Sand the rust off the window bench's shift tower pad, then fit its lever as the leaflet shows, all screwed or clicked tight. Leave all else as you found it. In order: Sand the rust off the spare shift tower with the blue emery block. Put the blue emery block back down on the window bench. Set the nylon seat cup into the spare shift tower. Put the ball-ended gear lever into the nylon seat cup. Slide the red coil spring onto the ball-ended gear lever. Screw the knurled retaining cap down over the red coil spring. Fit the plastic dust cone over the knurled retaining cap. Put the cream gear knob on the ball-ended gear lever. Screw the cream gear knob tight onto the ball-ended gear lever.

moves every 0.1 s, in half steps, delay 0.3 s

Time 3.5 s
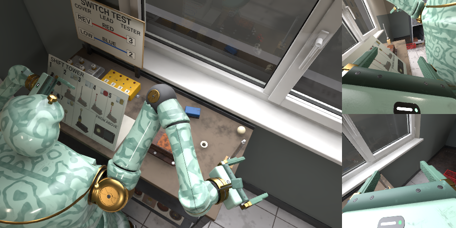C556 R576672314588529538540498409110e505642359 L412698393588512454453542422110e314734387

hold
R502492504497502498500 L487506493499498502500
R503482512490504493500 L468518487499496504500
R505468521481508489500 L446534479500494507500
R509458529474510484500 L428546470497492510500
R511452533471510482500 L417552465496492512500
R513450534471512479500 L414554462496492512500e438486384
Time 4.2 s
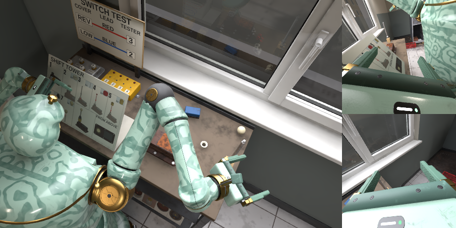C556 R577670316589528535538492408110e503645362 L407701391589514456454540421110e310733384

R513450534471512479500 L415554461498494513500e459498382
R513452537471512479500 L415556464497492515500e475502381
R512450535472512480500 L415556464497492515500
R510450537471512482500e497578518 L414556463497494515500
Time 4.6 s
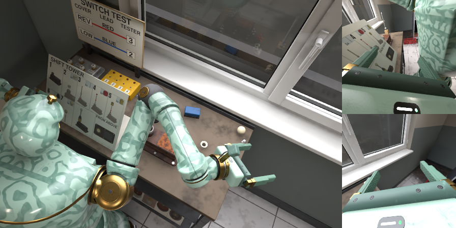C556 R579660323595522522528468410110e497659373 L390712384590520461457535417110e294730362

R510450534470512481500e505574511 L413556460497494515500
R512450535471512479500e509568504 L415554461495492514500
R511448535471512479500e513560499 L414554462495492514500
R510450534470512481500e518556496 L414556462497494515500
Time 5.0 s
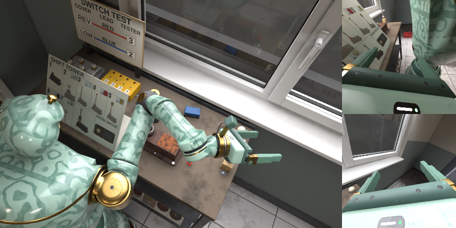C556 R582649331599512510515446417110e495675379 L372723376590529467459529414110e291730336

R510450534470510481500 L420560464497494515500
R511448535472510480500 L429564466497492515500
R510448534472512480500 L441570470497492515500e508470454
R509450536471512479500 L453578473496494512500e515496469
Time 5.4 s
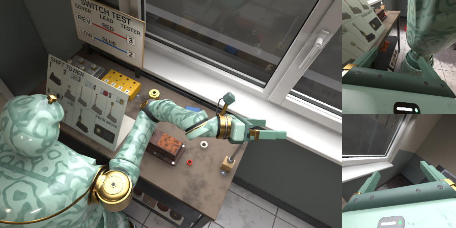C556 R584639338600499500499428430110e497688379 L354735369589536472462523410110e292723315

R510450537470512481500 L468588479496494512500e518512478
R510448537470512481500 L483594483495492514500e516514484
R509448536470512481500 L493600485497492515500e514516491
R509450536471510479500 L503604490498492513500e517526493
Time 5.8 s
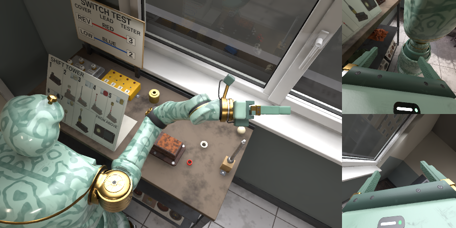C556 R586628347599484493483416448110e502696377 L342750363587543476466518408110e294717305

R509450536472510480500 L506606492498492513500e520534500
R509448536471512482500 L509608491498492513500e515528503
R509448536470512481500 L507606490498492513500e517532507
R508448537470510481500 L507606490498492513500
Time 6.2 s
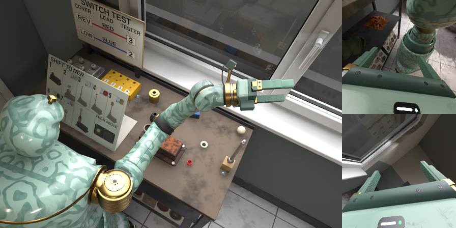C556 R588617355594468490467411469110e510700373 L342772360584550480470513405110e297722302

R507458532476508482500 L509606491498492513500
R504466522482506487500 L509606491498492513500
R501480513489504492500 L507606490498492513500e533546509
R501490506495502496500 L507606490498492513500e536546511
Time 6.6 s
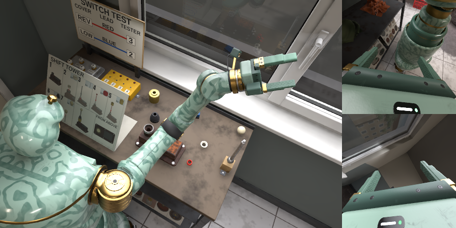C556 R589606363588454491453412491110e517700368 L343795359581556484475508403110e301729303

L506604492498492513500e538546515
L506604492498494513500e540546519
R500500497 L507606490498492513500e542548523
L509606491498492513500e543546529
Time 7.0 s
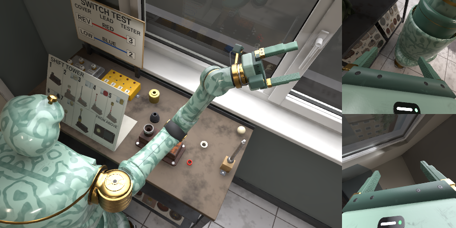C556 R590603366586449492449414499110e521699366 L345818357577562488481505402110e308739306

L506590492497494510500e539538528
L505564494499496509500
L502538497500498507500
hold
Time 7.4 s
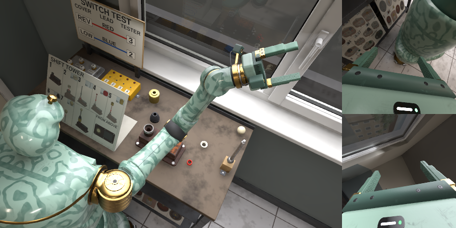C556 R590603366586449492449414499110e521699365 L346841355573568490486501401110e317749312

L498502499
hold
hold
B497500494
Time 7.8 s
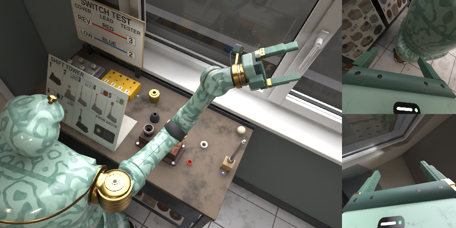C556 R590603366586449492449414499110e521699366 L347848355570570491487500401110e321753316

B488499479
B478498462
B472497450
B470497446
B473497452
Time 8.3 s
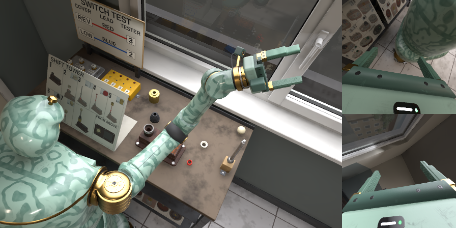C556 R591603360585449490449414501110e522699360 L348848355570571489484500401110e321753315

B481498466
R498500504
hold
hold
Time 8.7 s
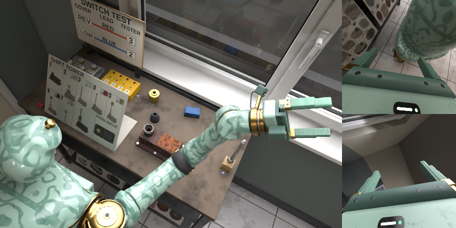C556 R596603319583449477449414507110e527699332 L354848351568571479470500405110e321753316

hold
hold
hold
hold
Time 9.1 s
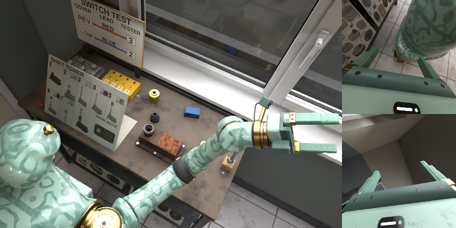C556 R596603313582449475450414509110e528699326 L355848350567571477468500405110e322753317

hold
hold
hold
hold
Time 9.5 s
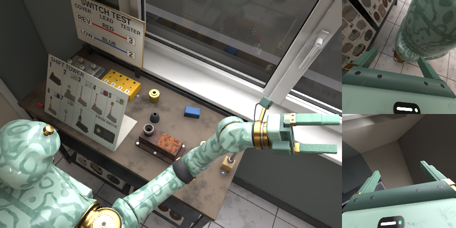C556 R595603313582449475450414509110e528699326 L355848350567571477468500405110e322753317

R496496498496502498500
R485486495485512493500
R464468497468528483500e515516476
R438452507444546473500e525528459
R407442530421564460500e534538439
R381450573402580449500e540542417
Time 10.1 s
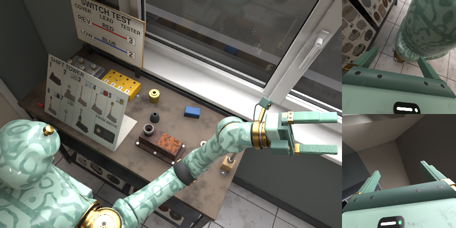C556 R593601312579445474448417518110e528700325 L355848350567571477468500405110e322753317

R360476630388592438500e541542400
R351530687376600424500e539538386
R358606732367604411500e534530373
R381692743365598400500e528514366
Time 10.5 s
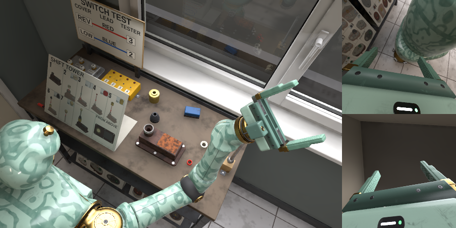C556 R572591323545412487455465582110e535707313 L355848350567571477468500405110e322753317

R409772720367584391500e519500366
R437830667371564391500e510488371
R456836592381540404500e503476381
R468794527401520429500e499474401
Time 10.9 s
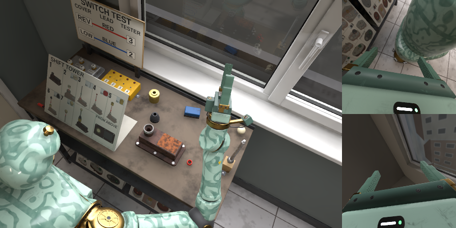C556 R545620370499420560534557575110e542713288 L355848350567571477468500405110e322753317

R470716489428506456500e497472428
R473646477450502475500e497476453
R481590478468500488500
R487548485482500496500
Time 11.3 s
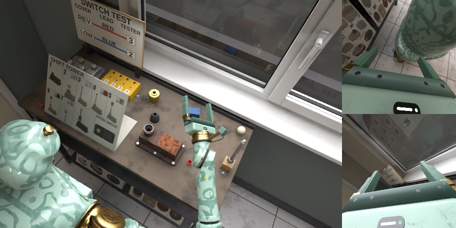C556 R536684386491489599584552513110e542711264 L355848350567571477468500405110e322753317

R494518495492500499500
R498504499
hold
hold
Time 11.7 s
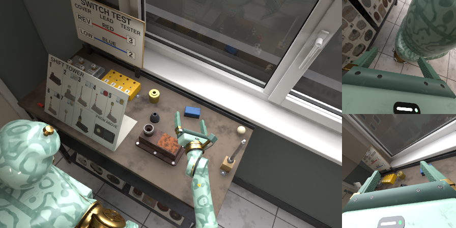C556 R533701383492510599588547503110e542708257 L355848350567571477468500405110e321753317

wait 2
R504514515491500496500
R511532534482500492500
R517548549475500487500
R520560557470500484500
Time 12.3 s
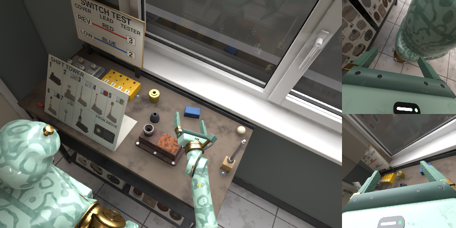C556 R533701383492510599589546503110e542708257 L355848350567571477468500405110e321753317

R520562562466500482500
R522562563466500483500
R522562563466500483500
R523564561466500483500
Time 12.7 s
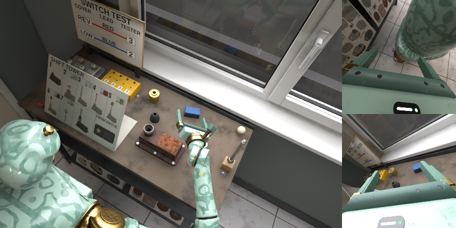C556 R536711393493527596592538496110e543712269 L355848350567571477468500405110e322753317

R523562561466502483500
R523562561466502482500
R523562561466502483500
R522558558466500482500
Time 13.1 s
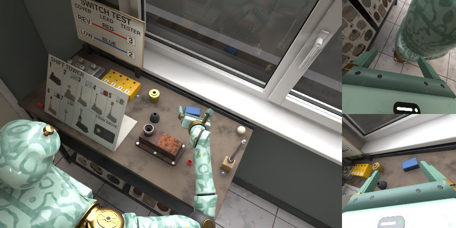C556 R540724406497551586597524489110e542712288 L355848350567571477468500405110e322753317

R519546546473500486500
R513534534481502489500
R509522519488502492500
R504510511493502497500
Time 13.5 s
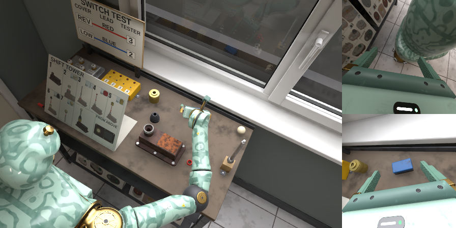C556 R545738420505570571599508486110e537709308 L355848350567571477468500405110e322753317

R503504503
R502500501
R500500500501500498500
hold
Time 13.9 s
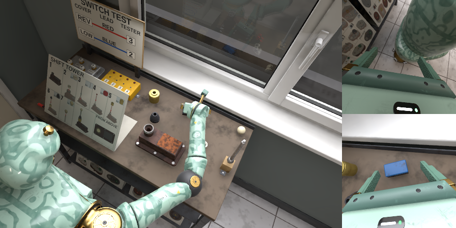C556 R547743425509577564599501485110e532706318 L355848350567571477468500405110e322753317

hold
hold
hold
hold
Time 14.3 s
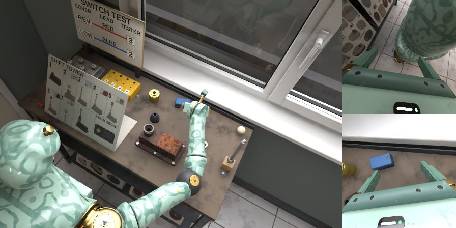C556 R547743425510577564599500485110e532706318 L355848350567571477468500405110e322753317

R501498498
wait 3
R486498516503498499500
R470498532506496501500
R455496550509494500500
R450496557512494499500
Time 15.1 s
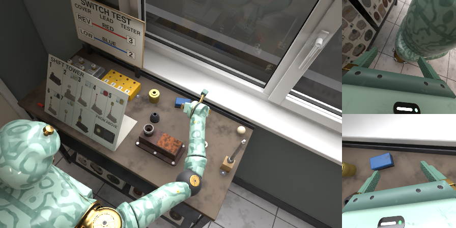C556 R547743425510576564599500485110e532706318 L355848350567571477468500405110e321753317

R457496551510494498500
R468498536507496499500
R481498522505498498500
R489500510504498500500
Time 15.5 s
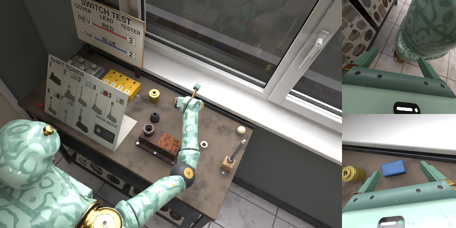C556 R537743436507572569599501489110e527707324 L355848350567571477468500405110e321753317

R494500504
hold
R500498500
hold
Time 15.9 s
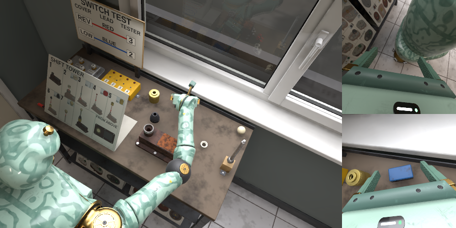C556 R534743440506570572600500491110e523708328 L355848350567571477468500405110e322753317

hold
R501514507501502498500
R503530512
R502536514498502499500
R503532512
R500528509500502500500
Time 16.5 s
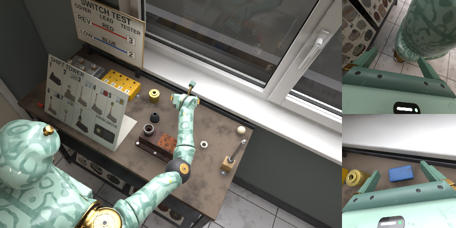C556 R534743441507569572600500491110e523708329 L355848350567571477468500405110e321753317

R501526507
R502516505
hold
hold
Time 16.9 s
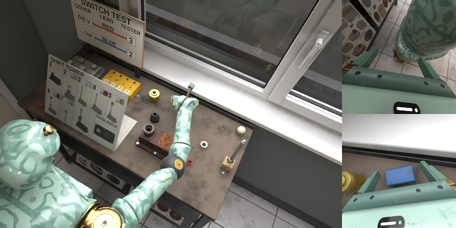C556 R534751444508570571599500490110e518710333 L355848350567571477468500405110e321753317

R501498498500500500460
R501498498500500500460
R501498498500500500460
R500498500500500500490
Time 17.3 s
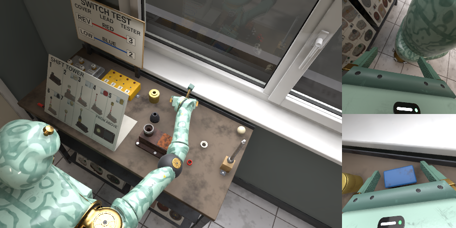C556 R534753445508570571599500489110e516711334 L355848350567571477468500405110e322753317

R498498499500500500490
R498498499501500498490
hold
hold
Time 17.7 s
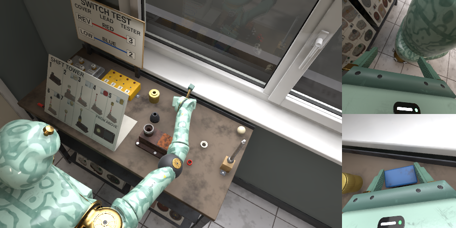C556 R535753445508570571599500489077e516711334 L355848350567571477468500405110e321753317

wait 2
R500480500
R500460496500498500500
R495444478500490500500
R488442455499482502500
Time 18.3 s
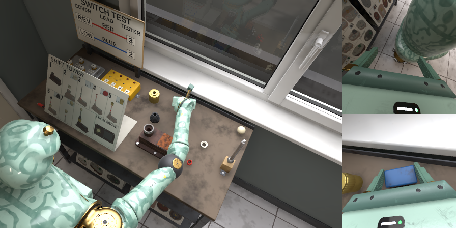C556 R534753445508569571599499489077e517711334 L355848350567571477468500405110e321753317

R484444433499472502500
R480450418499466502500
R478460409501464503500
R477468406501464503500
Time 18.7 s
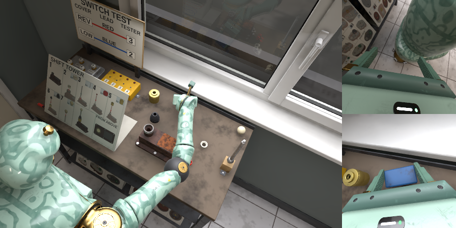C556 R533743440504570572600499495077e524708328 L355848350567571477468500405110e322753317

R478474404500462500500
R477478402499462502500
R476478399499464502500
R476478399499464502500
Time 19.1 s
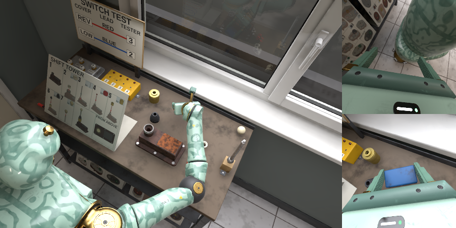C556 R529734422486569571598500519077e536708310 L355848350567571477468500405110e322753317

R477480400499464502500
R477484400499464502500
R477492400499462502500
R477500402500464500500
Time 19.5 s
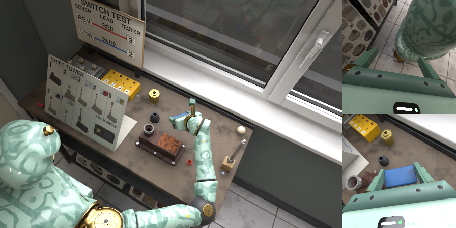C556 R525730401469569565590499544077e543706293 L355848350567571477468500405110e322753317

R482508419500470500500
R488508440499478502500
R492506464497486501500
R496504480500492500500
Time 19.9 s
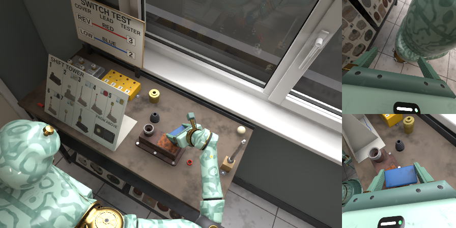C556 R520728380453569555576499565077e545703277 L355848350567571477468500405110e321753317

R498502490500496500500
hold
hold
hold
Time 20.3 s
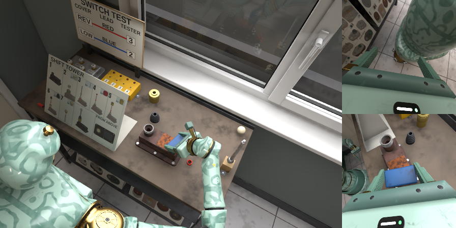C556 R519730371447569549568500573077e545702271 L355848350567571477468500405110e322753317

R492514494
R486526487
R490520489
hold
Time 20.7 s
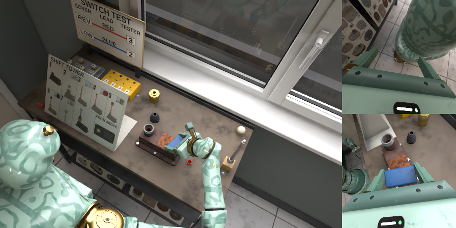C556 R518730370447569549568500574077e545702271 L355848350567571477468500405110e322753317

hold
hold
R510502516
R529508542
R514512566
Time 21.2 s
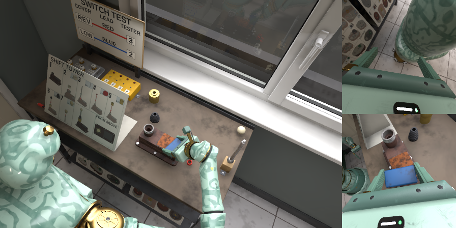C556 R517734368447569549568500574077e545703269 L355848350567571477468500405110e322753317

R472514577
R430516558499502497500
R407520522
R426522475
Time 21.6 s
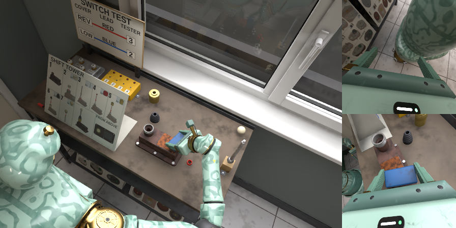C556 R519735378446569548567500574077e545705277 L355848350567571477468500405110e322753317

R468522435
R520522421
R569522435
R588520476
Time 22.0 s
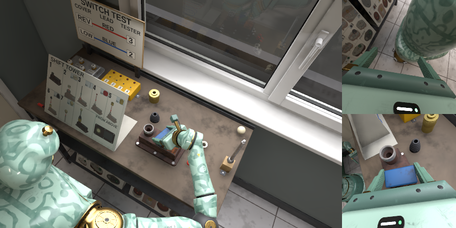C556 R505735380448569549568500573077e544708283 L355848350567571477468500405110e322753317

R576520526
R533522563
R475522579
R430524563
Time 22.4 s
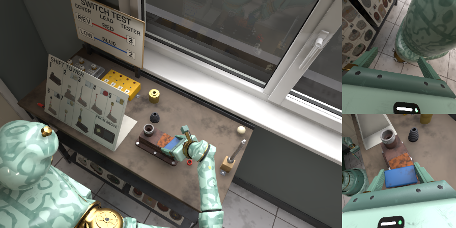C556 R517735371447569549568500573077e545705271 L355848350567571478468501405110e322753317

R405524525
R422524478
R465524436
R519524423
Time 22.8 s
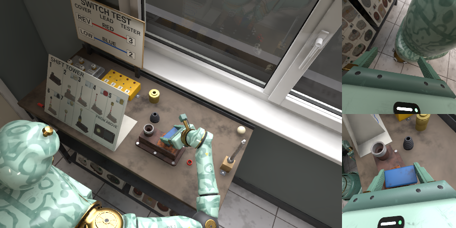C556 R512735383448570549568500573077e544708284 L355848350567571477468500405110e322753317

R569522435
R588522476
R576522526
R531522562
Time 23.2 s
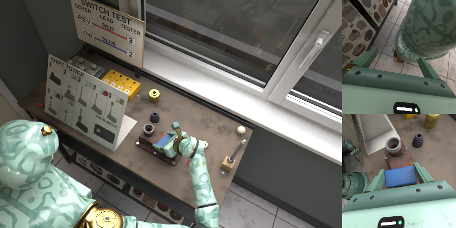C556 R508735372447569550568499573077e545707274 L355848350567571478468500405110e322753317

R475524579
R430524563
R406526523
R423526476
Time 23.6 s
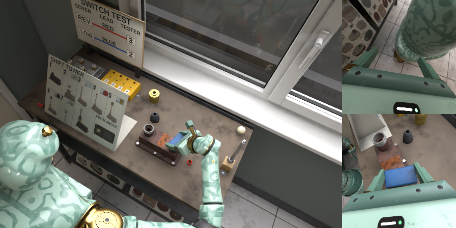C556 R519735378447570549568500573077e545706277 L355848350567571478468500405110e322753317

R465524436
R519524425
R568522437
R589522474
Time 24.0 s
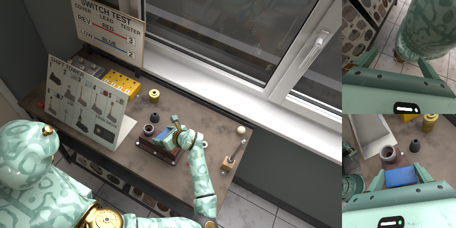C556 R505735380448569549568500573077e544709283 L355848350567571477468500405110e322753317

R577522524
R531522562
R474524581
R430524563
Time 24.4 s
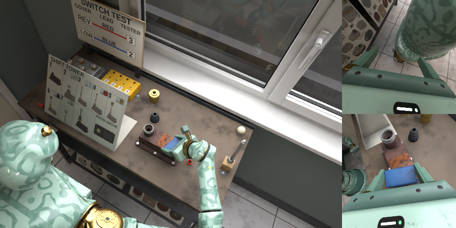C556 R517735371447569549568500573077e545705271 L355848350567571478468501405110e321753317

R408526524
R422526478
R463526435
R518524422
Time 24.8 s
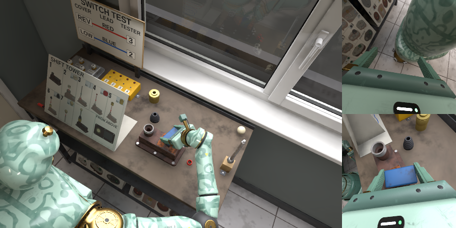C556 R512735383448570549568500573077e544708284 L355848350567571477468500405110e322753317

R569524435
R577522460
R547522484
hold
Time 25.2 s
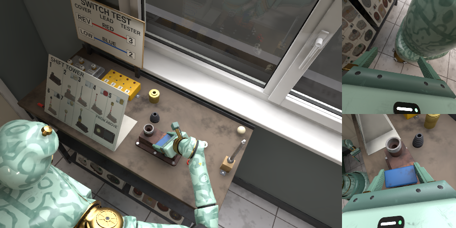C556 R508735372447569550568499573077e544708274 L355848350567571478468500405110e321753317

hold
R507522503
R525522527
R536524556
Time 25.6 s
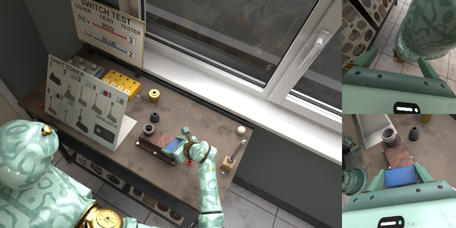C556 R516735369447569549568500574077e545705269 L355848350567571478468500405110e321753317

R500524577
R450526576
R414526545
R407526502
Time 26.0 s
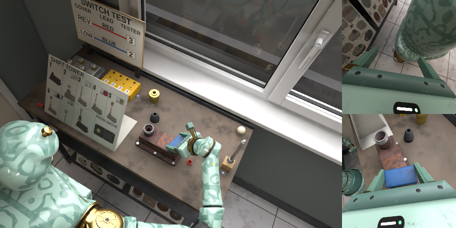C556 R520735376447569549568500573077e545707275 L355848350567571478468501405110e322753317

R442526454
R490526425
R546524427
R583524452
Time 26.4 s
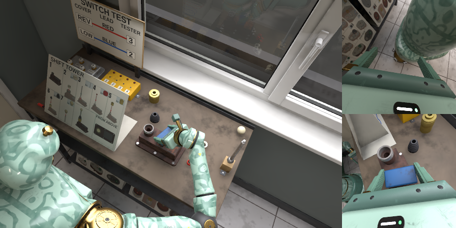C556 R505735381448570549568499573077e543710284 L355848350567571477468500405110e322753317

R585522501
R560522547
R504524574
R450524576
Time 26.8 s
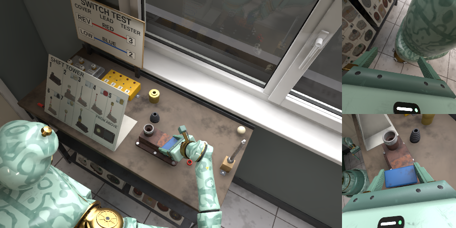C556 R515735370447569549568500573077e544706271 L355848350567571478468501405110e321753317

R414526545
R407526502
R442526454
R490524425
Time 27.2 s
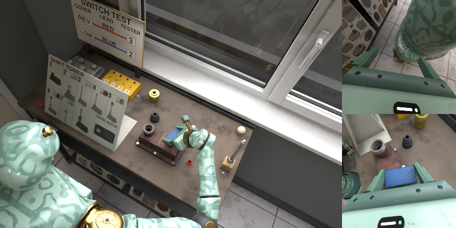C556 R514735383447570549568500573077e544709283 L355848350567571477468500405110e322753317

R546524427
R584524450
R585522501
R560522547
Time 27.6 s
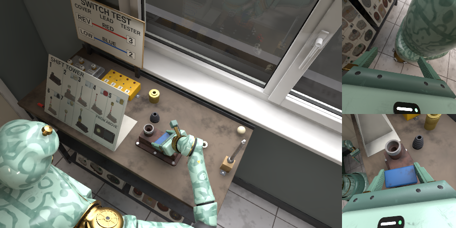C556 R506735374447569550568499573077e544709277 L355848350567571478468500405110e321753317

R504524574
R450524576
R414526545
R407526502
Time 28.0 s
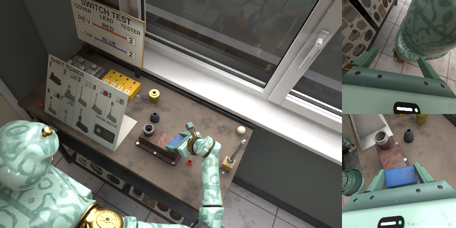C556 R520735376447569549568500574077e544707275 L355848350567571478468501405110e321753317

R442526454
R490526425
R546524428
R583524452
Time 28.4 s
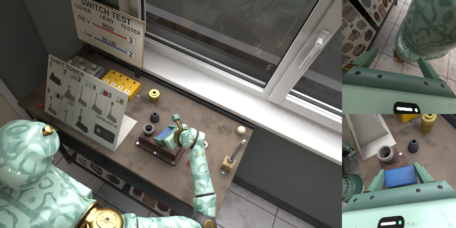C556 R505735381448569549568499573077e543710284 L355848350567571477468500405110e322753317

R587522502
R561522545
R504524574
R450526576
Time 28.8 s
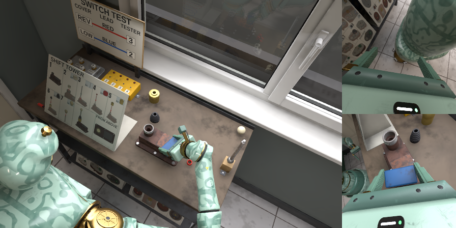C556 R515735370447569549568500573077e544707271 L355848350567571478468501405110e321753317

R414526545
R409526503
R442526454
R490526425
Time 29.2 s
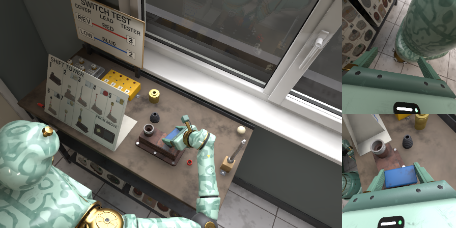C556 R514735383447570549568500573077e544709283 L355848350567571477468500405110e322753317

R546524427
R581524447
R565522473
hold
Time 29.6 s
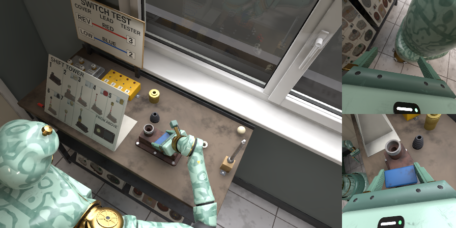C556 R506735373447569550568499573077e544710277 L355848350567571478468500405110e321753317

hold
hold
R516522514
R536524541
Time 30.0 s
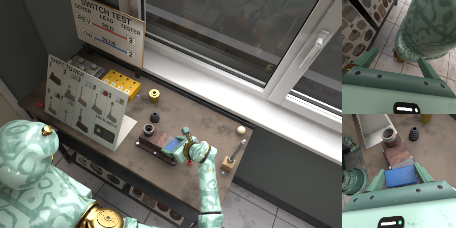C556 R516735369447569549568500574077e544706269 L355848350567571478468500405110e321753317

R522524567
R474524582
R429526565
R405526525
R421526475
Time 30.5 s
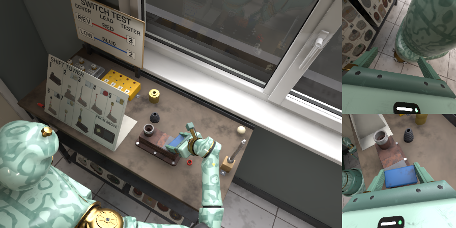C556 R520735375447569549568500574077e544708277 L355848350567571478468501405110e322753317

R463526435
R519524423
R569524435
R588522476
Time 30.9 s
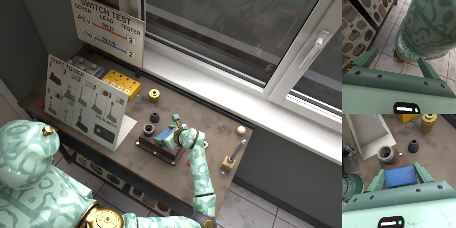C556 R505735381448569549568499573077e543711283 L355848350567571477468500405110e322753317

R578522527
R533522563
R475524579
R428526562
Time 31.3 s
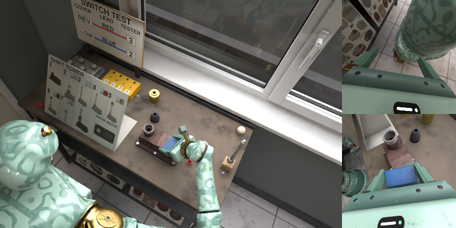C556 R515735370447569549568500573077e544707271 L355848350567571478468501405110e321753317

R405526525
R423526476
R465526436
R519524423
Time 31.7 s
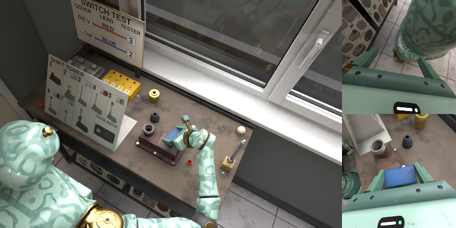C556 R514735382447570549568500573077e543710284 L355848350567571477468500405110e322753317

R568524437
R588522476
R576522526
R533524563
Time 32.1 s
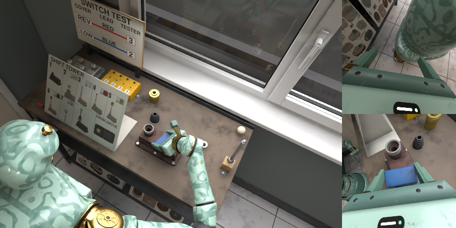C556 R506735374447569550568499573077e544710275 L355848350567571478468500405110e321753317

R475524579
R430526563
R405526525
R423526476
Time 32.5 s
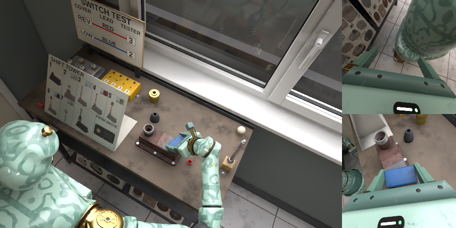C556 R520735376447569549568500574077e544709277 L355848350567571478468501405110e322753317

R463526435
R519526423
R568524437
R588522476
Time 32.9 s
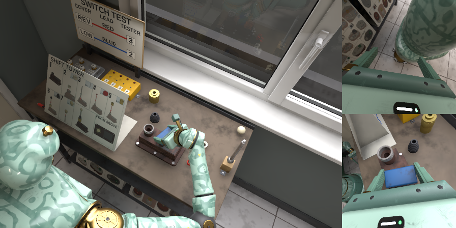C556 R506735381448569549568499573077e543711283 L355848350567571477468500405110e322753317

R578522527
R531522562
R473524578
R430526563
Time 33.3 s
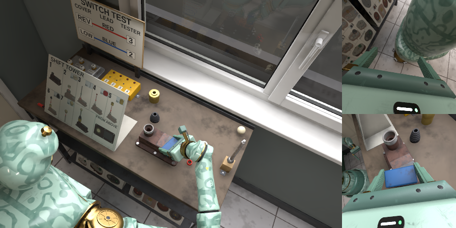C556 R515735370447569549568500573077e544708271 L355848350567571478468501405110e321753317

R405526525
R423526476
R465526436
R519524423
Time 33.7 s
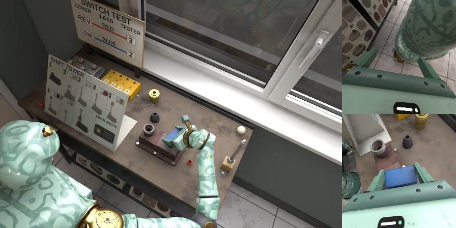C556 R514735383447570549568500573077e543711284 L355848350567571477468500405110e322753317

R569524435
R577522460
R547522484
hold
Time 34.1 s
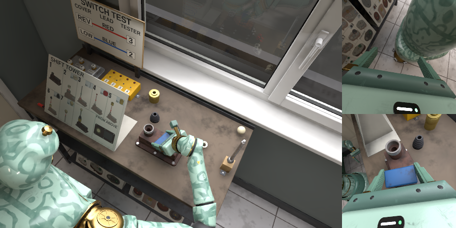C556 R506735374447569550568499573077e544710275 L355848350567571478468500405110e321753317

hold
R503504499
R506486496
R524472485
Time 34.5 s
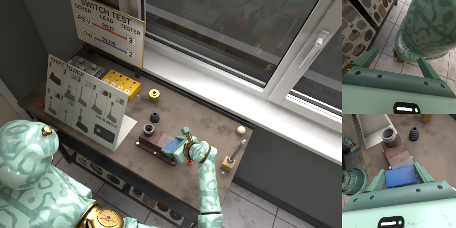C556 R516735369447569549568500574077e544707269 L355848350567571478468500405110e321753317

R541468472
R546480470
R539490476
R525496487
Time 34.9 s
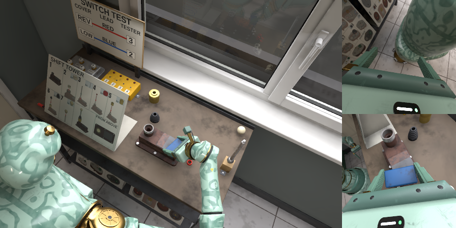C556 R519732367447570549568500573077e545706268 L355848350567571477468500405110e322753316

R512498492
hold
R503500499
hold
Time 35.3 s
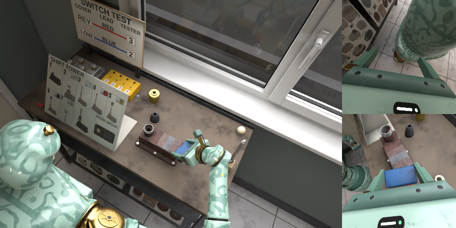C556 R527729363447570549568500573077e545703265 L355847350567571477468500405110e321753316

hold
R498500499
hold
hold
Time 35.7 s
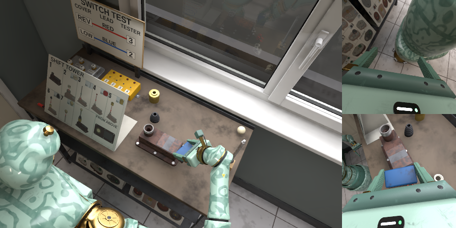C556 R528729362447570549568500573077e545702264 L355848350567571477468500405110e321753317

hold
R470506517
R444514532
R446522533
R464524521
R481516509
hold
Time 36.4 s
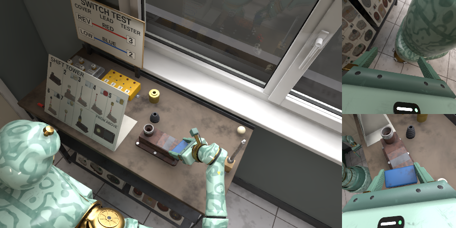C556 R523730365447570548568500573077e545704267 L355848350567571477468500405110e321753316

hold
hold
R511504514
R531508543
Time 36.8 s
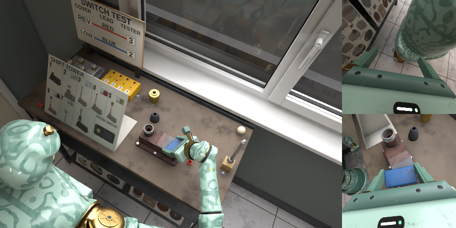C556 R517734368447570549568500573077e544707269 L355848350567571477468500405110e322753317

R518512567
R472514577
R428520557
R407522522
R424524474
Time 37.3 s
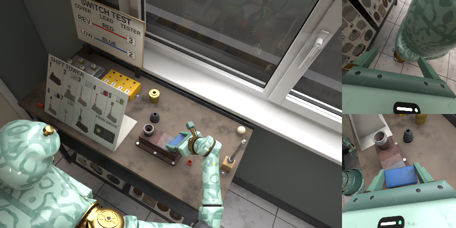C556 R520735376447569549568500574077e544709278 L355848350567571477468500405110e321753317

R466524434
R519524423
R571524436
R589522474
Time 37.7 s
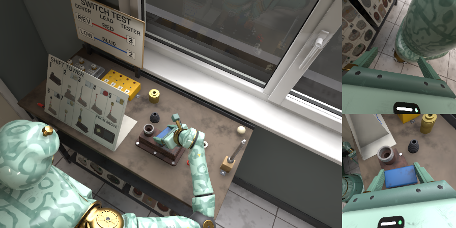C556 R505735381448569550568499573077e543712283 L355848350567571477468500405110e322753317

R576522526
R533522563498500499500
R475522579
R430524563
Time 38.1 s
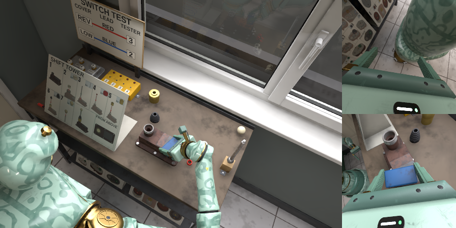C556 R515735370447569549568500573077e544708271 L355848350567571478468501405110e322753317

R406524523
R423526476
R463526435
R519524423
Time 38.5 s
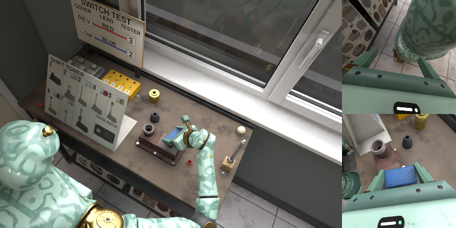C556 R514735383447569549568500573077e543711284 L355848350567571477468500405110e322753317

R569524435
R588522476
R576522526
R533522563
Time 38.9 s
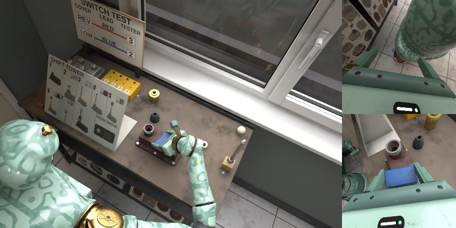C556 R506735373447569550568499573077e544711275 L355848350567571478468500405110e322753317

R474524581
R430524563
R406526523
R423526476
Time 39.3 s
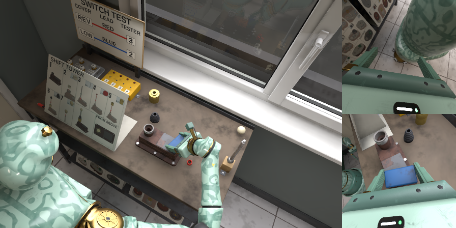C556 R520735376447569549568500574077e544710277 L355848350567571478468501405110e322753317

R463526435
R519526423
R568524437
R588522476
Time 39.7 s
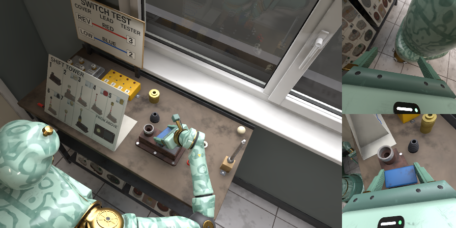C556 R506735381448569550568499573077e543712283 L355848350567571477468500405110e322753317

R578522527
R533522563
R475524579
R430524563
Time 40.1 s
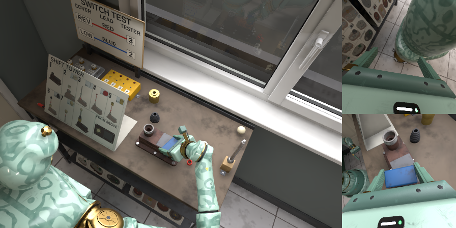C556 R515735370447569550568499573077e544709271 L355848350567571478468501405110e321753317

R406526523
R423526476
R464526433
R519524423
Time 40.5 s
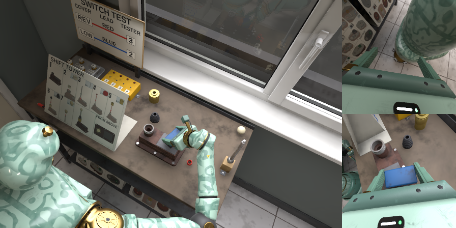C556 R514735383447569549568500573077e543712284 L355848350567571477468500405110e322753317

R568524437
R576524462
R548524482
hold
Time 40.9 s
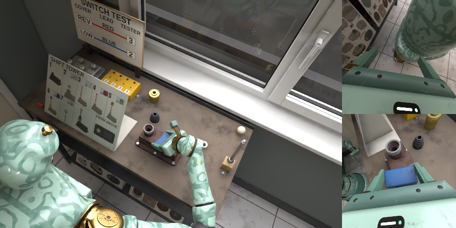C556 R506735373447569550568499573077e543711275 L355848350567571478468500405110e321753317

hold
R503504497
R507486494
R524472485
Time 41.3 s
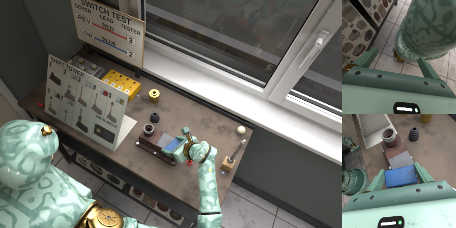C556 R516735369447569550568499573077e544708269 L355848350567571478468500405110e321753317

R543468473
R546480470
R539490478
R525496487
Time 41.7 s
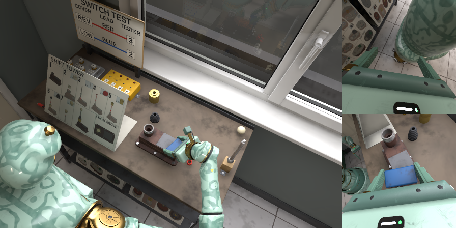C556 R519732367447570549568500573077e544706268 L355848350567571477468500405110e322753316

R514498493
R506498496
hold
hold
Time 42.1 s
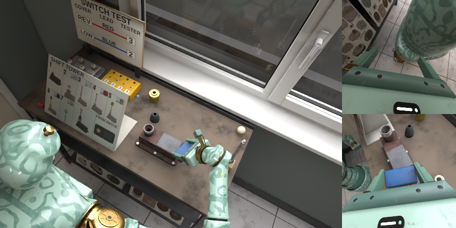C556 R527729363447569549568500573077e544703265 L355848350567571477468500405110e321753316

hold
hold
hold
R498502499
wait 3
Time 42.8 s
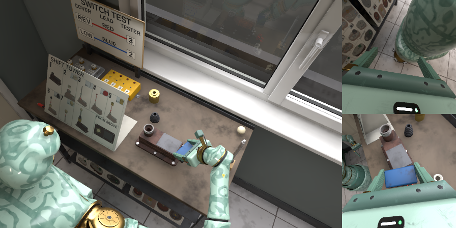C556 R528729362447570549568500573077e544703265 L355848350567571477468500405110e321753317

R505500524500508500500
R509500552500516500500
R512500580501526498500
R516500600503534499500
R518500607503538499500
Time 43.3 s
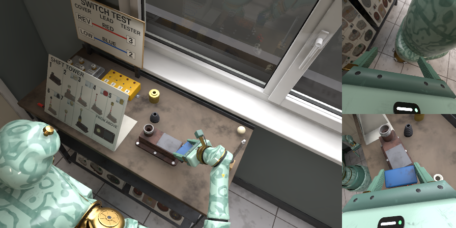C556 R528729364448570550570500572077e545704266 L355848350567571477468500405110e321753317

R519502608501538498500
R520508606501538498500
R518514605503538499500
R520522601503538499500
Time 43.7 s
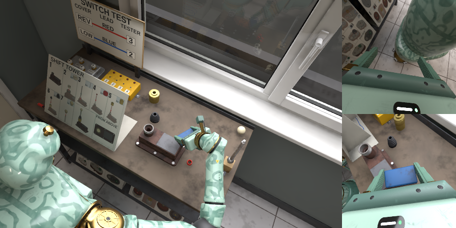C556 R531730384460569560583500555077e544708280 L355848350567571477468500405110e321753317

R521528599501538498500
R519534599501538498500
R517538598501538498500
R519538594501538498500
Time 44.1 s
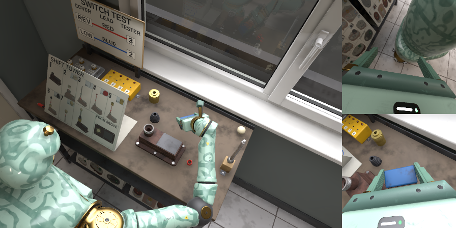C556 R535733406478569568595500531077e540711298 L355848350567571477468500405110e322753317

R519542590501536498500
R515544573501530498500
R509546548501522498500
R507538523
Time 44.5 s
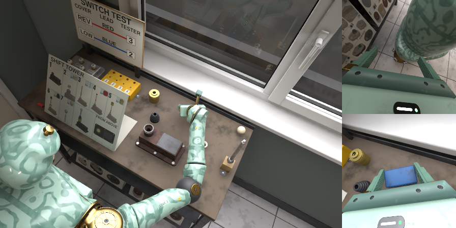C556 R538741427496570572600500505077e531713316 L355848350567571477468500405110e321753317

R504528506
R502514501
hold
hold
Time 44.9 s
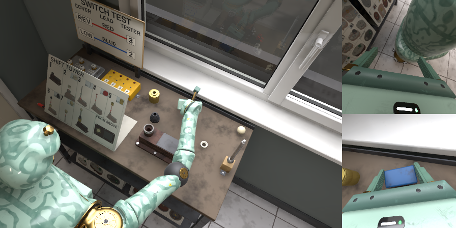C556 R541750438508570571599499490077e522714328 L355848350567571477468500405110e321753317

hold
hold
hold
R501498498
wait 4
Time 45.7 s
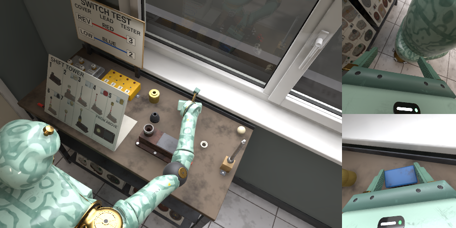C556 R541752438508569572599499490077e521714328 L355848350567571477468500405110e321753317

R501504498
R499506497
R498508499
R500508500
R498508499
R500498500
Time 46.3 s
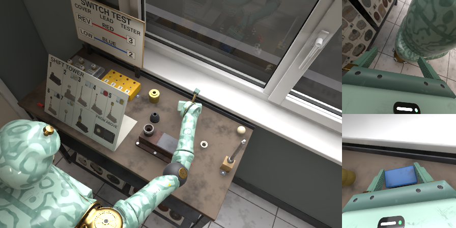C556 R541753438508569572599499490077e521715328 L355848350567571477468500405110e321753317

hold
hold
hold
hold
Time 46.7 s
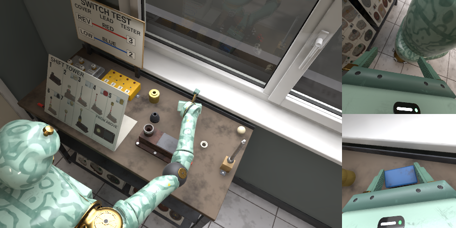C556 R541753438508569572599499490077e521715328 L355848350567571477468500405110e322753317

hold
R499500497500502500533
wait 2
R500498500
hold
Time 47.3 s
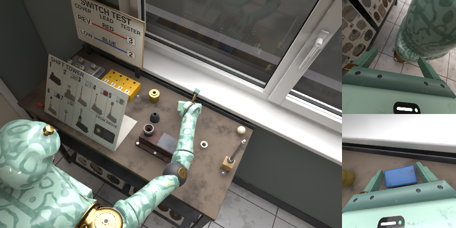C556 R541753438509569571599499489104e521715328 L355848350567571477468500405110e321753317

hold
R501496498
R499482493
R499464487
R500452476
R506450463502500501488
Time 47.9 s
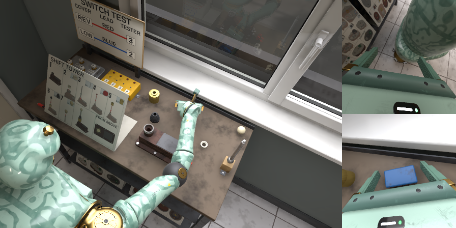C556 R541753438509569571599499489110e521715328 L355848350567571477468500405110e321753317

R513462442502504501500
R521480424502508501488
R526492413503508499500
R530496408504508500489
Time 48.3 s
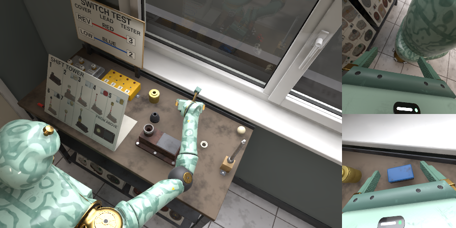C556 R541744433509569572599499489098e527713322 L355848350567571477468500405110e322753317

R531498407504510500500
R530500406504510500488
R530502406503510499500
R530506406503510499500
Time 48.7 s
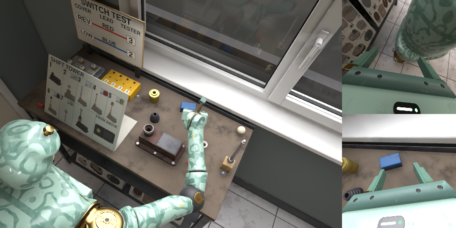C556 R547741416514567573598499482075e537715304 L355848350567571477468500405110e322753317

R531516408504510500500
R528524414504510500500
R522524431503508499500
R516520450
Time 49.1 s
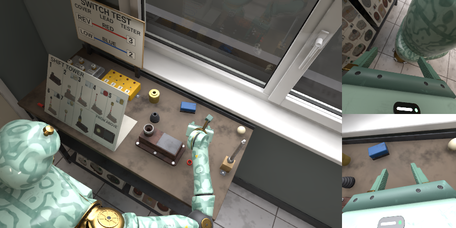C556 R553742396520565574597499475063e542715283 L355848350567571477468500405110e322753317

R510514469500502500500
R505508485502502501500
R503504493
hold
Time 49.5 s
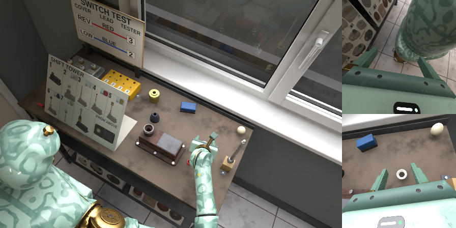C556 R558747381524563574595500469063e542713268 L355848350567571477468500405110e321753317

hold
hold
R497518507498502499500
R495536515
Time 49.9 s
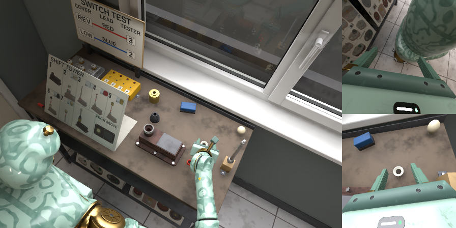C556 R559748379524562574595500468063e542713265 L355848350567571477468500405110e321753317

R497542516
R501534512
R502518505
hold
hold
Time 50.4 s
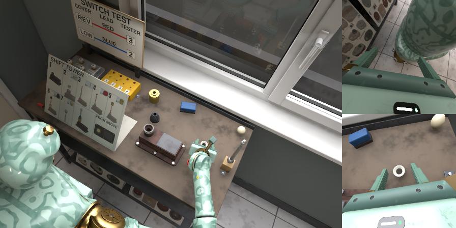C556 R558754382525563573595500468063e541717268 L355848350567571477468500405110e321753317

R500498500500500500466
hold
hold
hold
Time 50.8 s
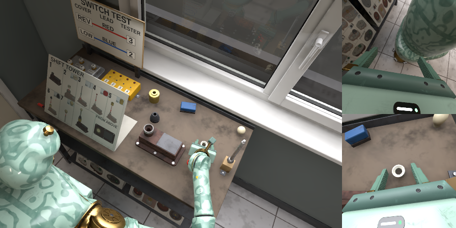C556 R559756382525563573595500468063e541718269 L355848350567571477468500405110e322753317

hold
R499500497500500500495
hold
hold
R500500500
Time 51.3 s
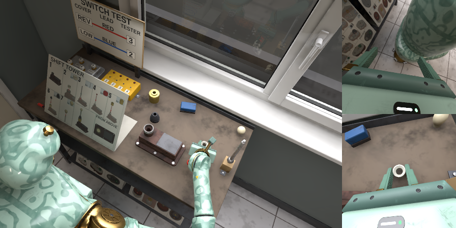C556 R559756382525563573595500468033e541718269 L355848350567571477468500405110e321753317

hold
hold
hold
R499500502
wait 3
R500482500
R498460499500498500500
R485434500500492500500
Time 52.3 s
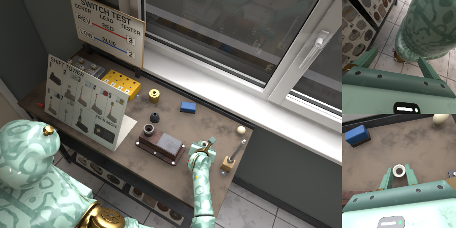C556 R559756382525563573595500468033e541718269 L355848350567571477468500405110e322753317

R468422499500484500500
R451420497499476502500
R436426495499470502500
R422444493500468500500
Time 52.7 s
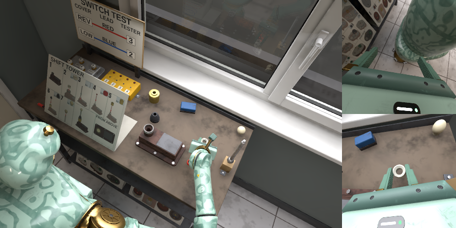C556 R556747382523563574596500471033e542715269 L355848350567571477468500405110e322753317

R409460492500468500500
R399476491499470502500
R392482491499470502500
R391486488499468502500
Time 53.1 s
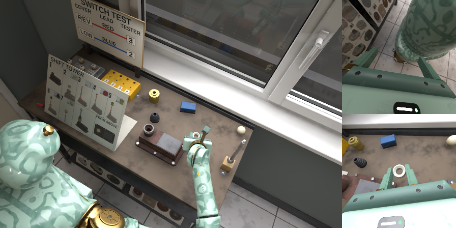C556 R542733381507563577600499492033e544708267 L355848350567571477468500405110e322753317

R391486488500468500500
R391488488499468502500
R395488490499470502500
R414490492500476500500
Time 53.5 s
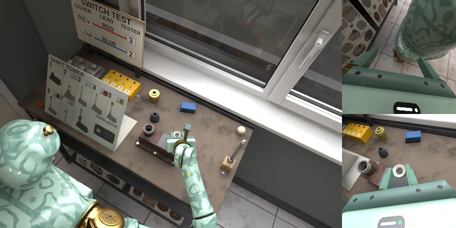C556 R520729378490563577599500514033e544707267 L355848350567571477468500405110e322753317

R435492493500482500500
R461494493499488502500
R479496497
R492498499502496501500
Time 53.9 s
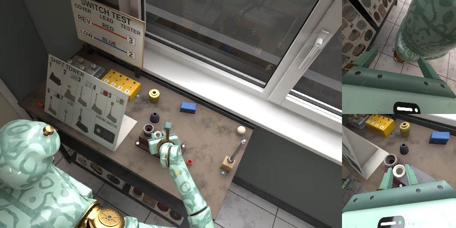C556 R500727376476564573595499532033e544709271 L355848350567571477468500405110e321753317

hold
R500500500500500500500
hold
hold
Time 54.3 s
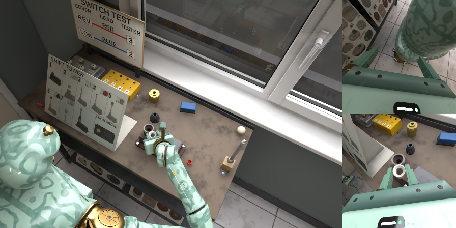C556 R496726375471563572593500537033e544710273 L355848350567571477468500405110e322753317

hold
R491498520
R482498540
R478500549
R479500546
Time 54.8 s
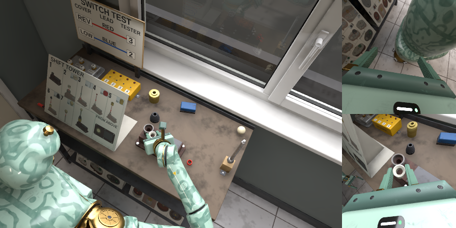C556 R496726376472563572593500536033e544710273 L355848350567571477468500405110e321753317

R485502533
R492508518
hold
hold
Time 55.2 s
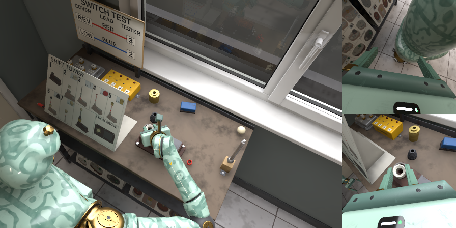C556 R492726385472563572593500537033e542714285 L355848350567571477468500405110e322753317

hold
hold
R500500500
R500504500
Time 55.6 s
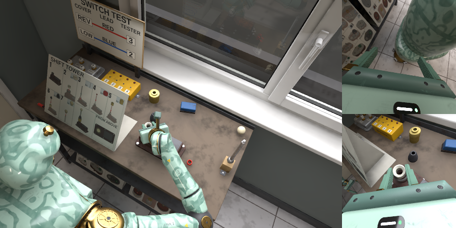C556 R491727387472563572593500536033e541715287 L355848350567571477468500405110e322753317

R500508500
R500508500
R501508498
R501510498
R500512500
hold
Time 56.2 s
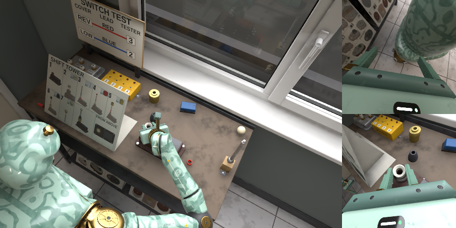C556 R491728387472563572593500536033e541715287 L355848350567571477468500405110e321753317

R500500500
hold
hold
hold
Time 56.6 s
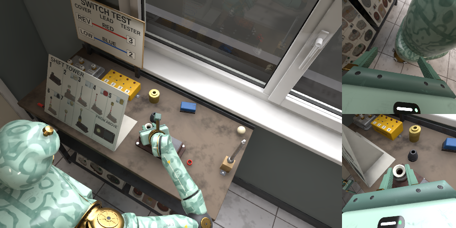C556 R491729387472563573593500536033e541716286 L355848350567571477468500405110e322753317

hold
hold
R500500500500500500522
hold
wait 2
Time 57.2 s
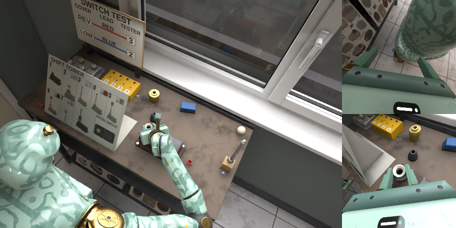C556 R491729387472563572593500536033e541716287 L355848350567571477468500405110e321753317

hold
hold
R501478498
R507462494500502500500
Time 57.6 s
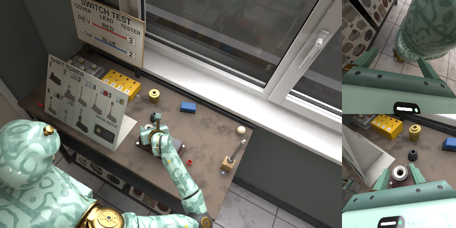C556 R491729387472563572593500536055e541716287 L355848350567571477468500405110e321753317

R539464482500514500500
R573478469500526500500
R595490460501532498500
R604494455501536498500
R607496454503538499500
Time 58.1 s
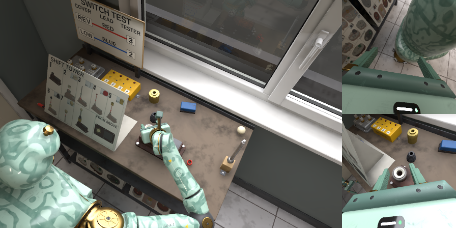C556 R495724386475563573595500532055e542713285 L355848350567571477468500405110e321753317

R607498454502538501500
R607498452500538500500
R607498452501538498500
R607496452501538498500
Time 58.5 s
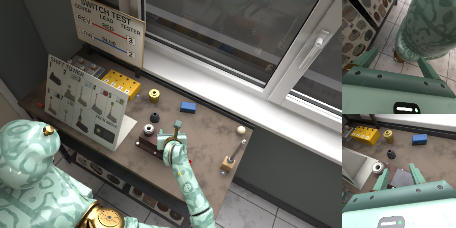C556 R516723377495563578600500507055e544707268 L355848350567571477468500405110e322753317

R608496450501538498500
R608496450501538498500
R608496450501538498500
R609496448500538500500
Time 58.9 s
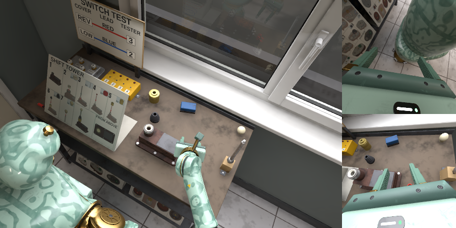C556 R539722367516562577598500480055e543698254 L355848350567571477468500405110e321753317

R602498450500538500500
R583498458501532498500
R561498468501522498500
R538498480500514500500
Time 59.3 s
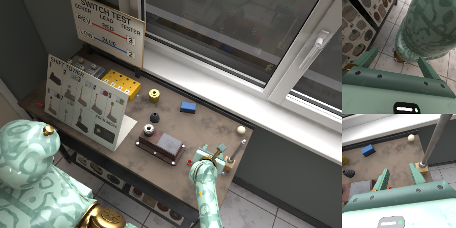C556 R563722357536562570589500454055e541689246 L355848350567571477468500405110e321753317

R520500489500508500500
R508500497
hold
R500498500
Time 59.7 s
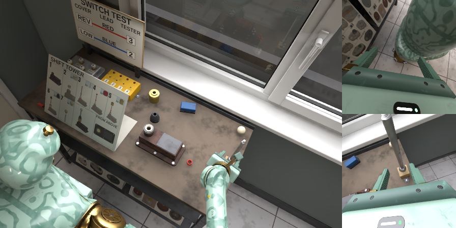C556 R577722350548562562579500439055e540686244 L355848350567571477468500405110e321753317

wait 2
R508506510
R518510523
R522512530
R520510524
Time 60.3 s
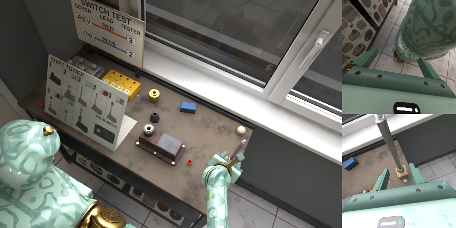C556 R578722350549562562578500438055e540686244 L355848350567571477468500405110e321753317

R519508522
R517506521500502500500
R509504513
R503500503
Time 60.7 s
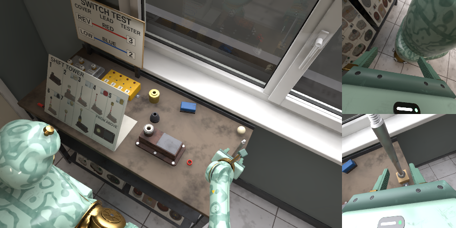C556 R582725355549562562578500438055e542694249 L355848350567571477468500405110e322753317

hold
R500498500500500500460
R500500500500500500460
R498500499500500500460
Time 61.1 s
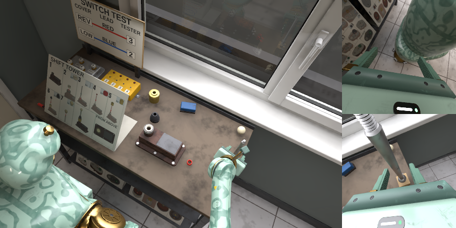C556 R585725358549562561578500437055e543698253 L355848350567571477468500405110e321753317

R498498499500500500475
hold
hold
hold
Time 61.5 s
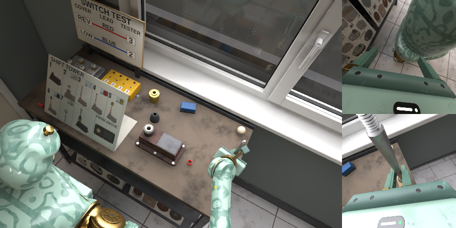C556 R584725358549562561578500437015e543698253 L355848350567571477468500405110e321753317

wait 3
R499496497
hold
hold
R499478497
R499456497
R499434497
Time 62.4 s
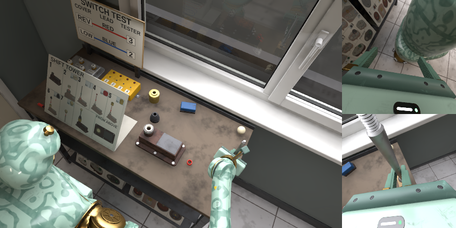C556 R584725358549562561578500437014e543698253 L355848350567571477468500405110e321753317

R496424498
R494420499501498498500e505486513
R485428504501494498500
R463452514500482500500
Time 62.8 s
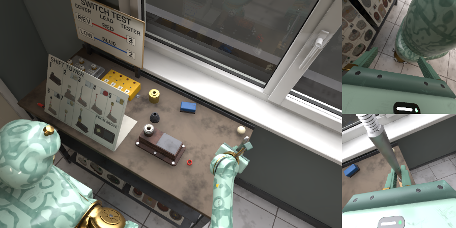C556 R584716358549562561578500437014e543697254 L355848350567571477468500405110e321753317

R441476524502472501500
R429486527502466501500
R424488527500464500500
R423490529501462498500
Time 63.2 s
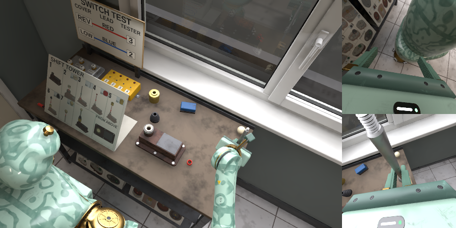C556 R579704360544562565583500444014e544695256 L355848350567571477468500405110e322753317

R423492529500462500500
R422492526500464500500
R422490526502464501500
R422490526502462501500
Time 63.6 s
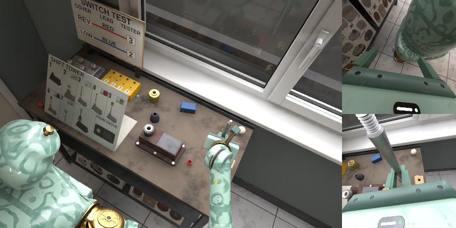C556 R563702366526562574595499468014e544695257 L355848350567571477468500405110e322753317

R422490526500462500500
R422492526500464500500
R423490524502464501500
R424490523502464501500
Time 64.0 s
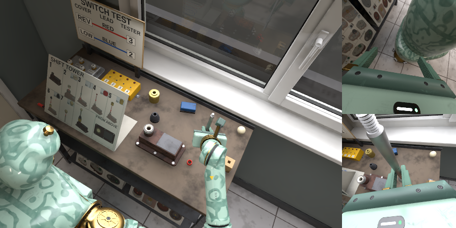C556 R547700371505562578600499494014e545697261 L355848350567571477468500405110e322753317

R424490523500464500500
R421490524500462500500
R422490522500462500500
R425492521500464500500
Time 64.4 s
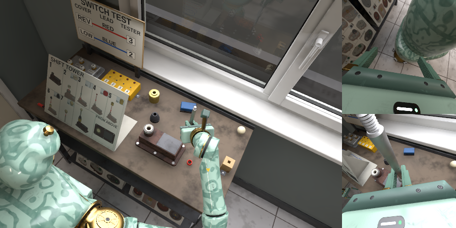C556 R531699376484562577598499521014e546700269 L355848350567571477468500405110e322753317

R425490521502464501500
R425490521501464503500
R425490521499464502500
R426490519500464500500
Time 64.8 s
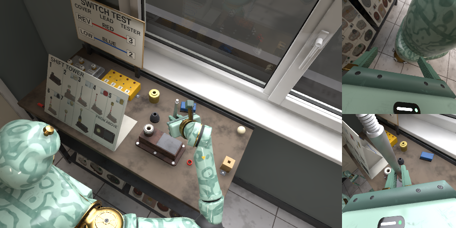C556 R514697381464562569588499547014e545702281 L355848350567571477468500405110e322753317

R428488518502466501500
R441490515502472501500
R457494511500480500500
R475494506500488500500
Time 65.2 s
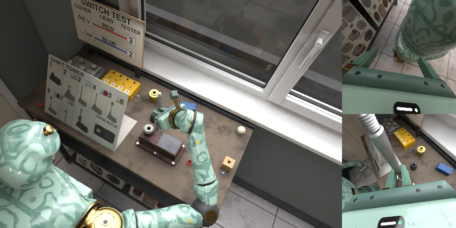C556 R498696385447562557573500568014e544702294 L355848350567571477468500405110e322753317

R487496501500494500500
hold
R496496498502498501500
hold
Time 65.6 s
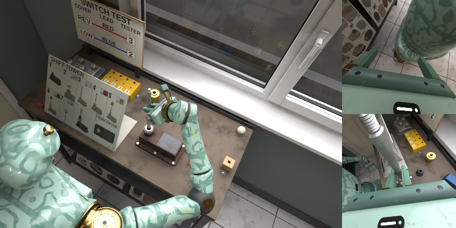C556 R490695388440562550563500578014e541701302 L355848350567571477468500405110e322753317

hold
R501498498
hold
hold
hold
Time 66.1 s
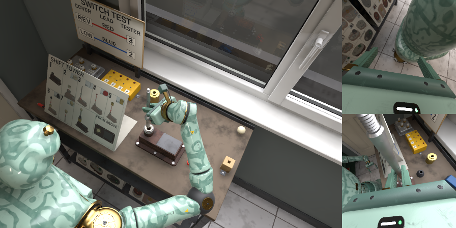C556 R490695388439562549562499578014e541701303 L355848350567571477468500405110e322753317

R500508500
R500520500
R500528500
R500530500
R499536497
R499536497
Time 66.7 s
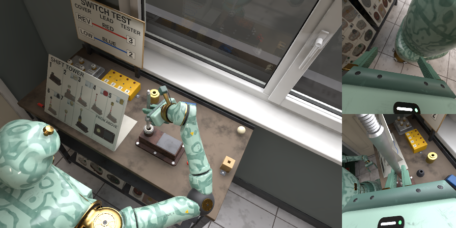C556 R490698388439562549562499578014e541703302 L355848350567571477468500405110e322753317

R501522498
R500506500
hold
hold
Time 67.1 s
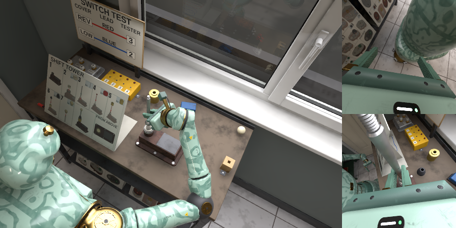C556 R490706388439562549562499578014e541707299 L355848350567571477468500405110e322753317

hold
R501502498
R499506497
R499508497
R501508498
R501508498
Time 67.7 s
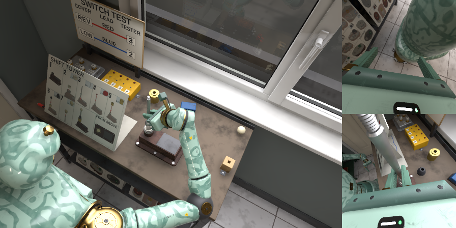C556 R490707388439562549562499578014e541707299 L355848350567571477468500405110e322753317

R500508500
R498508499
R499508497
R499508497500500500500
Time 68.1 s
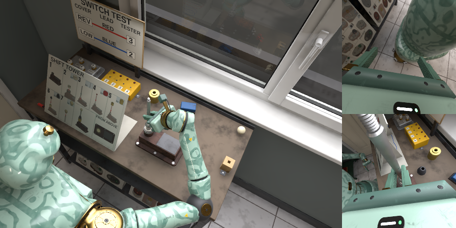C556 R490709388439562549562499578014e541709298 L355848350567571477468500405110e322753317

R499508497
R498508499
R501508498
R501508498
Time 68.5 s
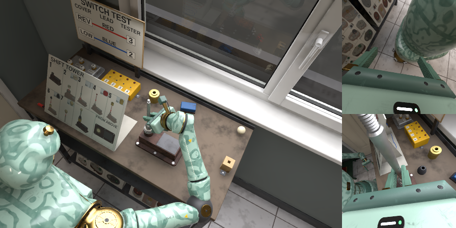C556 R490711388439562549562499578014e541710298 L355848350567571477468500405110e322753317

R499508497
R498508499
R499508497
R501508498
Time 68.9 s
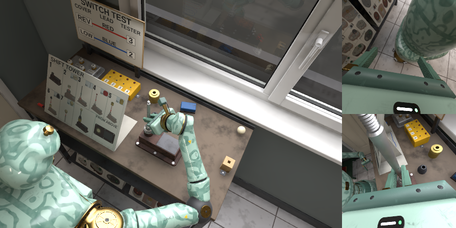C556 R490714388439562549562499578014e541711297 L355848350567571477468500405110e322753317

R501512498
R500498500
hold
hold
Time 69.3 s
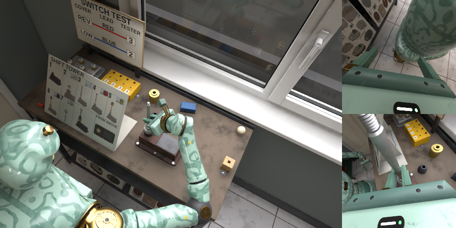C556 R490715388439562550562499578014e540711296 L355848350567571477468500405110e322753317

R499498497
hold
hold
R499500497500500500537
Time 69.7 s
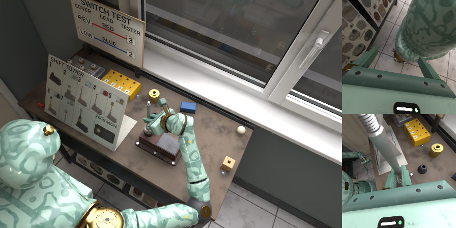C556 R490715388439562549562499578014e540711297 L355848350567571477468500405110e322753317

hold
hold
hold
hold
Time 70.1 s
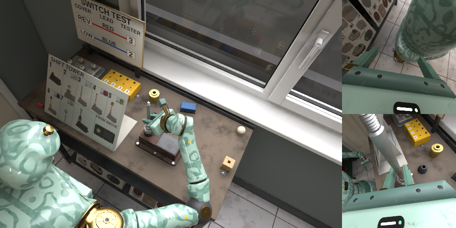C556 R490715387439562549562499578037e540711296 L355848350567571477468500405110e322753317

R500498500
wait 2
R515500487
R529500474500502500500
R545504463500506500500
R551510460498512499500
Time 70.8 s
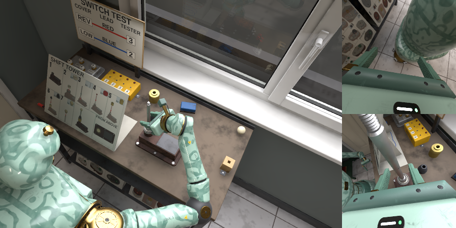C556 R490715387439562549562499578051e540711296 L355848350567571477468500405110e322753317

R555518457498522499500
R556526459498530499497
R556530459498534499500
R554530459498534499500
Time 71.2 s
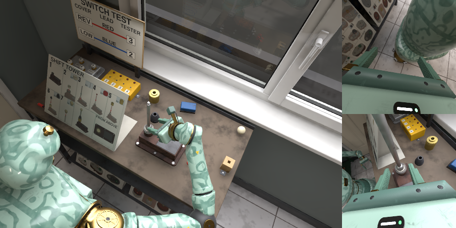C556 R500716380442562553568500574051e543711286 L355848350567571477468500405110e322753317

R554530459498534499500
R556530459498536499500
R556530459501536498500
R556530459501536498497
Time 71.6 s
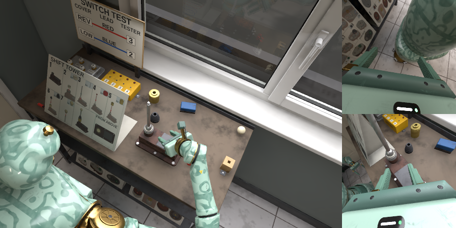C556 R512723371457563565584500555048e544709268 L355848350567571477468500405110e322753317

R557530458498534499500
R557530458498534499500
R555532461498536499500
R552534467498536499500
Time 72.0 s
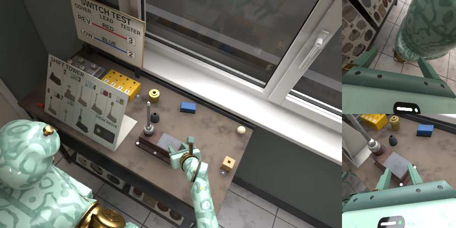C556 R524729363476563574595500531045e542698251 L355848350567571477468500405110e322753317

R545544479498534499500
R536552492498534499500
R527548503500530500500
R518536508501522498500
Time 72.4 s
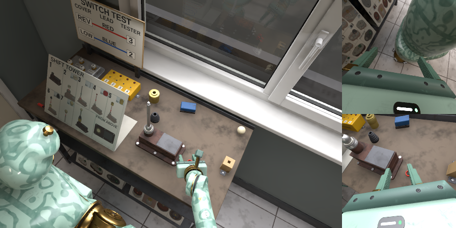C556 R535737355496564576600500506045e539683243 L355848350567571477468500405110e322753317

R510522507501514498500
R505512502498508499500
R503506499
R500502500500502500500
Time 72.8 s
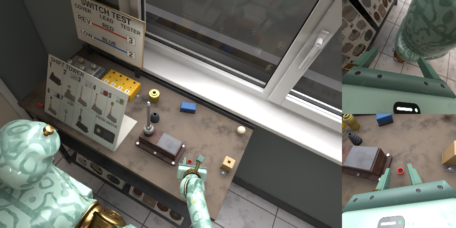C556 R540746356510564576599500487045e540688244 L355848350567571477468500405110e322753317

hold
hold
hold
R499518508500500500491
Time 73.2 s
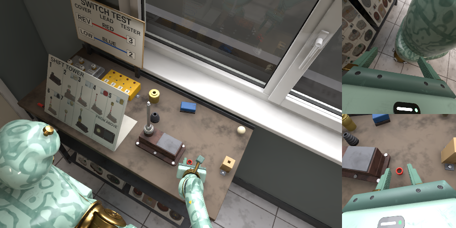C556 R540747356512565575599500485045e540691245 L355848350567571477468500405110e322753317

R498538514
R500544515501498498500
R501534513
R501520507
hold
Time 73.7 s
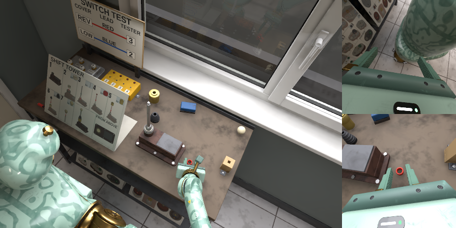C556 R540752358512565575599500485036e541696246 L355848350567571477468500405110e322753317

hold
R498498499500500500484
hold
hold
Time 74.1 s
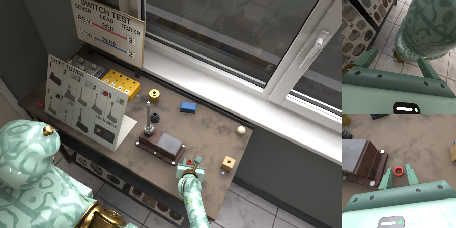C556 R540756359512564576599499485036e541701248 L355848350567571477468500405110e322753317

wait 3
R500480500
R497456501
R487432505500496500500
R476414509500490500500
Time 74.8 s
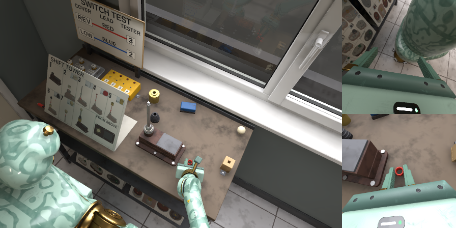C556 R540756359512564576599499485023e541700248 L355848350567571477468500405110e322753317

R466406513499484502500
R456404515501480503500
R447406520502480501500
R444410523502480501500
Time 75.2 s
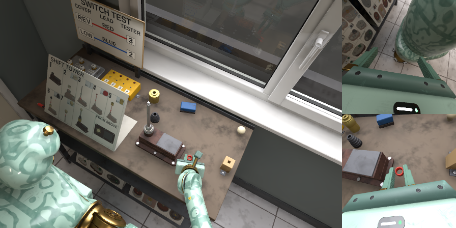C556 R538743360509564576599499488023e541695247 L355848350567571477468500405110e322753317

R441412524499480502500
R439412523499480502500
R438412525500480500500
R438412525502482501500e514506581
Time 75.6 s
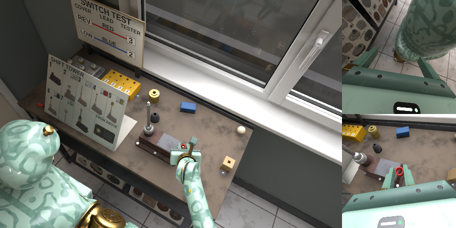C556 R528723364498564577600500502023e542696251 L355848350567571477468500405110e322753317

R439412523501482503500
R439414523499480502500
R439414523500480500500
R442416522502482501500
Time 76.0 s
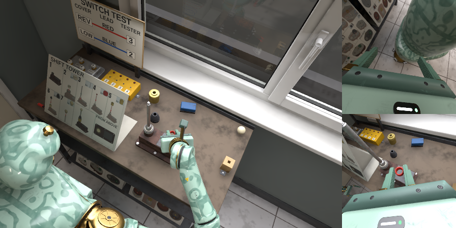C556 R515705369488564576599500516023e545701266 L355848350567571477468500405110e322753317

R451428517502486501500
R464448512502488501500
R480468506
R490484502500496500500
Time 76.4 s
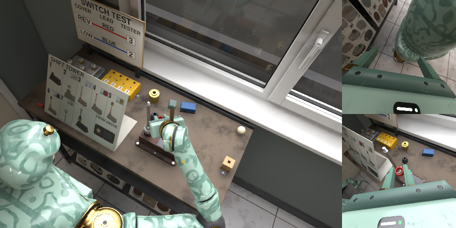C556 R502687374477564573595500530023e546696285 L355848350567571477468500405110e322753317

R495492502500498500500
hold
hold
hold
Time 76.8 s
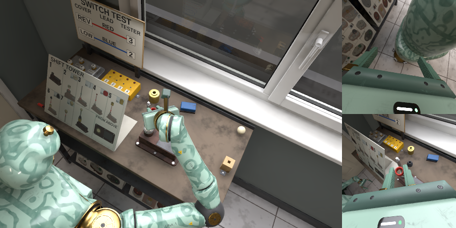C556 R497679375473564572593500536023e545691292 L355848350567571477468500405110e321753317

hold
R491498520
R484496541
R479494552
R479496546
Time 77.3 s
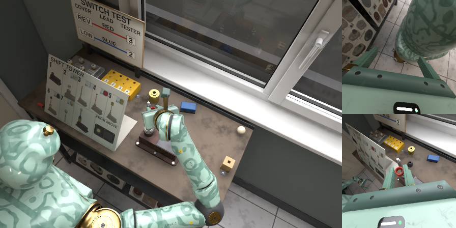C556 R497679376473564572593500536023e545691293 L355848350567571477468500405110e321753317

R487502529
R494506513
R498506504
hold
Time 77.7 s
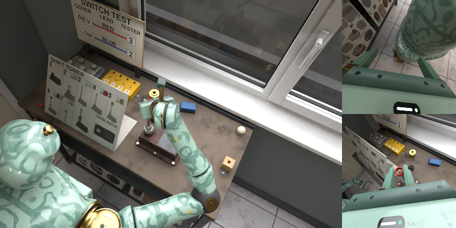C556 R493678385473565571593500536023e542690302 L355848350567571477468500405110e321753317

hold
hold
R501500498
R500506500
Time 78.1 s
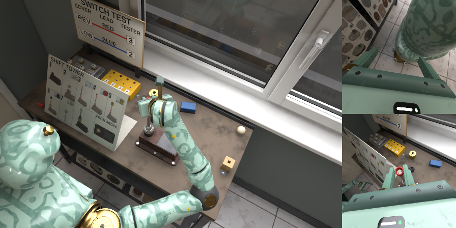C556 R492679387473564572593500536023e542690303 L355848350567571477468500405110e322753317

R498510499
R498512499
R500510500
R500510500
R501510498
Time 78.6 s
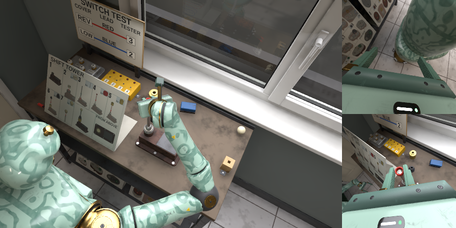C556 R492681387473564572593500536023e542691303 L355848350567571477468500405110e321753317

R501510498
R500508500
R498504499
hold
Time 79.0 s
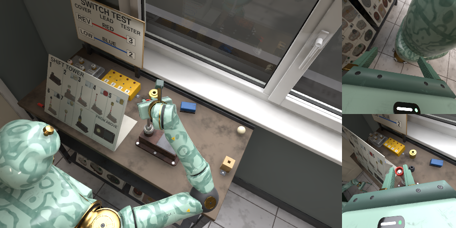C556 R492683387473564572593500536023e542693302 L355848350567571477468500405110e321753317

hold
hold
R500520500
R500542500
R500564500
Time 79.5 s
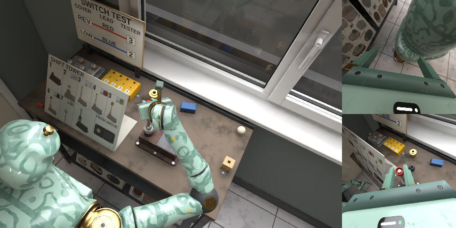C556 R492684387473564572593500536023e542693302 L355848350567571477468500405110e321753317

R500578500
R500588500
R500588500
R500588500
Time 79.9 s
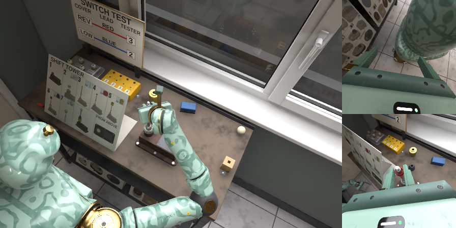C556 R492692387472564572593500536023e543698300 L355848350567571477468500405110e321753317

R501584498
R499568497
R499546497
R500524500
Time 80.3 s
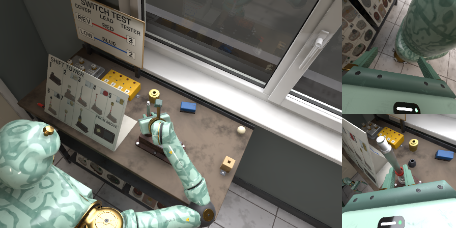C556 R492711387472564572593500536023e542709293 L355848350567571477468500405110e321753317

hold
R500500500498500499500
hold
hold
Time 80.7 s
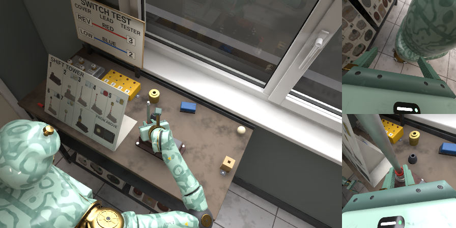C556 R491721387472564572593500536023e541714290 L355848350567571477468500405110e321753317

hold
R500502500
R500506500
R501508498
R501508498
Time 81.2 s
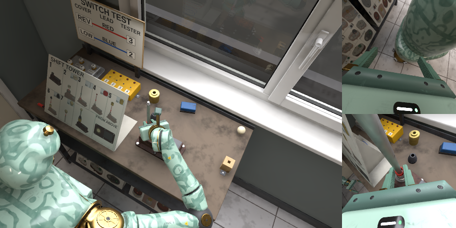C556 R492722387472564571593500536023e541714290 L355848350567571477468500405110e321753317

R500498500
hold
hold
hold
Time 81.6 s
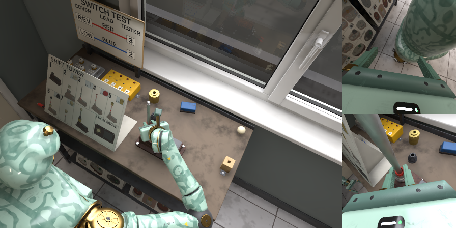C556 R492723387472564572593500536023e541715289 L355848350567571477468500405110e321753317

hold
hold
R498500499500500500527
hold
hold
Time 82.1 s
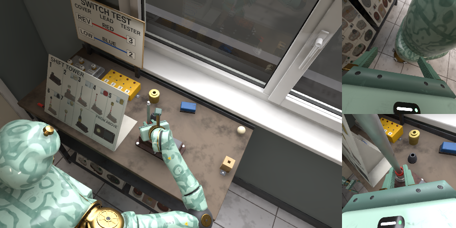C556 R492722387472564571593500536023e541714290 L355848350567571477468500405110e321753317

hold
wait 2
R506496481
R516492459500500500504
R524486438
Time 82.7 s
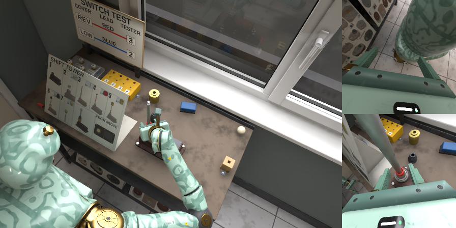C556 R491722387472564571593500536050e541714290 L355848350567571477468500405110e321753317

R530482424501500498512
R534474415501498498500
R539468410500496500510
R539466410500494500500
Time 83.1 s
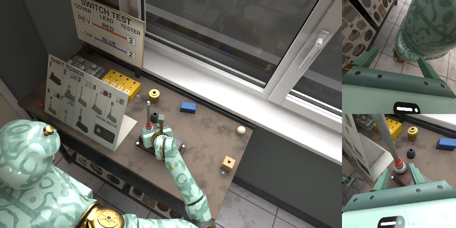C556 R495721378472564572593500536064e543712281 L355848350567571477468500405110e321753317

R536468415500494500510
R533472436
R528480462500496500500
R524492495500496500500
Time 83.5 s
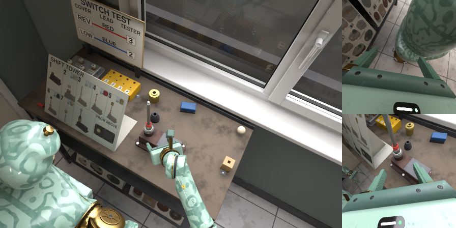C556 R504715359471564571593499538084e543699256 L355848350567571477468500405110e322753317

R521502522499496502500
R515512555499496502500
R510520579500496500500
R507524595500496500500e517592618
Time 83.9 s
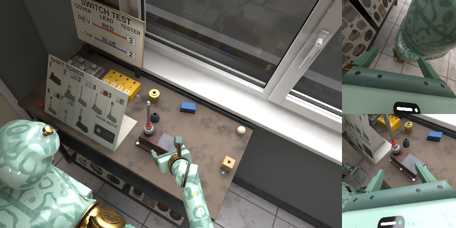C556 R510712353469564570592500540084e539684243 L355848350567571477468500405110e322753317

R505524601
R502524602501498498500
R504526603501498498500
R504528603500498500500
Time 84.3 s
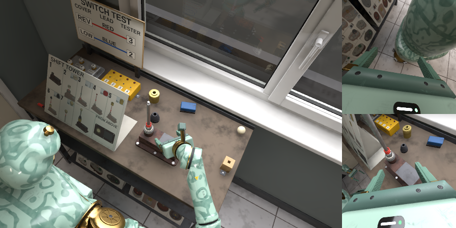C556 R512716371466564569590501544084e544704262 L355848350567571477468500405110e322753317

R502526602500498500500
R499526603503498499500
R494526600503498499500
R487528597501498498500
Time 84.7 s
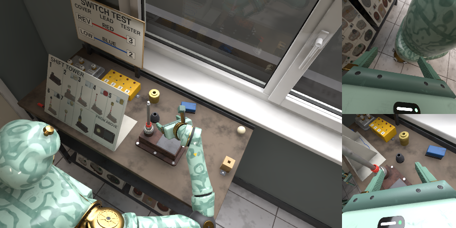C556 R512722392464564568589501546084e543712285 L355848350567571477468500405110e322753317

R479530596501498498500
R472530595503498499500
R466532594503498499500
R462532595501498498500
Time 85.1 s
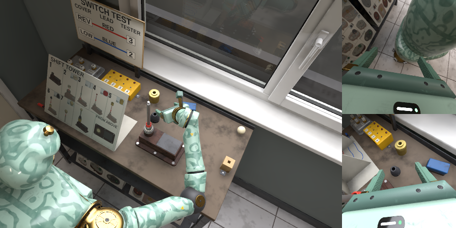C556 R510728414462565567587501549084e536714305 L355848350567571477468500405110e321753317

R460532589501498498500
R468524571
R478518554
R487510534
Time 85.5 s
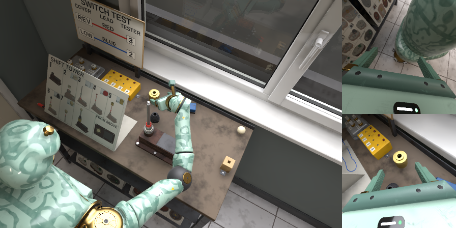C556 R502735434460564565586501551084e525714324 L355848350567571477468500405110e322753317

R494504519
R499500508500500500500
hold
hold
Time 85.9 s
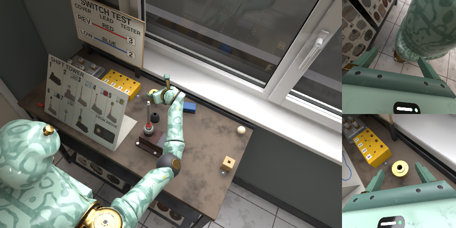C556 R497739444460564566586500552084e515712335 L355848350567571477468500405110e322753317

hold
R496516505
R492532512503500499500
R491538516
R492534512
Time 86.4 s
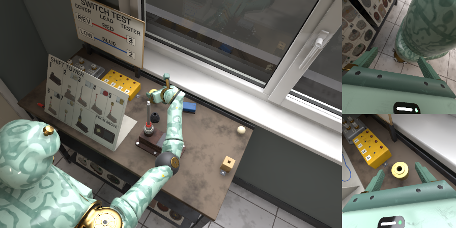C556 R497739444460564565586500552084e514711336 L355848350567571477468500405110e321753317

R493532510
R494530508
R496518505
hold
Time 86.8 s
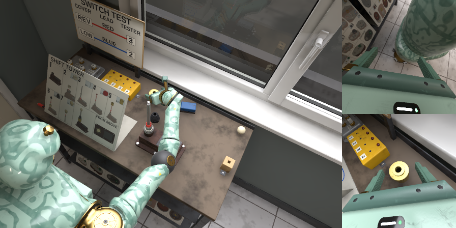C556 R495746447460564566585499552084e509713338 L355848350567571477468500405110e321753317

hold
R501500498500500500460
R500500500500500500460
R500498500500500500460
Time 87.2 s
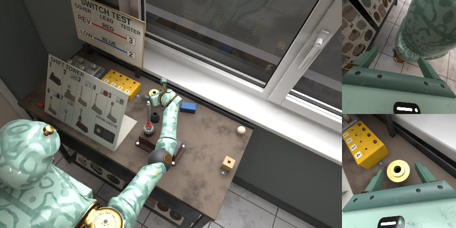C556 R494750448460564566586499552084e507713340 L355848350567571477468500405110e321753317

hold
R501498498
hold
R500500500500500500460
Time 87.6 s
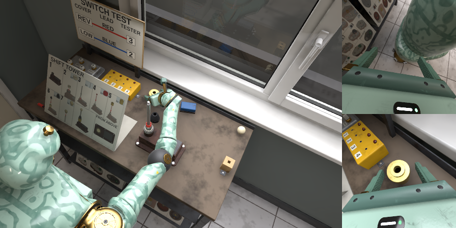C556 R494750448460564566585499552084e507713340 L355848350567571477468500405110e321753317

R500500500500500500490
R500500500500500500490
R500500500500500500490
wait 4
R500480500
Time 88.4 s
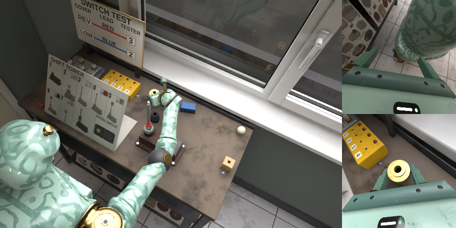C556 R494750448460564566585499552055e507713340 L355848350567571477468500405110e322753317

R502460496
R504436477500494500500
R509424456500490500500
R515420437502486501500
R518424427501484503500e559494452
R518426422499482502500
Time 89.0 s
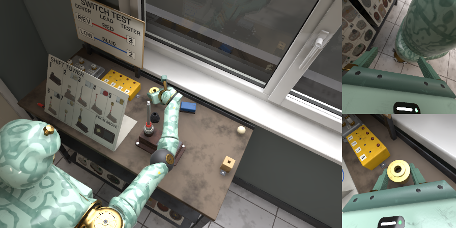C556 R495743447460564565585499553055e510712338 L355848350567571477468500405110e321753317

R518424422500480500500
R518424422500480500500
R518424422499482502500
R516424422499482502500
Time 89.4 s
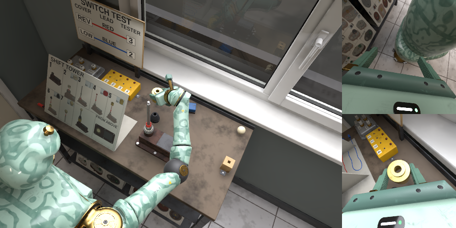C556 R499728432453564561579500561055e523710328 L355848350567571477468500405110e322753317

R514424421502482501500
R510426419502482501500
R508428420499482502500
R504426418499482502500
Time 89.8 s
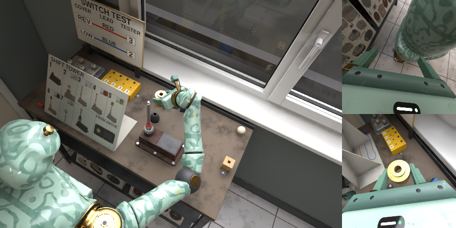C556 R503713416446565554570500571055e533704318 L355848350567571477468500405110e322753317

R502426418500482500500
R501426415502482501500
R500428419502482501500
R500440432499484502500
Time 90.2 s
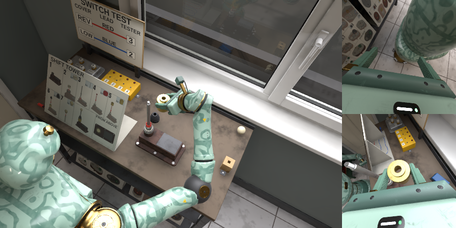C556 R505699399439565546561500579055e539697309 L355848350567571477468500405110e322753317

R500456452499488502500
R498472471
R498482484502496501500
R500488491
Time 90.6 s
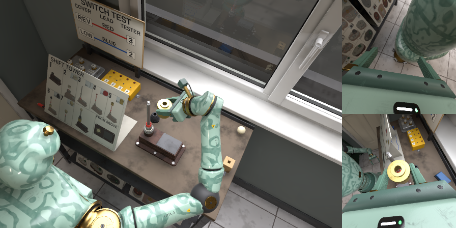C556 R506686383435565539551500586055e543691301 L355848350567571477468500405110e322753317

hold
R499496497500500500500
hold
hold
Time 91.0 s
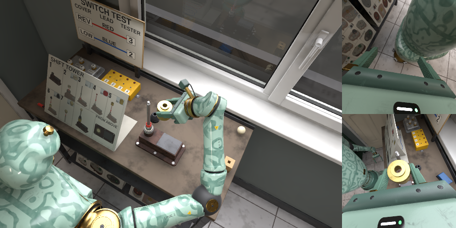C556 R506682379433564537548500588055e543689300 L355848350567571477468500405110e322753317

hold
R486474507
R472450514
R463444518
R460456519
R456474524
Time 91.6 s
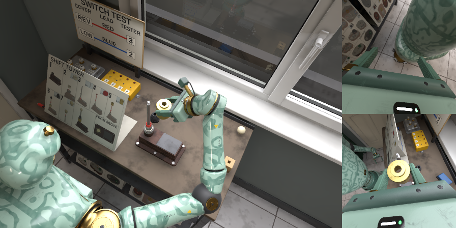C556 R504679380433564537548500588055e543688301 L355848350567571477468500405110e322753317

R454492525
R462508520
R477522512
R489534504
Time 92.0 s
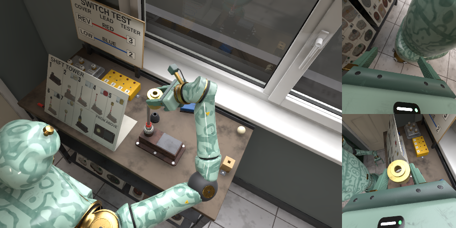C556 R495671385433565537548500588055e540683308 L355848350567571477468500405110e322753317

R498542499e504536495
R501544498
R501542498
R499524497
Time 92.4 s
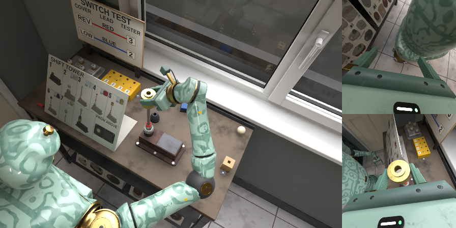C556 R490677387433564537548500588055e538686311 L355848350567571477468500405110e322753317

hold
R499498497
hold
hold
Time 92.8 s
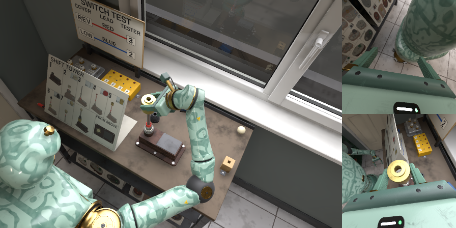C556 R490685387433564537548500588055e539693309 L355848350567571477468500405110e321753316

R501502498
R501506498
R500508500
R500506500
R499508497
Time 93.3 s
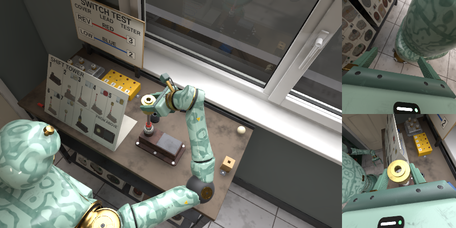C556 R490686387433564537548500588055e539693309 L355848350567571477468500405110e321753316

R499508497
R499508497
R500508500
R500508500
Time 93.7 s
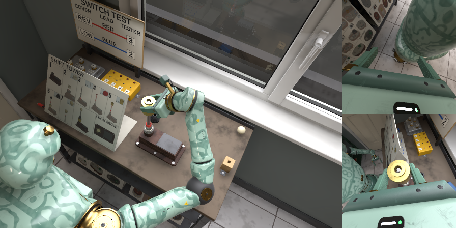C556 R490688387433564537548500588055e540694308 L355848350567571477468500405110e321753316

R499506497
R499504497
hold
hold
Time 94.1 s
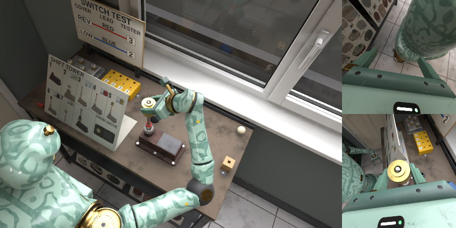C556 R490690387433564537548500588055e540696308 L355848350567571477468500405110e321753316

hold
R499518497
R499542497
R501566498
R501582498
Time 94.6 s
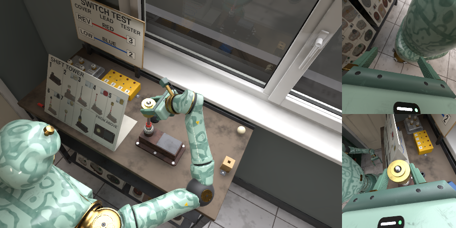C556 R490691387433564537548500588055e540696308 L355848350567571477468500405110e321753316

R501590498498500499500
R499588497
R499568497
R499546497
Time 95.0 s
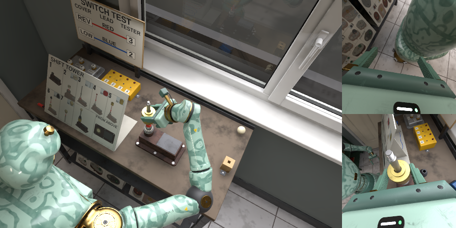C556 R490707387433564537548500588055e540704304 L355848350567571477468500405110e321753316

R501522498
hold
hold
hold
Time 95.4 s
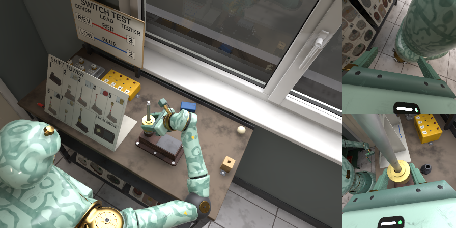C556 R490720387433564536548501588055e540711300 L355848350567571477468500405110e321753316

R498500499
R498504499
R499506497
R501506498
R500506500
R500506500
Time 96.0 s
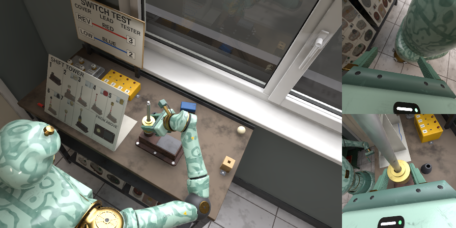C556 R490721387433565536548501588055e540712300 L355848350567571477468500405110e321753316

R501506498
R501508498
R499508497
R499510497
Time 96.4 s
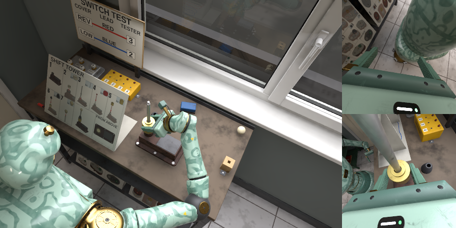C556 R490723387433565536548501588055e539712299 L355848350567571477468500405110e321753316

R500498500500500500500
R501498498
hold
hold
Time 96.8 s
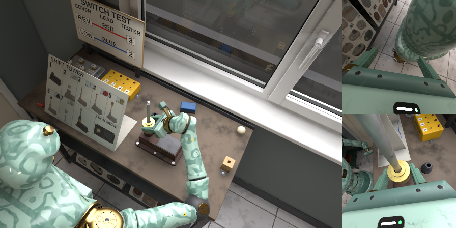C556 R490724387433564537548500588055e539713299 L355848350567571477468500405110e321753316

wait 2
R500498500498516499500
R502498501498532499500
R502498501500538500500
R502498501500538500500
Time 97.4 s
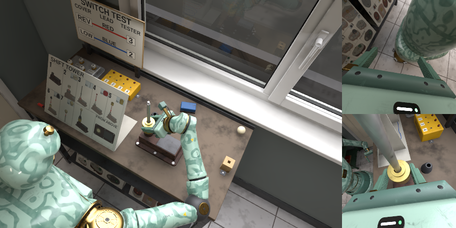C556 R490724387433564537548500588055e539713299 L355848350567571477468500405110e321753316

R503500499500538500500
R503500499500536500500
R503498499500522500500
R501498498500508500500
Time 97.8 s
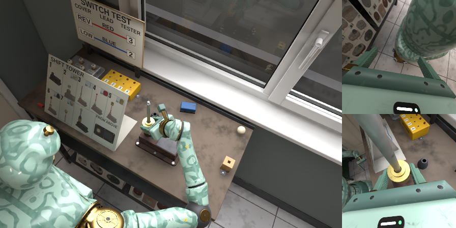C556 R490724387445564553569500572055e540715293 L355848350567571477468500405110e321753316

hold
hold
R500500500500500500510
R500500500500500500503
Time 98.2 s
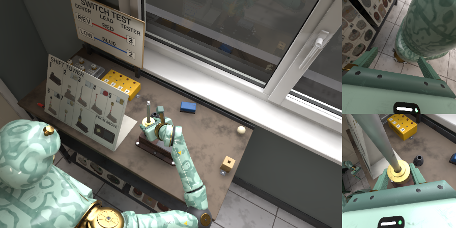C556 R491724388455564562581500559055e541715291 L355848350567571477468500405110e321753316

R501504498
R509522491508500506500
R516536485517500512500
R516528490514500508500
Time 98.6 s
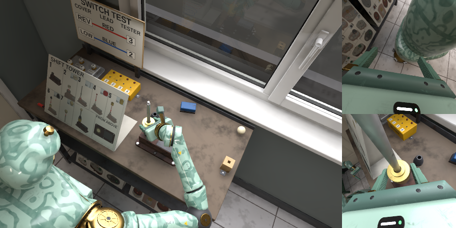C556 R491724388455564562581500559058e541716291 L355848350567571477468500405110e321753316

R508512501
R493504521
R482502536
R476502544
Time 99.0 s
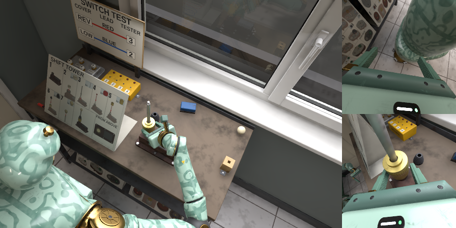C556 R493729386451556567580500559059e540720283 L355848350567571478468500405110e321753316

R477502542
R479500523
R485500500
R500498476
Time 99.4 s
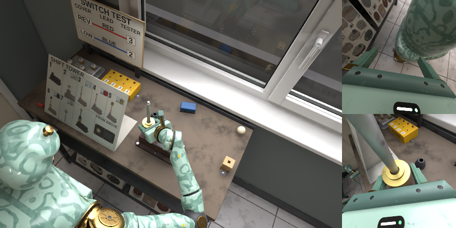C556 R488729392451556566580500560059e538722289 L355848350567571477468500405110e321753316

R519498463
R524498456
R523498458
R521498477
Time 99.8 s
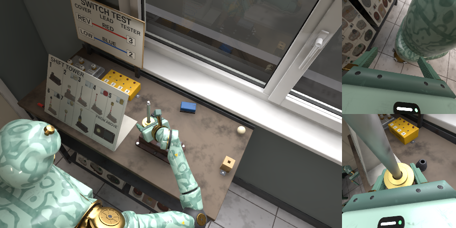C556 R487729391451556567581500559059e538722291 L355848350567571477468500405110e321753316

R515498500
R499498522
R481500537
R476500544
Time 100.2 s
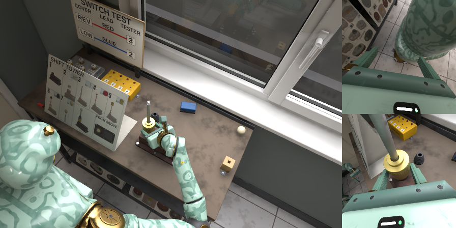C556 R493729385451556567581500559058e540720282 L355848350567571477468500405110e321753316

R475500541
R479498521
R485498500
R500498476
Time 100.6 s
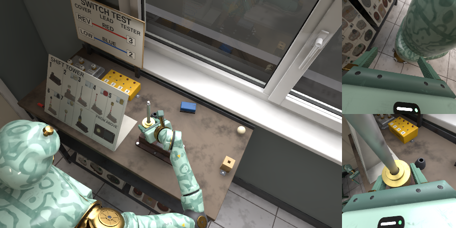C556 R488729392451556566580500560059e538722289 L355848350567571477468500405110e321753316

R516498464
R524498456
R525498459
R521498477
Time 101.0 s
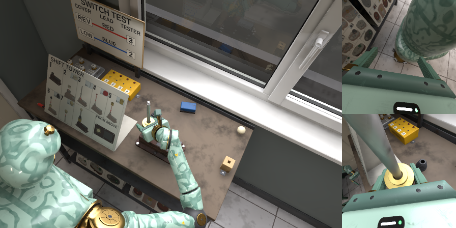C556 R487729391452556567581500559059e538722291 L355848350567571477468500405110e321753316

R515498500
R499500522
R482500536
R476500544
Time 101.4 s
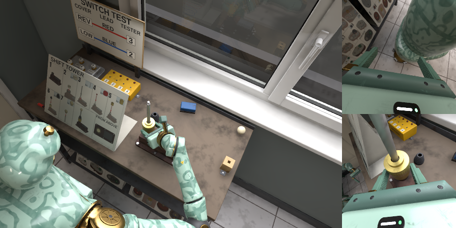C556 R493729385451556567581500559058e540720282 L355848350567571477468500405110e321753316

R477500542
R479500521
R485500500
R499500478
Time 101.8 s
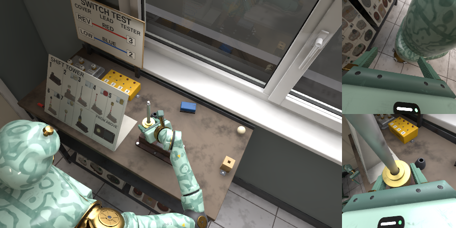C556 R488729392451556566580500560059e538722289 L355848350567571477468500405110e321753316

R516498464
R525498454
R526498457
R521498477
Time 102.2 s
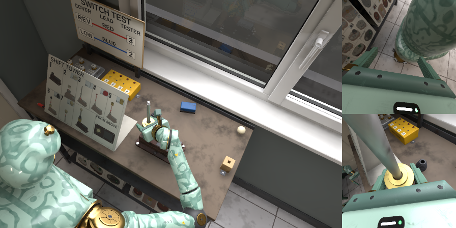C556 R487729391451556567581500559059e538722291 L355848350567571477468500405110e321753316

R515498500
R498498523
R482500536
R476500544
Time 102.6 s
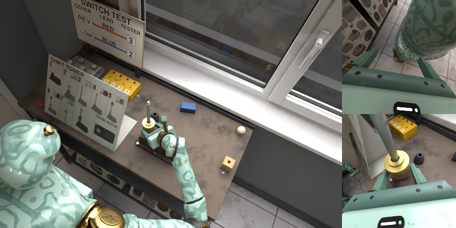C556 R493729385451556567581500559058e540720282 L355848350567571477468500405110e321753316

R477500542
R487500529
hold
hold
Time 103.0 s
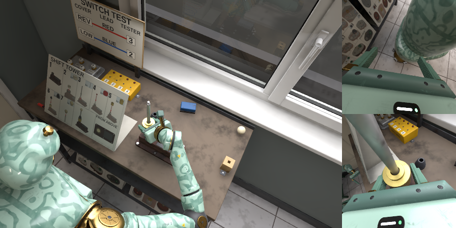C556 R488729392451556566580500560059e538721289 L355848350567571477468500405110e321753316

hold
R497500497
R492500488
R503500475
R517498464
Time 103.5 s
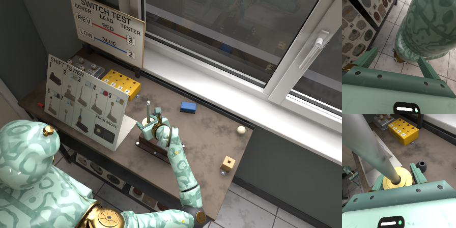C556 R487729394451556567581500559059e537722293 L355848350567571477468500405110e321753316

R522496455
R523496458
R521498477
R515498500
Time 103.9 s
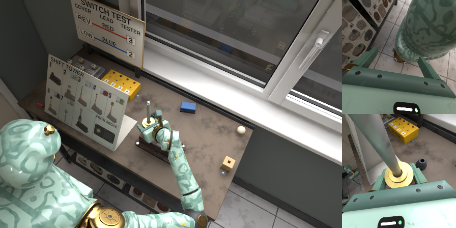C556 R488730390452556567581500559059e539722288 L355848350567571477468500405110e321753316

R499498522
R482500536
R476500544
R475500541
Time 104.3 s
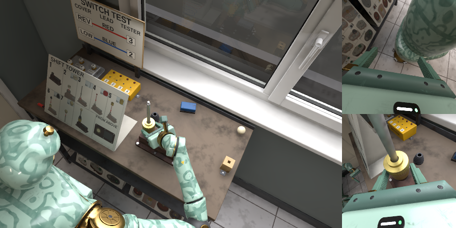C556 R493729386451556567581500559058e540720282 L355848350567571477468500405110e321753316

R479500521
R486500498
R500500476
R516498464
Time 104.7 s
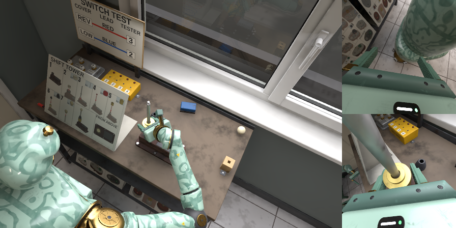C556 R487729393451556566580500560059e538722292 L355848350567571477468500405110e321753316

R522498455
R523496458
R521496477
R516498498
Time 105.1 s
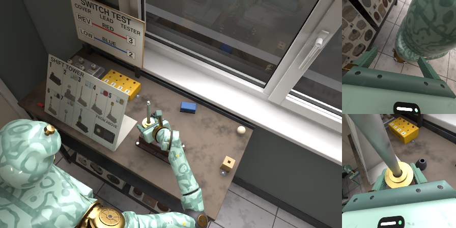C556 R488730390451556567581500559059e539721288 L355848350567571477468500405110e321753316

R499500522
R482500536
R475500546
R475500541
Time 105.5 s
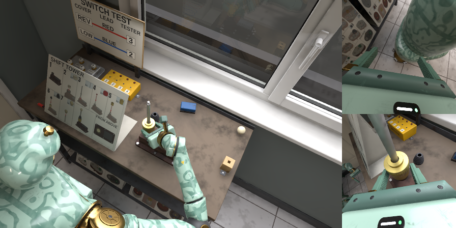C556 R493729386451556567581500559058e540720282 L355848350567571477468500405110e321753316

R479500521
R486500498
R500500476
R516498464e507500461
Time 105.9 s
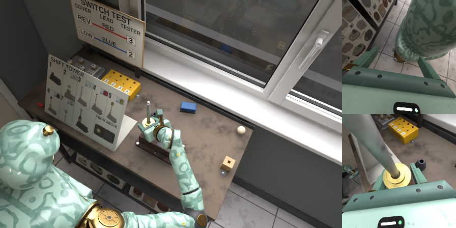C556 R487729393451556566580500560059e538722291 L355848350567571477468500405110e321753316

R524498456
R523496458
R521496477
R515498500
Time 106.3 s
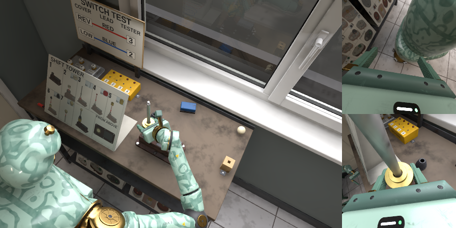C556 R488730390451556567581500559059e538722288 L355848350567571477468500405110e321753316

R499500522
R482500536
R476500544
R475500541
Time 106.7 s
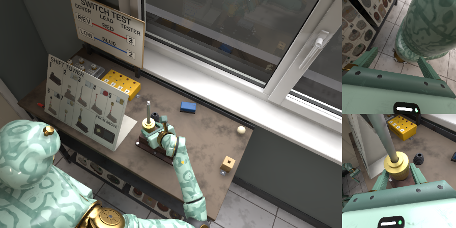C556 R493729386451556567581500559058e540721283 L355848350567571477468500405110e321753316

R479500523
R484500502
R499500478
R517498462
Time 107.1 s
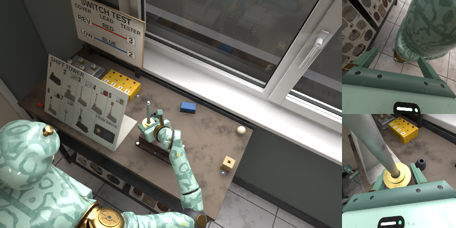C556 R488729393451556566580500560059e537722291 L355848350567571477468500405110e321753316

R526496452
R527496455
R522498475
R517498497
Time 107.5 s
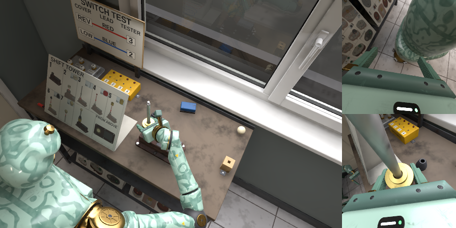C556 R488730391451556567581500559059e538722289 L355848350567571477468500405110e321753317

R500498520
R482500536
R475500546
R475502546
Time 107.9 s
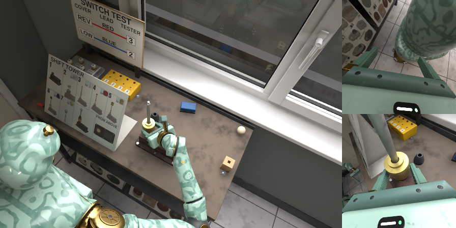C556 R493729386451556567581500559058e540720283 L355848350567571477468500405110e321753316

R486500531
hold
hold
R494500499
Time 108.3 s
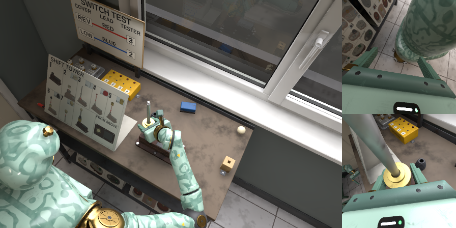C556 R488729393451556566580500560059e538722291 L355848350567571477468500405110e321753316

R489500491
R499500478
R517498464
R524498452
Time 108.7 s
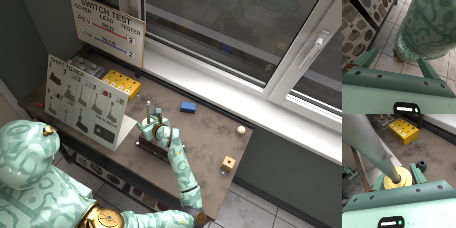C556 R486729394451556567581500559058e537722292 L355848350567571477468500405110e321753316

R526496452
R524496471
R516496494
R502496516
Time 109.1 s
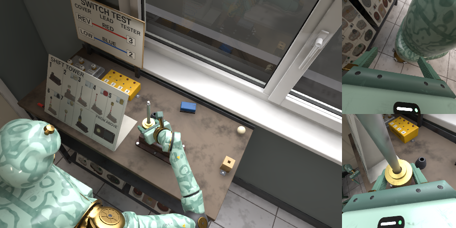C556 R489730389451556567581500559060e539721286 L355848350567571477468500405110e321753317

R482500536
R474500543
R474502543
R476502524
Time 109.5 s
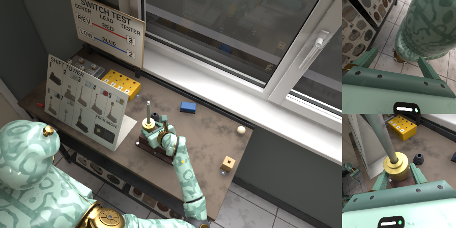C556 R492729387451556567581500559059e540721284 L355848350567571477468500405110e321753316

R481500503
R498500479
R517498462
R524496452
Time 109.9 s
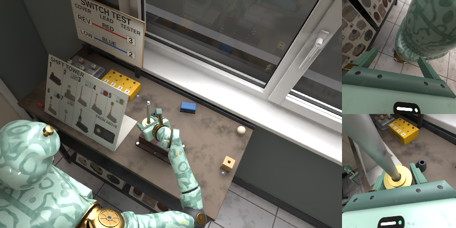C556 R487729393451556567581500559058e537722292 L355848350567571477468500405110e321753316

R525496454
R521498472
R518498495
R501498518
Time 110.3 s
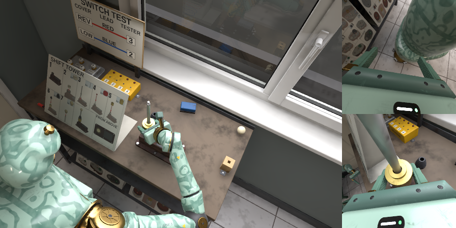C556 R489729389451556567581500559059e539721286 L355848350567571477468500405110e321753316

R482500536
R473500545
R474500543
R476500524
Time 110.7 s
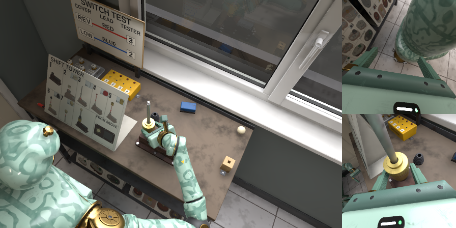C556 R492729387451556567580500559059e540720284 L355848350567571477468500405110e321753316

R481500503
R499500478
R517500464
R518498464
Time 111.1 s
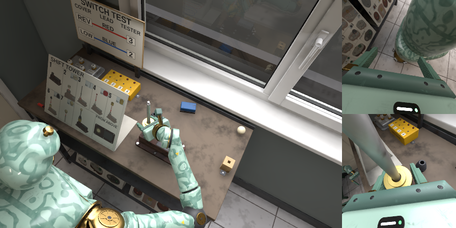C556 R487729394451556567581500559058e537722292 L355848350567571477468500405110e321753316

R513496475
R508498488
R504500495
R503500499
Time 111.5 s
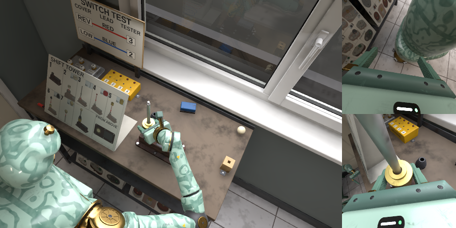C556 R489730390451556567581500559059e539721287 L355848350567571477468500405110e321753316

hold
R500498500500500500460
R500498500500500500460
R499498497500500500490
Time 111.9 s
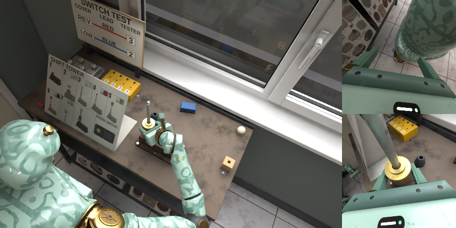C556 R490729388451556567581500559058e539721286 L355848350567571477468500405110e321753316

R499498497500500500490
R498498499500500500490
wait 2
R500500500500516500500
R502500501498530499500
R504500500498540499500
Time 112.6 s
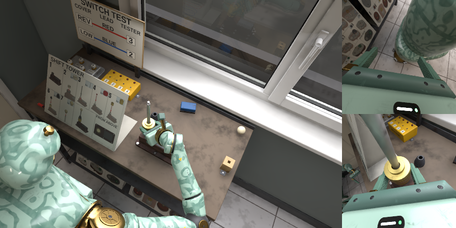C556 R490729388451556567581500559055e539721286 L355848350567571477468500405110e321753316

R504500500500540500500
R502500501500526500500
hold
hold
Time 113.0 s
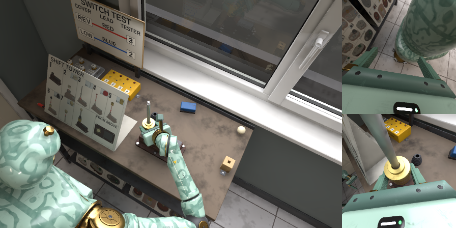C556 R491729388463557573589500545054e539721285 L355848350567571477468500405110e321753317

R499498497500500500500
hold
hold
hold
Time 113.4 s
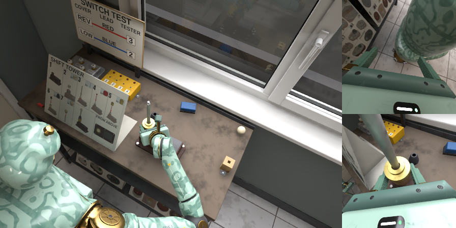C556 R491729389469557576593500538054e539722285 L355848350567571477468500405110e321753317

R499498497500500500531
hold
hold
hold
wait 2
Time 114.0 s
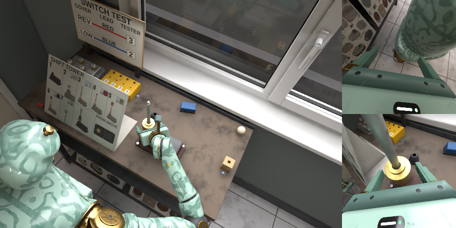C556 R491729388469557576593500538085e539722285 L355848350567571477468500405110e321753316

hold
R510498478502506501500
R518498455
R521496444500504500500
R519496449
R510498469500500500500
hold
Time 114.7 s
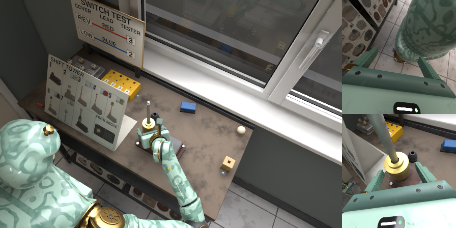C556 R493729384471556578594500535085e540721279 L355848350567571477468500405110e321753317

hold
hold
hold
hold
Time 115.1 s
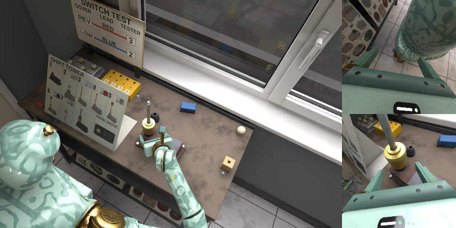C556 R495729377472556578594500534085e541718271 L355848350567571477468500405110e321753316

R497498501 B500499500
R495498502 B500497500
R492500503 B500496500
R489500506 B500494500
R485500509 B500492500
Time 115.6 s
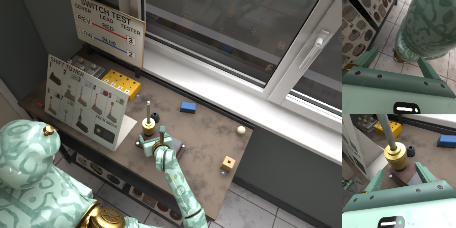C556 R495728377472556578594500534085e541718271 L355848350567571477468500405110e322753316

R484500510 B500490500
R482500510 B500489500
R479498512 B499487500
R475498513 B499486500
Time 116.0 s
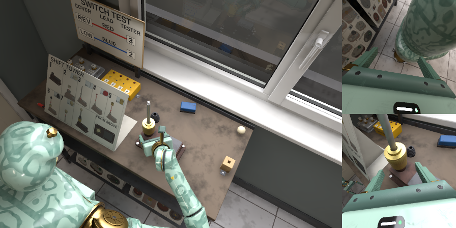C556 R495729377471556578594500535085e543719273 L358848349567571477468500405110e324753315

R475498513 B500485500
R474500514 B500485500
R472500518 B500484500
R471500515 B500484500
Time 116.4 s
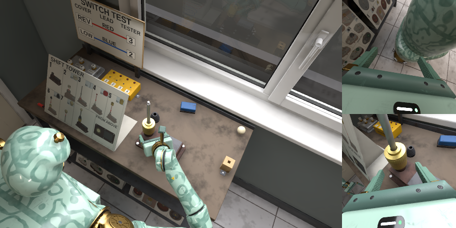C556 R495729377471556578594500535085e546722275 L362848346567571477468500405110e328753312

R471498515 B499483500
R471500515 B499483500
R471500515 B500484500
R473500516 B500485500
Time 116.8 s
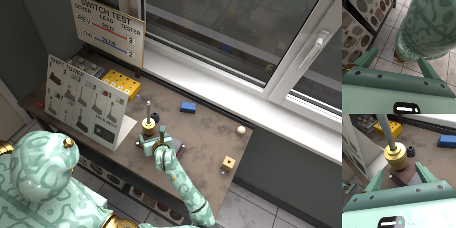C556 R495729377471556578594500534085e550724279 L368848342567571477468500405110e334753309

R474500514 B500485500
R477498512 B500486500
R479498512 B499487500
R479500512 B499488500
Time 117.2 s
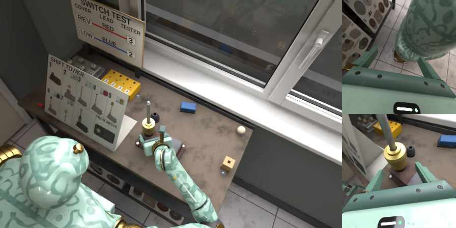C556 R495729378471556578594500535085e554726283 L374848339567571477468500405110e340753306

R481500509 B500490500
R486498507 B500491499
R488498508 B500493500
R492498503 B500495500
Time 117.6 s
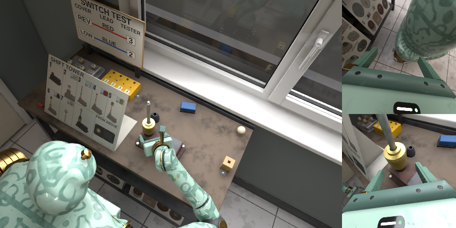C556 R495729377471556578594500535085e556727286 L379848336567571477468500405110e345753303

R495500502 B500497500
R497500501
hold
hold
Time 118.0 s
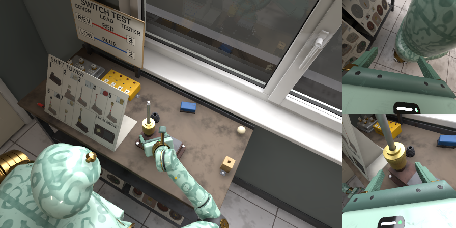C556 R496728377472556578594500534085e558728287 L381848335567571477468500405110e348753302

R526496496498492499493
R553494495497484497483
R572492500494478495500
R576494510492472494500
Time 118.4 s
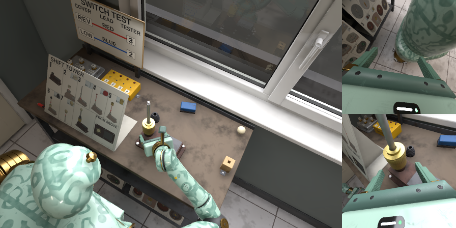C556 R496729377471556577594500535081e558728287 L382848335567571477468500405110e348753301

R565494531493468492500
R549498553493466492500
R533502568492464494500
R525504575492464494500
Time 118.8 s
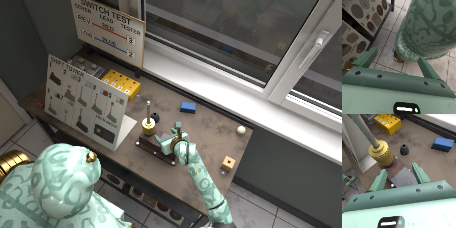C556 R511728379461562568586498551068e563721281 L382848335567571477468500405110e348753301

R515508575493466492500
R502514569493468490500
R480524563493470490500
R463534558494472493500
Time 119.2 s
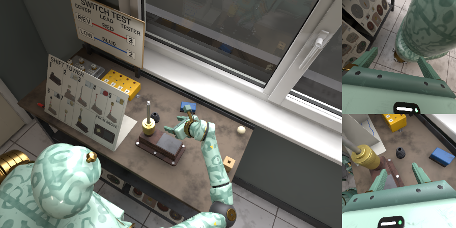C556 R518729394448567552569498572068e561714294 L382848335567571477468500405110e348753301

R443542553494472493500
R432546548494474493500
R437542537494480493500
R453532527496486494500
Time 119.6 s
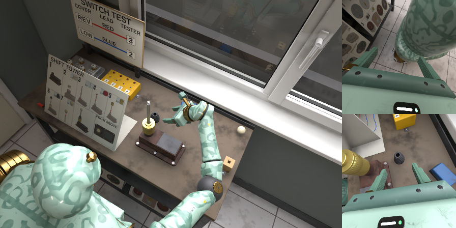C556 R512734407441572536551499586068e551707313 L382848335567571477468500405110e348753301

R471518515498492495500
R483510508499496497500
hold
R497502501
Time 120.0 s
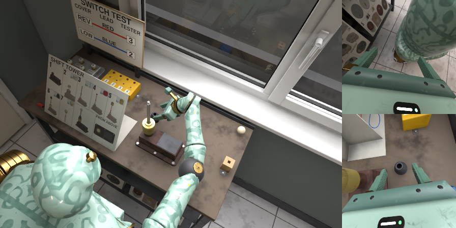C556 R501742414440576525538500592068e535703327 L382848335567571477468500405110e348753301

hold
hold
hold
R493518501
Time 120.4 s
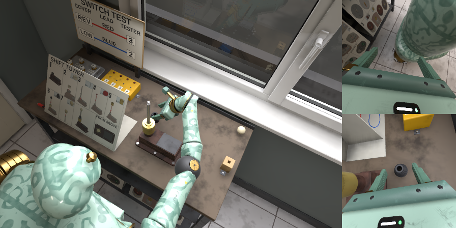C556 R499743415440576524537500593068e531702329 L382848335567571477468500405110e348753301

R488536503
R485542504
R488534503
R493520501501500498500
hold
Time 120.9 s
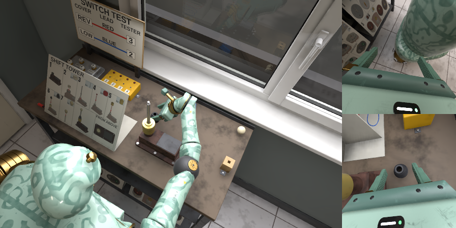C556 R498747415440576524537500593068e530704329 L382848335567571477468500405110e348753301

R500500500
R500498500500500500460
R500498500500500500460
R500498500500500500460
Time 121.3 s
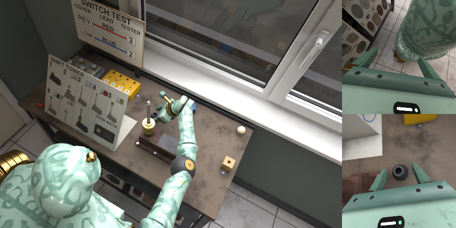C556 R496752416440577524537500593068e528706330 L382848335567571477468500405110e348753301

R500500500500500500490
R500500500500500500490
R499500497500500500490
hold
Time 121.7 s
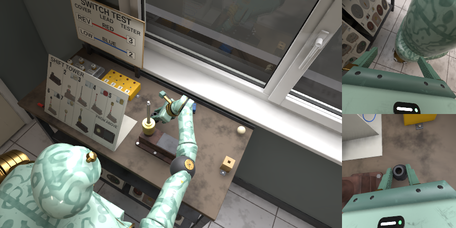C556 R496752416441577524537500593037e527706330 L382848335567571477468500405110e348753301

hold
R500500500
hold
hold
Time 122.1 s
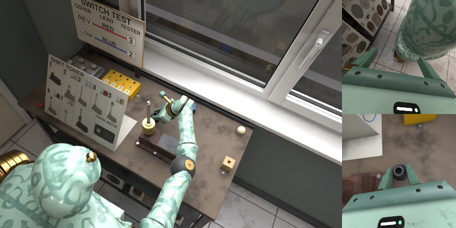C556 R496752416441577524537500593037e528706330 L382848335567571477468500405110e348753301

R500478500
R500452500
R500422500500504500500
R500402500500508500500
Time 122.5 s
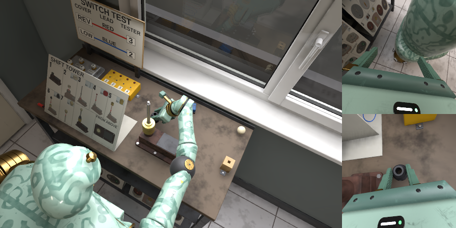C556 R496752416440577524537500593037e527706330 L382848335567571477468500405110e348753301

R500392500502510501500
R500388500501512503500
R500386500499514502500
R502386501500514500500e504446502
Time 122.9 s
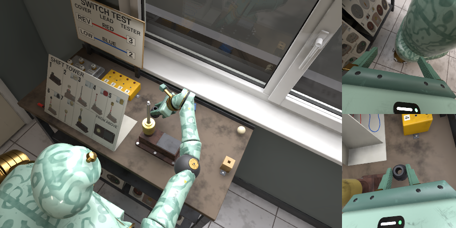C556 R496737416442577526540500592037e531700329 L382848335567571477468500405110e348753301

R500388500500512500500e495446502
R499388497500512500500
R500388491500514500500
R498390484500514500500
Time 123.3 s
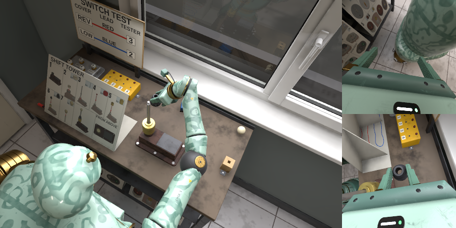C556 R497714416444577532549500587037e535689329 L382848335567571477468500405110e348753301

R499394473500512500500
R499398462499512502500
R500402452501512503500
R499404445502512501500
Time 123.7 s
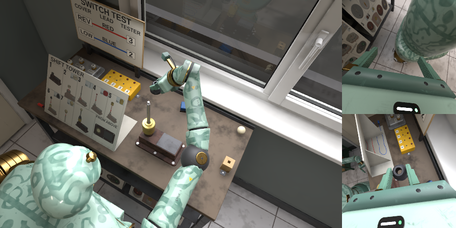C556 R497690415448577537557500582037e534676328 L382848335567571477468500405110e348753301

R497406439500512500500
R496404437498514499500
R498406437498512499500
R498406437499512502500
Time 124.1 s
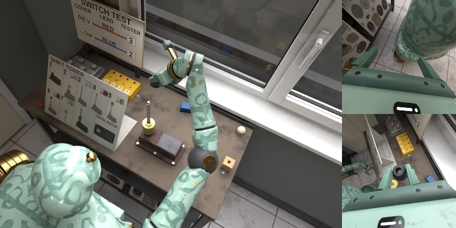C556 R497669406451576542565499576037e538666322 L382848335567571477468500405110e348753301

R497406439499512502500e496452470
R499406438500514500500
R499412440500514500500
R498422442500512500500
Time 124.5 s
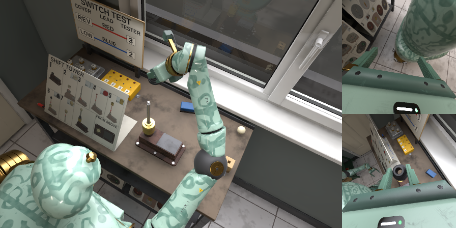C556 R497649393455577546572500569037e541654315 L382848335567571477468500405110e348753301

R498448451500512500500
R498478460500512500500
R502514472500514500500
R501544483498514499500
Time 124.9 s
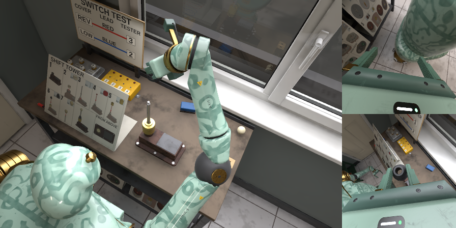C556 R496631380460576551579500561037e539643307 L382848335567571477468500405110e348753302

R501578492498512499500
R501598498500512500500
R504610502500514500500
R502612501497514501500e540576503
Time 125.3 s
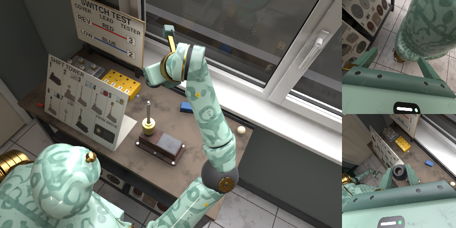C556 R496633374466576555585500553037e544645304 L382848335567571477468500405110e348753302

R502610501497514501500e531574503
R502608501498512499500e529572500
R501588498498510499500
R501564498498508499500
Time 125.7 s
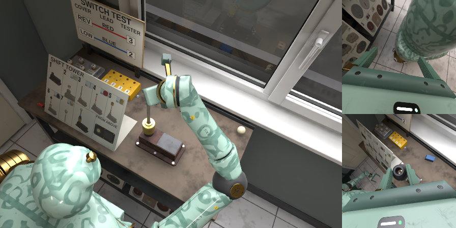C556 R497655374471576558590500544037e554660304 L382848335567571477468500405110e348753301

R500536500
R500520500500502500500
hold
R501502498
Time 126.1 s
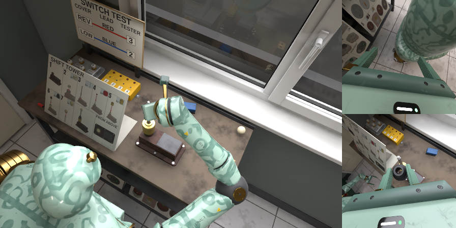C556 R497674374476577560593500537037e559672304 L382848335567571477468500405110e348753301

hold
hold
hold
R490486522
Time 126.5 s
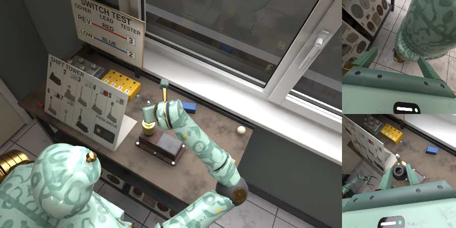C556 R497677374476577560593500536037e559674303 L382848335567571477468500405110e348753301

R480474544
R475480555
R479492552
R485500539
R490506526
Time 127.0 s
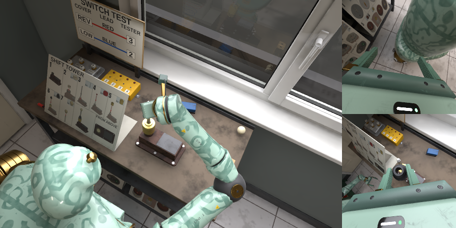C556 R495674378476577559593501537037e556671307 L382848335567571477468500405110e348753301

R494510513
R498512504
R501508498
hold
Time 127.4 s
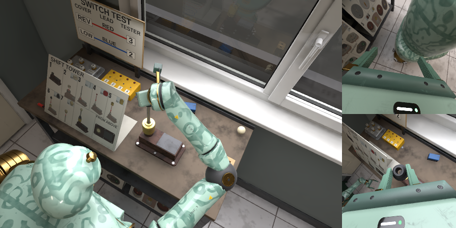C556 R492674387476577560593500537037e551670313 L382848335567571477468500405110e348753301

hold
hold
R500502500
R500506500
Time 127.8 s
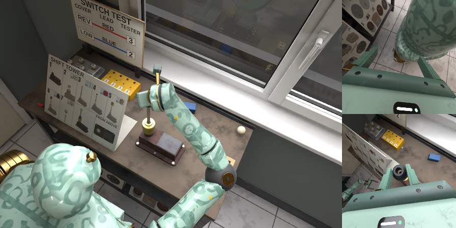C556 R492676387476577560593500536037e551671313 L382848335567571477468500405110e348753301

R498510499
R499510497
R501510498
R501510498
R500510500
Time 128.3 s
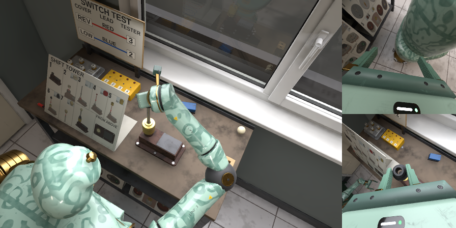C556 R491678388476577560593500537037e551672313 L382848335567571477468500405110e348753301

R500510500
R500510500
R501510498
R499506497
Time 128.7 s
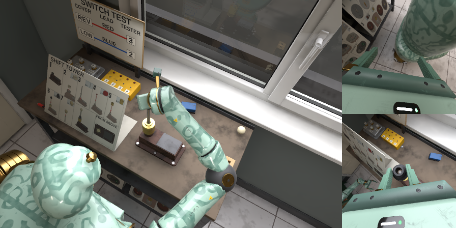C556 R492680388476577560593500537037e552674313 L382848335567571477468500405110e348753301

R498502499
hold
hold
hold
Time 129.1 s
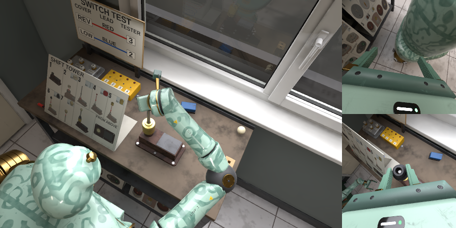C556 R492682387476576560593500537037e553675312 L382848335567571477468500405110e348753301

R501520498
R501544498
R503568499
R500580500
R500588500
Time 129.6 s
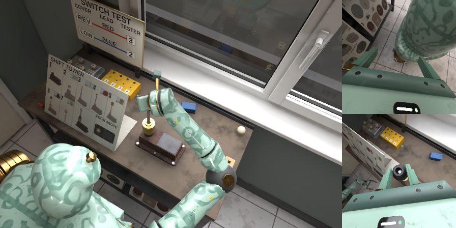C556 R491683387476576560593500537037e553676312 L382848335567571477468500405110e348753301

R501588498e508560493
R501570498e506550492
R500548500499500497500e502532496
R501522498
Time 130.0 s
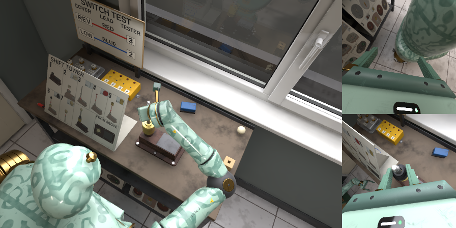C556 R492700388476576560593501537037e555687311 L382848335567571477468500405110e348753301

hold
hold
hold
R498500499
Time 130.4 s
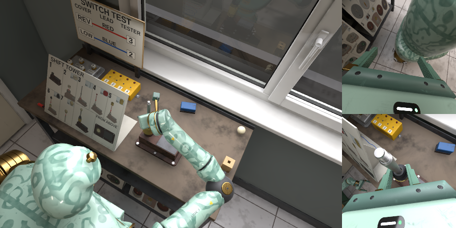C556 R492711387477577560593500537037e556695310 L382848335567571477468500405110e348753301

R498506499
R500508500
R500508500
R500510500
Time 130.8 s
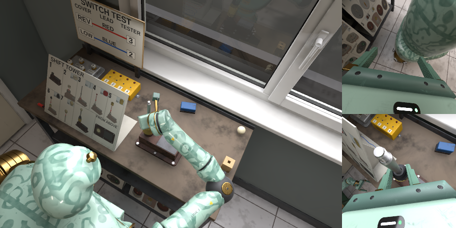C556 R492711387477577560593500537037e556695310 L382848335567571477468500405110e348753301

R500512500
R502510501
R502514501
R502518501
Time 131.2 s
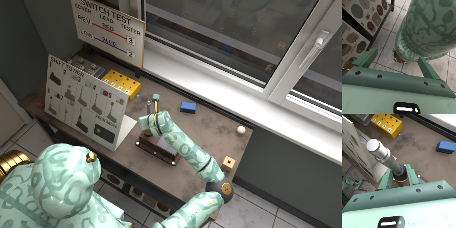C556 R491713387476577560593500537037e556696309 L382848335567571477468500405110e348753301

R501520503
R501500503500500500500
R501502503498500499500
hold
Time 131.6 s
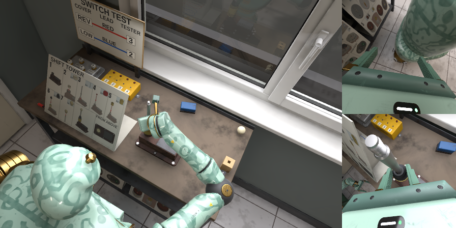C556 R491713387476576561593500537036e556697309 L381848335567571477468500405110e348753301

hold
hold
hold
hold
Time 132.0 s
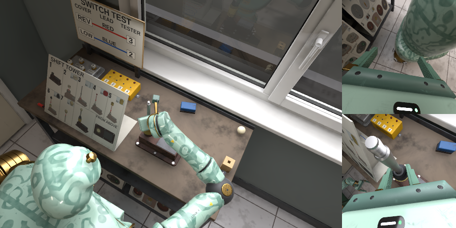C556 R491713387476576560593500537036e556696309 L382848335567571477468500405110e348753301

R501498503
R501494503
R501492503500502500500
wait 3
R500500500500500500500
hold
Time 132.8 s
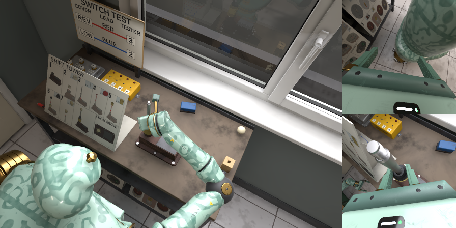C556 R491713387477577560593500536035e556696310 L382848335567571477468500405110e348753301

hold
hold
R500500500500500500530
hold
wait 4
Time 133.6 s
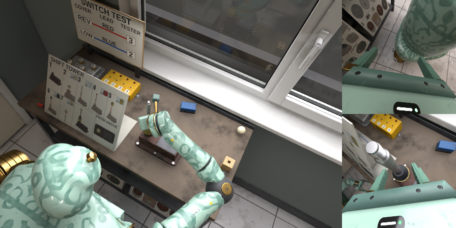C556 R491713387477577560593500536065e556696309 L382848335567571477468500405110e348753301

R506494481
R518492464
R537496457502504501500
R557506462504508500500
R580518479504514500500
R597526498504520500503
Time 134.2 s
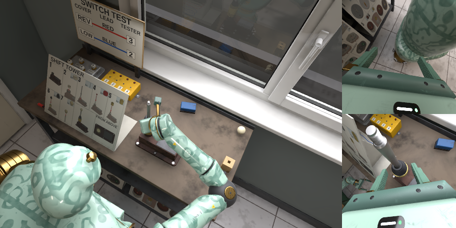C556 R494712383477577560593500536065e558695307 L382848335567571477468500405110e348753301

R604530508504522500500
R606532508505524498500
R607532507505524498500
R607530507505524498500
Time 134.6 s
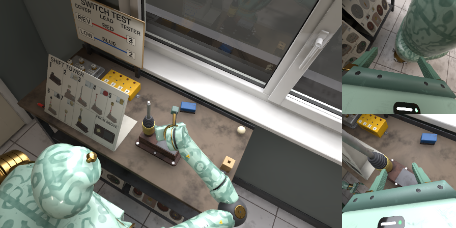C556 R512716380484574565597499524068e566699294 L382848335567571477468500405110e348753301

R608530509507524499500
R607528511507524499500
R605528515506524501500
R604528518504524500500
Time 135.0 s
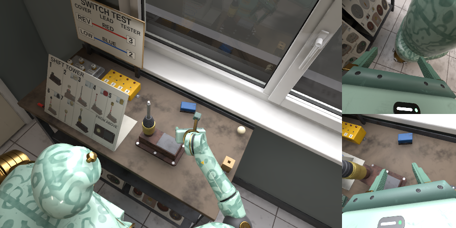C556 R535723382496572570600498507068e569703282 L382848335567571477468500405110e348753301

R602528522505522498500
R602528526507524499500
R602528531507524499500
R602526533507524499500
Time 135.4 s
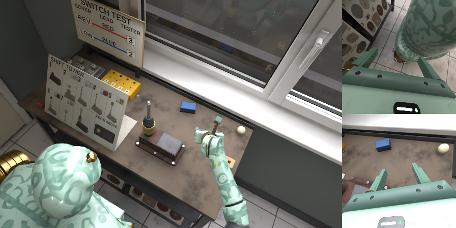C556 R557729386508569572600499490068e570706277 L382848335567571477468500405110e348753301

R602526533507524499500
R600526532505524498500
R600526532505524498500
R598524531508524497500
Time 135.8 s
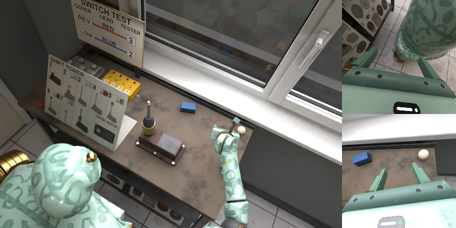C556 R579735392521566573596499473068e568710279 L382848335567571477468500405110e348753301

R581520525507520499500
R558514517505514498500
R533506510503508499500
R516502507501504498500
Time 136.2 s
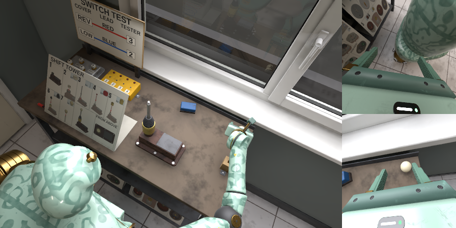C556 R601741399533563571591500457068e565712289 L382848335567571477468500405110e348753301

hold
hold
R499498502
hold
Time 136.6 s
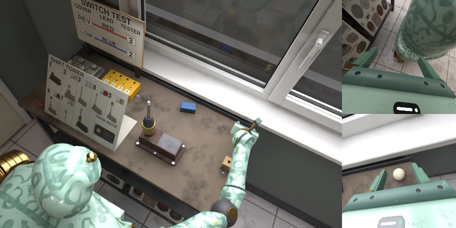C556 R607743401537561570588500453068e562712294 L382848335567571477468500405110e348753301

hold
hold
R495518502500502500500
R491538505
R494544508500502500500
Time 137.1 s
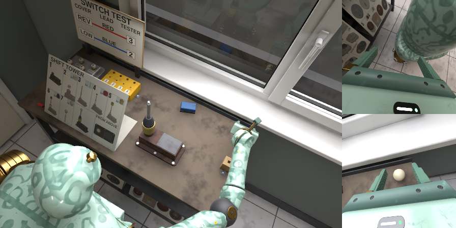C556 R607743402537561570588500453068e562712295 L382848335567571477468500405110e348753301

R499540508
R502536510
R505532509
R502520505
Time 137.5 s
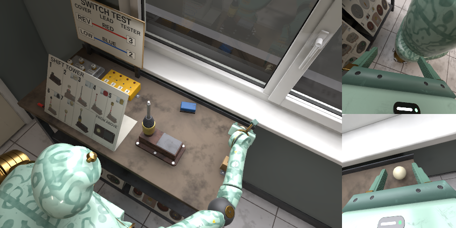C556 R606749403538561569588500452068e560715296 L382848335567571477468500405110e348753301

hold
hold
R501498498500500500460
R501498498500500500460
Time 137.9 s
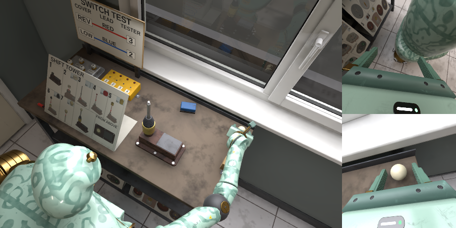C556 R607756405538561569588500452068e557716300 L382848335567571477468500405110e348753301

R500498500500500500460
R500498500500500500462
hold
hold
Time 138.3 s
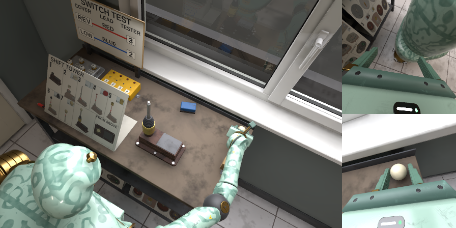C556 R607756405538561569588500452038e557716300 L382848335567571477468500405110e348753301

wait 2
R498480499
R495458498500498500500
R474442495500488500500
R449436492500478500500
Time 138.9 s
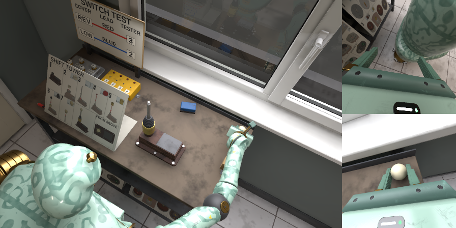C556 R607756405538562569588500452038e557716300 L382848335567571477468500405110e348753301

R428436489500470500500
R416438486499464502500
R410440486499460502500
R410440486501460503500
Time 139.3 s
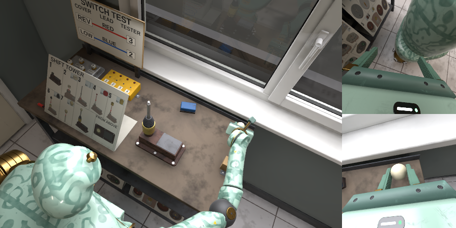C556 R600744403531561573592500461038e561713295 L382848335567571477468500405110e348753301

R410440486502460501500
R411440484500460500500
R409440483499462502500
R409440483499462502500
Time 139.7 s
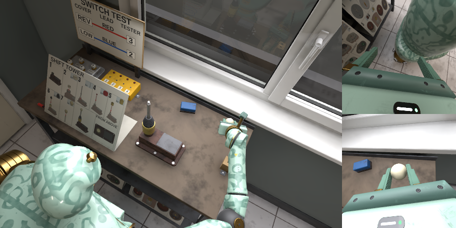C556 R582731400510561578599500487038e566710286 L382848335567571477468500405110e348753301

R409438483500460500500
R409438483500460500500
R410438481501460503500
R410438481501460503500
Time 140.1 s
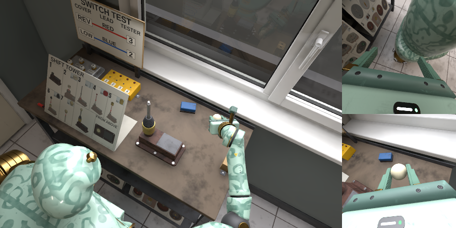C556 R563719396489562578599500514038e568706283 L382848335567571477468500405110e348753301

R411440479500462500500
R411438479500462500500
R409438479499460502500
R411438479499460502500
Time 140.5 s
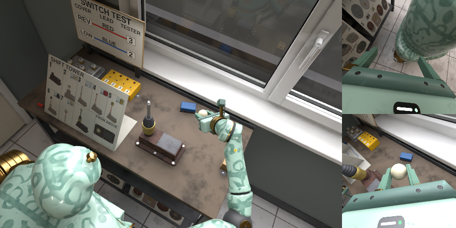C556 R544706392468561572591500541038e569701284 L382848335567571477468500405110e348753301

R411438479502462501500
R411438478502462501500
R411438478500460500500
R416442477499462502500
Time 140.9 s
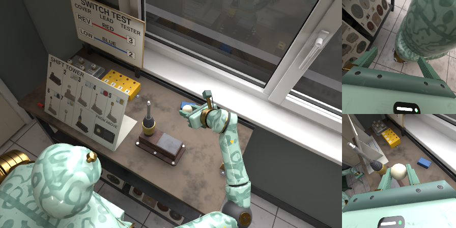C556 R526694387449562560576500565038e567695290 L382848335567571477468500405110e348753301

R431452482499470502500
R452464485502478501500
R469478490502486501500
R485488495
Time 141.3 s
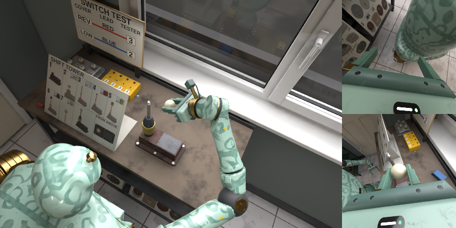C556 R508682382435562544556500583038e564688299 L382848335567571477468500405110e348753301

R493494497500498500500
R496498498500498500500
hold
R500500500
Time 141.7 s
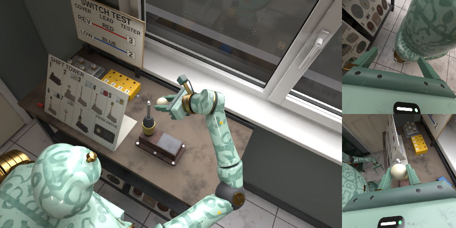C556 R502678381431561539549500587038e561685303 L382848335567571477468500405110e348753301

hold
R501498498
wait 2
R476498513
R454498525
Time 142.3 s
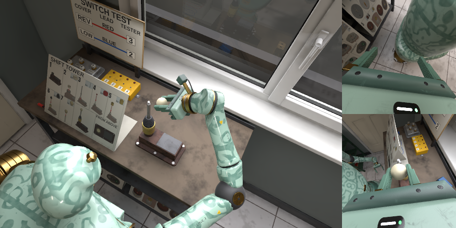C556 R502677381431561538548500588038e561685303 L382848335567571477468500405110e348753301

R442500531
R449500525
R469506515
R489510506
R497508501
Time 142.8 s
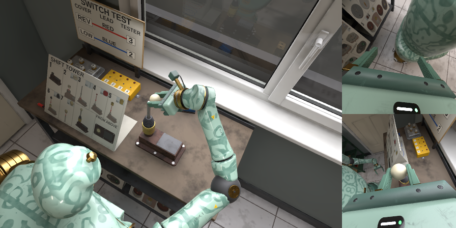C556 R494678385431561538548500588038e557684308 L381848335567571477468500405110e348753301

hold
hold
hold
R500502500
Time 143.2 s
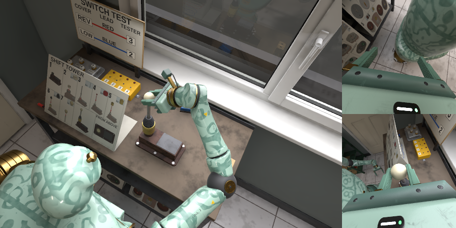C556 R490679387431561538548500588038e555685311 L382848335567571477468500405110e348753301

R500506500
R500508500
R501508498
R501508498
R500508500
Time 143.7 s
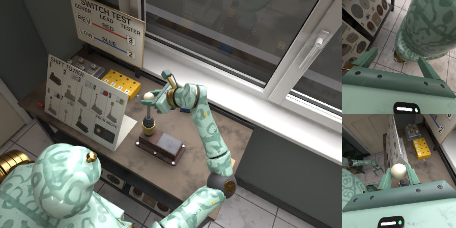C556 R490680387431561538548500588038e555685311 L382848335567571477468500405110e348753301

R500508500
R500500500
hold
hold
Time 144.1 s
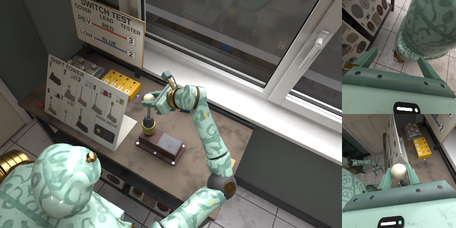C556 R490681387431561538548500588038e556686310 L382848335567571477468500405110e348753301

hold
hold
hold
R501500503500516500500
R501500503500532500500
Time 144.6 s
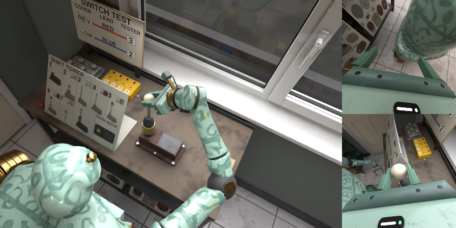C556 R490681387431561538548500588038e556686310 L382848335567571477468500405110e348753301

R503500503501540498500
R503500503501540498500
R503500503501540498500
R504500502500538500500
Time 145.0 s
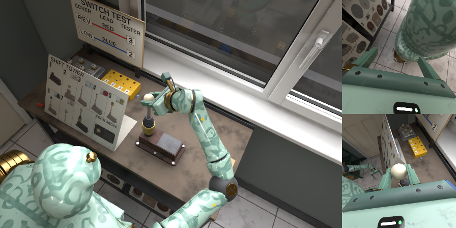C556 R490681388437561548561500579038e557687309 L382848335567571477468500405110e348753301

R504500502500524500500
hold
hold
R500500500501500498510
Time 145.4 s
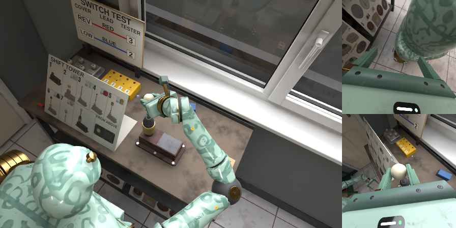C556 R491681388453561563580500560038e559685306 L382848335567571477468500405110e348753301

R500500500501500498505
hold
hold
R499498497502500501500
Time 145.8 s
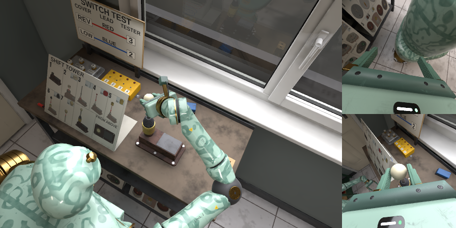C556 R491681388454561564581500558047e559684306 L382848335567571477468500405110e348753301

R501498498512500508500
R505498498523500517500
R508500497528500521500
R506498496529500519500
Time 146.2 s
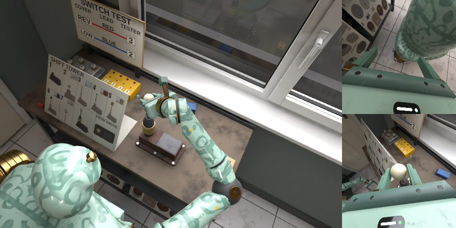C556 R491681388453560565581499559043e559684306 L382848335567571477468500405110e348753301

R506498496529500519500
R504500500527500519500
R494506517518500513500
R483512538
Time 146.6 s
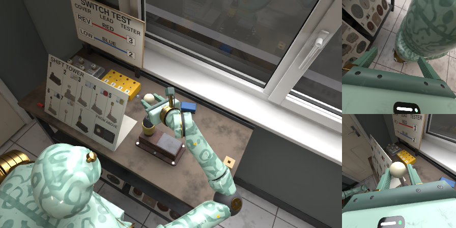C556 R492681388446539575581500559043e562697301 L382848335567571477468500405110e348753301

R472518551
R473520549
R485514533
hold
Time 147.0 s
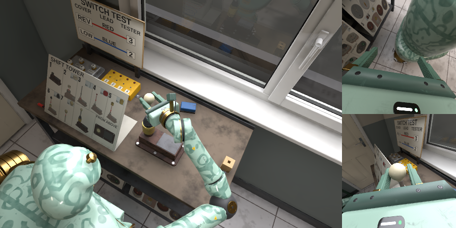C556 R489682392443526578581500559044e561706300 L381848335567571477468500405110e348753301

hold
hold
R493504497
R486502487
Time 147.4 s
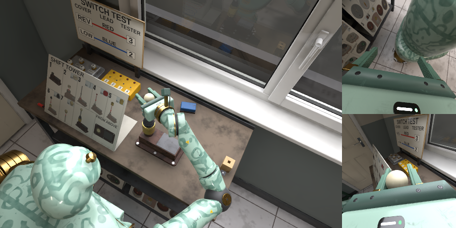C556 R486683397443526578581500559044e557707305 L381848335567571477468500405110e348753301

R500494471
R519486458
R531482450
R531484455
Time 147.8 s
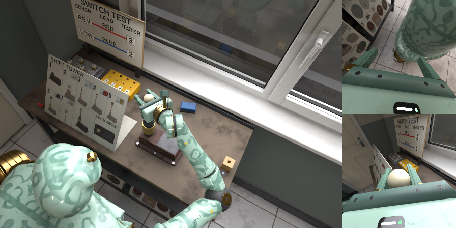C556 R484684395443526578581500559043e557707305 L382848335567571477468500405110e348753301

R526488477
R519496502
R500504529
R479512541
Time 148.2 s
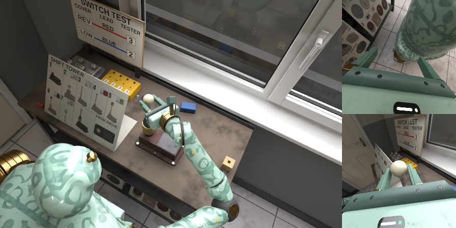C556 R491681386443526578581500559043e562706298 L382848335567571477468500405110e348753301

R471518550
R470520548
R473514525
R481506498
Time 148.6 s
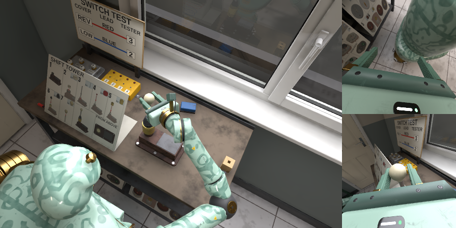C556 R489682392443526578581500559044e561706300 L381848335567571477468500405110e348753301

R502492472
R522486457
R530482452
R529484456
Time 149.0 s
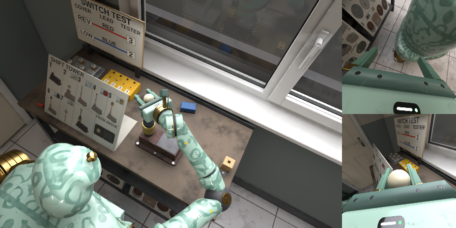C556 R484684395443526578581500559043e557707306 L382848335567571477468500405110e348753301

R526488477
R519494502
R501504527
R479512541
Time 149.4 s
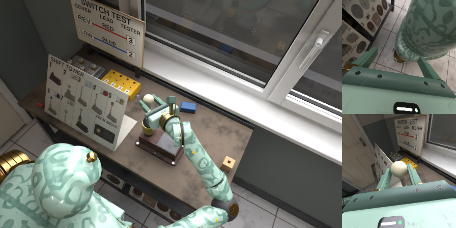C556 R491681386443526578581500559043e562706298 L382848335567571477468500405110e348753301

R471518550
R470518546
R474514523
R481506498
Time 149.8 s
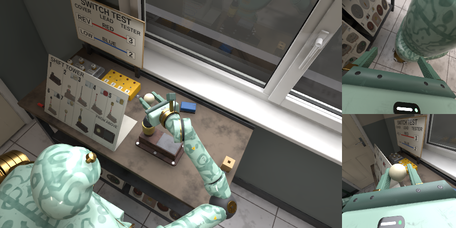C556 R489682392443526578581500559044e561706300 L381848335567571477468500405110e348753301

R501494474
R521486459
R531482450
R530482454
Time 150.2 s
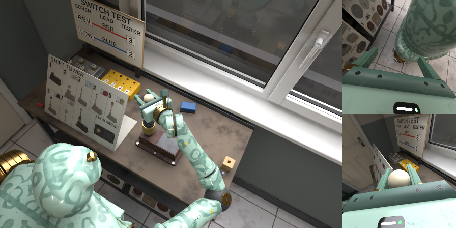C556 R484684395443526578581500559043e557707306 L382848335567571477468500405110e348753301

R526488477
R518496504
R500506529
R479512541
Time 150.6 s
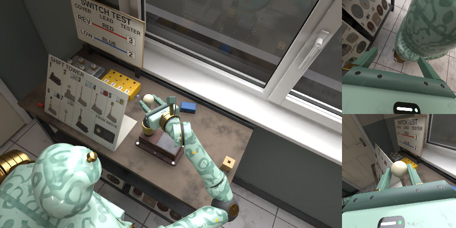C556 R491681386443526578581500559043e562706298 L382848335567571477468500405110e348753301

R471518549
R470518546
R473512525
R480506500
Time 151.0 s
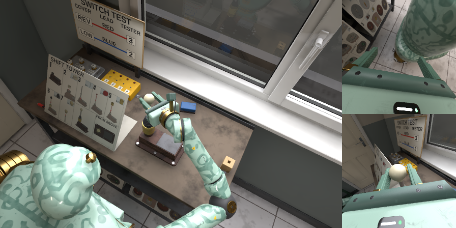C556 R489682392443526578580500559044e560706300 L381848335567571477468500405110e348753301

R501494474
R519486458
R531482450
R530482454
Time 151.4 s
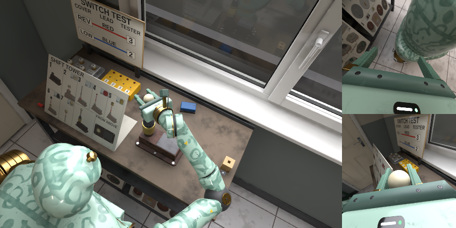C556 R484684395443526578581500559043e557707306 L382848335567571477468500405110e348753301

R526488477
R519496502
R501506527
R479512541
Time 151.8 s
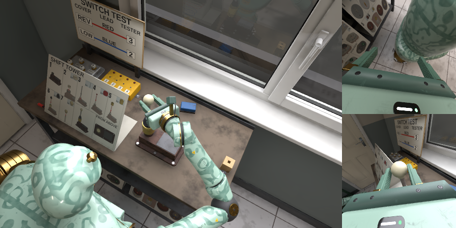C556 R491681386443526578581500559043e562706298 L382848335567571477468500405110e348753301

R471516550
R471518549
R484514530
R496508514
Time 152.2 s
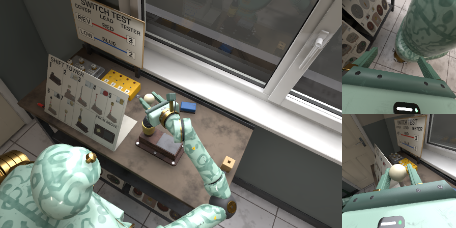C556 R489682392443526578580500559044e560706300 L381848335567571477468500405110e348753301

hold
hold
R493502497
R488500488
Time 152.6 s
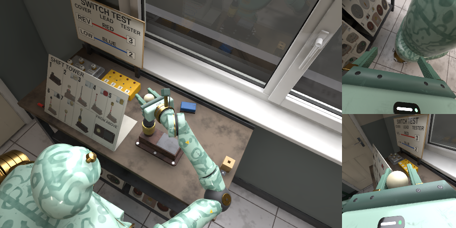C556 R486683396443526578581500559044e557707306 L382848335567571477468500405110e348753301

R500494471
R519486458
R529482450
R530482454
R526486477
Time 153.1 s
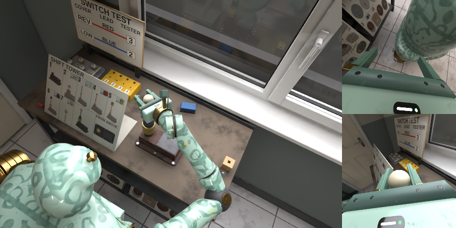C556 R485683394443526578581500559044e558707305 L382848335567571477468500405110e348753301

R519494502
R499506526
R479514541
R471518549
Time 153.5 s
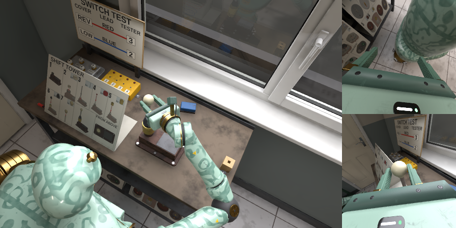C556 R491680386443526578581500559043e562706297 L382848335567571477468500405110e348753301

R470518546
R474510523
R481504498
R501494474
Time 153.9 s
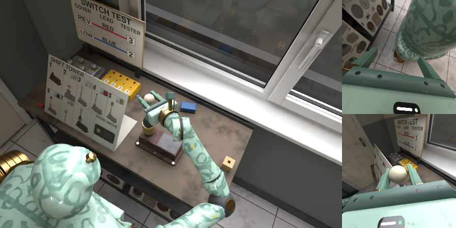C556 R488682393443526578581500559044e559707303 L381848335567571477468500405110e348753301

R519486458
R529482451
R530482454
R527486475
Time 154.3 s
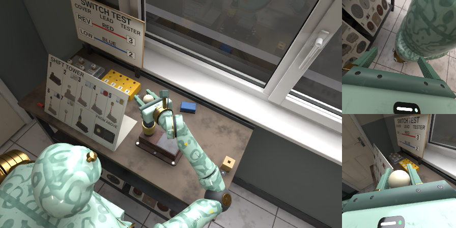C556 R485683394443526578581500559043e558707304 L382848335567571477468500405110e348753301

R520494500
R501506527
R479514541
R471516550
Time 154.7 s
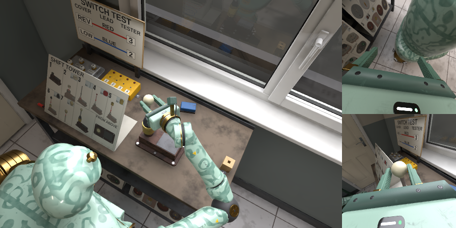C556 R491680386443526578581500559043e562706297 L382848335567571477468500405110e348753301

R470518548
R473512525
R481506498
R502494472
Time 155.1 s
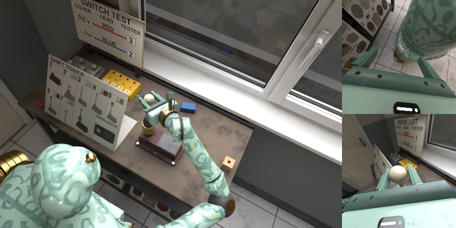C556 R488682393443526578580500559044e559707303 L381848335567571477468500405110e348753301

R520486456
R529480450
R530482454
R526486477
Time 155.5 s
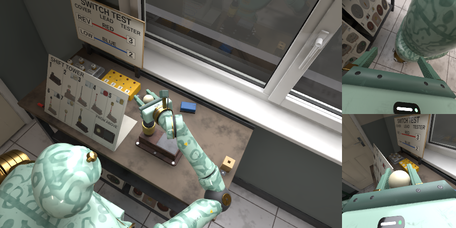C556 R485684394443526578581500559043e557707305 L382848335567571477468500405110e348753301

R519494502
R499506526
R479514541
R471518550
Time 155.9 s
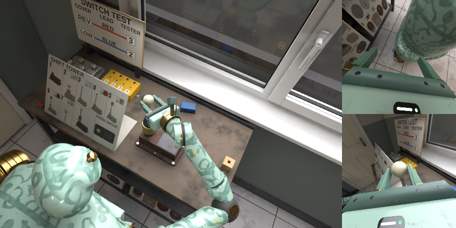C556 R491680386443526578581500559043e562706297 L382848335567571477468500405110e348753301

R470518546
R474512523
R481504498
R501494474
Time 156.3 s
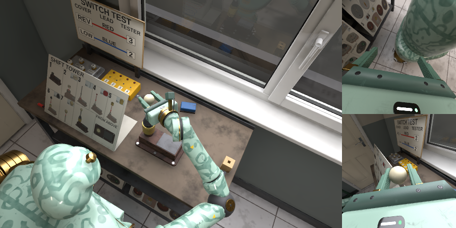C556 R488682393443526578581500559044e559707303 L381848335567571477468500405110e348753301

R519486458
R531482450
R530482454
R526488477
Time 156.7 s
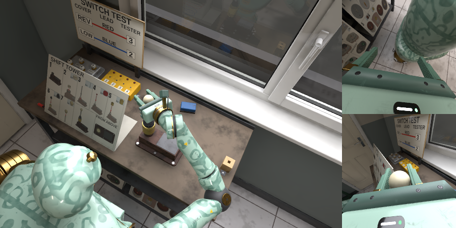C556 R485683394443526578581500559043e557707305 L382848335567571477468500405110e348753301

R519494502
R499506526
R477514540
R471518550
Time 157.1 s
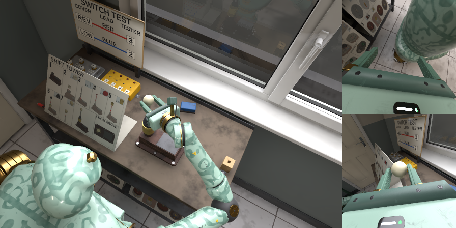C556 R491680386443526578581500559043e562707297 L382848335567571477468500405110e348753301

R471516549
R484512530
R496506514
hold
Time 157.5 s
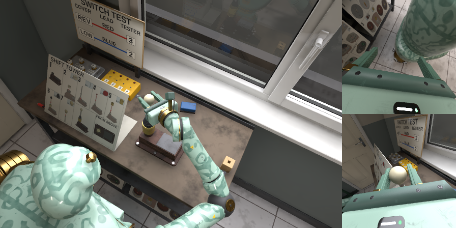C556 R488682393443526578580500559044e559707303 L381848335567571477468500405110e348753301

hold
R493502497
R488500488
R499494473
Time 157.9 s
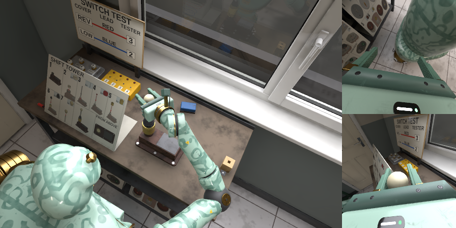C556 R486683396443526578581500559044e557707306 L382848335567571477468500405110e348753301

R519486458
R529482450
R532482453
R528490477
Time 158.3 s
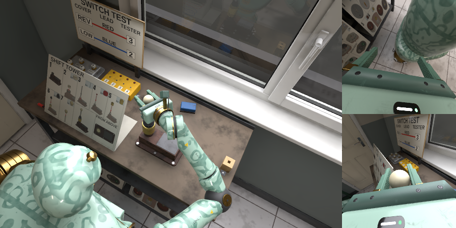C556 R485683393443526578581500559043e557708305 L382848335567571477468500405110e348753301

R520496505
R498506528
R481512542
R471518549
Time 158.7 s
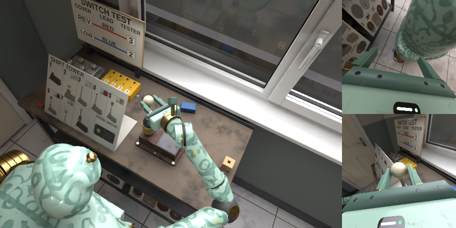C556 R492680386443526578581500559043e562706297 L382848335567571477468500405110e348753301

R470516548
R472512527
R480504500
R499492473
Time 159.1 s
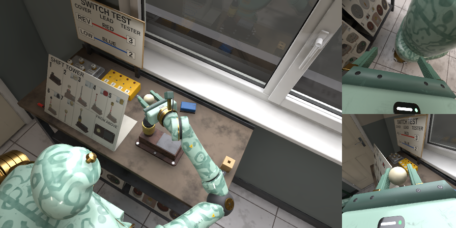C556 R487683394443526578581500559043e559707303 L381848335567571477468500405110e348753301

R520484456
R529482450
R531482450
R528488473
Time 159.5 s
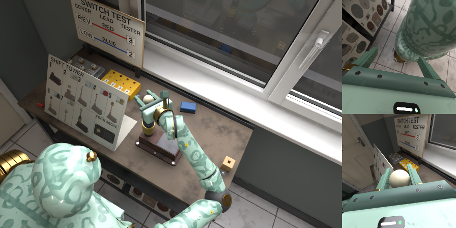C556 R485683393443526578581500559044e557708305 L382848335567571477468500405110e348753301

R520494500
R499504526
R477512540
R469518550
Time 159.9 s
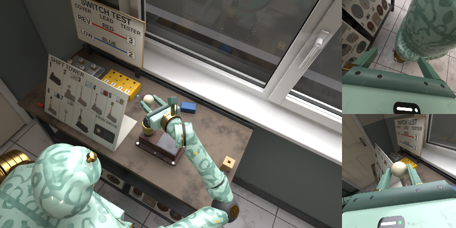C556 R492680386443526578581500559043e562707297 L382848335567571477468500405110e348753301

R470518548
R473512525
R480504500
R498492475
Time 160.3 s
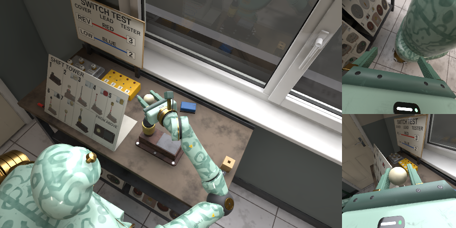C556 R487683394443526578581500559043e559707303 L382848335567571477468500405110e348753301

R518486460e526488468
R524484461e526488466
R522486470
R513492486
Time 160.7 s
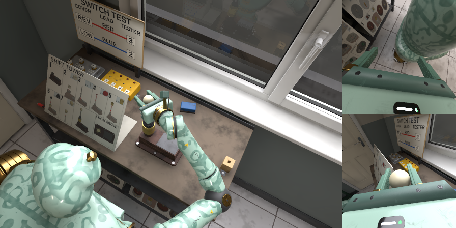C556 R485683393443526578581500559044e557708305 L382848335567571477468500405110e348753301

R508496497
R504500502
hold
hold
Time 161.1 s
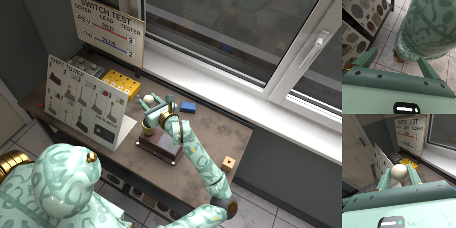C556 R489681389443526578581500559043e561706300 L382848335567571477468500405110e348753301

R500500500500500500460
R500500500500500500460
R500500500500500500490
R500500500500500500490
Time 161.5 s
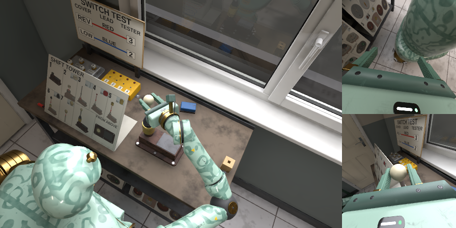C556 R490681389443526578581500559041e561706299 L382848335567571477468500405110e348753301

R500500500500500500490
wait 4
R502500501498516499500
R504500502498532499500
R505500502500540500500
R507500503500540500500
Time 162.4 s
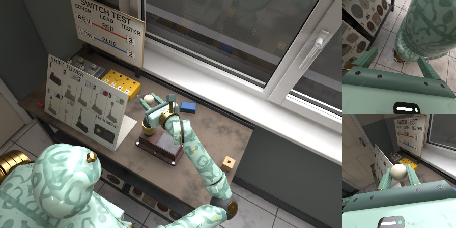C556 R490681389444526579581500558038e561706299 L382848335567571477468500405110e348753301

R505500502500528500500
hold
hold
hold
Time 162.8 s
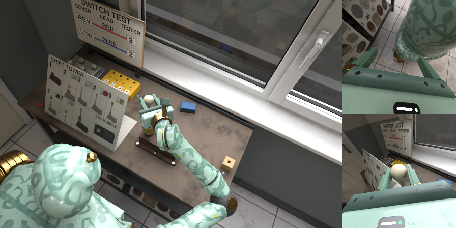C556 R490681389464526589593500537039e560704301 L382848335567571477468500405110e348753301

R504500502500504500532
hold
hold
R499498497
hold
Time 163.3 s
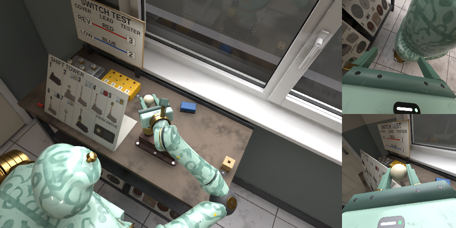C556 R490681389465526590593500536040e560703302 L382848335567571477468500405110e348753301

hold
hold
R505496485
R511496466
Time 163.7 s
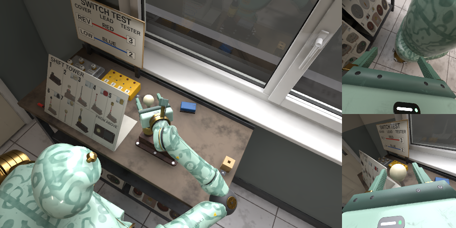C556 R491681390467526591594500534070e560703302 L382848335567571477468500405110e348753301

R522498451500498500500
R533502447
R551514455496498498500
R567526469
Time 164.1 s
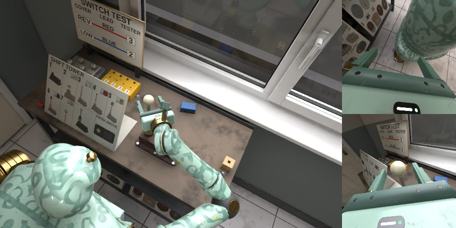C556 R492681385467526591594500534070e562703300 L382848335567571477468500405110e348753301

R579536481494500499500
R585540486492500499500
R589542488493500497500
R585540488495500498500
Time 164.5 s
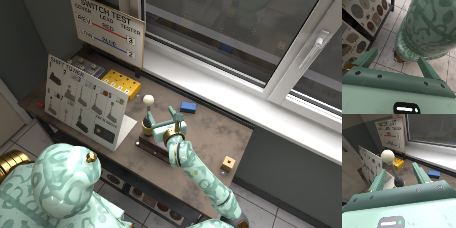C556 R504685377466528590594500535070e568705285 L382848335567571477468500405110e348753301

R568532491496500498500
R547522493496500498500
R524510495
hold
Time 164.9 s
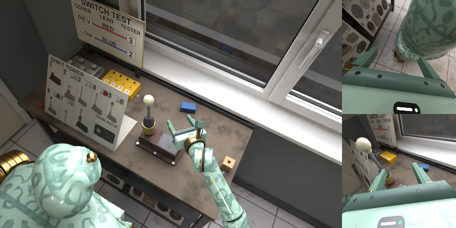C556 R523694374467533588594500535070e571707269 L382848335567571477468500405110e348753301

R500500500
hold
hold
hold
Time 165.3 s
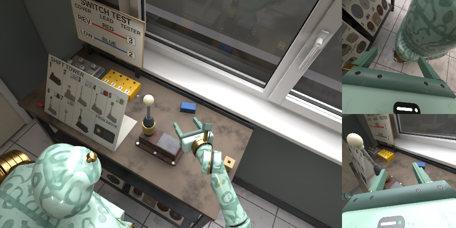C556 R527696374467534588594500535070e571707264 L382848335567571477468500405110e348753301

hold
R500500500
hold
hold
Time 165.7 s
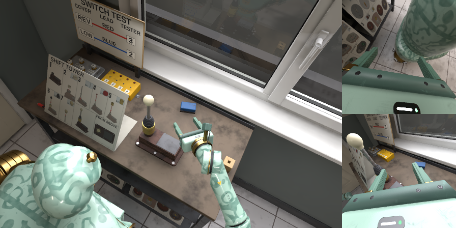C556 R527696374467534588594500535070e571707264 L382848335567571477468500405110e348753301

R498500499
hold
hold
hold
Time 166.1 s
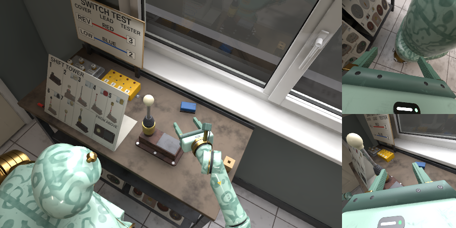C556 R527696374467534588594500535070e571707264 L382848335567571477468500405110e348753301

done
